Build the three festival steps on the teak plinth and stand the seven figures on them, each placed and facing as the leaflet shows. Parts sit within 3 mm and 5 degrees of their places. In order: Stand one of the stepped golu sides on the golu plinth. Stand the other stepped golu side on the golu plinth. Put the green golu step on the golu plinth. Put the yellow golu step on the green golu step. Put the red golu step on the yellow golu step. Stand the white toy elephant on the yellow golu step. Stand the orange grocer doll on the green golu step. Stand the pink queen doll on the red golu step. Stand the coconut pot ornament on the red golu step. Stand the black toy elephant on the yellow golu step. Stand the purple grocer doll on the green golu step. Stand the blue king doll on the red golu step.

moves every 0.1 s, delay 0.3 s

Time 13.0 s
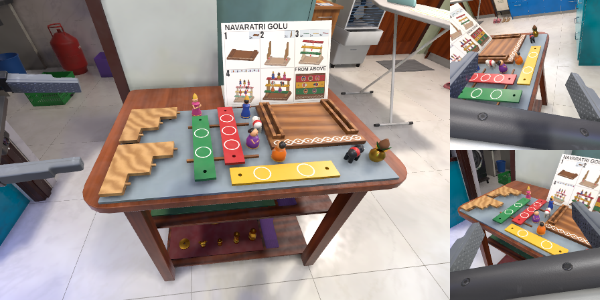C542 R570534284437513577573475564110e593595219 L450541304591519537528540413110e390586238 E505543

hold
R500498500 L500498500
R500493500e500493500 L500493500e500493500
R500485500e499485500 L500486500e501485499
R500479500e500479500 L500479500e500479500
R500475500e504476501 L500475500e498476502
R500474500e505476502 L500474500e497476503
R500478500e502479501 L500478500e499479501
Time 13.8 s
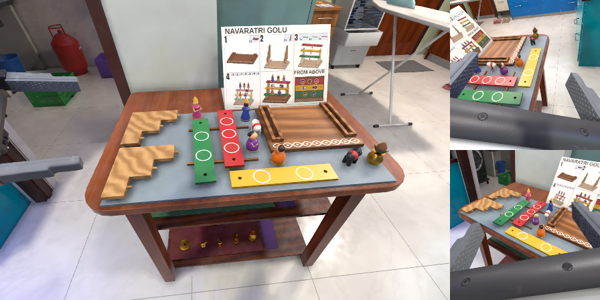C542 R570534284437513577573475564110e593596220 L450541304591519537528540413110e390587238 E505543

R500481500e500481500 L500480500e500481500
R500481500e499481500 L500481500e501481500
R500481500e498481499 L500481500e501481499
R500481500e498481499 L500481500e501481499
R500480500e500480500 L500480500e500480500
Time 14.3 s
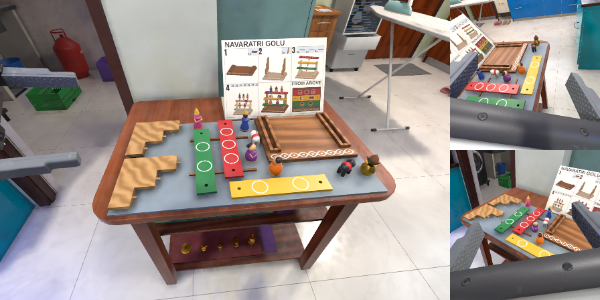C542 R570532284437513577573475564110e595595220 L450539304591519537528540413110e389586239 E505543

R500480500e500480500 L500480500e500480500
R500482500e498481499 L500482500e501481498
R500487500e492485497 L500487500e504484495
R500494500 L500494500
hold
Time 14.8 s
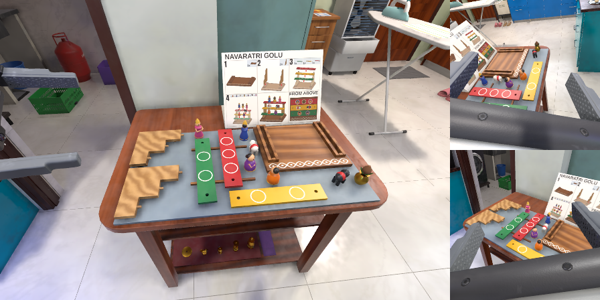C542 R570533284437513577573475564110e595595220 L450539304591519537527540413110e389586239 E505543

hold
hold
hold
hold
B500500497
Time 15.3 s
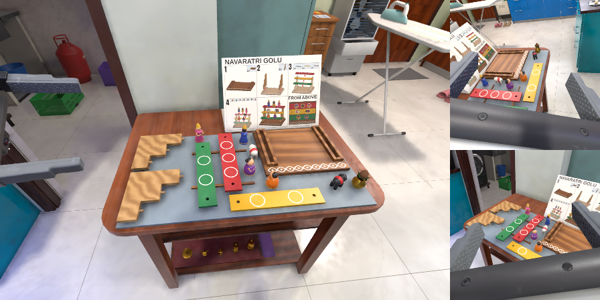C542 R570534284437513577573475564110e593595219 L450541304591519537527540413110e390586237 E505543

B499500490
B497500480
B496500471
B495500464
L501500500 B494500456
R501500499 B494500449
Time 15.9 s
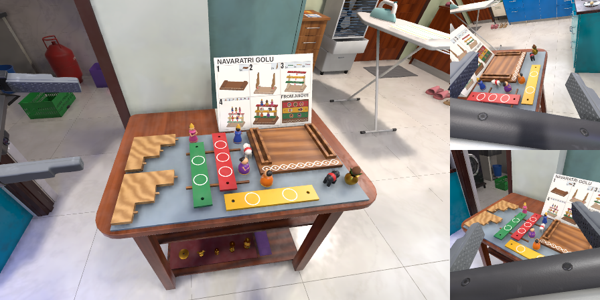C542 R570534284437513577573475564110e593595221 L450541304591519537527540413110e390586237 E505543

B493501442
L500500501 B492501437
B491501432
B491500428
B490500424
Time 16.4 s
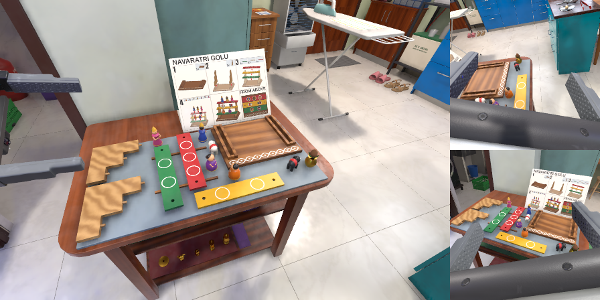C542 R570534284437513577573475564110e593595222 L450541304591519537527540413110e389586235 E505543

B490501421
B490501420
L500500500 B490501420
B490501421
B490501422
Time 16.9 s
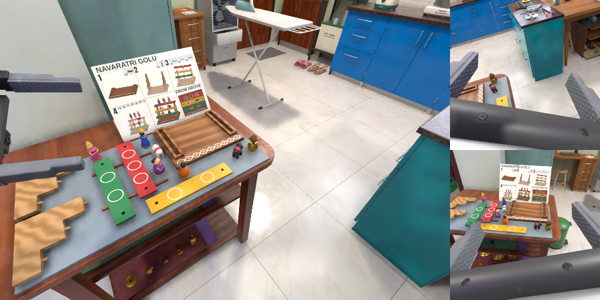C542 R570534284437513577573475564110e593595223 L450541304591519537527540413110e389586235 E505543

B490500424
B491500427
B492501432
B492501437
B493500443
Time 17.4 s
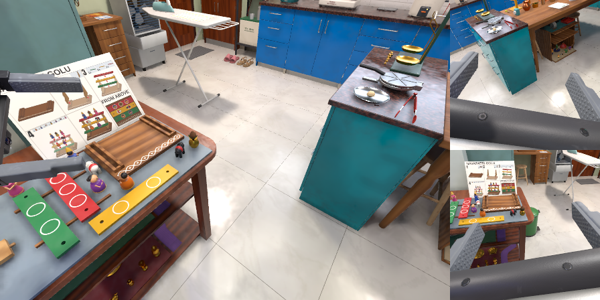C542 R570534284437513577573475564110e593595222 L450541304591519537527540413110e389586235 E505543

B493500450
L500500500 B494500457
B496500464
L499500500 B497500472
R499500501 B497500481
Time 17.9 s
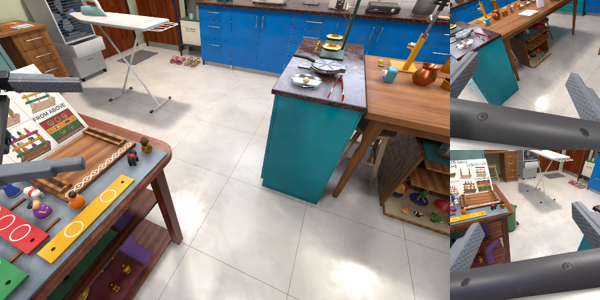C542 R570534284437513577573475564110e593595221 L450541304591519537527540413110e389586236 E505543

L499500499 B498500490
R499500501 B502500499
B509500508
B518501517
R500500501 B527501527
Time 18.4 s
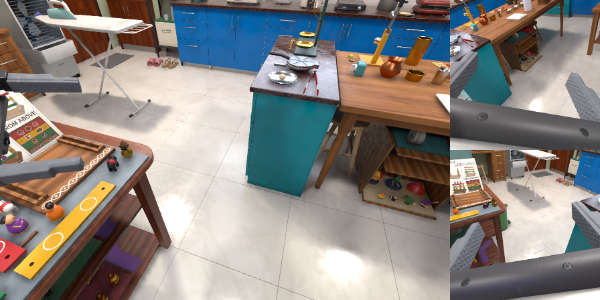C542 R570534284437513577573475564110e593595219 L450541304591519537528540413110e390586238 E505543

L499500501 B536501535
L499500501 B545501543
R500500502 B552502550
R499500502 B557503555
B561504559
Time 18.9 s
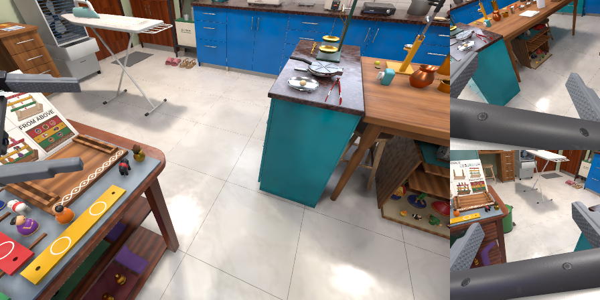C542 R570534284437513577573475564110e593595216 L450541303591519537528540413110e390586237 E505543

B565504563
B567504565
B567504565
B565504564
R499500500 B563504561
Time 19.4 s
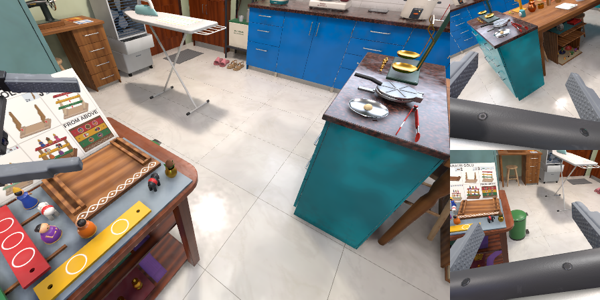C542 R569534284437513577573475564110e593595213 L450541303591519537528540413110e390586236 E505543

B559503557
B554503552
B547502546
R500499498 B539502539
B531501530
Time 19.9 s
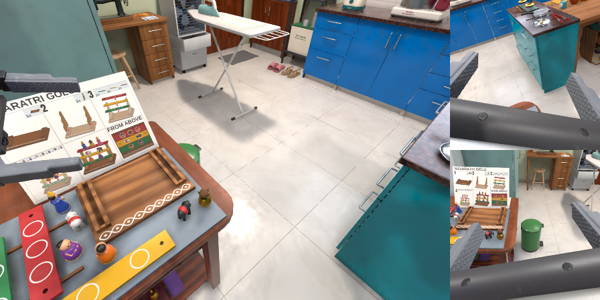C542 R569534284437513576573475564110e593595214 L450541303591519537528540413110e390586236 E505543

B522500521
B512500512
R501500498 L501500499
hold
hold
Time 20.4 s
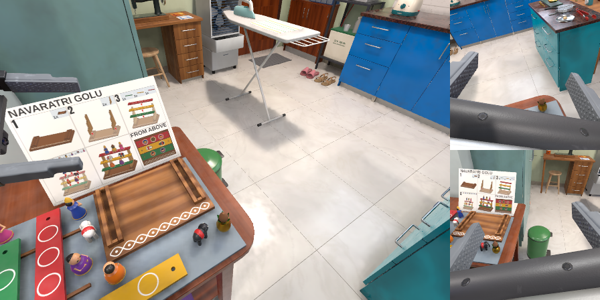C542 R569534284437513577573475564110e593595218 L450541303591519537527540413110e390586237 E505543

hold
hold
hold
hold
E514501
E541504
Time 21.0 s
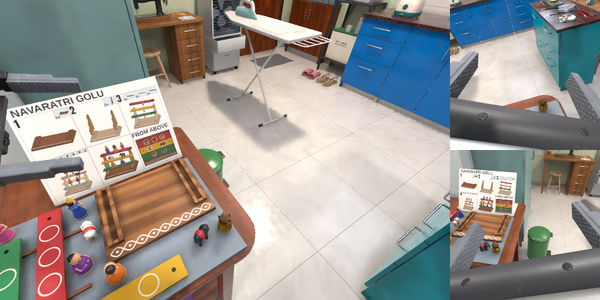C542 R570534284437513577573475564110e593595219 L450541304591519537528540413110e390586238 E505543

E574508
E604511
E621512
E621512
E604510
E573507
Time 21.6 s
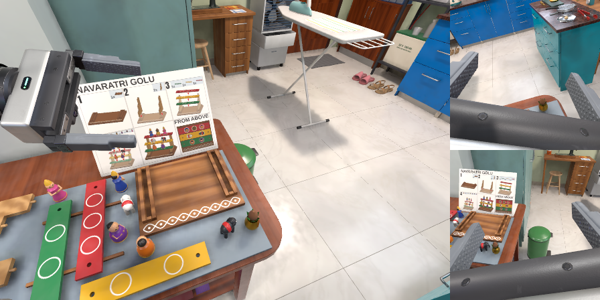C544 R582534263459513590587475543110e588594195 L472540313597519512504540408110e397585265 E520544

hold
hold
hold
hold
hold
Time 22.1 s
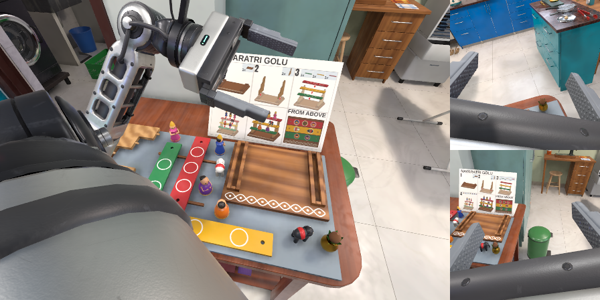C547 R590532217509513599597475495110e561593154 L518539315591519463458540418110e429584310 E549547

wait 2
L497500504500500501500
L493500511501499502500
L487501522502499505500
L481504533503498507494
L477507542503497509500
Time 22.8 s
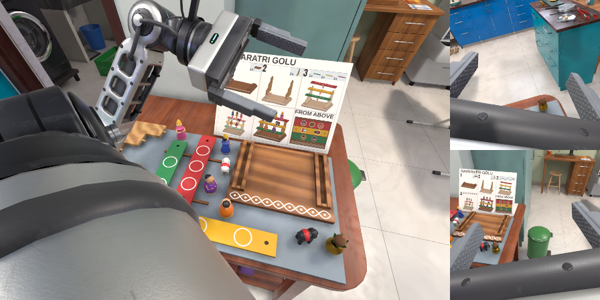C547 R590532215511513599597475493110e560593153 L520539315590520461457540419110e431584311 E550547

L474509546504497511495
L474512548505497512500
L475516548505496513494
L476520548505495515500
L477524547505495516495
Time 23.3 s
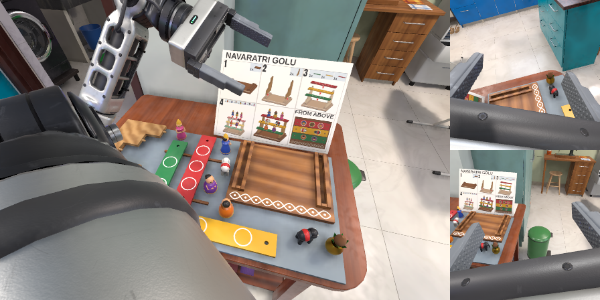C547 R590532215511513599597475493110e560593153 L509542334588534466454538420099e426576317 E550547

L477527545505495516500
L477530543506494517495
L477532540506494518500
L477534536506494518496
L477535532506494518500
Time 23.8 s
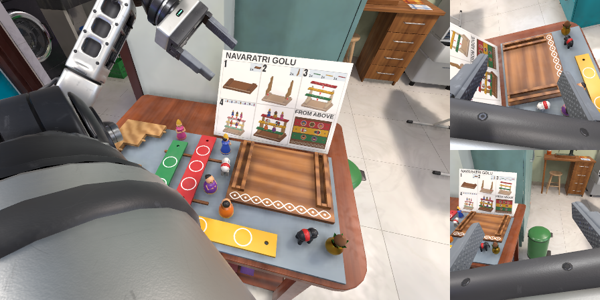C547 R590532215511513599597475493110e560593153 L495553360577560477451532419088e422563323 E550547

L478535529505494517500
L477535525505494517500
L477534522506494518496
L477534519506493518500
L476533517505493517500
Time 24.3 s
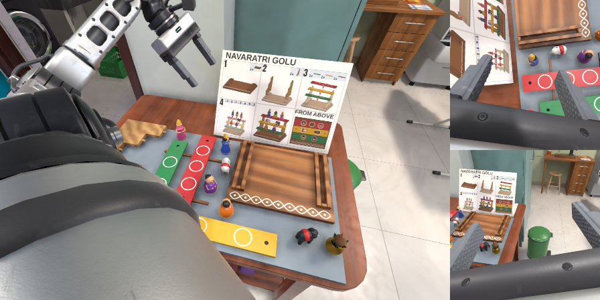C547 R590532215511513599597475493110e560593153 L483572379555583492451524416079e419553326 E550547

L476532515504494517500
L476531513504494517500
L476530511505493518500
L476529509504493518500
L476528508504494517500
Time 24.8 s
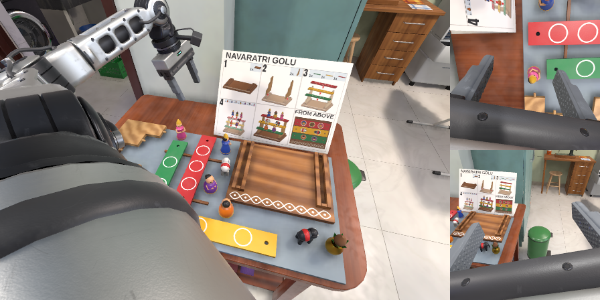C547 R590532215511513599597475493110e560593153 L469591390524597505454516413075e418548327 E550547

L475527507504494517500
L476526505503494517500
L476525504503494517500
L476525502503494518500
L476524502503494518500
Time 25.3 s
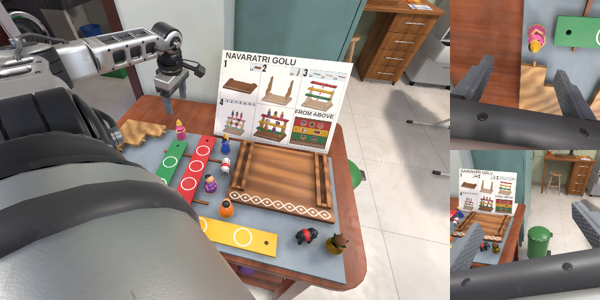C547 R590532215511513599597475493110e560593153 L456607395490599513461508408075e419544329 E550547

L477523502503494518500
L477522501503494517500
L480521501502495514500
L483519502502497511500
L488514501501498507500
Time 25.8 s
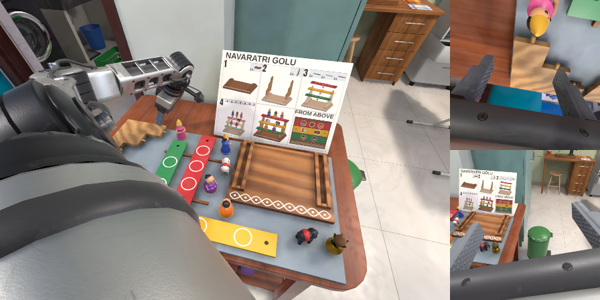C547 R590532215511513599597475493110e560593153 L442620396456588515470502404075e426555330 E550547

L493509500
hold
L499501500
hold
hold
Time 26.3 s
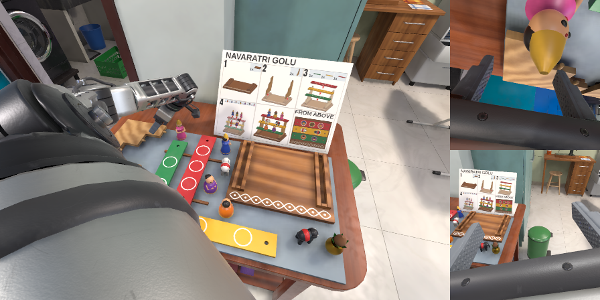C547 R590532215511513599597475493110e560593153 L434629397440579514476500403075e432562330 E550547

L499503501501500500500
L497506501
L494511501
L492514502
L492514502
L493512502
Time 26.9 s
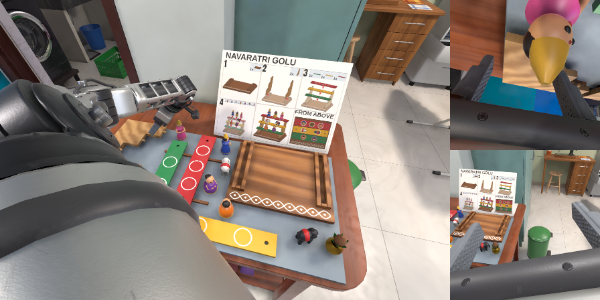C547 R590532215511513599597475493110e560593153 L433631397440579515476500403075e432563330 E550547

L495509502500501501500
L497506501
L499503500500500500500
hold
L500500500
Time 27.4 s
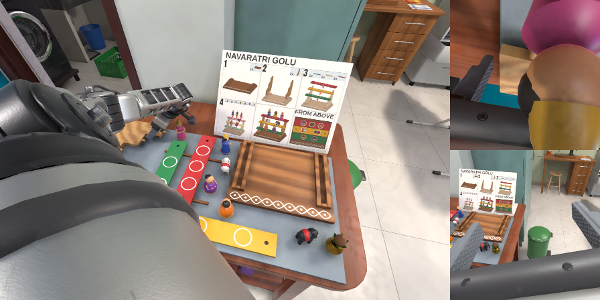C547 R590532215511513599597475493110e560593153 L429638398440579515476500403075e435566330 E550547

L500500500500500500472
hold
hold
hold
hold
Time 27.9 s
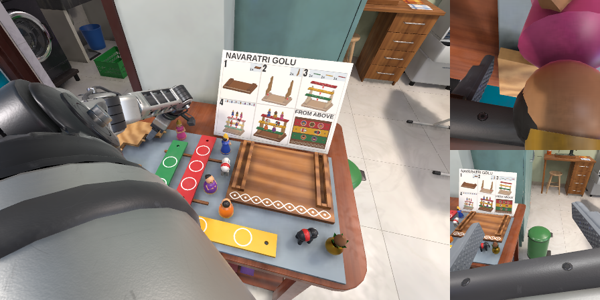C547 R590532215511513599597475493110e560593153 L429638398440579515475500403061e435566330 E550547

hold
L500495500
L500490500
L499482500
L501475500
L507469501500500498500e489487501
L515468501499500495500
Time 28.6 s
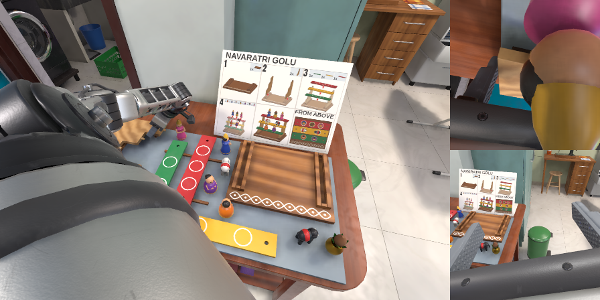C547 R590532215511513599597475493110e560593153 L429636398440579515475500403060e434565330 E550547

L526470502498500492500
L537471503497500489500
L543471503497500487500
L545473502496500487500
L547474501496501486500
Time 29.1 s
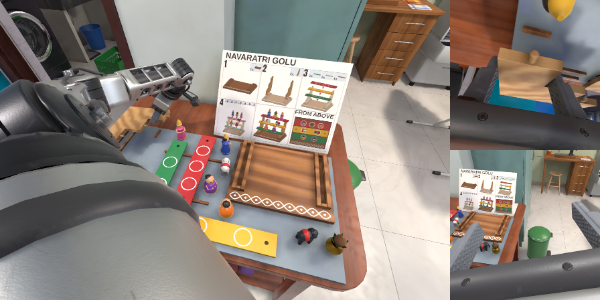C547 R590532215511513599596475493110e560593153 L438619399449585514476501403060e429558331 E550547

L548475500497501486500
L548476498497500486500
L550478497497500486500
L550478496497500486500e525504506
L550479494496500486500e523500506
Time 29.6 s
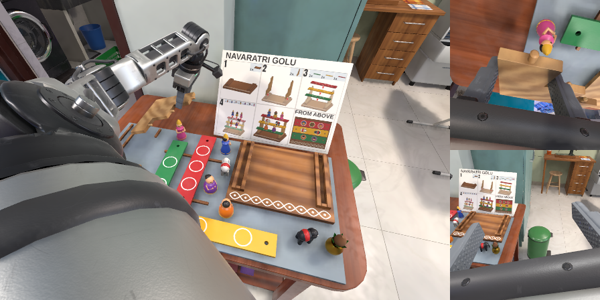C547 R590532215511513599597475493110e560593153 L464605400473596508475501403060e437556335 E550547

L550482492496501486500e519496506
L551483490497501486500
L552484489497500486500
L552486487496500486500
L552489485496500486500
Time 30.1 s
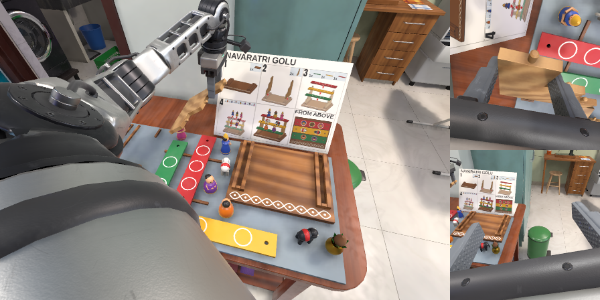C547 R590532215511513599597475493110e560593153 L492593396500600501475502403060e449556339 E550547

L552491483497500485500
L551493481497501485500e519511496
L550495480497501486500e520513494
L550498478497500486500e519515493
L549501476496500486500
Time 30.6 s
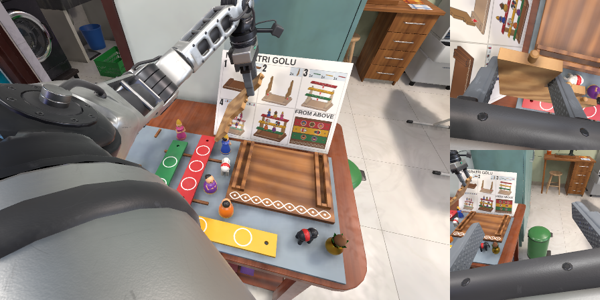C547 R590532215511513599597475493110e560593153 L521587388528596495475502403060e461558339 E550547

L547503474496500486500
L546505473497500486500
L545507472497501485500
L543510471496501485500e514523482
L540513470496500486500e513524479
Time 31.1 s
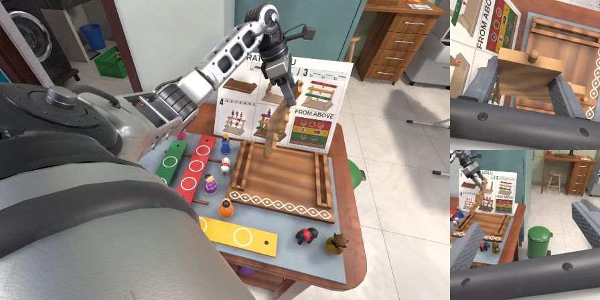C547 R590532215511513599597475493110e560593153 L548587375553584489476503403060e470567335 E550547

L537514470497500487500e511522479
L530515475498500489500
L522516482498500492500
L512513490
L504509496499501498500
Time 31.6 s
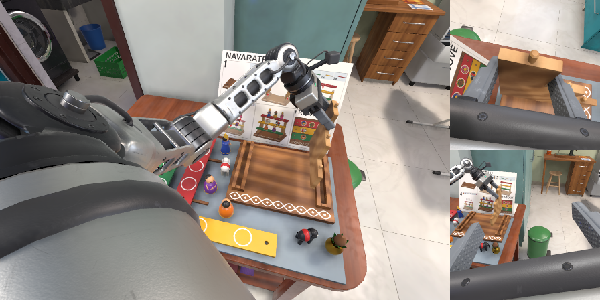C547 R590532215511513599597475493110e560593153 L571594359573566484476503403060e477579325 E550547

hold
L500501500500500500500
hold
hold
L500500500
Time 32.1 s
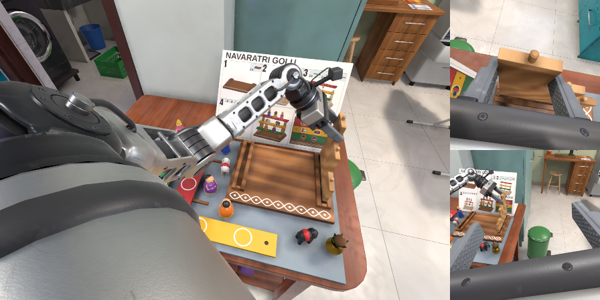C547 R590532215511513599597475493110e560593153 L575599355577561482476503403060e479583320 E550547

L500501500
L500503500
L499505499
L499505499
L500505500
L500505500499500500500
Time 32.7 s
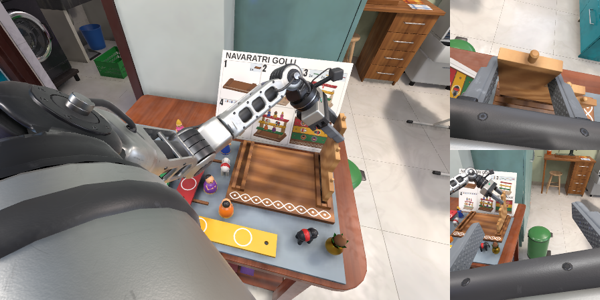C547 R590532215511513599597475493110e560593153 L576600355577562483476503403060e479583320 E550547

L500505500
L500506500499500501500
L500507501498500501500
L500505501
L500503501
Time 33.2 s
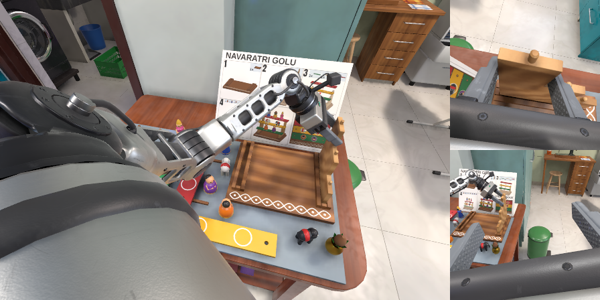C547 R590532215511513599597475493110e560593153 L576603355577561482476503403060e479584320 E550547

hold
hold
L500501500500500500510
hold
hold
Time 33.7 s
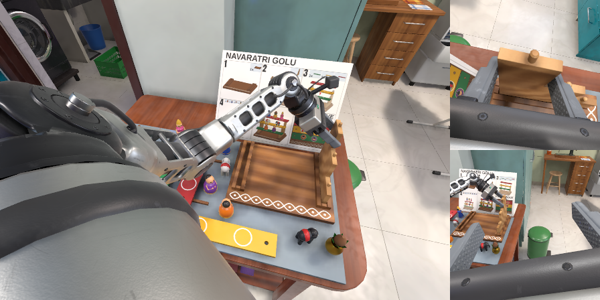C547 R590532215511513599596475493110e560593153 L576605355576562481476500403060e479584320 E550547

hold
L500499500
L498496501
L494493502
L487487503
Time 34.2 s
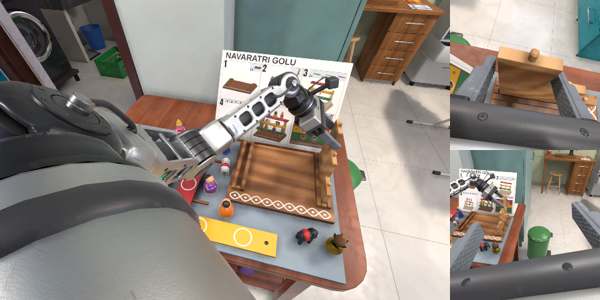C547 R590532215511513599597475493110e560593153 L576605355576562481476500403070e479584320 E550547

L481482504
L475481506501500502500e485499505
L468485508501500505500
L459493511502501508500
L452501513503502511500
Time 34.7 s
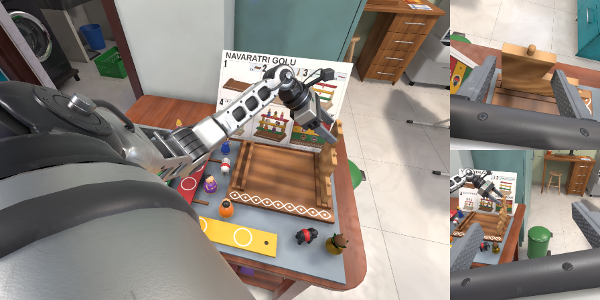C547 R590532215511513599597475493110e560593153 L570600356576562481476501403070e475583321 E550547

L448506513503502512500
L446508513503502513503e470491507
L445508513503502515500e471490505
L444508512504502515500e470488504
L443509510504501515500
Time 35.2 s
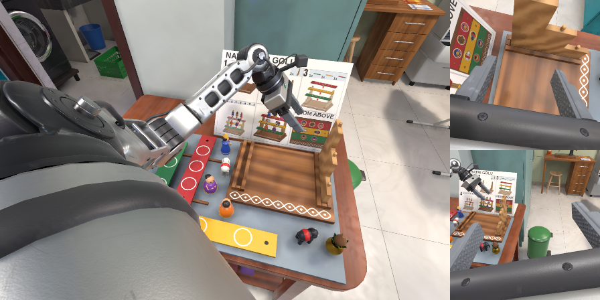C547 R590532215511513599597475493110e560593153 L547597362565574483474501403070e461580326 E550547

L443510508504501515500
L444511507504501516500
L444511506504501516500
L443512502505501516503e468487494
L443513498505501517500e468488490
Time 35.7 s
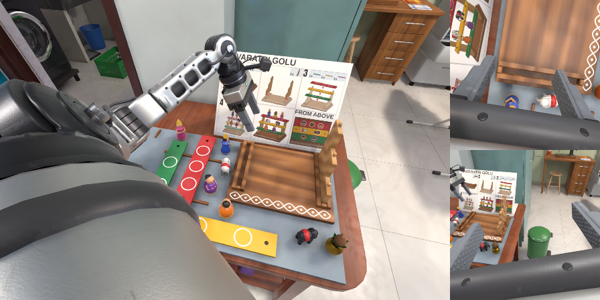C547 R590533215511513599596475493110e560593153 L515602369541590488471501404073e443574327 E550547

L444514495505500517500e469487488
L445515492505500517500e469487486
L446516487505499518500e472491483
L447517483505499519500e475495480
L449517481505499519500e477497478
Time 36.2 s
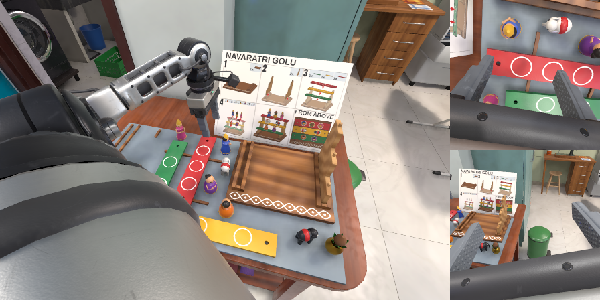C547 R590532215511513599597475493110e560593153 L484609369511599497470500405076e425566323 E550547

L450517480505499518500
L451517480505498518500
L451516480505498519500e481486485
L452515481505498519500e483484488
L453515483505498518500
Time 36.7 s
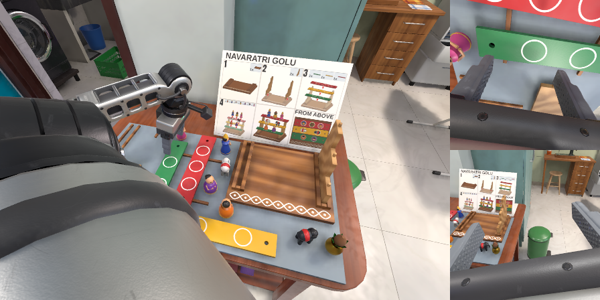C547 R590533215511513599597475493110e560593153 L455618360477597507471500404076e410563312 E550547

L459515486504498515500
L466513490502498512500
L478510494501499508500
L489506498
L495503499500500501500
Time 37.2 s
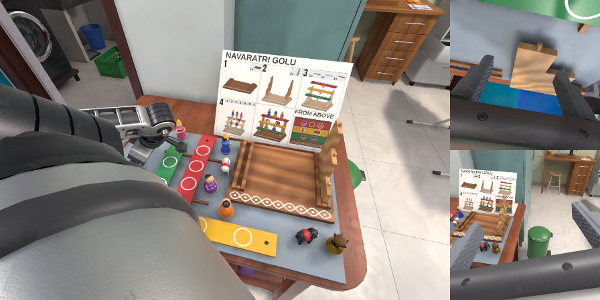C547 R590532215511513599597475493110e560593153 L429626350447583514475500403076e402557304 E550547

hold
hold
hold
L499503501
L498507501
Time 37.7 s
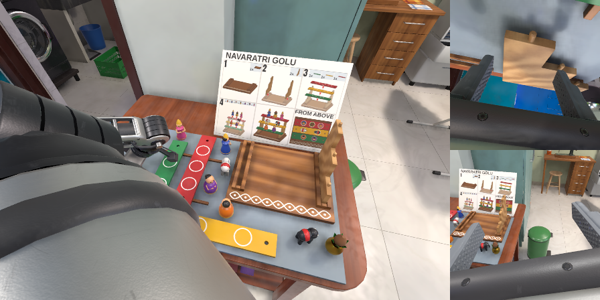C547 R590532215511513599597475493110e560593153 L422629349440579515476500403076e401557303 E550547

L495511502
L493514502
L493514502501500500500
L493513501
L494509501
L497506501
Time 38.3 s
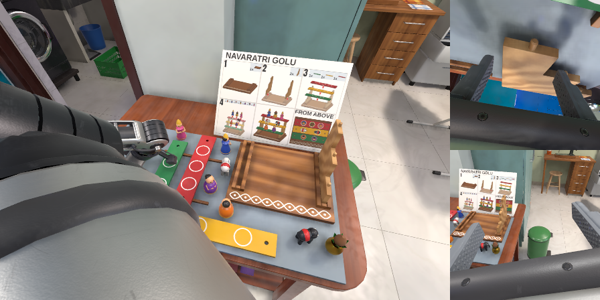C547 R590532215511513599597475493110e560593153 L420634350440579515476500403076e402558303 E550547

hold
hold
L500500500500500500472
hold
hold
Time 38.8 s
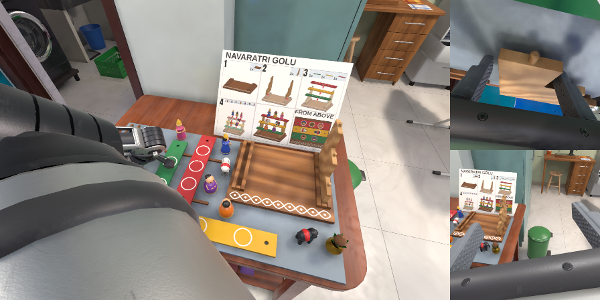C547 R590532215511513599597475493110e560593153 L418638350440579515476500403076e402559303 E550547

hold
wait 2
L500496500
L501490499
L506483498499500498500
L513478497498500495500
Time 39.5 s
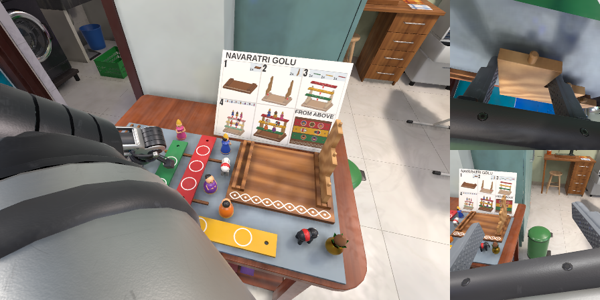C547 R590532215511513599597475493110e560593153 L418638350440579515476500403060e402559303 E550547

L525476493498500491500e496499492
L535475490497500487500e498503492
L542473490496500484500e500505495
L546473490496500483500e502507498
L547472491496501483500e504509501
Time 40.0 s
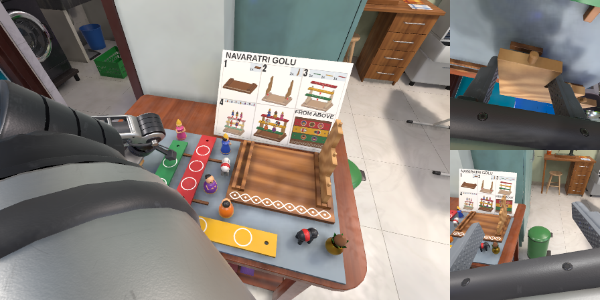C547 R590532215511513599596475493110e560593153 L424629348448584514476501403060e400556300 E550547

L546472492495501482500
L547473493495500482500
L547473494496500482500
L547473496496501482500e509500516
L547473498496501482500e507492520
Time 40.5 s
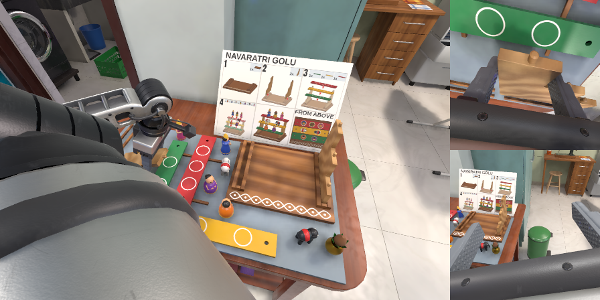C547 R590532215511513599597475493110e560593153 L449614343478597507475501403060e401561299 E550547

L548474501496500482500e510493522
L548476503495500482500e512497521
L548478506495500481500
L547481510496500481500
L546485515496500482500
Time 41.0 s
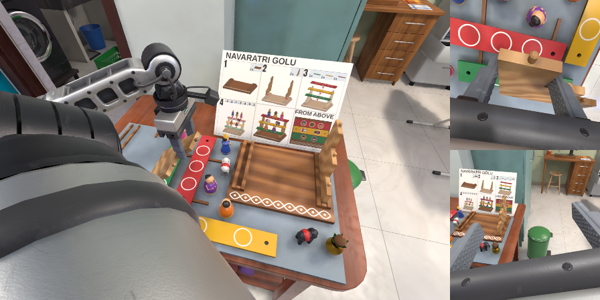C547 R590532215511513599597475493110e560593153 L475599341512599499475502403060e407561308 E550547

L544489520496500482500
L540496527496500481500
L535502531496500481500
L528509535496500482500
L522514536496500482500
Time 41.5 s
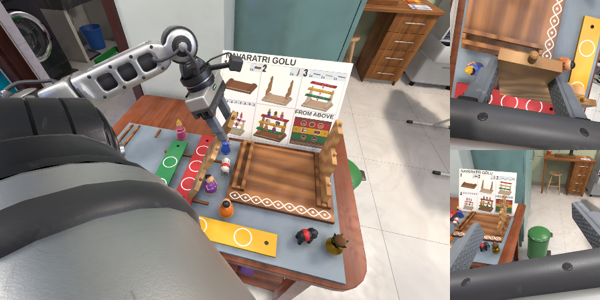C547 R590532215511513599597475493110e560593153 L501590347546588490475502403060e414558319 E550547

L516517532497499484500
L511518526498499488500
L506515517499499493500
L503510508499500497500
hold
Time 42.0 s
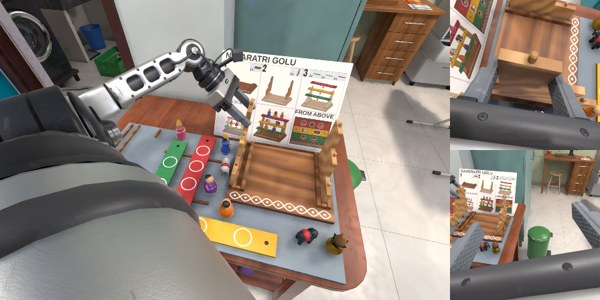C547 R590532215511513599597475493110e560593153 L516594364573567484475503403060e425566323 E550547

L500501501
hold
hold
L499501500
L499502500
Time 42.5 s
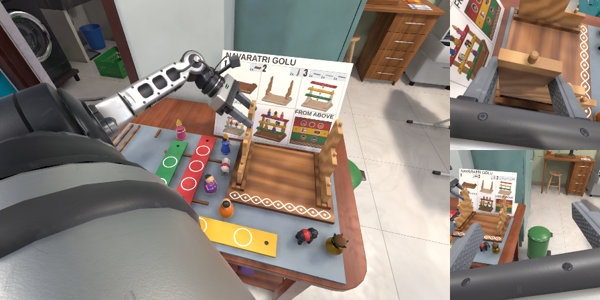C547 R590532215511513599596475493110e560593153 L518599369577562483476503403060e429570323 E550547

L499504500
L500505500
L500505500
L500505500
L500506500499499500500
L500506500
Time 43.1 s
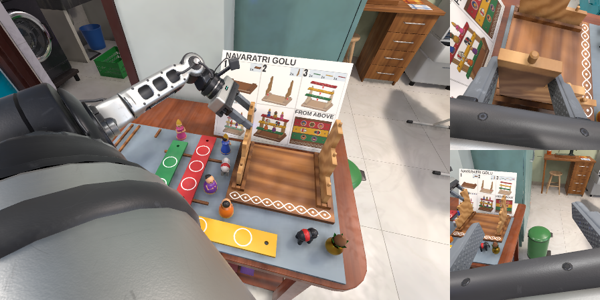C547 R590532215511513599597475493110e560593153 L517600369577562483476503403060e429571323 E550547

L500506500499500501500
L500507501498500501500
L500505501
L500503501
hold
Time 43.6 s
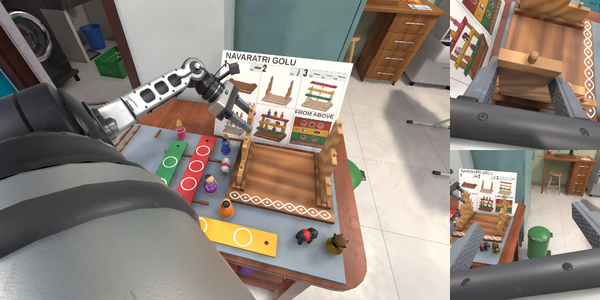C547 R590532215511513599597475493110e560593153 L517604369577562483476502403060e430572323 E550547

hold
hold
L500502501500500500510
hold
L500501500
hold
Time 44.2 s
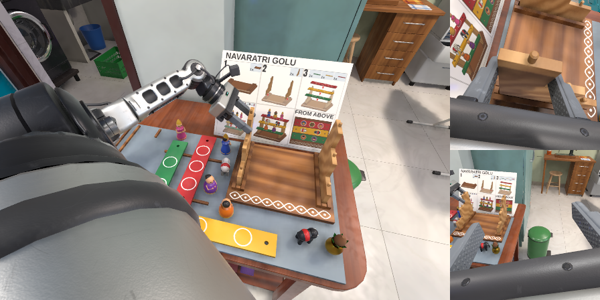C547 R590533215511513599596475493110e560593153 L517605370576562482476500403060e431572323 E550547

L499498500
L496495501
L491490502
L485484503500499500500
L478480503500496500500
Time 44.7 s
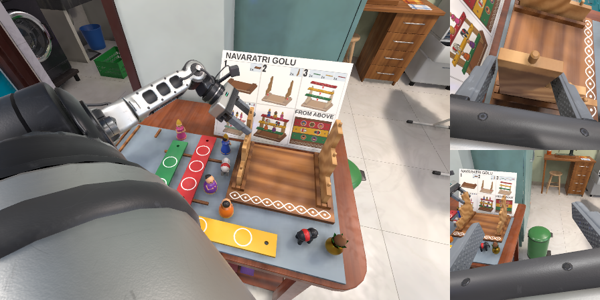C547 R590532215511513599597475493110e560593153 L517605370576562482476500403070e431572323 E550547

L472479502500492500500e474491487
L468480499499488500500e471495479
L465482497499484501500e471500472
L464485495499483501500e474505467
L464488493500482501500e477508463
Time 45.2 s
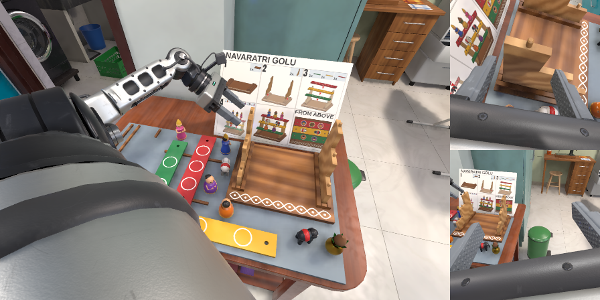C547 R590532215511513599597475493110e560593153 L507596371577562487483501401070e422567320 E550547

L472492494500486500500e482503470
L487496497500493500500e488494487
Le491487500
L498501500499499500500e492487500
L486500493499493500500e489497482
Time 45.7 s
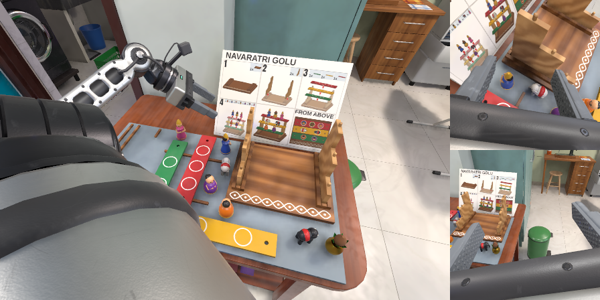C547 R590532215511513599596475493110e560593153 L489589368577563510513500401070e408569303 E550547

L474500487499486501500
L471505482499482501500
L474510481499482501500e494515451
L478515481499482501500e502520451
L481519480499482501500
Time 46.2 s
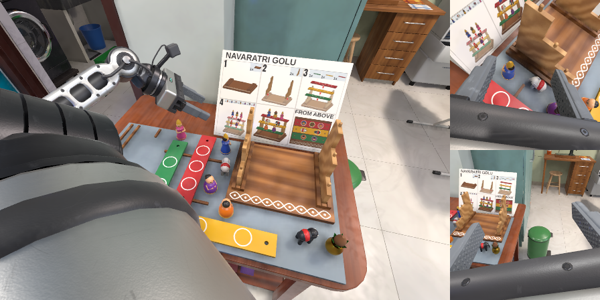C547 R590532215511513599597475493110e560593153 L482588365575564519526499403070e402566295 E550547

L483521481499482501500e501504455
L484523482499482501500e503501458
L485524483499482501500
L485524484499482501500
L485525486498482501500
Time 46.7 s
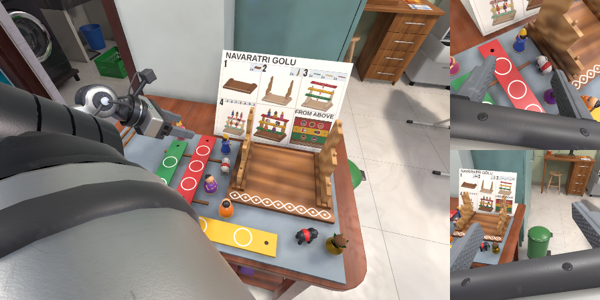C547 R590532215511513599596475493110e560593153 L470597355563565543558498418070e402572268 E550547

L484526488498482501500
L483526489498482502500
L482525490498482502500
L480525492499483502500
L479524495499483502500
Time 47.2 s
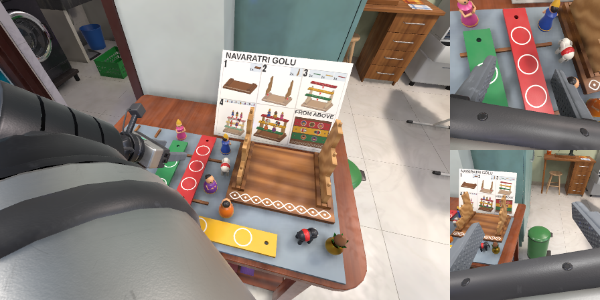C547 R590532215511513599597475493110e560593153 L461611346543568560582497443070e411578246 E550547

L483522498499485502500e522509489
L487519500499488501500e510504496
L492514501499493500500e502502500
L496508502e498501503
L499503502500499501500e498500503
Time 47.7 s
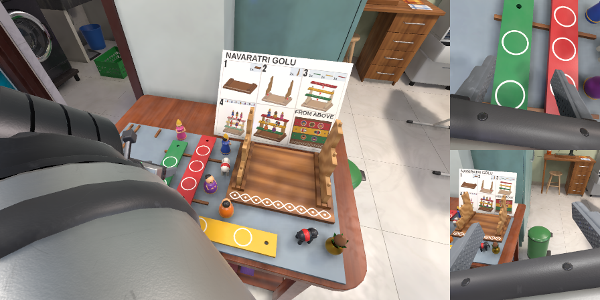C547 R590532215511513599597475493110e560593153 L451624343520570569596500473070e426584234 E550547

L500501500e499500501
L500500500500500500500
L500500500
hold
L500503502
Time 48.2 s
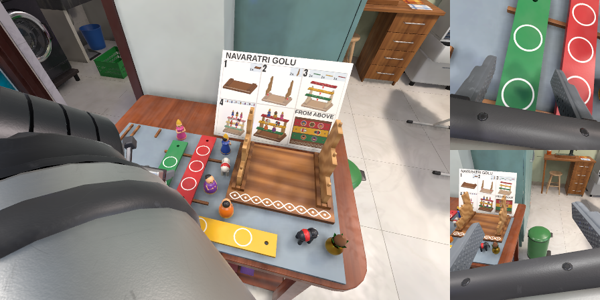C547 R590532215511513599597475493110e560593153 L449628343514571569598500480070e426584234 E550547

L501506504
L502509507
L502512510
L502513510
L502512508
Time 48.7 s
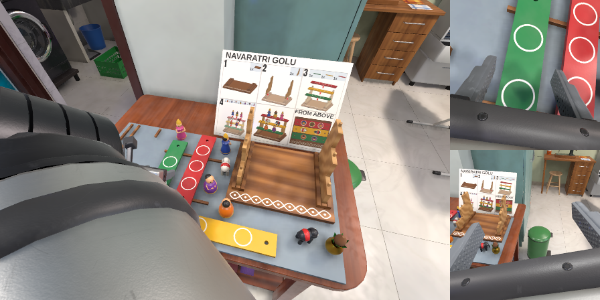C547 R590532215511513599597475493110e560593153 L449629344515571569598500479070e426585235 E550547

L501508505
L501505504
hold
hold
L500500500500500500474
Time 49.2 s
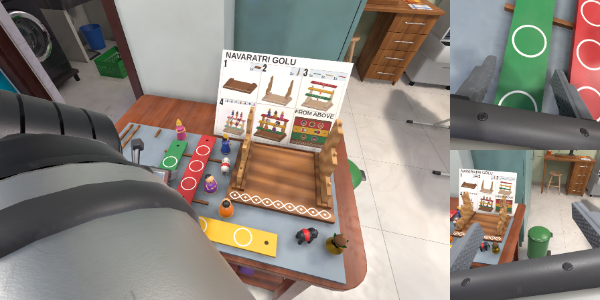C547 R590532215511513599597475493110e560593153 L450635349515571569598500479070e428589240 E550547

hold
hold
hold
hold
hold
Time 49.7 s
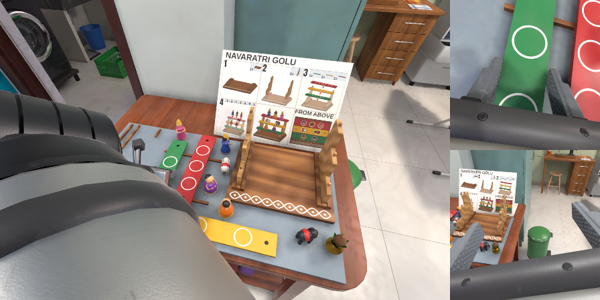C547 R590532215511513599597475493110e560593153 L450636349515571569598500479055e428589241 E550547

L500496500
L500490500
L500481500
L500474500
L501468501500502500500
L502467503500504500500
L505468505500508500500
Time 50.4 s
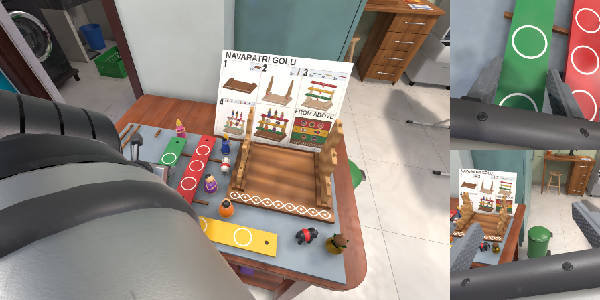C547 R590532215511513599597475493110e560593153 L450630349515571569598500479055e427589240 E550547

L509469508500512500500
L512471510500515500500
L514472511500517500500
L517472509500519500500
L520472506500519499500e481486529
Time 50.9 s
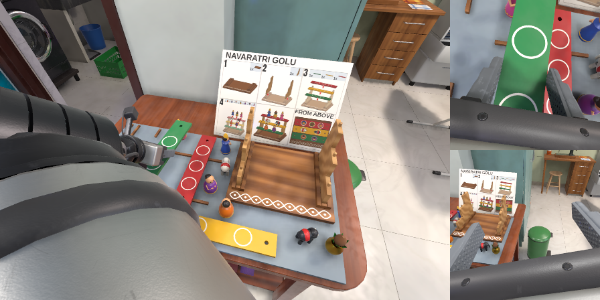C547 R590532215511513599597475493110e560593153 L453613352525571566594500465055e417584247 E550547

L523473502501518499500e492495526
L526473499501518500500e494496527
L529474496500519500500
L532476493500519500500
L534479489500518500500
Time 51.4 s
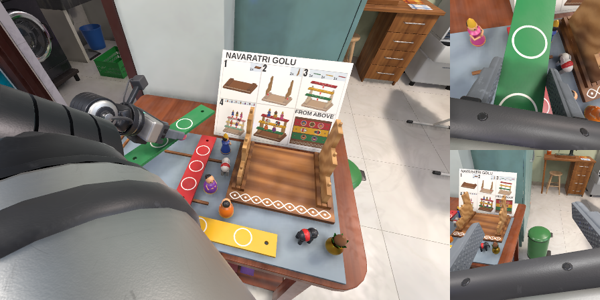C547 R590532215511513599597475493110e560593153 L464597355546571553576500435055e405577263 E550547

L536480486500518500500
L539482483500519499500
L541484480500519499500
L543487478500518500500
L545491476500518500500
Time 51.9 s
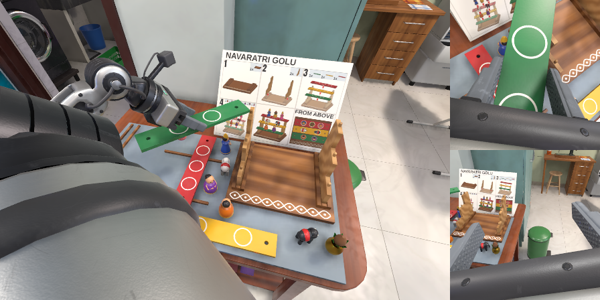C547 R590532215511513599597475493110e560593153 L483585349562571534548500412055e402572280 E550547

L546494475500517499500e509483542
L547497475500517499500
L548503475500516500500
L546508478500514499500
L534510485500510499500
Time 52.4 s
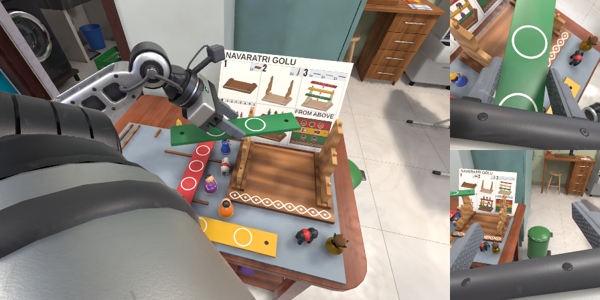C547 R590532215511513599597475493110e560593153 L507580336570571511515500401055e405566301 E550547

L522510492500507499500
L518510495499505499500e515476521
L517510497500504500500e515491516
L516513499500505500500e517517507
L520524502500507499500
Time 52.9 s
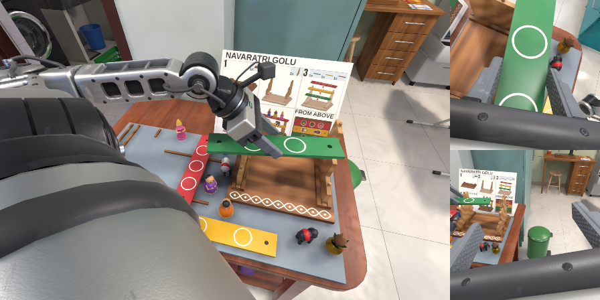C547 R590532215511513599596475493110e560593153 L526585327570571495493500400055e415550324 E550547

L523535506500508499500
L518540510500508500500
L510540512500506500500
L504535509500504500500
L502529506
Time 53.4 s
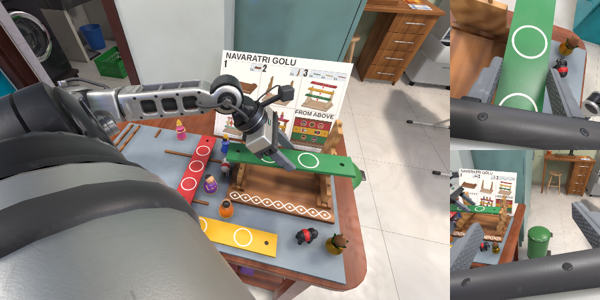C547 R590533215511513599597475493110e560593153 L537598328570571486481499402055e426561327 E550547

L501519503
L499511501
L499505500
hold
hold
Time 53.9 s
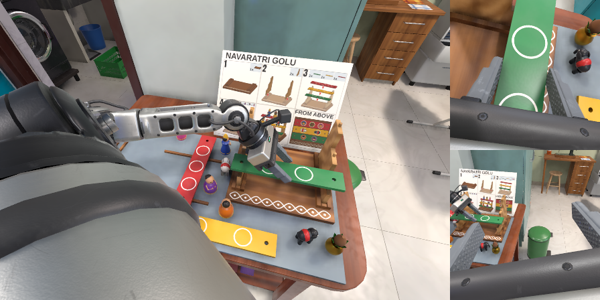C547 R590533215511513599597475493110e560593153 L539614332569571482476499403055e431570324 E550547

L500499500
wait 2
L500500501
L500502502
L501504503
L501505503
L500506502
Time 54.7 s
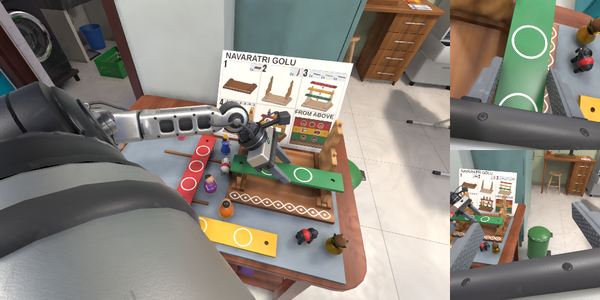C547 R590533215511513599597475493110e560593153 L539615332569571483476499403055e431571324 E550547

L500506501501500499500
L500507500
L500507500500500500500
L500506500
L500504500
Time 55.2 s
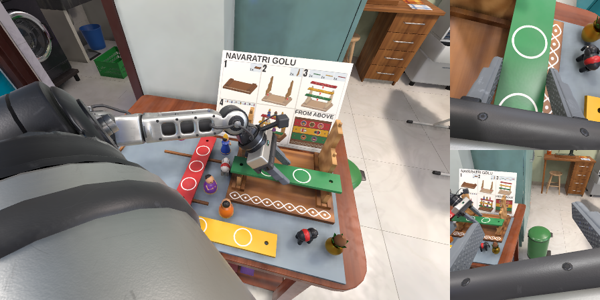C547 R590533215511513599597475493110e560593153 L539618333569570483476500403055e432572324 E550547

hold
hold
hold
L500500500500500500510
hold
hold
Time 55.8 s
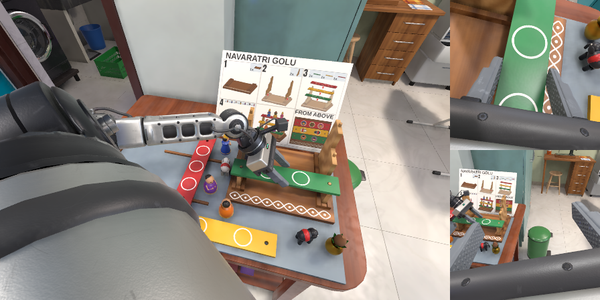C547 R590533215511513599597475493110e560593153 L539621333569570483476500403055e433573323 E550547

hold
L498498500
L496495500
L492490502
L487482503
L482476502
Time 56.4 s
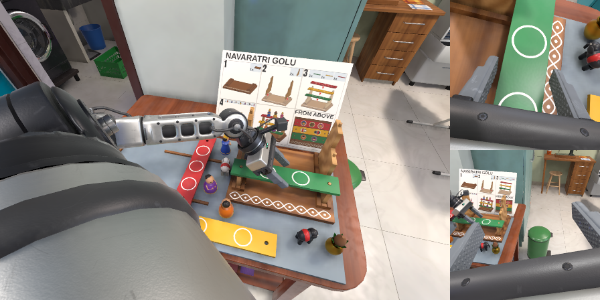C547 R590533215511513599597475493110e560593153 L539620333569571483476500403065e432573323 E550547

L477474498499499501500
L477478494
L481487491499499501500
L485492490498499501500
L485493491498499501500e491461506
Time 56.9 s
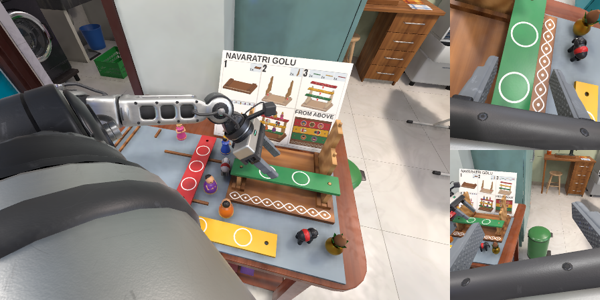C547 R590533215511513599597475493110e560593153 L529609333568571483477499403065e424562325 E550547

L485493490499499501500e500439514
L484495486498500501503
L478498484498499501500
L472500485500498501500
L470501485500498501500
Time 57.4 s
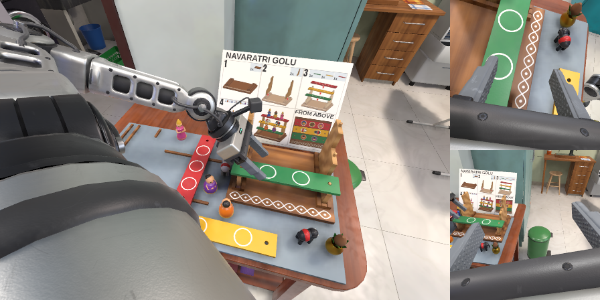C547 R590532215511513599596475493110e560593153 L521604328568572483479496402066e418537329 E550547

L469506483e487489487
L469511483e483496486
L469513483e481503484
L470516483500501500500e480507484
L472518484e481511484
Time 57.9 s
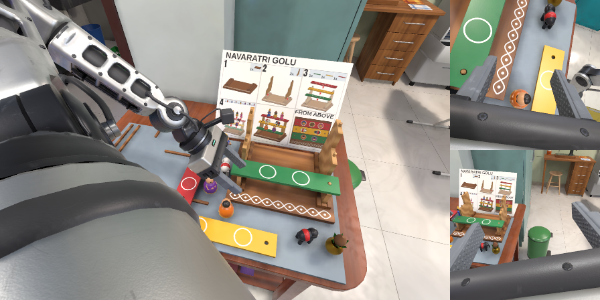C547 R590532215511513599597475493110e560593153 L505605319567573484481495402068e419514328 E550547

L474521485501502499500e483513486
L475524486502502499500
L476526486502502499500
L480528486502503499500
L486529488502503499500e494524495
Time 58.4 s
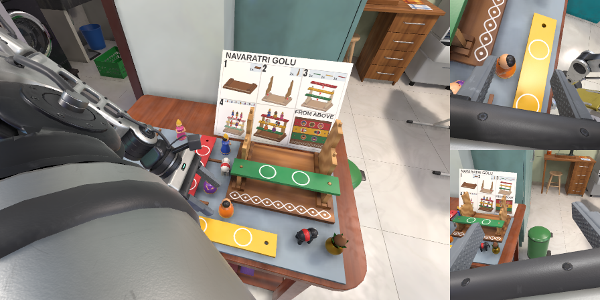C547 R590532215511513599597475493110e560593153 L490615310568572483480496402068e408519319 E550547

L493524491501502499500e500520502
L499516494e507511509
L501508497500501500500
hold
hold
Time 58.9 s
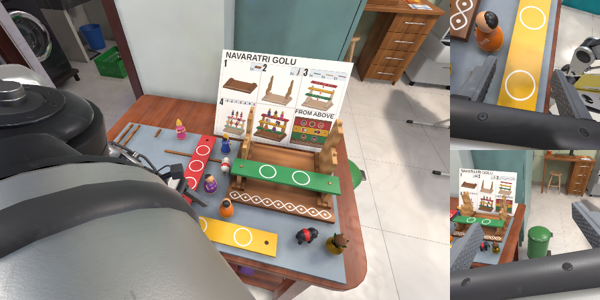C547 R590532215511513599597475493110e560593153 L482628305569570483477500403068e403530314 E550547

hold
hold
L501502500e504501505
L503504500e508502509
L502504499e506502507
L501501500
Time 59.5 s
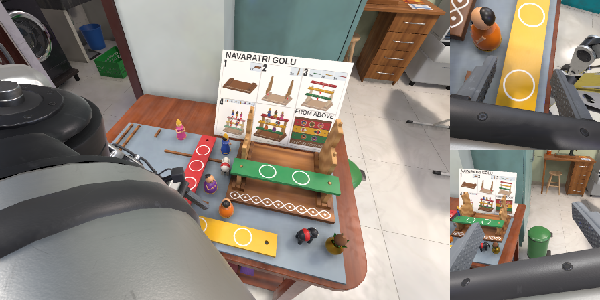C547 R590532215511513599597475493110e560593153 L483630304569571483476500403068e405531317 E550547

L500500500
hold
hold
L497496501
L494491502
L491485502
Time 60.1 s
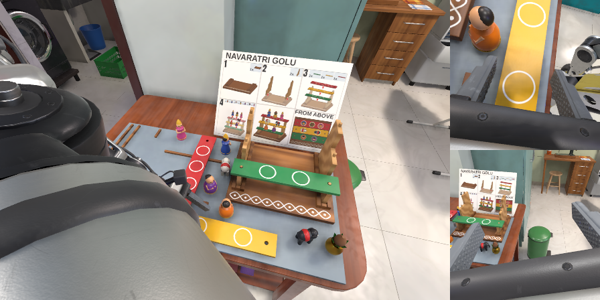C547 R590533215511513599597475493110e560593153 L483631304569571483476500403068e407532319 E550547

L490479503499501501500
L498479503498504502500e503475501
L508483502497506504500e512482510
L515486501496506504500e517486516
L519489500495506504500e520493518
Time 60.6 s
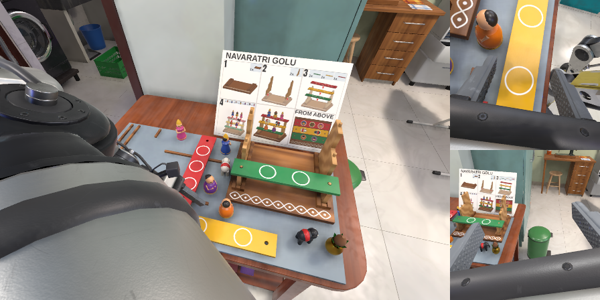C547 R590533215511513599596475493110e560593153 L480625305568571482475499403068e406524317 E550547

L520491500495507504500e518495517
L521490499495507504500e516499514
L524489499495508505500e515503513
L526489499495508505500e511510511
L527488500494509506500e505522508
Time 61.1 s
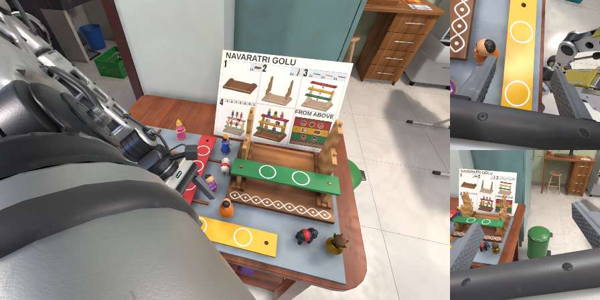C547 R590532215511513599596475493110e560593153 L487617305559574468464490407068e414517325 E550547

L528486501494509506500
L522489502496507505500
L514493501498505504500
L508496501499502502500
hold
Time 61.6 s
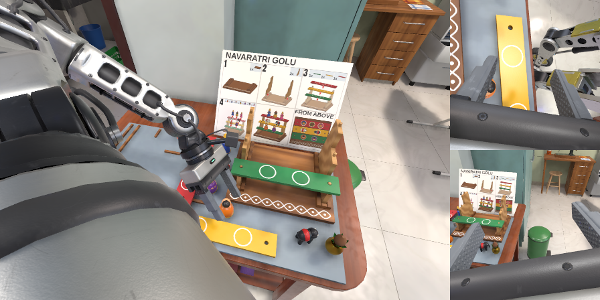C547 R590532215511513599596475493110e560593153 L501611305545575451450475417068e419526330 E550547

hold
hold
L500500499
L501500497499501500500
L503499495499503499500
L507497493499505498500
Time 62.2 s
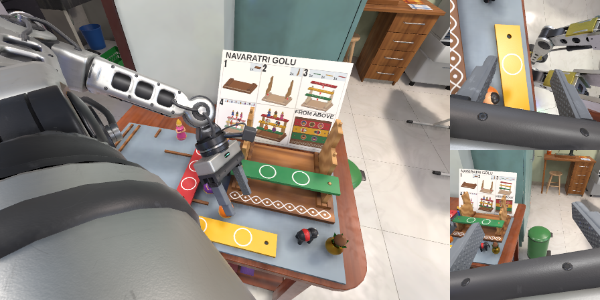C547 R590532215511513599597475493110e560593153 L505609305540576448448472419068e419535330 E550547

L509496490499506497500e500528495
L509496489499506497500e500536491
L508496490499506497500e499538488
L508496494500505497500e501540485
L506497499501503498500e502542481
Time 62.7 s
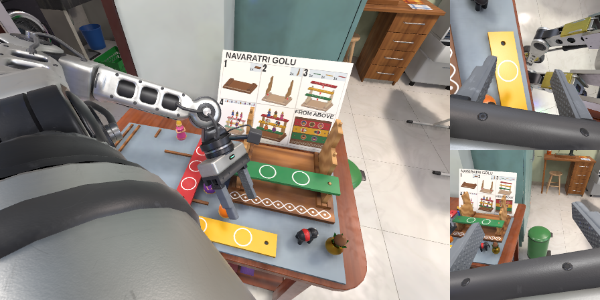C547 R590532215511513599597475493110e560593153 L508608302538574444442472424068e419543329 E550547

L503498503501500499500e501541477
L499500506501498500500e501539473
L495503508501496501500e502536471
L492505509501494503500e502531471
L490505508501494504500e502525473
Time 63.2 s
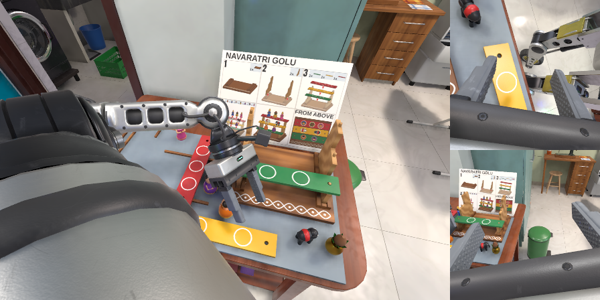C547 R590532215511513599597475493110e560593153 L511606300538572442436475428068e419565320 E550547

L490505506500494504500e502519477
L491505505500495503500e501513482
L494503503500497502500e501508489
L497501501e501504495
hold
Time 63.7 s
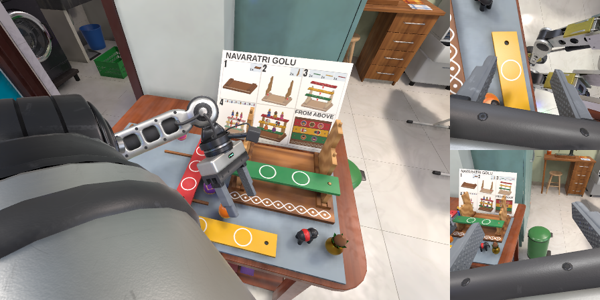C547 R590532215511513599596475493110e560593153 L507608304540575447445473421068e420581304 E550547

hold
L500500501
L497501502501498500500
L492503503502497499500
L483507505503494496500
L476512507505492494500
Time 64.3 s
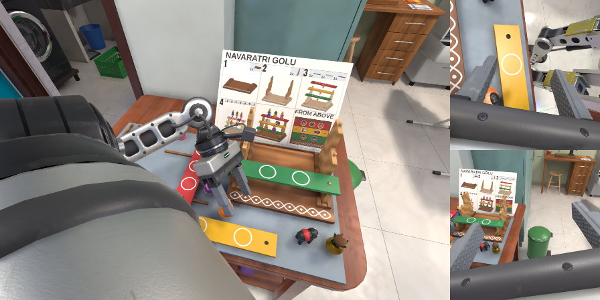C547 R590532215511513599597475493110e560593153 L505609305540575448447472420068e421583301 E550547

L471518505506490493500
L471523502507488493500
L473526497508488493500
L476527493508488493500
L481525493507490494500
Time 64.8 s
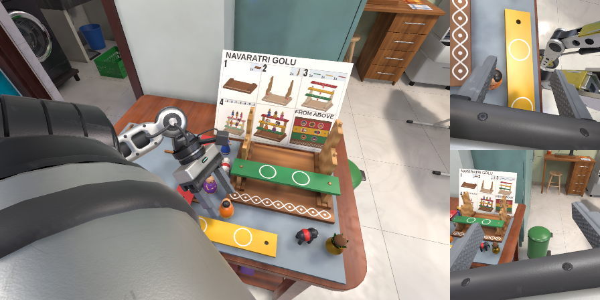C547 R590532215511513599597475493110e560593153 L495614308552575459456482412068e411581285 E550547

L486521494505493496500
L493514496503496498500
L499508497501498499500
L501504498
hold
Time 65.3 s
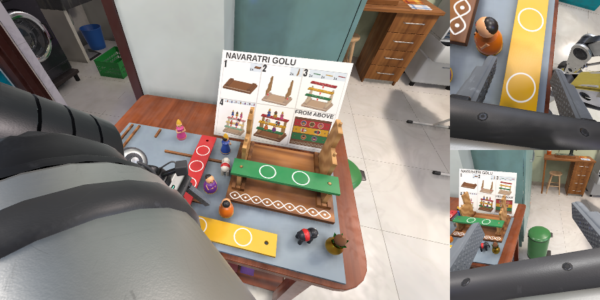C547 R590532215511513599597475493110e560593153 L483628305567572481474499403068e407578256 E550547

hold
L502502500
L504506500e506506498
L507510499e508508497
L509512498500500499500e507507499
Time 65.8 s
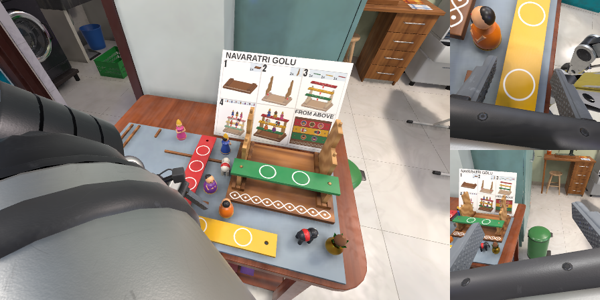C547 R590532215511513599597475493110e560593153 L483630304568571483476500403068e408578253 E550547

L509513498
L509512498
L506508498
L503505499
hold
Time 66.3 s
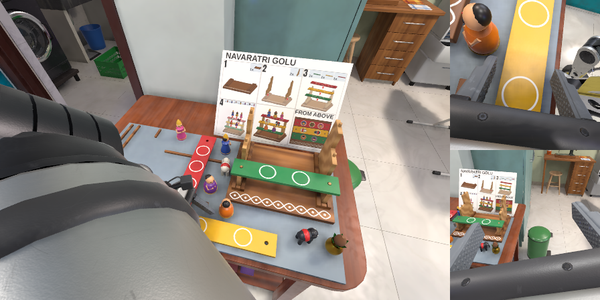C547 R590533215511513599596475493110e560593153 L487636304569570483476500403068e412581253 E550547

hold
L501500500500499500475
hold
L500500500
hold
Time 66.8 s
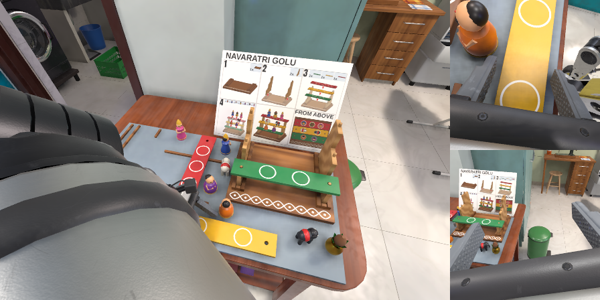C547 R590533215511513599597475493110e560593153 L488638303569571483476500403063e413583253 E550547

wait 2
L500496500
L500490500
L500481500
L500473500
L501469502
L503467505
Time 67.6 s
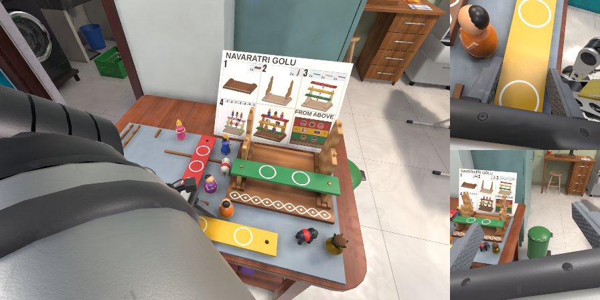C547 R590533215511513599597475493110e560593153 L488636303569571483476500403055e412582253 E550547

L507468513
L512470521
L520472529e507515542
L527475534e514517551
L534477532
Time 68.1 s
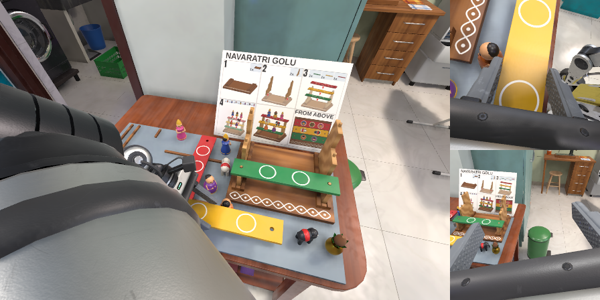C547 R590533215511513599596475493110e560593154 L490620306569571483477500403055e409580258 E550547

L539479528
L543483525
L545485524
L544487526e536504545
L542488529e539502540
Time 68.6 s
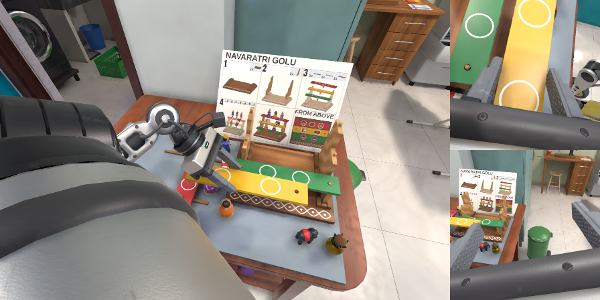C547 R590532215511513599596475493110e560593153 L506606322568571483476500403055e416586285 E550547

L536490534e538498536
L529493536500500500500e534495530
L521498530
L513504522
L506507512
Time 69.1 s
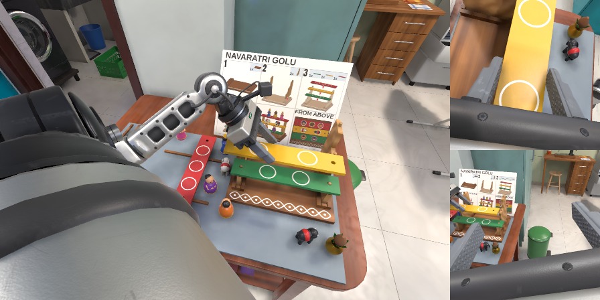C547 R590532215511513599597475493110e560593153 L529599338568571483476500403055e436587310 E550547

L503507504
L501505501
hold
hold
hold
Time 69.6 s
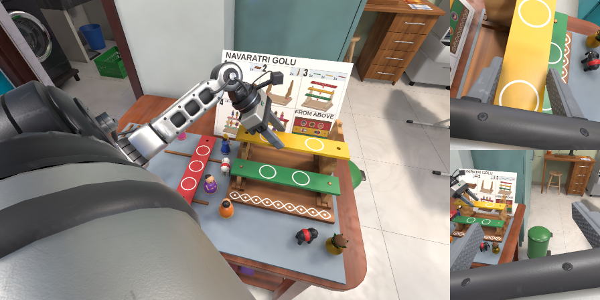C547 R590532215511513599596475493110e560593153 L535601349568571483476500403055e444586316 E550547

L500501500
L500502501
L500504502
L501505502500500499500
L501506501
L500506500
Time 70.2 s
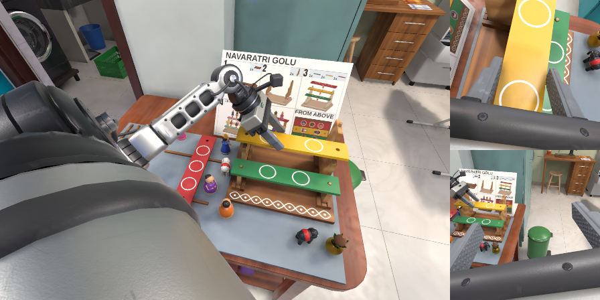C547 R590532215511513599597475493110e560593153 L535602349568571483476500403055e444586316 E550547

L499507500
L499507500
L500505500
L500503500
L500502500
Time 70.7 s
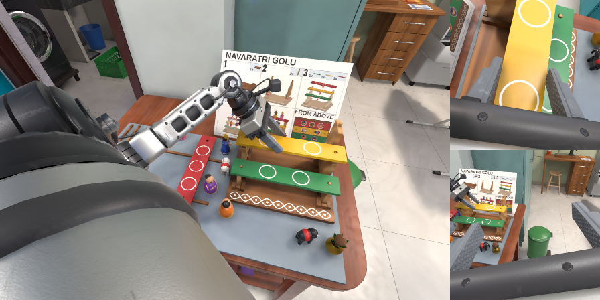C547 R590532215511513599597475493110e560593153 L535606349569571483476500403055e444587315 E550547

hold
hold
L500501500500500500510
hold
hold
hold
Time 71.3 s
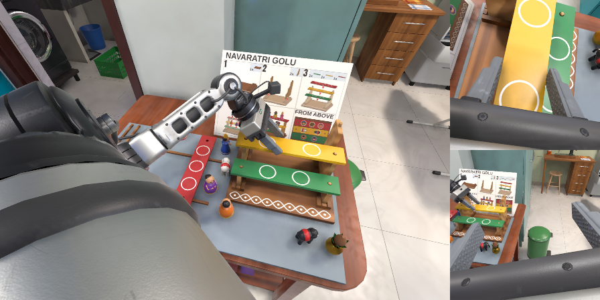C547 R590532215511513599596475493110e560593153 L535607350569571483476500403056e444587315 E550547

L499498500
L497495501
L492489502
L487482503
L483477504
L481473506e490492505
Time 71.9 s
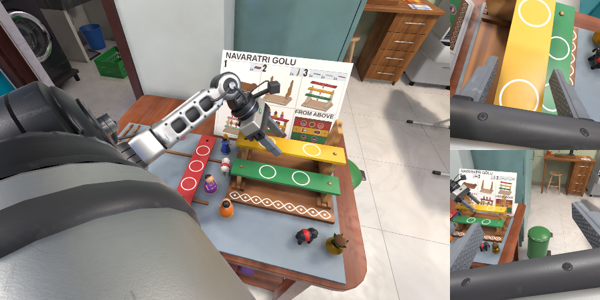C547 R590532215511513599597475493110e560593153 L535606350569571483476500403065e443587315 E550547

L483472508499497501500
L486472510498493503500
L491473513498490505500
L495474516497487506500
L497475518497484507500
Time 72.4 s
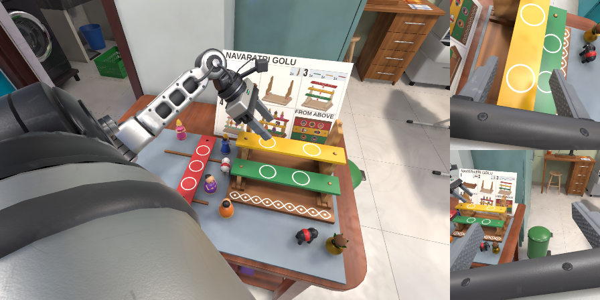C547 R590532215511513599597475493110e560593153 L526593353569571484478499402065e438582318 E550547

L497475519497483507500
L495479518498482506500e506487513
L491485516498482506500
L487495512498482505500
L483507507499482505500
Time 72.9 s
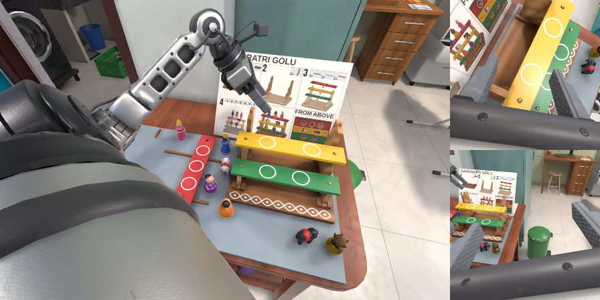C547 R590532215511513599596475493110e560593153 L523578361563578498505493400065e439573326 E550547

L480518501500482505503
L480524496500482504500
L479527494499482504500e486515479
L478527493500482504500e488516477
L477528491500481504500
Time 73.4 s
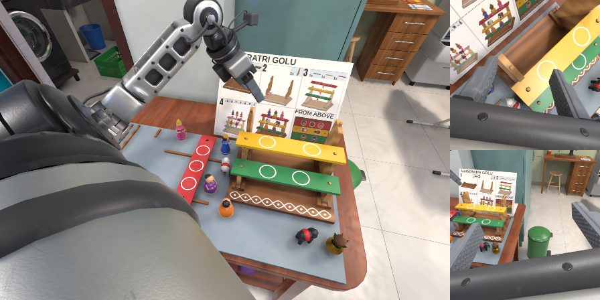C547 R590532215511513599597475493110e560593153 L515578367552584516540493408067e435571326 E550547

L476529490500481503500
L475530490500482503500
L473531490500482503500
L471532489500481502500
L469533488500481502500
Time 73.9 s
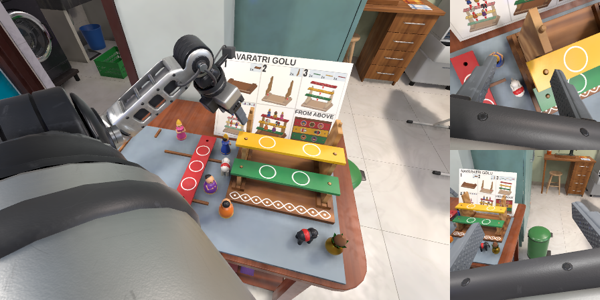C547 R590532215511513599597475493110e560593153 L502594362537587532570496429068e427580312 E550547

L467534487500482502500
L465535487500483501500
L467535488500485501500
L474531492500488501500
L483524496500492501500
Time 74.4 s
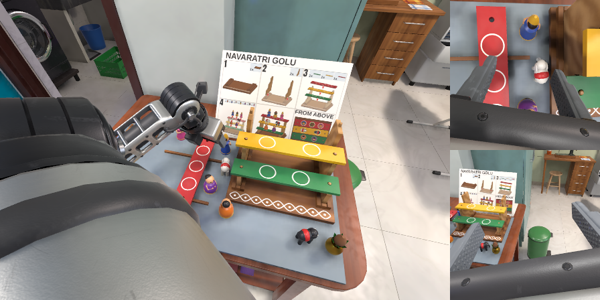C547 R590532215511513599597475493110e560593153 L486612356521588542591499457068e419587292 E550547

L492516499500496501500
L497509501
L500503501
hold
hold
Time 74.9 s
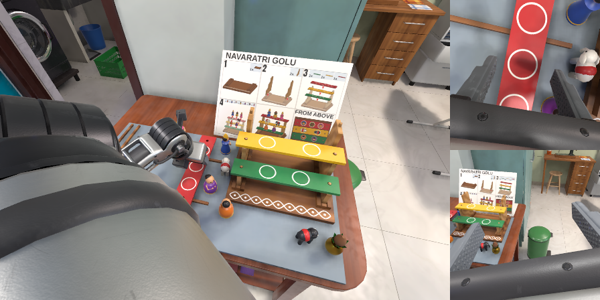C547 R590532215511513599597475493110e560593153 L473627352511588546597501476068e417589277 E550547

hold
L501503501
L501506503
L501511504500500499500
L502514506
L502515506
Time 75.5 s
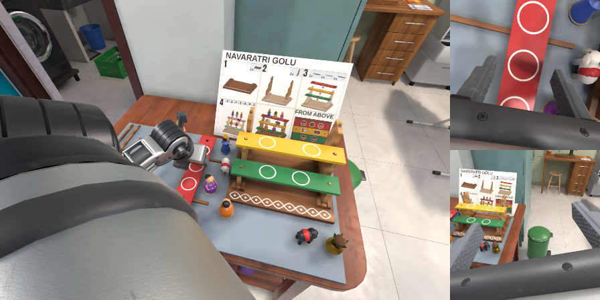C547 R590532215511513599597475493110e560593153 L474628353511588546597501476068e417589277 E550547

L501513505
L501510503
L501506502
hold
hold
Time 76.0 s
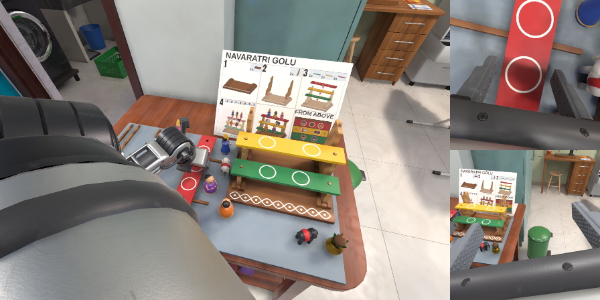C547 R590532215511513599597475493110e560593153 L474636356511588546597500476068e419590277 E550547

L500500500500500500475
hold
hold
hold
hold
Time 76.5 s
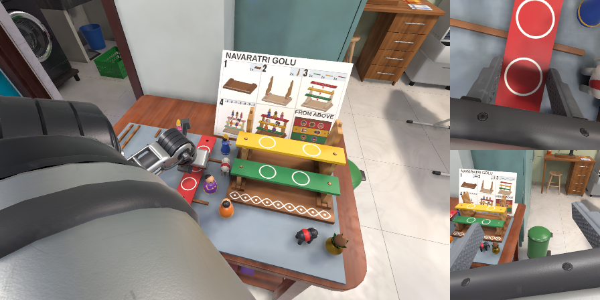C547 R590532215511513599597475493110e560593153 L474637356511588546597500476055e420591278 E550547

hold
L500496500
L500490500
L500481501
L500473501
L503467503500501500500
L506464506500502500500
L512461513500505500500
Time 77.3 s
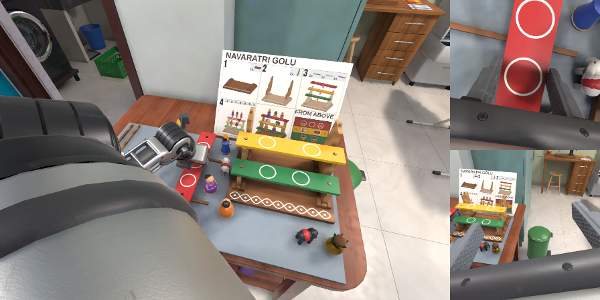C547 R590532215511513599597475493110e560593153 L474631356511588545597500476055e419590279 E550547

L518460518500508500500
L523460522500510500500
L527460524500511500500e517489547
L530460523500511500500
L534462520501512500500
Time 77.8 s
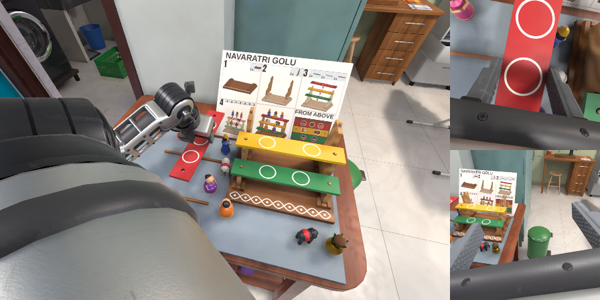C547 R590532215511513599596475493110e560593153 L481610363516588544594500467055e420587292 E550547

L538464518501513500500e518473544
L540465516500513499500e517468542
L541466513500514499500e524472537
L543468510500515499500e534481530
L547470508500515499500e541486525
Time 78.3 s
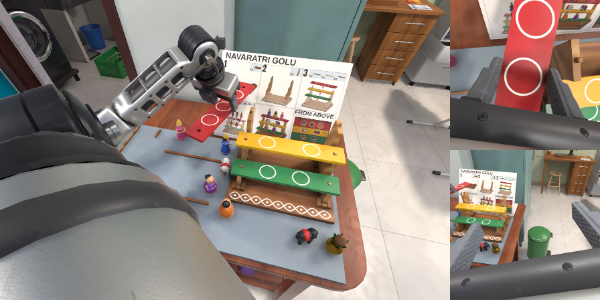C547 R590533215511513599596475493110e560593153 L500589374525588540584501446055e430577318 E550547

L549472506500516499500e546487521
L550474504501517499500e548488516
L551476501501517499500
L552479498501518499500
L552482496500518499500
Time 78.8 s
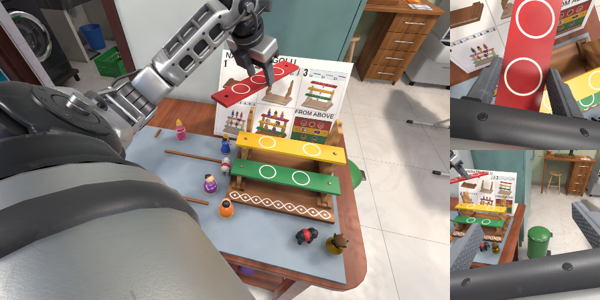C547 R590532215511513599596475493110e560593153 L524572379535589530565500424055e449565335 E550547

L551488492500518500500
L548495488501519500500
L539505484501519499500
L526514482500519499500
L508523481499519499500e500515494
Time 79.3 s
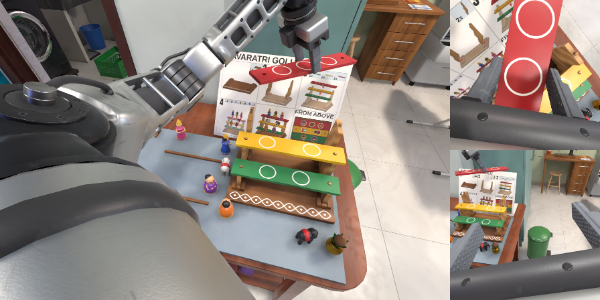C547 R590532215511513599596475493110e560593153 L552563377543589516535500406055e475556339 E550547

L492529482500518500500
L479531484500518500500
L472530487499518500500
L473527490499516500500
L478523493500513500500
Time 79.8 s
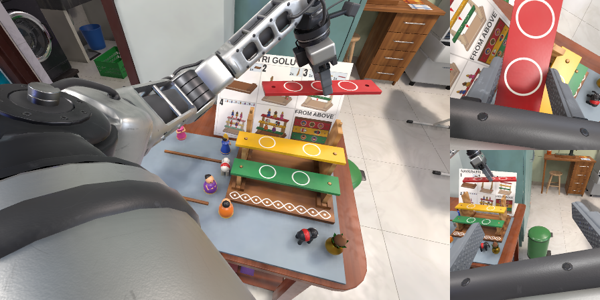C547 R590532215511513599597475493110e560593153 L559574367547588500500501400055e479560337 E550547

L487517496500508500500
L494511498500503500500
L498505499
hold
hold
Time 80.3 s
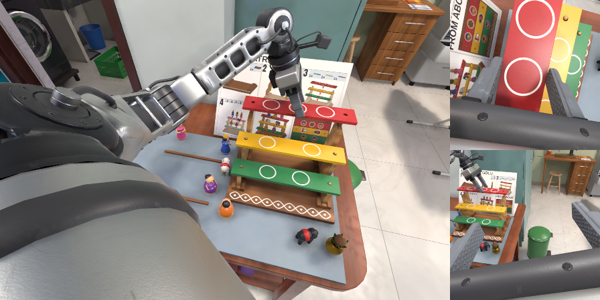C547 R590532215511513599597475493110e560593153 L547587363546588489476500403055e466567335 E550547

L499501500
L499503499
L499504499
L500505500
L500506500
L500506499
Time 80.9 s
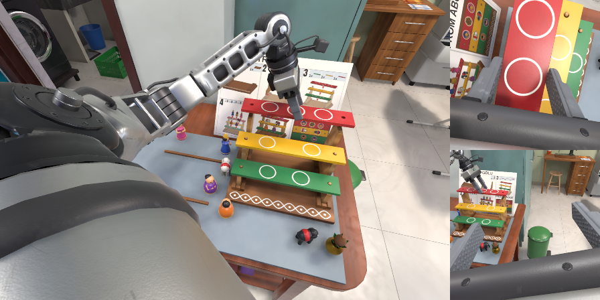C547 R590532215511513599597475493110e560593153 L547589362546588489476500403055e464568335 E550547

L500506500
L500507500
L500506500
L500504500
hold
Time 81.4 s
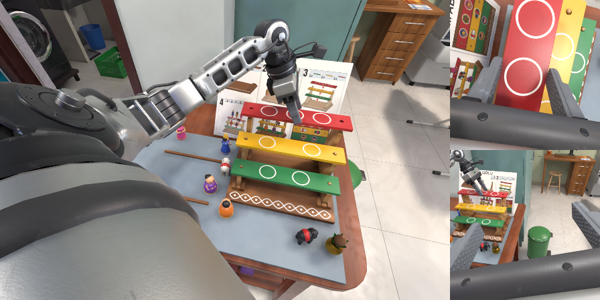C547 R590532215511513599597475493110e560593153 L547592362546588489476500403055e464569334 E550547

hold
L500502500500501501510
hold
L500501500500500500500
hold
hold
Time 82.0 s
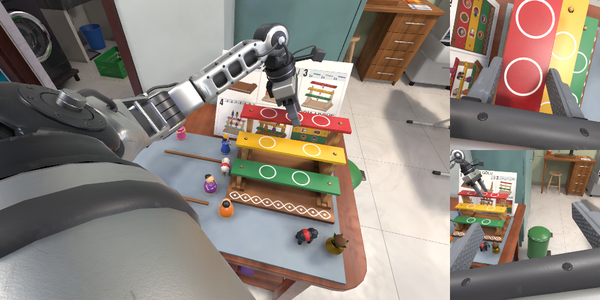C547 R590532215511513599596475493110e560593153 L547594362545589489476500403064e464569334 E550547

L499496501
L496492501
L492485500
L487481499e492496502
L478482495500499500500e483498500
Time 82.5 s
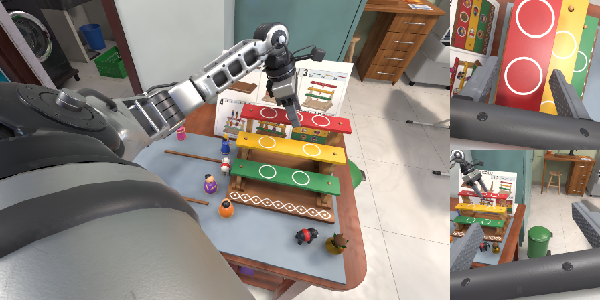C547 R590532215511513599597475493110e560593153 L546593362545588489476500403065e464569334 E550547

L469487490500498501503e471499498
L460493486500498501500e460499495
L455500483500498501500e451498490
L452504483500498501500e447495486
L452506485499498501500e448494482
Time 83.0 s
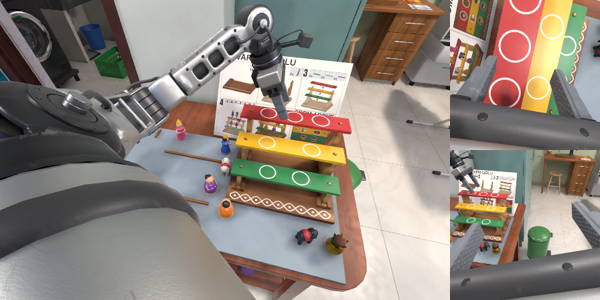C547 R590533215511513599597475493110e560593153 L534584359545589490478500403068e455568334 E550547

L453511488499498501500e454497477
L454516492500498501500e461505471
L458524497500498501500e471513468
L463533500500498502500e480518468
L472541503500498502500
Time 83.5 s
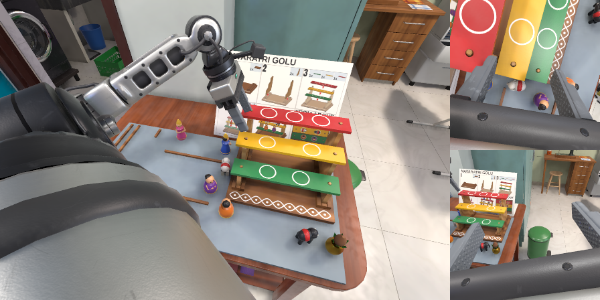C547 R590532215511513599597475493110e560593153 L508588352544589492482500402068e428566325 E550547

L482546505500498502500
L491547506500498501500
L498545505500498501500
L503539502
L505530501
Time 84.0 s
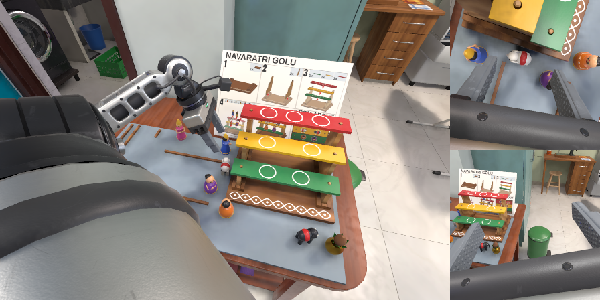C547 R590532215511513599597475493110e560593153 L493608353542590494486500401068e417574310 E550547

L505519500
L503510500
L502504500
hold
L500500500
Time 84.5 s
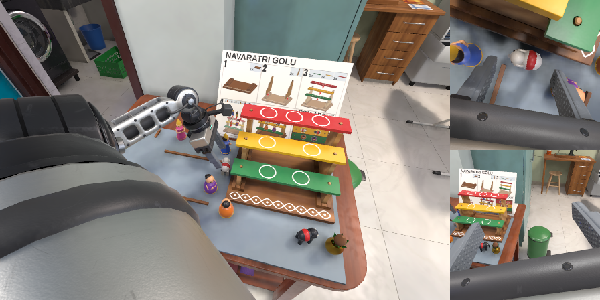C547 R590532215511513599597475493110e560593153 L495625353542591494487500401068e419578307 E550547

hold
L500500500
L501503500
L503508499
L505513499e506508497
L506516499
L506516499
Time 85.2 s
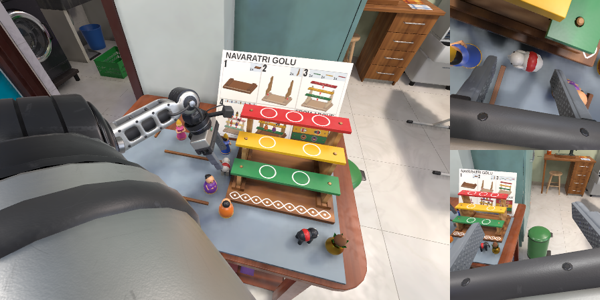C547 R590532215511513599597475493110e560593153 L495626353542591494487500401068e420579307 E550547

L505515500
L504511500
L502507499
L501503500
hold
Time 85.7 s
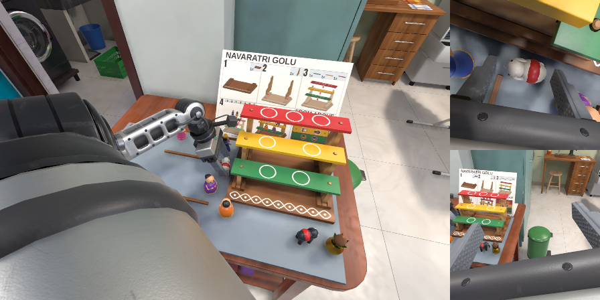C547 R590532215511513599597475493110e560593153 L498634353542591494487500401068e423582306 E550547

hold
L500500500500500500472
hold
hold
hold
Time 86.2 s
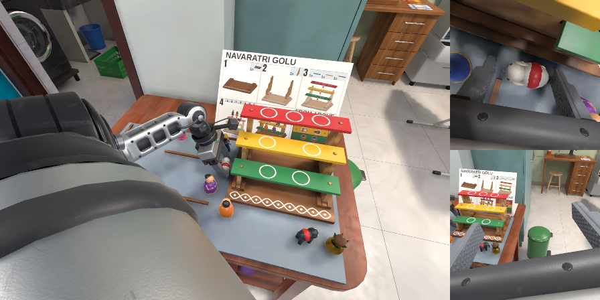C547 R590532215511513599596475493110e560593153 L499636353542591494487500401068e424583306 E550547

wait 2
L500496500
L500491500
L498483499
L495476498500501500500
L488473495500504500500e488490499
L482472493500507500500
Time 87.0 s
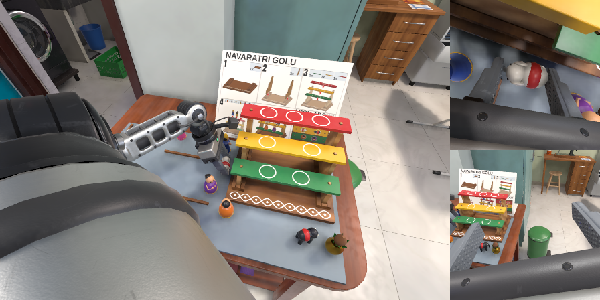C547 R590532215511513599597475493110e560593153 L499634353542591494487500401052e424582306 E550547

L483470489500511500500
L488467488500514500500
L500465489500516500500
L511465490500518500500
L517469493499518500500
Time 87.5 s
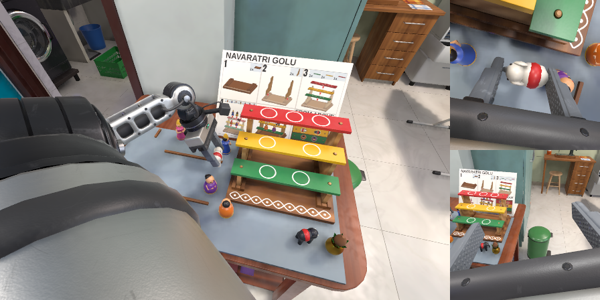C547 R590532215511513599596475493110e560593153 L492619350541591491477501403052e417576306 E550547

L519473494499518500500
L520476496500518500500e518486527
L521479497500518500500e521488525
L520482498500518500500e523490523
L520484499500518500500e525493521
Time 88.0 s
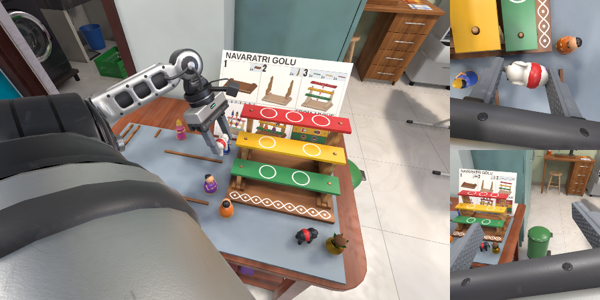C547 R590532215511513599597475493110e560593153 L497602345535591478446500416052e419567318 E550547

L520486500500518499500e527495519
L520487501500517499500e528495517
L520490501500517500500e529496515
L519493502500518500500e530496513
L519496503501518499500e530496511
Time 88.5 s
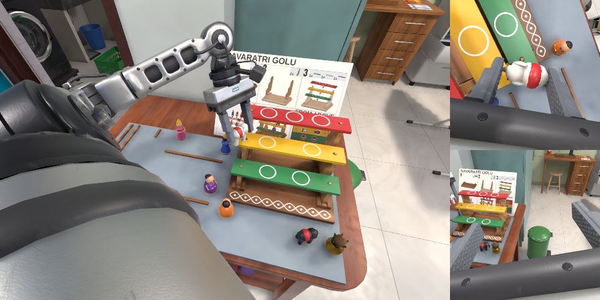C547 R590532215511513599597475493110e560593153 L508592344525591467420500440052e432562330 E550547

L518498505501518499500e529494510
L517501505500518500500e527494508
L515503506500517500500e527494507
L513506506501517500500e524493506
L511509506501518500500e522492505
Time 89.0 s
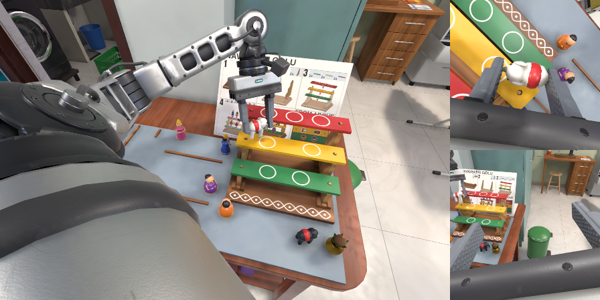C547 R590532215511513599596475493110e560593153 L519589345513591461404501471052e449559337 E550547

L510511507500518500500e521492504
L508512508500517500500e520492503
L507513507501515500500e517493502
L505513505501511500500e512495501
L503511503500507500500e507496501
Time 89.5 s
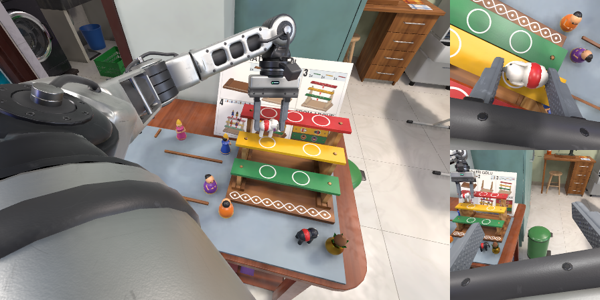C547 R590532215511513599596475493110e560593153 L525593348498591459400500505052e462555341 E550547

L502507502e503496501
L501503501
L500501500500500500500
hold
hold
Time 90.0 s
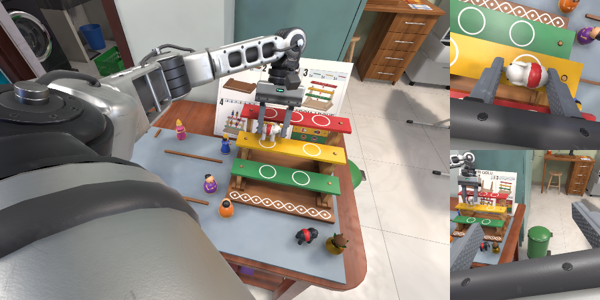C547 R590532215511513599597475493110e560593153 L528599351490591460403500523052e468552341 E550547

L500501499
L499503499500501499500e498498501
L499504499e497497501
L500505499e498497501
L500506499
L500505500
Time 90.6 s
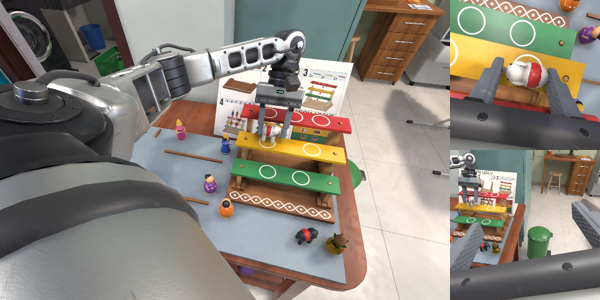C547 R590532215511513599597475493110e560593153 L528600351491591460403500524052e468552341 E550547

L499504500
hold
L500502500
hold
hold
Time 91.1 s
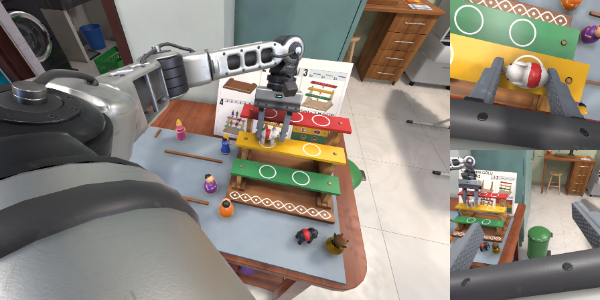C547 R590532215511513599597475493110e560593153 L528602350491591460403501524052e467552342 E550547

L500502500500500500510
L500502500500500500509
hold
hold
L500497500
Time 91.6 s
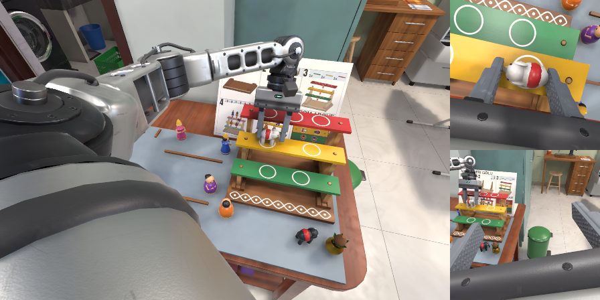C547 R590532215511513599596475493110e560593153 L528602351491591460403501524054e468552342 E550547

L500494502
L501487505
L502478507
L500475505500500499497e500485504
L495477500498499498500e491482505
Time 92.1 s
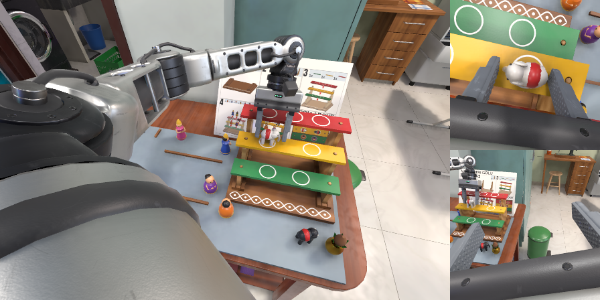C547 R590532215511513599597475493110e560593153 L528602351491591460403501524061e468551342 E550547

L486485490496497498491e477489503
L478497478495495497500
L472509469494492498493
L471518464493489499500
L472525463493487500500
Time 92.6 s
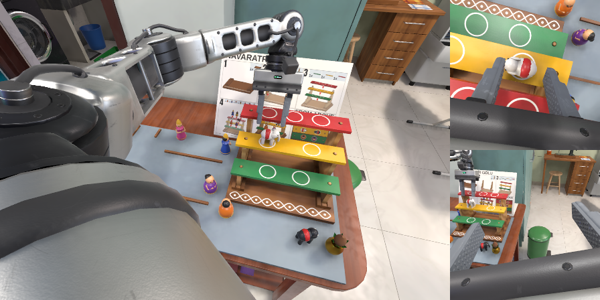C547 R590532215511513599597475493110e560593153 L525590351494590457402503522049e464545343 E550547

L472530465494486502500
L472532469494485503500
L471534473495485503500
L474533478497486503500
L479529483498489503500
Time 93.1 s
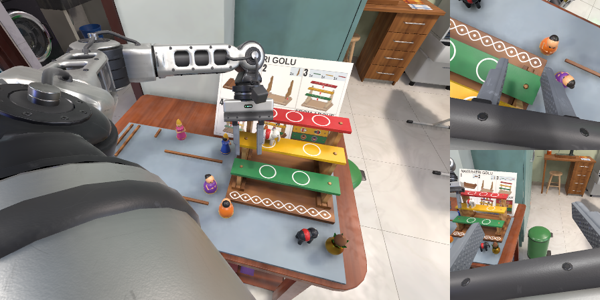C547 R590532215511513599597475493110e560593153 L510601332505585448400506500042e439546339 E550547

L486522488498493502500
L493515493
L498508496
hold
hold
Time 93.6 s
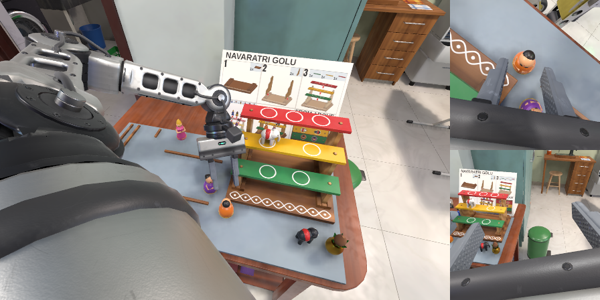C547 R590532215511513599596475493110e560593153 L497617321513582444403500477042e427542334 E550547

hold
L501503498
L502507496
L502512493
L502516491
L502516492
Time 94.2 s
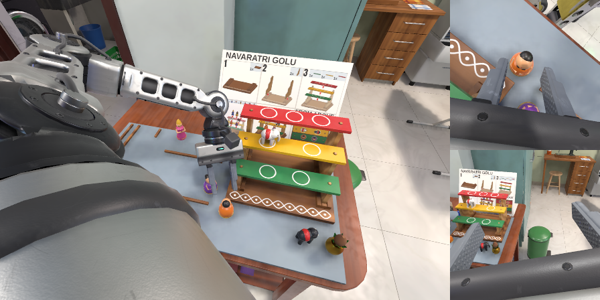C547 R590532215511513599597475493110e560593153 L497620320513582444403500477042e427543334 E550547

L502514493
L501510495
L500506497
L500503499
hold
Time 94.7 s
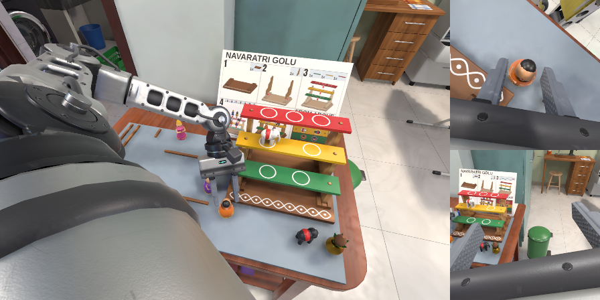C547 R590532215511513599597475493110e560593153 L498628315513582444403500477042e429547334 E550547

hold
L500500500500500499470
hold
L500500500500500500500
hold
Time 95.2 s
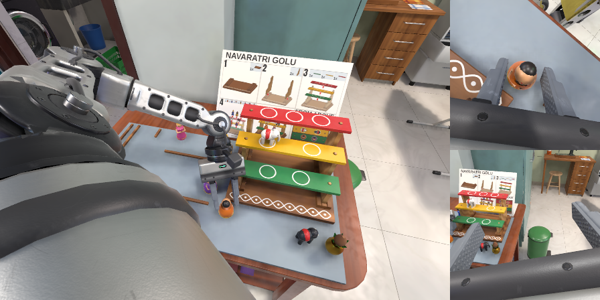C547 R590532215511513599597475493110e560593153 L498629315513582444403500477042e430548334 E550547

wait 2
L501498499
L504495498500499500500
L511491493500496500500
L518489488500494500500
L525489483500489500500
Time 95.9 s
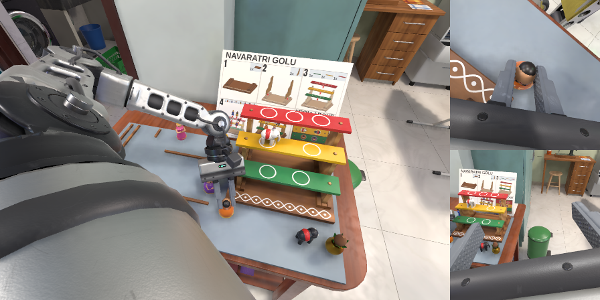C547 R590532215511513599597475493110e560593153 L498629314513582444403500477023e429548334 E550547

L528490481500485500500
L526489482500483500500e503498502
L522488486500481499500
L519489490500481499500
L516489493500481500500
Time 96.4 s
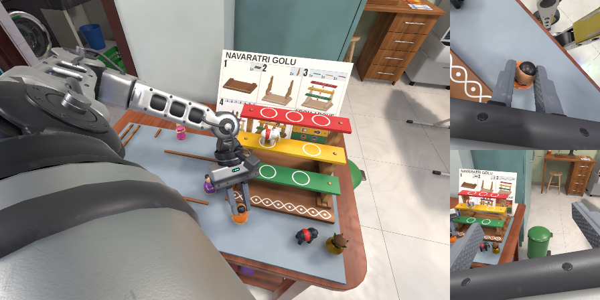C547 R590532215511513599597475493110e560593153 L509624307522582447408500461023e431549335 E550547

L515489497500481500500
L514489499500481500500
L513490502500481500500
L512490505500480500500
L510490507499480500500
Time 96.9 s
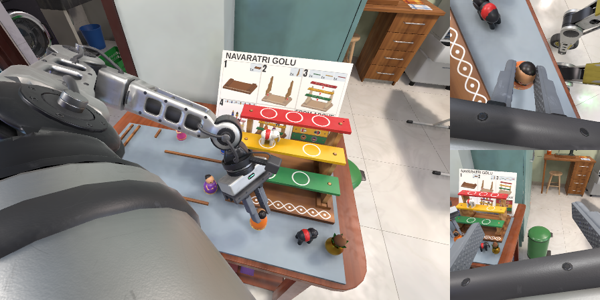C547 R590533215511513599597475493110e560593154 L519618302540582459427501431023e431548335 E550547

L509491508499481500500
L508493509500481500500
L507493510500481500500
L506494511500481500500
L505495512500481500500
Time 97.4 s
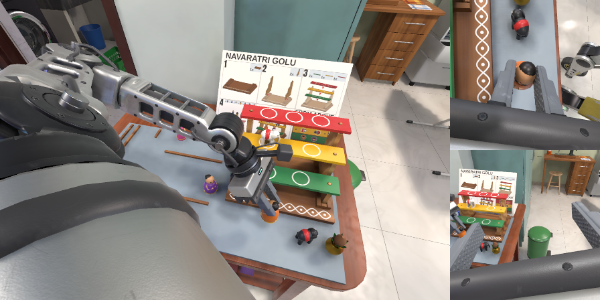C547 R590533215511513599597475493110e560593154 L526612305552582476457500410023e430547335 E550547

L503495512500480500500
L503495512500480500500
L503496512500481500500
L503496513500481500500
L502496512500481500500
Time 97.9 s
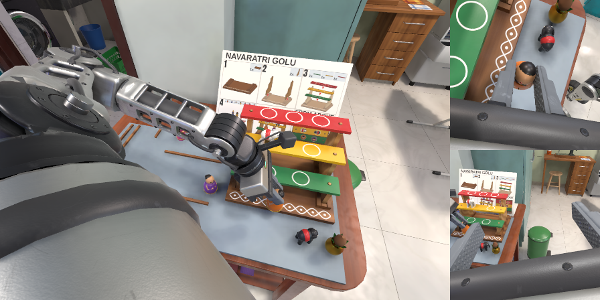C547 R590533215511513599597475493110e560593153 L529609311557582496492501400023e430548335 E550547

L501496512500481500500e509507502
L501497512500481500500
L500498512500481500500
L499498511500481500500
L499498511500481500500
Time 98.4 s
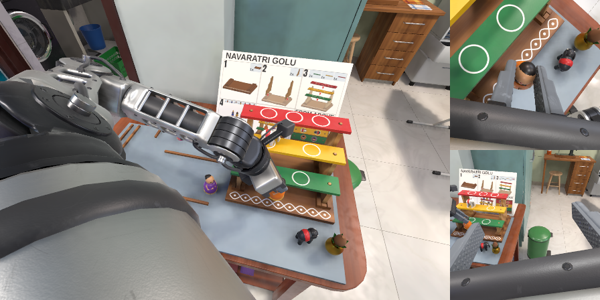C547 R590532215511513599597475493110e560593153 L530607318555582517529501404023e433552335 E550547

L499498511500481500500
L499498511501481500500
L499498510501481500500
L499499510500481500500
L498498510500481500500
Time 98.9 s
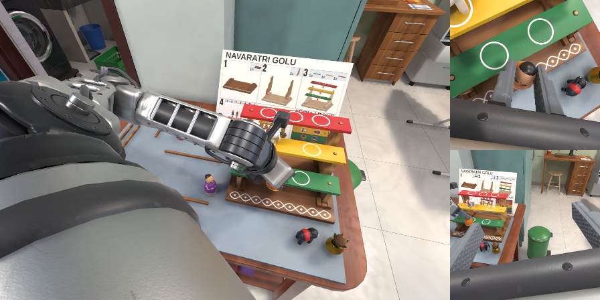C547 R590532215511513599596475493110e560593153 L530605324545582535561501421023e439559335 E550547

L498498510500481500500
L498498510500481500500
L498499510500482500500e518502502
L498498509500482500500e519494506
L498498509500481500500e520492507
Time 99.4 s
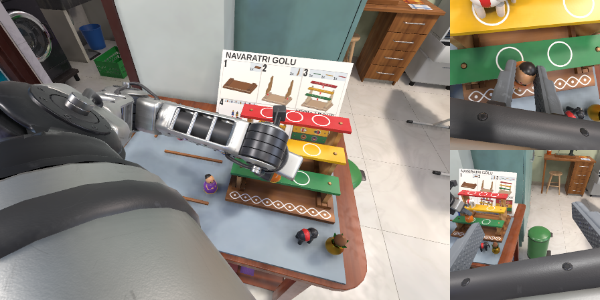C547 R590532215511513599596475493110e560593153 L529604330529582550586501449023e448566334 E550547

L498498509500481500500e519491506
L498499508500482500500e518490506
L498502507500484500500e515492505
L498504506500488500500e511494503
L499504503500493500500e507495502
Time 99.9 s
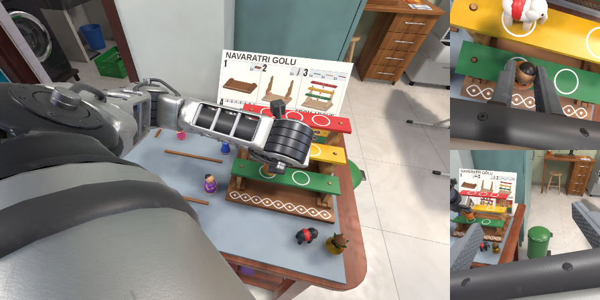C547 R590532215511513599597475493110e560593153 L528604335510582557598501482023e458564336 E550547

L499504501500496500500e504496501
L500503501
hold
L500500500
hold
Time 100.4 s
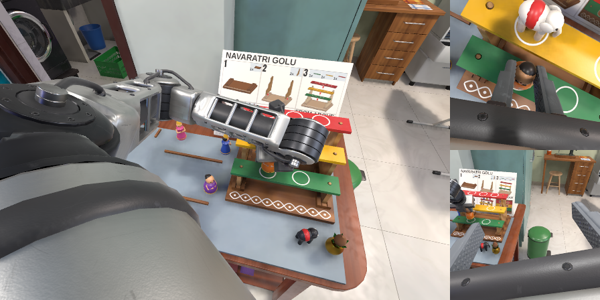C547 R590532215511513599596475493110e560593153 L527606338498582558600501503023e463561338 E550547

hold
L500501500
L500502499e501496502
L500504499e501494503
L500506500500501500500e501495502
L499506500e501497501
L500505499e501497502
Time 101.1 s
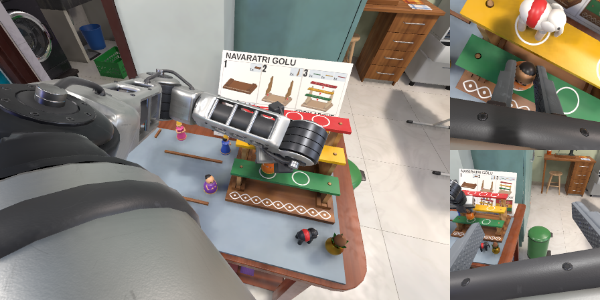C547 R590533215511513599597475493110e560593153 L527607338498582558600501503023e464560338 E550547

L500504499e502496502
L500502500e502495502
hold
hold
L500501500500500500510
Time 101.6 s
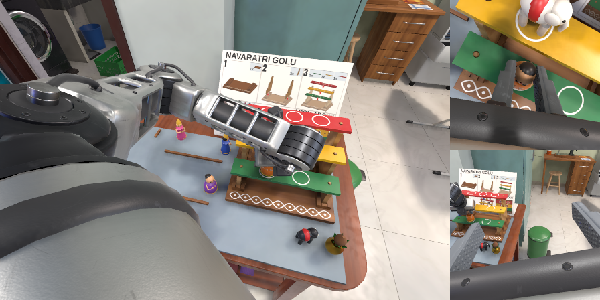C547 R590532215511513599597475493110e560593153 L527609338498582558600501502023e464558340 E550547

L500501500500500500509
hold
hold
hold
L500496498
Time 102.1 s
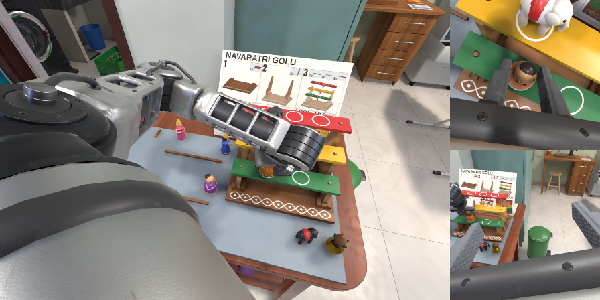C547 R590532215511513599596475493110e560593153 L527609338498582558600501502033e464557340 E550547

L500492496e504493502
L500485492e507487504
L499479491e508485504
L493478496500499501500e502481505
L486481505500498502505e493478506
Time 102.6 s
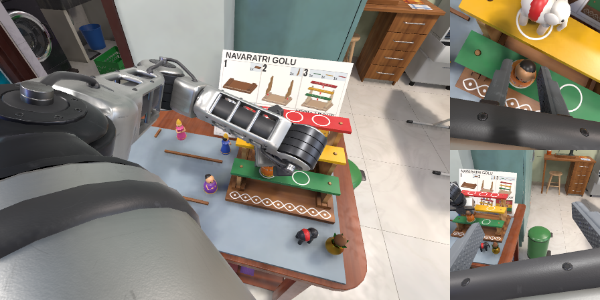C547 R590532215511513599596475493110e560593153 L527607336498582558600501502032e465556340 E550547

L476488518500496502500e479474506
L468494528501495503504e468478503
L463497533501494503500
L462501535501493503504
L461505535502492503500
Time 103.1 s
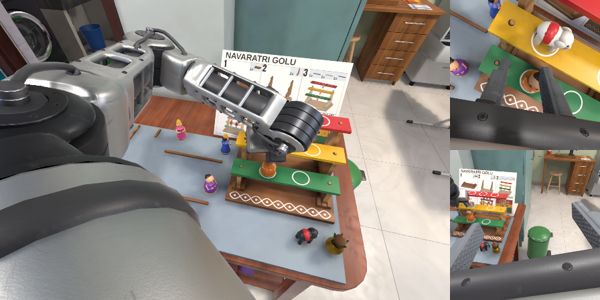C547 R590532215511513599597475493110e560593153 L519597340494581558600503506042e462545344 E550547

L461509534503491502500
L461514532503490502500
L462519530503489502500
L463522528504488501500
L462522528504487500503
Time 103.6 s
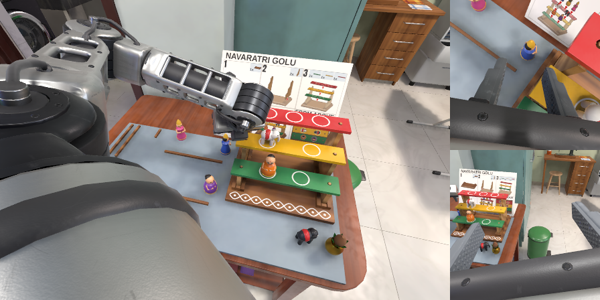C547 R590533215511513599597475493110e560593154 L497600359481579559597507521046e441539341 E550547

L462521529505486500500
L463520529505485500500
L464518528505484499500
L466516527505485498500
L471515524504487499500
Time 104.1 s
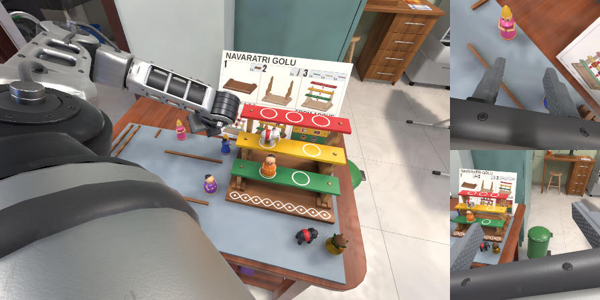C547 R590533215511513599597475493110e560593154 L476612375465574558589506545049e431539337 E550547

L477513519503490499500
L486510512502495499500
L493507506e503498502
L498503503500500500500e503498502
hold
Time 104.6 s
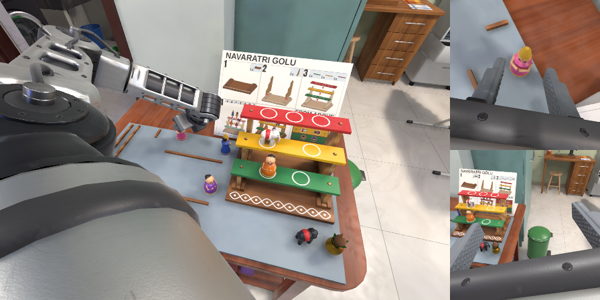C547 R590533215511513599597475493110e560593153 L460621388453570553575500566049e431541336 E550547

hold
L498503501
L497507503
L495512505500499500500
L493516507
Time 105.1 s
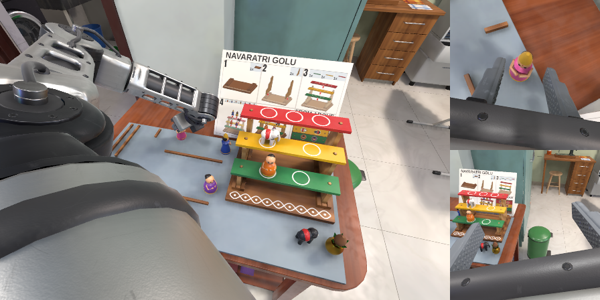C547 R590532215511513599597475493110e560593153 L459622389453570553575500566049e431540337 E550547

L493515507
L494513507
L496509505
L497505503
hold
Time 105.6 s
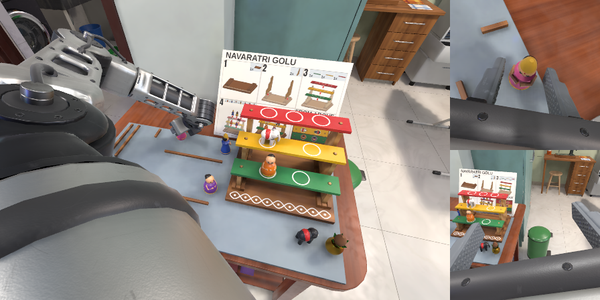C547 R590532215511513599596475493110e560593153 L456629393453570553574500567049e433543337 E550547

L499501501
L500501500500500500465
hold
hold
hold
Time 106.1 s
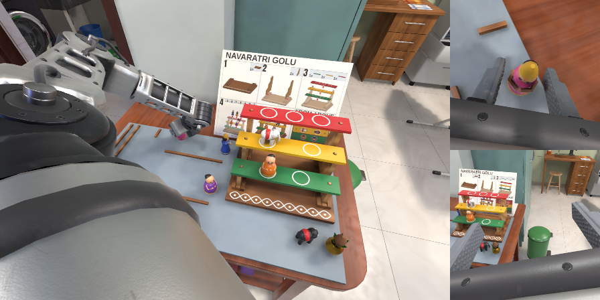C547 R590532215511513599597475493110e560593153 L454631394453570553574500567049e434544338 E550547

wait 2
L501495501
L503490502500501500500
L509483507500502500500
L517477512500502500500
L527472517500503500500
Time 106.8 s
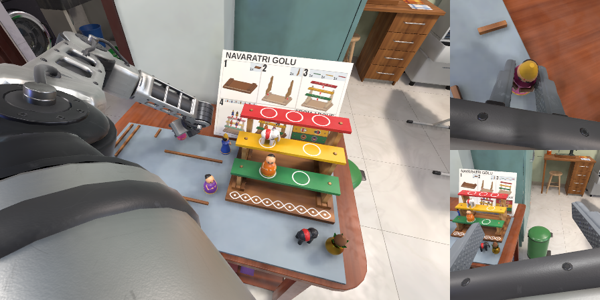C547 R590532215511513599597475493110e560593153 L455630394453570553575500567025e434544338 E550547

L535470519500505500500
L540470516500506500500
L542470511500506500500
L544470506500506501500
L545471502500506501500e524494507
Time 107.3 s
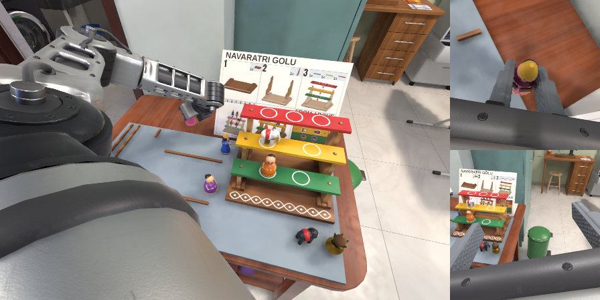C547 R590532215511513599597475493110e560593153 L466617401456571555578500562025e437542339 E550547

L546472497501507500500
L546473492501507500500
L546475488500507500500
L546477485500508500500
L546478481500508500500
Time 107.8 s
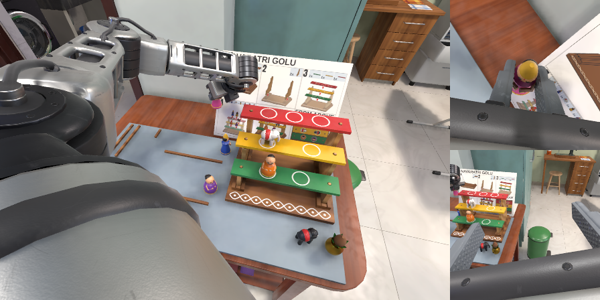C547 R590533215511513599596475493110e560593154 L491602404462570560585501552025e449540343 E550547

L546479479500508500500
L545481477500509500500
L545483475500509500500e528492500
L544485473500509500500
L543486471500510501500
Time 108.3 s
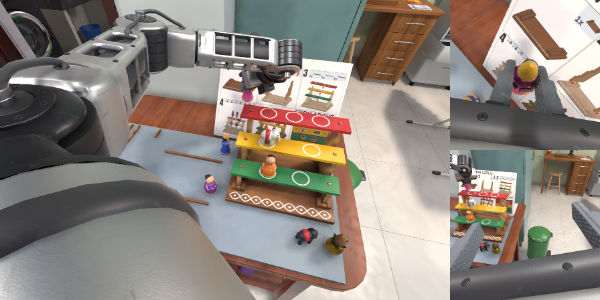C547 R590533215511513599597475493110e560593154 L517589394472570565592501539025e462538344 E550547

L543488469500510500500
L542490468500510500500
L542493467500510500500
L540496467500510500500
L533500472500509500500
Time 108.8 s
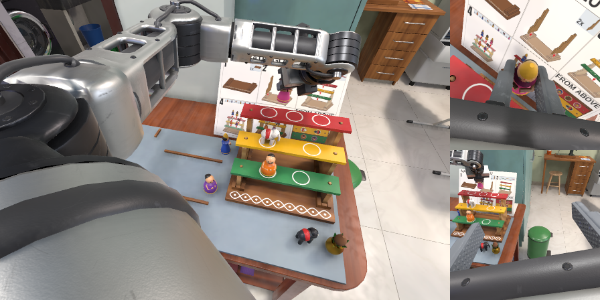C547 R590532215511513599596475493110e560593153 L541580379484570569598501522025e478535343 E550547

L524504479500507500500
L514507487500504500500
L506506494
L502503499
hold
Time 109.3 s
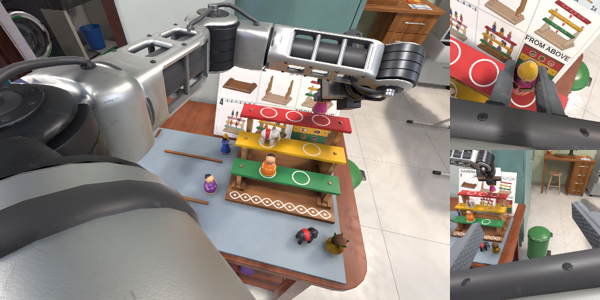C547 R590532215511513599597475493110e560593153 L560578363495570571600502505025e492535339 E550547

hold
hold
L499502500500501500500
L499503500
L499504500
L499506499499501500500
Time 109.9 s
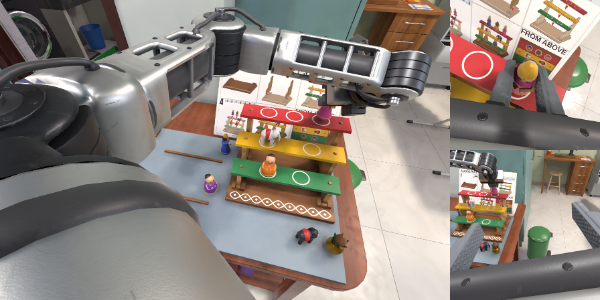C547 R590532215511513599597475493110e560593153 L562580361496570571600502503025e494536338 E550547

L499506499
L500505500
L501504500
hold
L500501500
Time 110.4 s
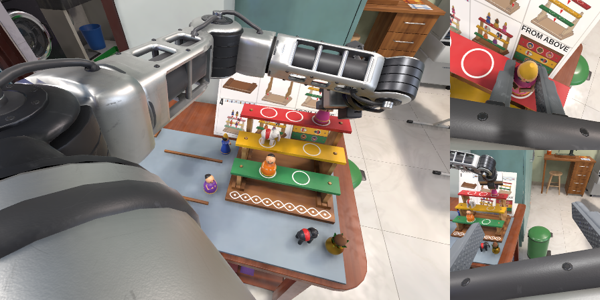C547 R590532215511513599597475493110e560593153 L562583361498571571600502502025e493537338 E550547

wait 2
L500501500500500500510
L500501500500500500509
L500501500
hold
L500498499
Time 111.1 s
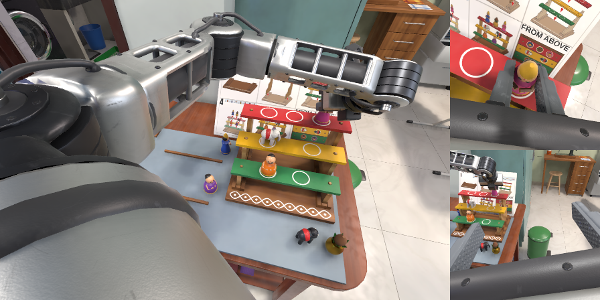C547 R590532215511513599596475493110e560593153 L562584361498570571600502502034e493538338 E550547

L500495496
L500489493500501501500
L501483489499503502500
L501480488497507504500
L500479489496511506500
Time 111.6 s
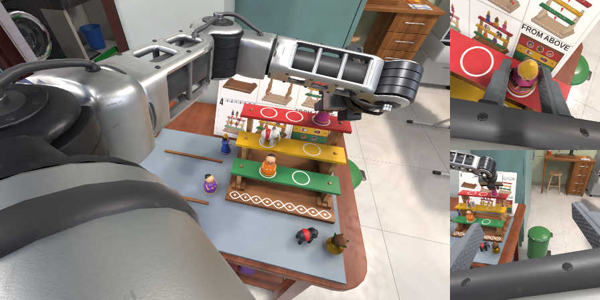C547 R590532215511513599597475493110e560593153 L562583360498570571600502502034e493537338 E550547

L499479491495513507500
L500480491494515508500
L502481489494516508500
L503482487493516507500
L505484483493516506504
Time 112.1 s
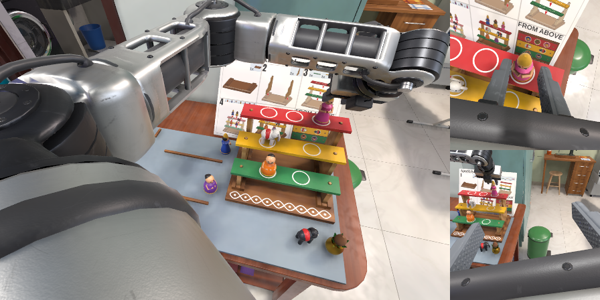C547 R590532215511513599596475493110e560593153 L562572354502574567598510486034e492532339 E550547

L507485480493516505500
L509488477493516505500e503488498
L511492475493516504500e506491497
L512497472492516503505
L512501471492517502500
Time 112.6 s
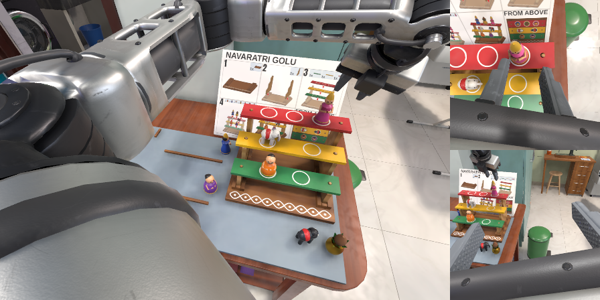C547 R590532215511513599597475493110e560593153 L564563346511583555587518454038e490526340 E550547

L513505469492517501503
L513509468492517500500
L513513468493517499503
L511517468493517498500
L510521468493517497503
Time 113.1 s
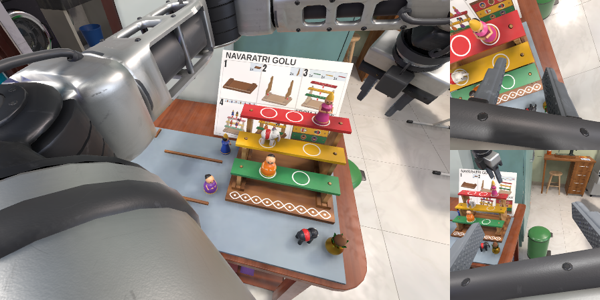C547 R590532215511513599597475493110e560593153 L570562330521591537567514427046e493525338 E550547

L508525469493517496500
L506529471494517495503
L503532473495516494500
L499534475496516493500
L496537478497516492500
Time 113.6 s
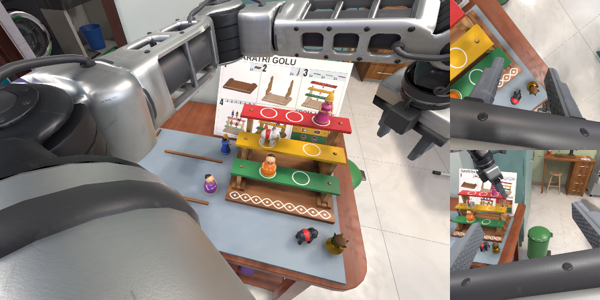C547 R590532215511513599597475493110e560593153 L576572312534593515539501408052e495532338 E550547

L493539481498516491500
L489540484498516491500
L485541487499516490500
L482541491501516489500e467520502
L478541494502515489500e466516501
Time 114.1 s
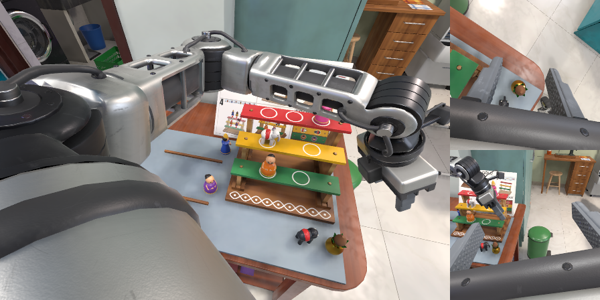C547 R590532215511513599597475493110e560593153 L576592299548587496508491401055e487546339 E550547

L475541497502514489500
L476539498503513490500
L482535498503511492500
L489527499502508494500
L495516499
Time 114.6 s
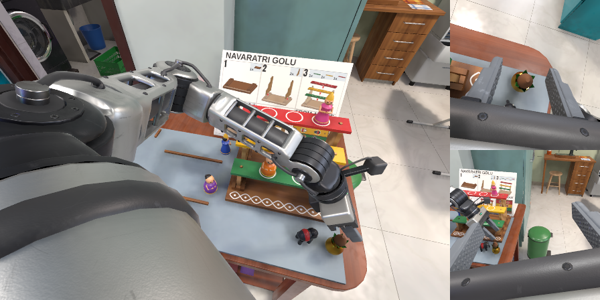C547 R590532215511513599597475493110e560593153 L565615294562577481477494403055e469557339 E550547

L499508499500501499500
hold
hold
hold
L502503500
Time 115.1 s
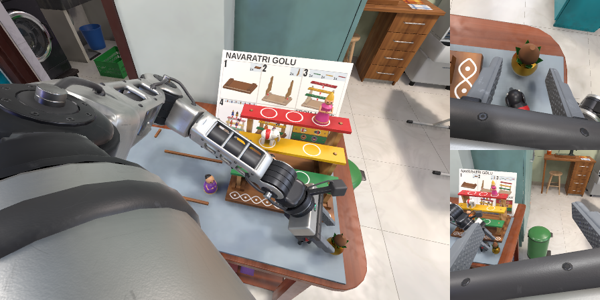C547 R590532215511513599597475493110e560593153 L559627294566571475465500406055e463562338 E550547

L505506498
L508511496
L510514496
L510514496
L509512497
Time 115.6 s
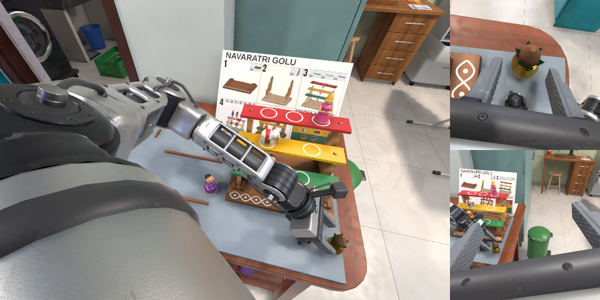C547 R590532215511513599597475493110e560593153 L561629293566571475465500406055e464563337 E550547

L506509498
L503506499
Le504499500
L501501500
hold
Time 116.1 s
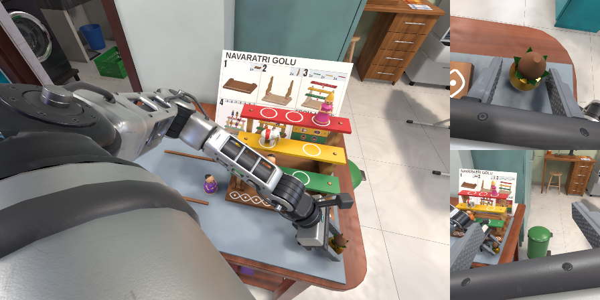C547 R590532215511513599597475493110e560593153 L565636291566571475465500406055e469568334 E550547

L500500500500500500472
hold
hold
hold
hold
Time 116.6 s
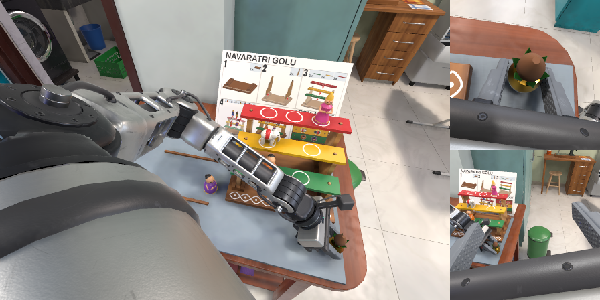C547 R590532215511513599596475493110e560593153 L565636291566571475465500406039e470568334 E550547

hold
L500495500
L500489500
L501477501
L501465503
L498458508
L496455514500501500500e492467515
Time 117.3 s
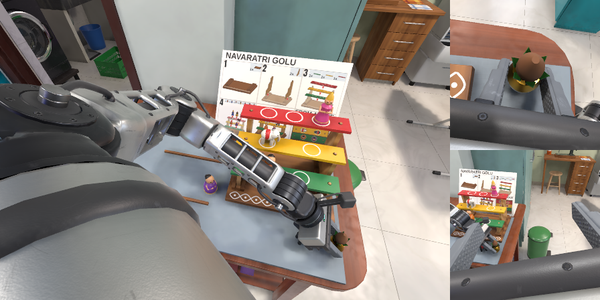C547 R590532215511513599597475493110e560593153 L565633291566571475465500406039e470567335 E550547

L493455521e487461515
L490459528500501500500
L487464535500502500500
L485467539499502500500
L485471542499502500500
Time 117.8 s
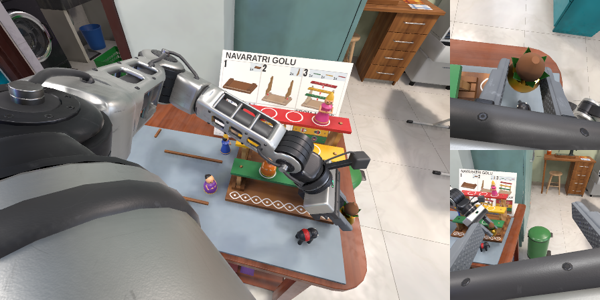C547 R590532215511513599597475493110e560593153 L563609299566571475464500407039e465552342 E550547

L485475543500502500500
L485477545500503500500
L486479546500503500500
L487482547500503500500
L487485548500504500500
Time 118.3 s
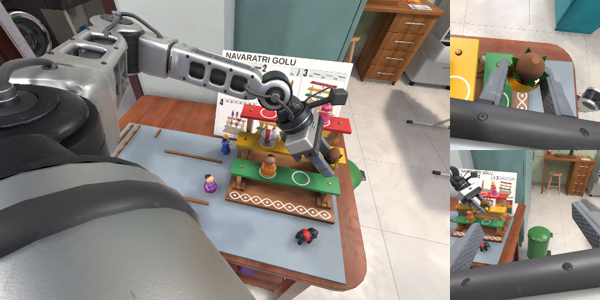C547 R590533215511513599597475493110e560593153 L555593322565571473461500408039e450538343 E550547

L489489550500504500500
L492492549501504500500
L495498542501503500500
L497502533500502500500
L499504521
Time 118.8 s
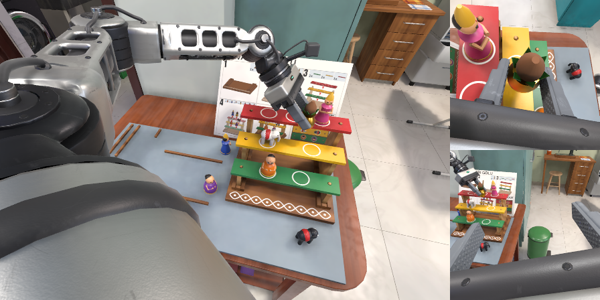C547 R590532215511513599597475493110e560593153 L548584349563571468455500411039e445537342 E550547

L500505510501501500500
L500503504
L500501501
hold
hold
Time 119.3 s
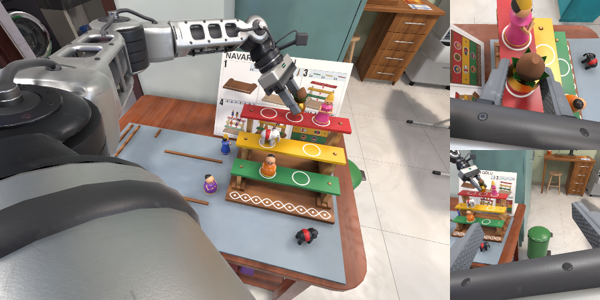C547 R590532215511513599597475493110e560593153 L547585362562571466451501413039e451539343 E550547

L500501500
L500502500
L500505499
L500506499499500501500
L500506499
L500505500
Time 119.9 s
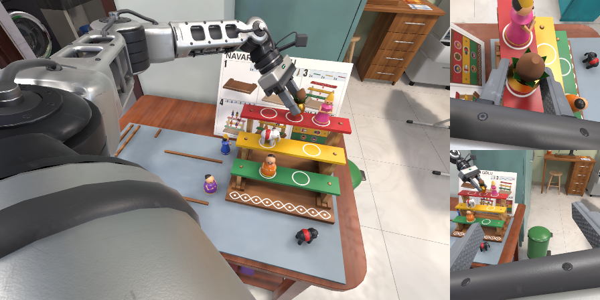C547 R590532215511513599597475493110e560593153 L547586362562571466452501412039e451539343 E550547

L500504500
L500503500
hold
hold
L500502500500500500510
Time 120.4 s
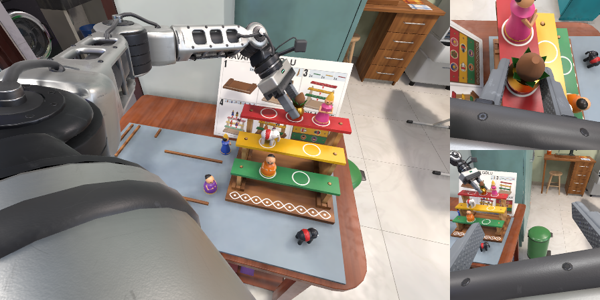C547 R590532215511513599597475493110e560593153 L547589362561571466452500412039e452540343 E550547

L500502500500500500509
hold
hold
L499499500
L497496501
L495492502
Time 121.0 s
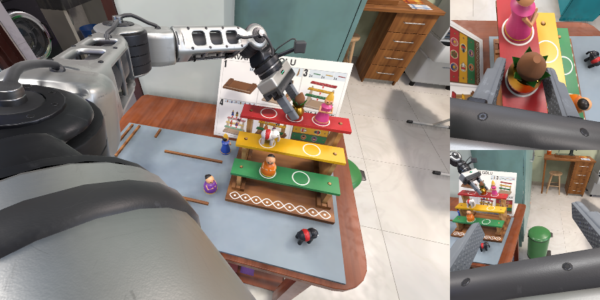C547 R590533215511513599597475493110e560593153 L547589362562571466452500412048e452540343 E550547

L491485505
L487478508
L485474507e489487499
L487473505500501500503
L497473496501504500500
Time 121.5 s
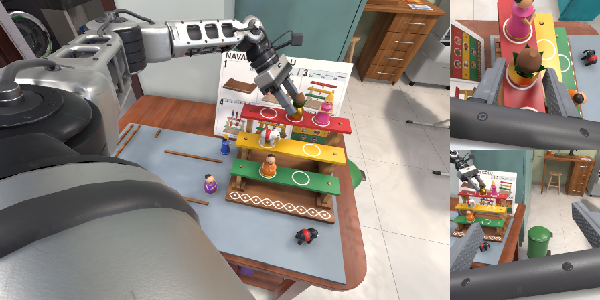C547 R590533215511513599597475493110e560593153 L544584363562571466452500412048e450539343 E550547

L509474486502508501505
L520480474502511501500
L525490466503513501506
L522506463503514501500
L516520464503514502505
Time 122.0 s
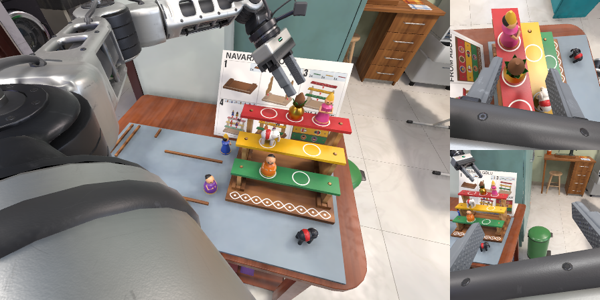C547 R590532215511513599596475493110e560593153 L543570361558572462445501417056e448533343 E550547

L508534467503515502500
L502543469503515501503
L497547471502515502500e508514499
L495547472502515502500e510512499
L494546470502515502500
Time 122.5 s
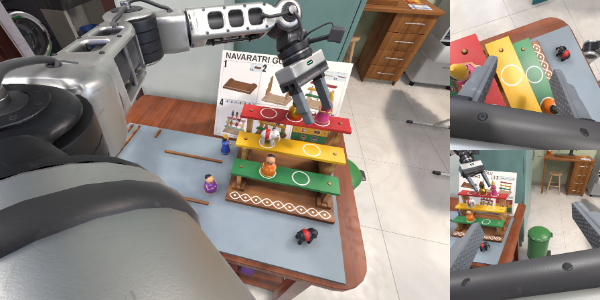C547 R590533215511513599597475493110e560593153 L551579342544576453424504435070e458535345 E550547

L494544468502516502500
L496541465502516502500
L497538462502516502500
L498535461502515502500
L500532462502514502500
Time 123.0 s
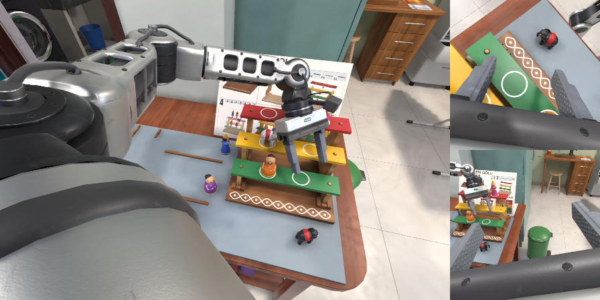C547 R590533215511513599596475493110e560593153 L549605324526580445408503461070e464544344 E550547

L501527468501510502500
L501523476501506501500
L501517486501503500500
L500510493
L500504498
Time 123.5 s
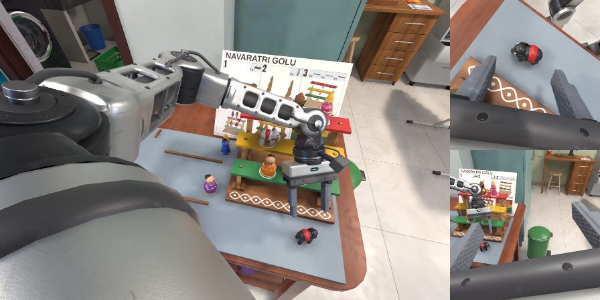C547 R590533215511513599597475493110e560593154 L548623305509582443401500485070e475552341 E550547

hold
hold
L501503498
L501507495
L500512492499501501500
L501515491
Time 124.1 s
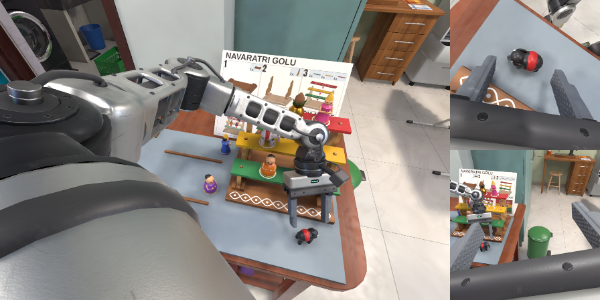C547 R590533215511513599597475493110e560593153 L548627302508582444401500486070e477555339 E550547

L501515491500500500500
L501514493e505504497
L500510495
L501506497
L500503498
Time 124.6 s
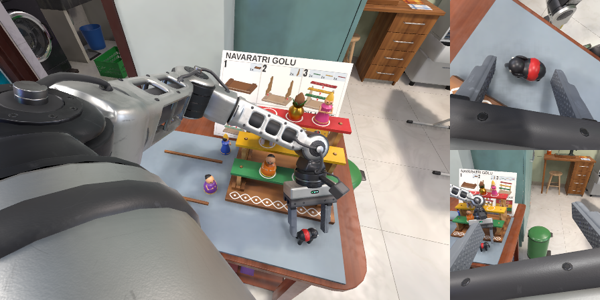C547 R590533215511513599597475493110e560593153 L549633298507582443401500487070e479559337 E550547

hold
hold
L500500500500500500471
hold
hold
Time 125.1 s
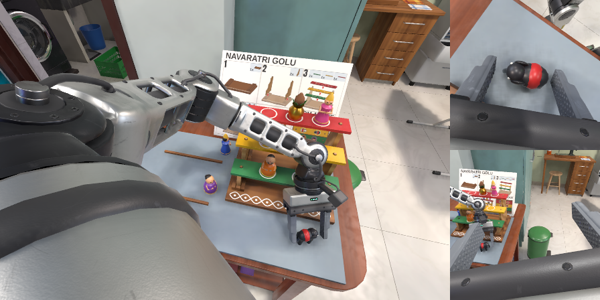C547 R590533215511513599597475493110e560593154 L549636296507582443401500487070e481560337 E550547

hold
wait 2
L500497500
L500493501500499500500
L501489502500495500500
L501487502500491500500
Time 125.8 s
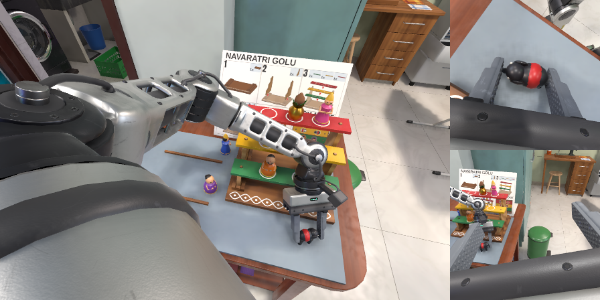C547 R590533215511513599597475493110e560593154 L549636296507582443401500487052e481560337 E550547

L502488504500487500500
L503490506499484500500
L503492507500482499500
L502493507500481499500
L502493506500481500500
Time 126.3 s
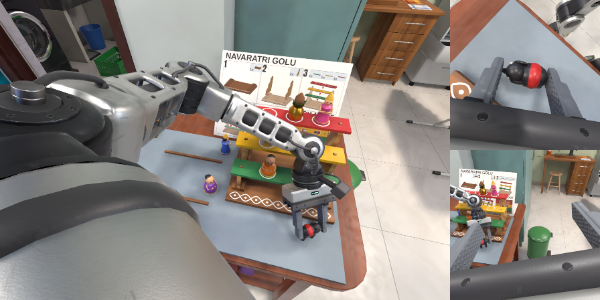C547 R590533215511513599597475493110e560593154 L550630297516582445404499471052e476557339 E550547

L502494506500482500500
L502494507500482500500
L501493507500482500500
L502493507500482500500
L502493508500481500500
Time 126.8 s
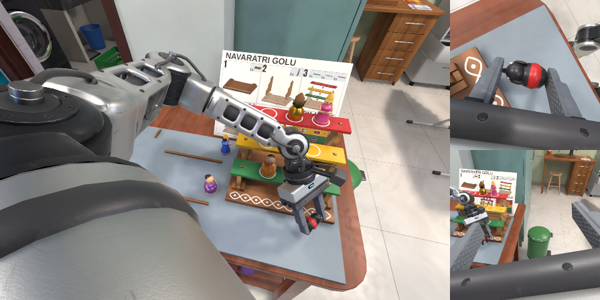C547 R590533215511513599597475493110e560593154 L551627301535582454420500439052e468553341 E550547

L502493508499481500500e493493502
L503492508499481500500
L503491507500481500500
L503492507500481500500
L502492508500481500500
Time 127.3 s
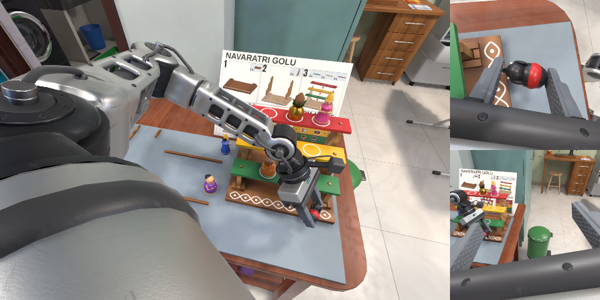C547 R590532215511513599597475493110e560593153 L552622305549581469447500415052e462549342 E550547

L503491509500481500500
L503492509500481500500
L503492508500481500500
L503491508500482500500
L503491508500482500500
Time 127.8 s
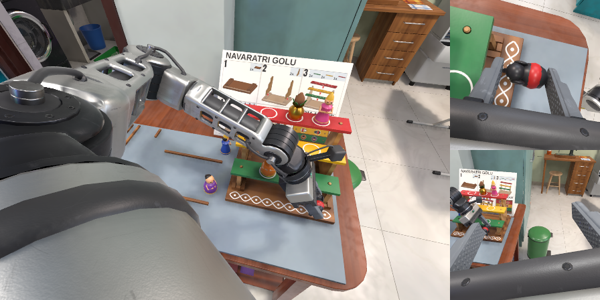C547 R590532215511513599597475493110e560593153 L554617310557581489480500402052e459550342 E550547

L503491508500481500500
L503491508499481500500e508504499
L503490509500481500500e510502500
L504490509500482500500e512503499
L504490509500482499500e513504498
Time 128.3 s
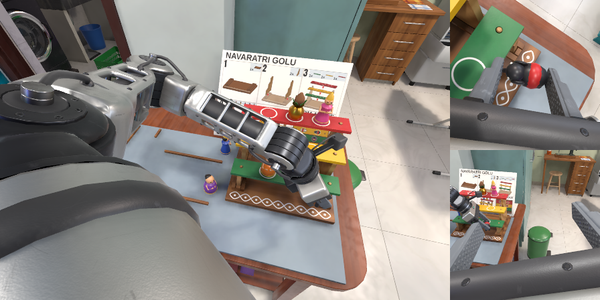C547 R590532215511513599597475493110e560593153 L555613314557581509515500401052e460554341 E550547

L503490510500481500500e514504498
L504490510500481500500e516503498
L504490511500482500500
L503490512500482500500
L502490514500481500500
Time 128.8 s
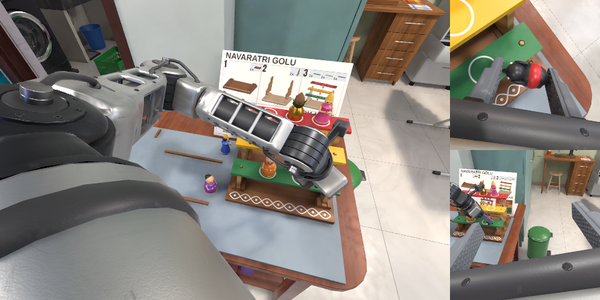C547 R590533215511513599596475493110e560593153 L557607320551581529549500413052e466556340 E550547

L502491515500481500500
L501491517500482500500
L500491519500482500500
L498492522501482500500
L497492525501482500500
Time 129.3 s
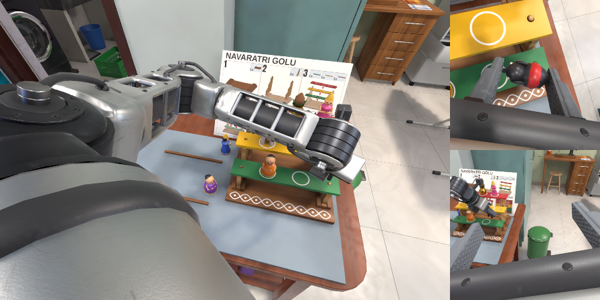C547 R590533215511513599597475493110e560593154 L559602327538581544577499436052e475557339 E550547

L495493529500482500500
L493497528500485500500
L493500523500488500500
L496503515500492500500
L498504507
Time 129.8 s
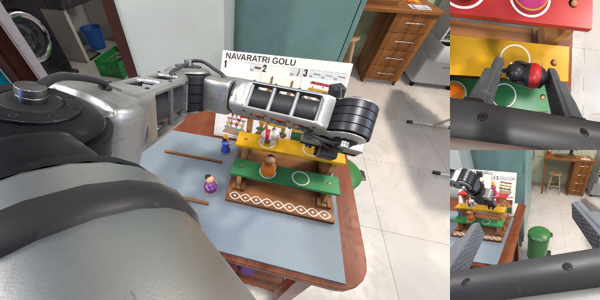C547 R590533215511513599597475493110e560593154 L557598341520581555594500466052e479556338 E550547

L499503502500499500500
hold
hold
hold
hold
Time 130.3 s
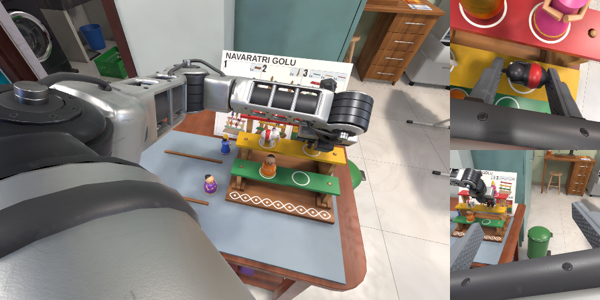C547 R590533215511513599597475493110e560593154 L555599347515581556597500476052e479557338 E550547

L500501500
L500502500
L500504499
L500505499499500500500
L500506499
L500505500
L500503500
L500502500
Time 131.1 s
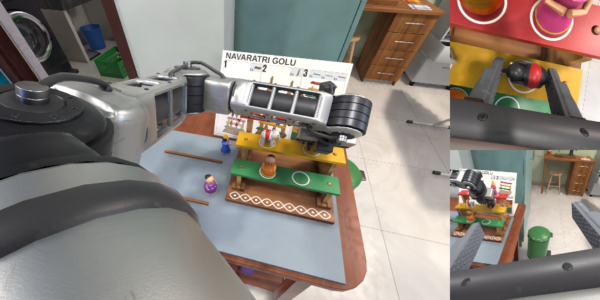C547 R590533215511513599597475493110e560593154 L555601346514582556597500476052e478557338 E550547

hold
hold
L500501500500500501510
L500501500500500501509
hold
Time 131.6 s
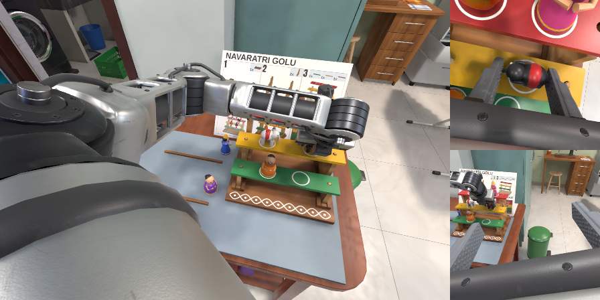C547 R590533215511513599596475493110e560593154 L555602346515582556597499476052e478558338 E550547

hold
L500498499
L500494497
L498489495
L496482492
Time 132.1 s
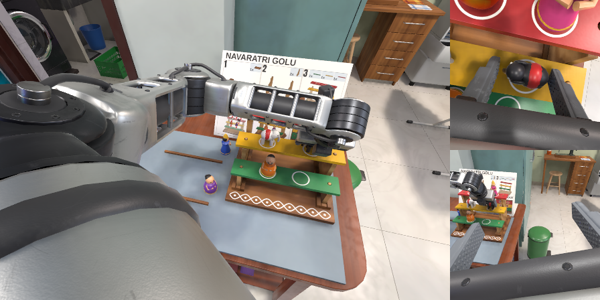C547 R590533215511513599597475493110e560593154 L555603346514582556597500476061e479558338 E550547

L490480493499498499497e494486507
L482482498497495497500e485481510
L472487504495491496494e474486509
L463492510494488495500
L457495511494486495495
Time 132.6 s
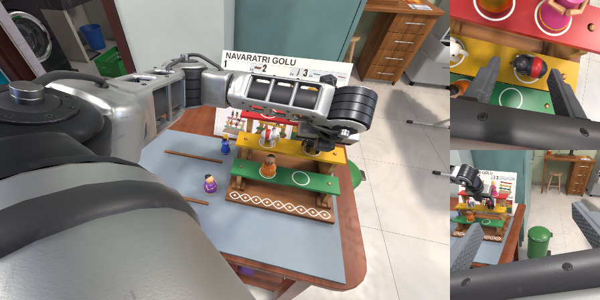C547 R590533215511513599597475493110e560593154 L552594343514582555597498477058e478554339 E550547

L455497509493485496500
L457501503494484497495
L459505495494484498500
L461511489495484499500
L463517484496483501500
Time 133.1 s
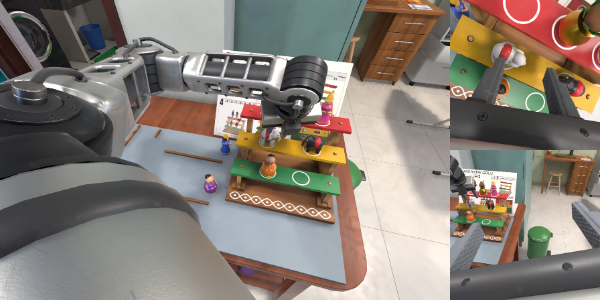C547 R590532215511513599596475493110e560593153 L530591348509587548599488503044e458549342 E550547

L466521482497483503500
L469524482499484504500
L471526484501484505497
L472526486502484507500e501509498
L474525488503485508500
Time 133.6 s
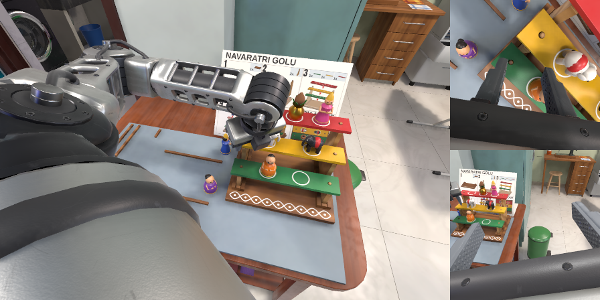C547 R590532215511513599597475493110e560593153 L509599340494590542593490535044e445549340 E550547

L475524490505486508500
L476522492505488507500
L480520495504490506500
L486516498503493505500
L492511499
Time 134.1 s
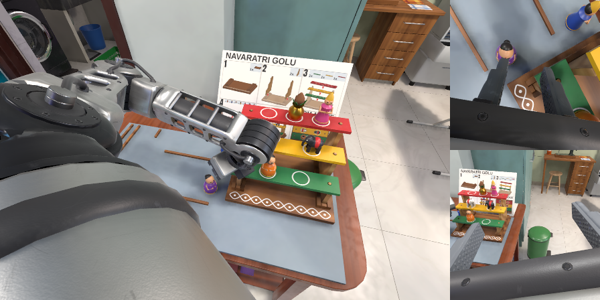C547 R590533215511513599597475493110e560593153 L494613333470585543580498559041e445555338 E550547

L496506500501499501500
L498502501500499500500
hold
hold
hold
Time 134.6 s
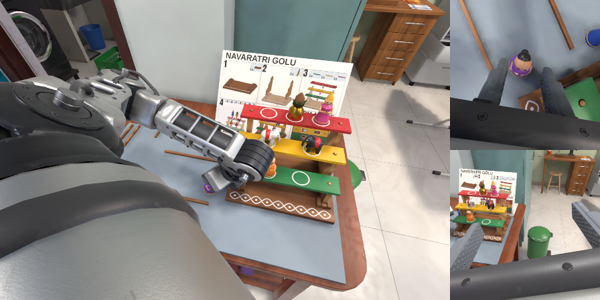C547 R590533215511513599597475493110e560593153 L489620332462581543575500566041e445559337 E550547

L499504501
L498508502
L496512504
L494515506
L494516506
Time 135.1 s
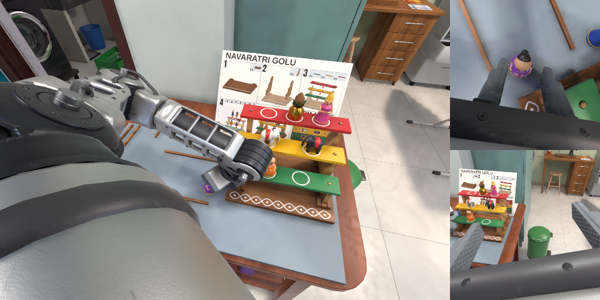C547 R590533215511513599597475493110e560593153 L488621333462582543575500566041e445559337 E550547

L495515505
L496510504
L497506503
L499503501
hold
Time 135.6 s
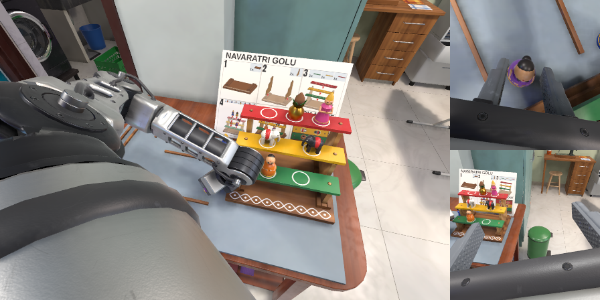C547 R590533215511513599597475493110e560593153 L486629336462582543575500567041e443560336 E550547

L500500500500500500471
hold
hold
hold
hold
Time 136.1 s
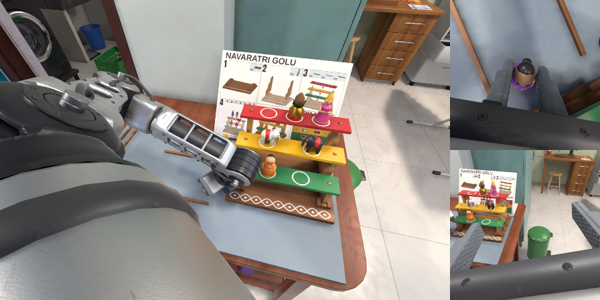C547 R590533215511513599597475493110e560593154 L485629336462582543575500567024e442560335 E550547

hold
L500497500
L500492500
L501482501500502500500
L503475503500504500500
L507470507500507500500
L511468511500511500500
L516467513500514500500
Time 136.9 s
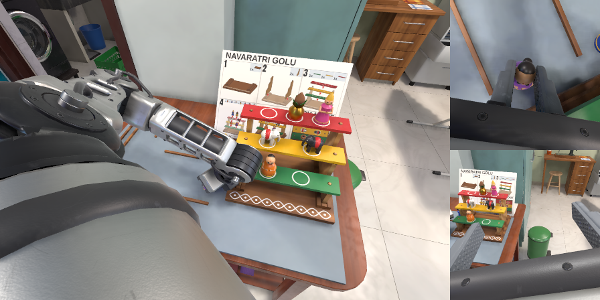C547 R590533215511513599597475493110e560593153 L485625336462582543576500565024e441558336 E550547

L521467512500516500500
L527466509500518500500
L531466506500518500500
L536467502500517500500e521492508
L539469499501517500500e527487510
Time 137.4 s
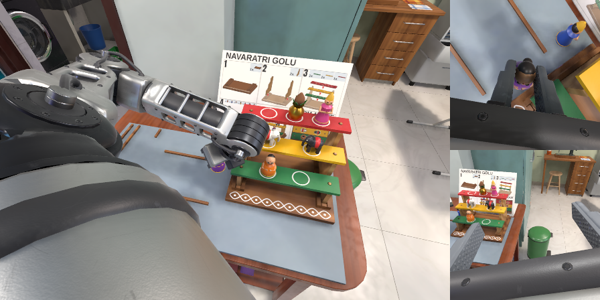C547 R590532215511513599596475493110e560593153 L493608342473582550588500547024e440551338 E550547

L542471496501516499500e532482510
L544473493500515499500e536476509
L545477491500514500500e538475507
L546482490500513500500e540477503
L547490488500512500500e540485500
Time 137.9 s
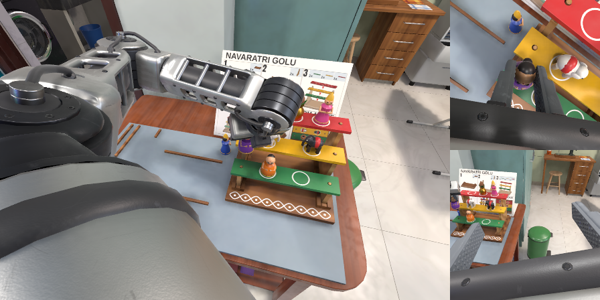C547 R590533215511513599597475493110e560593153 L513590342491582557599500516024e453545343 E550547

L546499487500511499500e537496497
L540513488500510499500e531505495
L532526489500509500500
L521535493500507499500
L512539496500505499500
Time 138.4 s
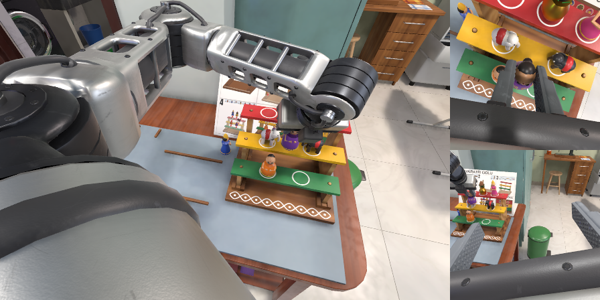C547 R590533215511513599597475493110e560593154 L538582336505582557600500491024e475535344 E550547

L505535498500504500500
L502528499
L500519499
L500511500
hold
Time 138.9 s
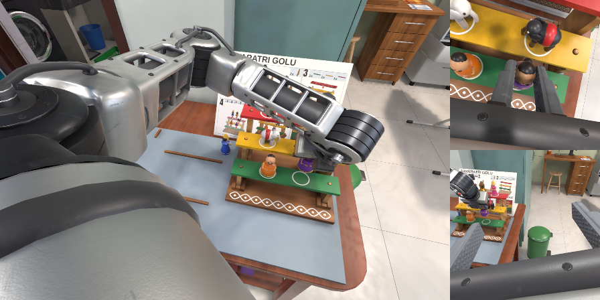C547 R590533215511513599596475493110e560593153 L549600333512582556598500479024e483544341 E550547

L499501500
hold
hold
L500501500
L500502500
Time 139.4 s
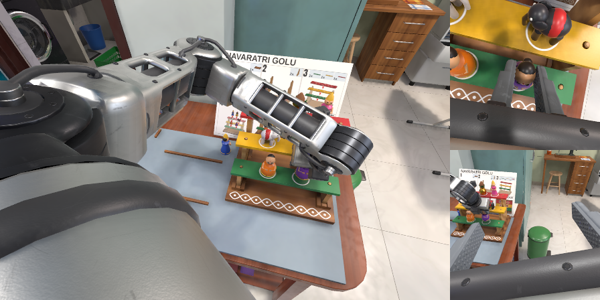C547 R590533215511513599597475493110e560593154 L549606333512582556598500479024e483547340 E550547

L499504499500500499500
L499506499
L499506499
L500505499
L500504500
hold
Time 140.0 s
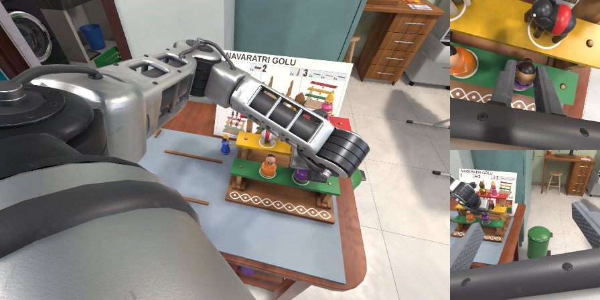C547 R590533215511513599597475493110e560593154 L549608332513582556598499479024e483548340 E550547

L500501500
hold
hold
L500501500500499500510
L500501500500500500509
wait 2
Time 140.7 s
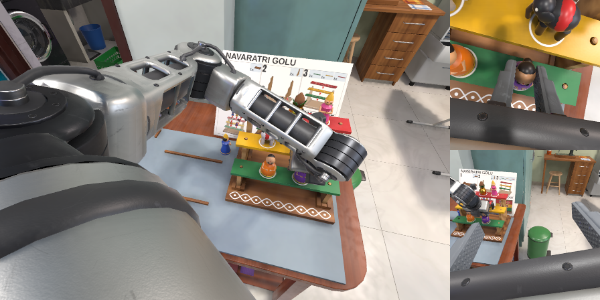C547 R590533215511513599596475493110e560593154 L549609332513582556598499479024e483548340 E550547

L500498499
L499495497
L499488494
L498480490e503489502
L497474486
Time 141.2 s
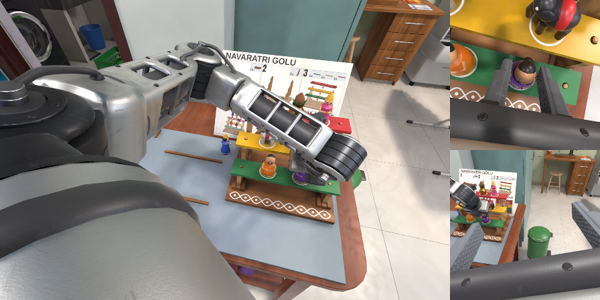C547 R590533215511513599597475493110e560593154 L549609332513582556598499479033e483548340 E550547

L496470485
L497469490499501500500
L499469499499504501500
L500469513499509501500
L502470527499514502500
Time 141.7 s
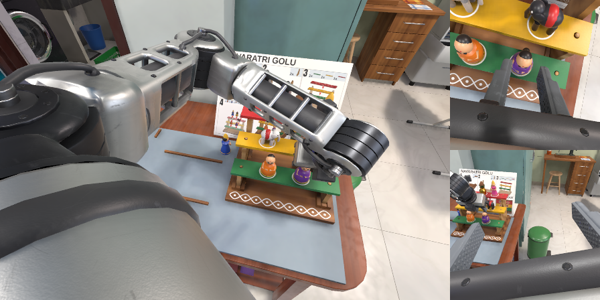C547 R590532215511513599597475493110e560593154 L547596326513582556598499479033e485544340 E550547

L503472536499517502500
L504473540499518501500
L504476541499518501503
L503480539498519502500
L503483537499519502500
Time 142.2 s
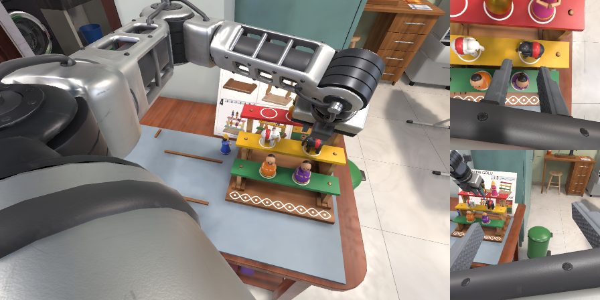C547 R590532215511513599596475493110e560593153 L548580338523583550590501457033e474534344 E550547

L503485536499519501500
L502488536499519501500
L501490535499519502500
L501493534499520502503
L500495533500520501500
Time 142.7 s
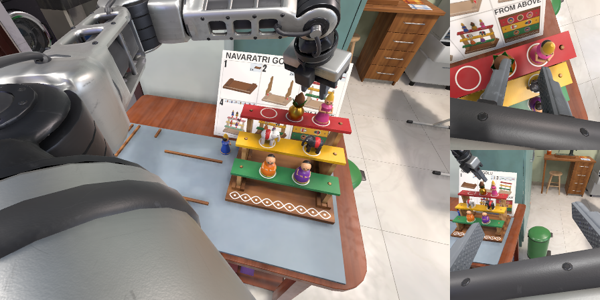C547 R590532215511513599597475493110e560593154 L550569359537586536569501428036e459530345 E550547

L498498532500519501500
L497499531499519501500
L495503530499519501500
L493506529500519501500
L491509526500520501500
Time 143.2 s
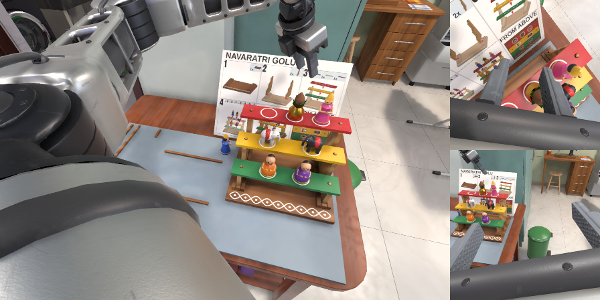C547 R590532215511513599596475493110e560593154 L550566377545587519539501408039e457530345 E550547

L488513524500520501503
L485516520500519501500
L482519516500519501500
L479521511501519501500
L478523506501519501500
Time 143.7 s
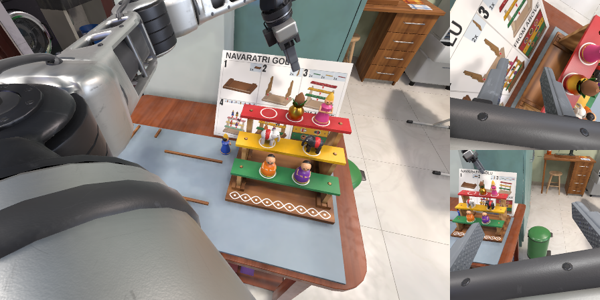C547 R590532215511513599597475493110e560593153 L544571392547588501503499400042e464532345 E550547

L477524502500519501500
L475524498500519501500
L474524494501519501500
L473523492501519501500
L473524490501519501500
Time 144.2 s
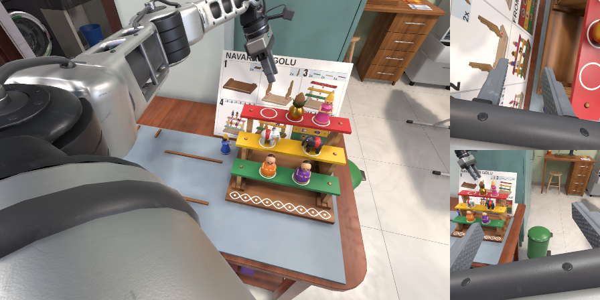C547 R590532215511513599597475493110e560593153 L533583396543589484467499406042e469535344 E550547

L472525488501519502500
L470525485501519502500
L469525482502519502500
L468526480503519502500
L467526479503519502500
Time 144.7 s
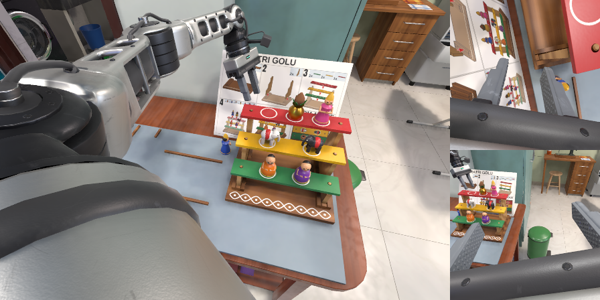C547 R590532215511513599597475493110e560593153 L517597390533590471435499424042e464541344 E550547

L470525481502517501500
L476523483501514501500e481500496
L483519487501509501500
L491512493501505501500
L496507497
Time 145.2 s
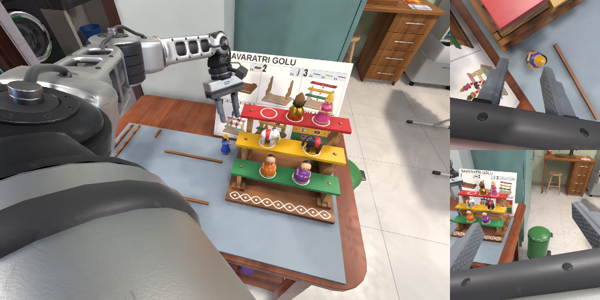C547 R590532215511513599597475493110e560593153 L500611380519592467413500450042e448544342 E550547

hold
hold
hold
L501503498
L502508497
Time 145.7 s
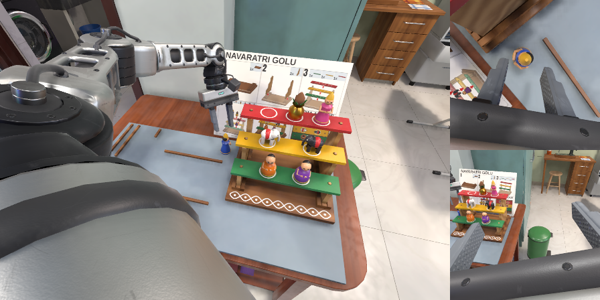C547 R590532215511513599596475493110e560593153 L496616377516593467410500456042e445544341 E550547

L502514495499501499500
L503517494
L502517494500500500500
L502515496
L502512497
L501507498
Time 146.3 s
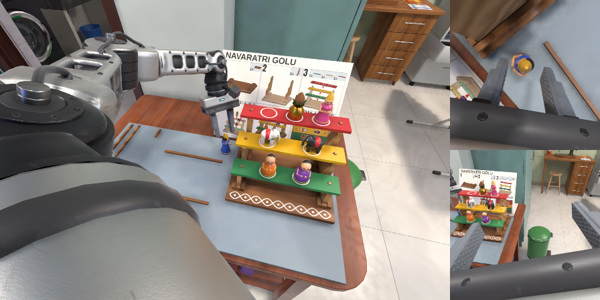C547 R590532215511513599597475493110e560593153 L498621375516592465410500457042e446546341 E550547

L500503499
hold
L500500500500500500468
hold
hold
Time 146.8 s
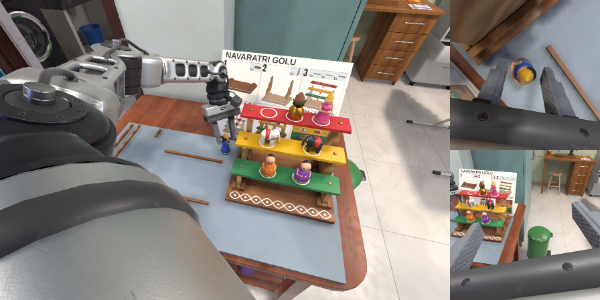C547 R590532215511513599597475493110e560593153 L498627373516593466410500457042e447548341 E550547

hold
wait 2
L501497501
L502493504500499500500
L507487511500497500500
L513483517500495500500
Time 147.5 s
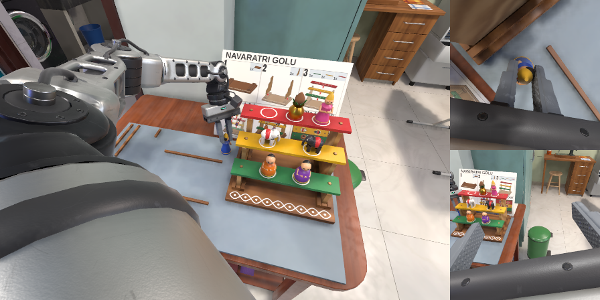C547 R590532215511513599597475493110e560593153 L498627373516593466410500457019e447548341 E550547

L518479522500490500500
L519476525500486500500
L518475521500484500500
L516476516500482500500
L514477512501481500500
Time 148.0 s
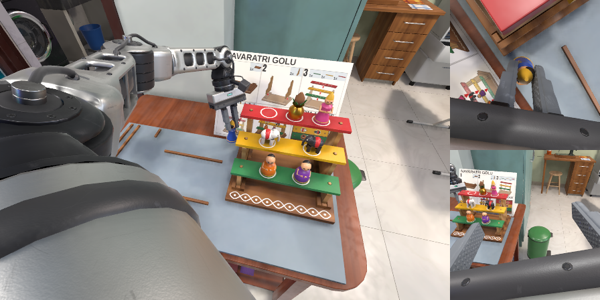C547 R590532215511513599597475493110e560593153 L505618382520592468416500446019e453547342 E550547

L512479509501481500500
L511481507500481500500
L510482507500481500500
L509483505500481500500
L508484503500481500500
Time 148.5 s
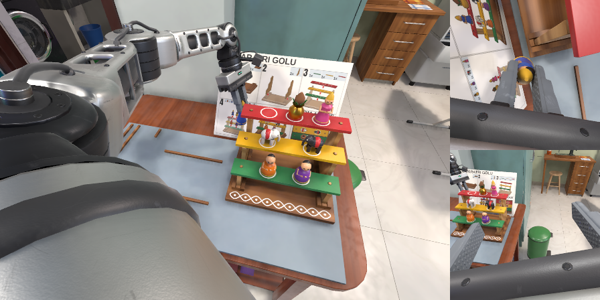C547 R590532215511513599596475493110e560593153 L513605389530593477439500421019e456543343 E550547

L508484503500481500500
L508485503500481500500
L507486502499481500500
L507487501500481500500
L507487500500481500500
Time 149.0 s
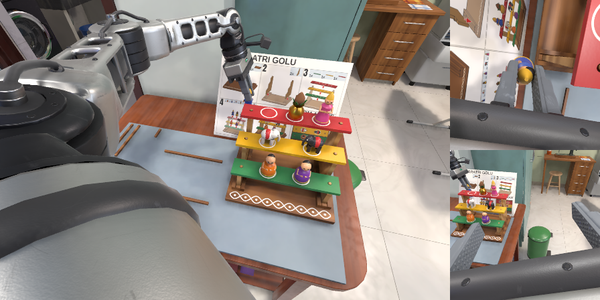C547 R590532215511513599597475493110e560593153 L518596392536593490472500404019e451540343 E550547

L506488499500481500500
L505489499500481500500
L505490498500481500500e494493499
L505490498500481500500e495492499
L505489498500481500500
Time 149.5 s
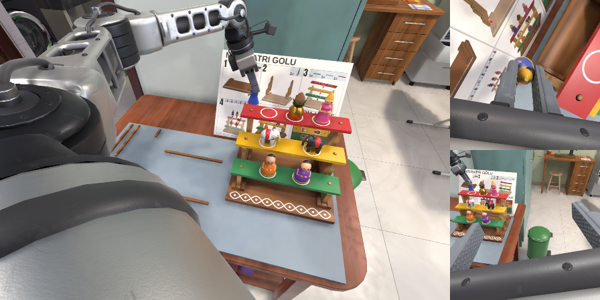C547 R590532215511513599597475493110e560593153 L521589392537593503508500400019e447537343 E550547

L505490497499481500500
L504491496499481500500
L504491495500481500500
L503493495500481500500
L503494494500481500500
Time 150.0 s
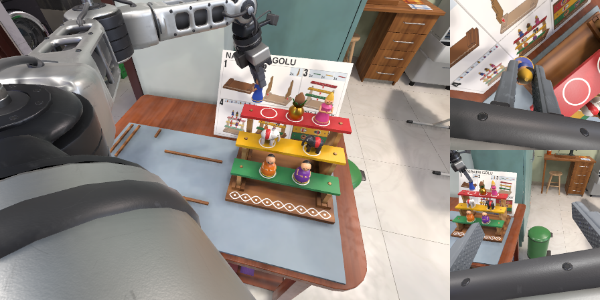C547 R590532215511513599597475493110e560593153 L524583390534593516543499410019e445534342 E550547

L503494494500481500500
L503493494500481500500
L503494494500481500500
L502494493500481500500
L502494493499481500500
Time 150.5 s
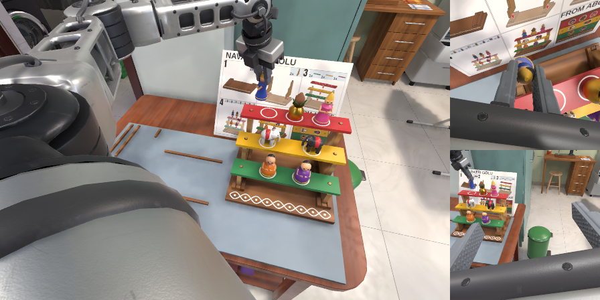C547 R590532215511513599597475493110e560593153 L526580387526593527573500431019e446533343 E550547

L502494493499481500500
L502495493500481500500
L501497492500481501500
L501498492500481501500
L501498492500481500500
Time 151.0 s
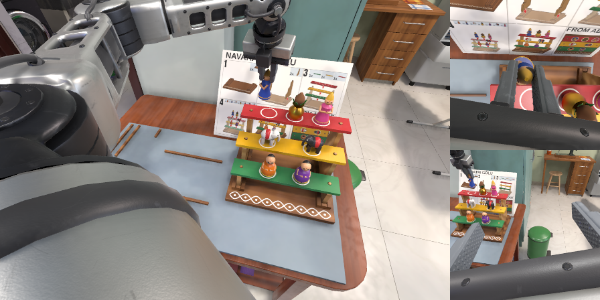C547 R590532215511513599597475493110e560593153 L527576384514593534592499462019e450532344 E550547

L500498493500481500500
L500498492500481500500e511496502
L500498492500481500500
L500498491500481500500
L501499491500481500500
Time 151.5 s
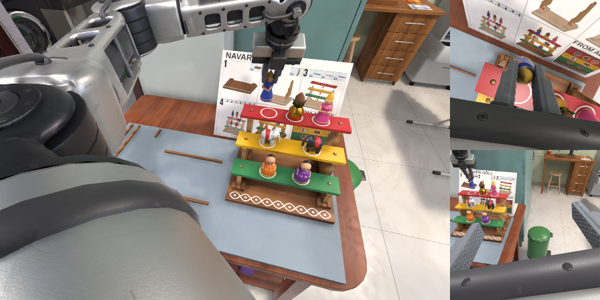C547 R590532215511513599596475493110e560593153 L527575379501593537600500498019e456531344 E550547

L501499492500481500500
L501498491500481500500
L500498491500481500500
L500499491500482500500
Re500501500 L500499491500482500500e512496499
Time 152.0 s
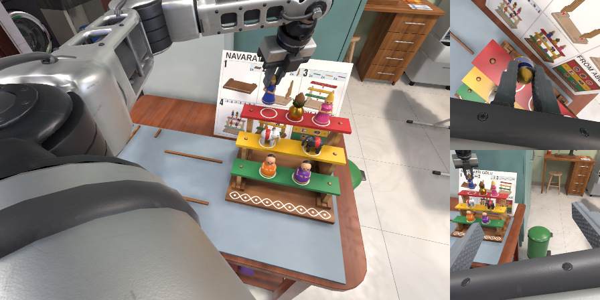C547 R590532215511513599597475493110e560593153 L527574375487593535594500534019e463531345 E550547

L501499491500482500500e511490499
L501501492500484500500e509489499
L500504494499487500500e506491499
L500505496499492500500
L500504498500497500500
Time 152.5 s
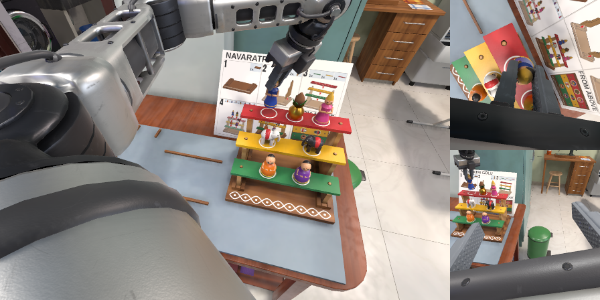C547 R590532215511513599596475493110e560593153 L528574370476593528577500564019e469529345 E550547

L500503499
hold
hold
hold
L499501500
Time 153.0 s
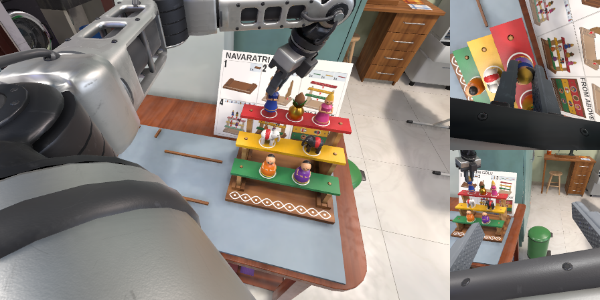C547 R590532215511513599597475493110e560593153 L528576368473593525570500572019e471527344 E550547

L499503500
L499505500500501500500
L499506499500502499500
L499506499
L500505500500501500500
L500504500
L500503500
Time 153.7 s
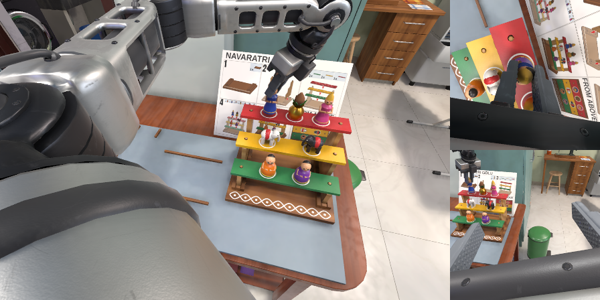C547 R590532215511513599597475493110e560593153 L527578368474593526571500571019e470528344 E550547

hold
hold
hold
L500501500500500500510
hold
hold
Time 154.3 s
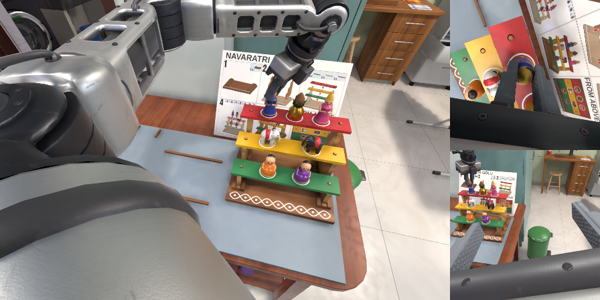C547 R590532215511513599596475493110e560593154 L527580368475593526571500570019e470528345 E550547

hold
L500498500
L501494499
L503487498500500500523
L505479498
L507471499500500500531e508482498
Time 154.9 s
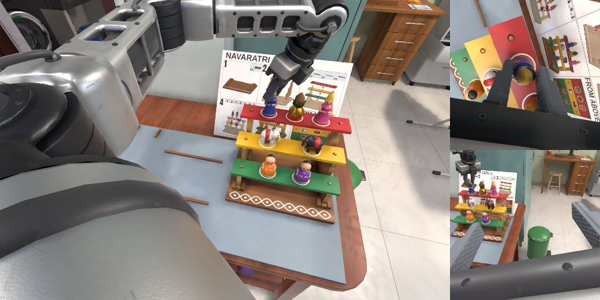C547 R590532215511513599597475493110e560593154 L527580368475593526571500570029e469528345 E550547

L506465501e507470496
L503462501e505468495
L500462499e501471494
L497469497e499477495
L497480497e497484496
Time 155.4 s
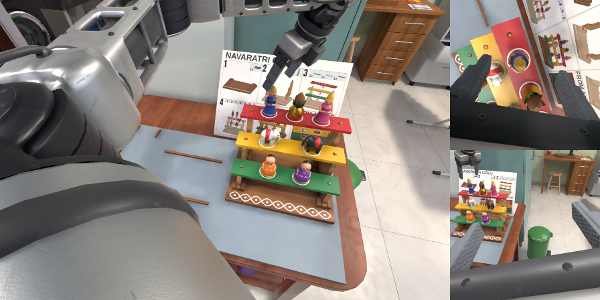C547 R590532215511513599597475493110e560593153 L530567367474593526571500570081e472520344 E550547

L498491498e498492498
Le499497499
hold
L500500500
hold
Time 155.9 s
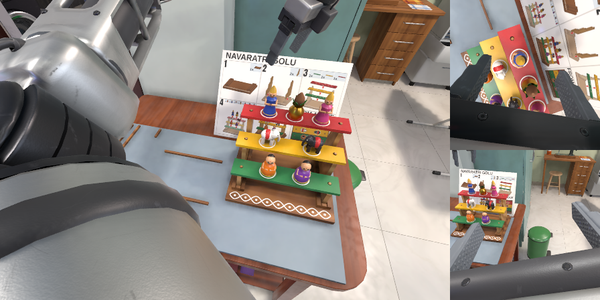C547 R590532215511513599596475493110e560593154 L529553366475593526571500570081e472509341 E550547

hold
hold
hold
hold
hold
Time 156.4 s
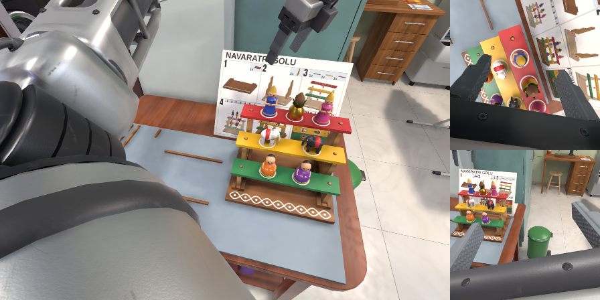C547 R590532215511513599597475493110e560593153 L529552366475593526571500570081e472509341 E550547

hold
hold
hold
hold
hold
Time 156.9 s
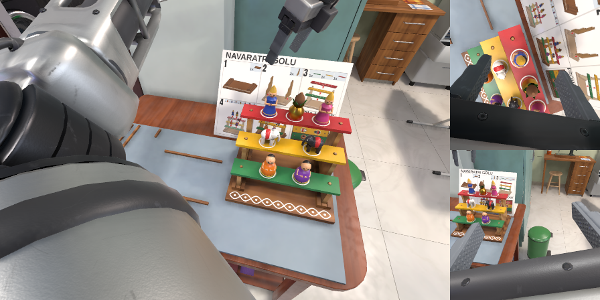C547 R590532215511513599597475493110e560593153 L529553366475593526571500570081e472509341 E550547

done
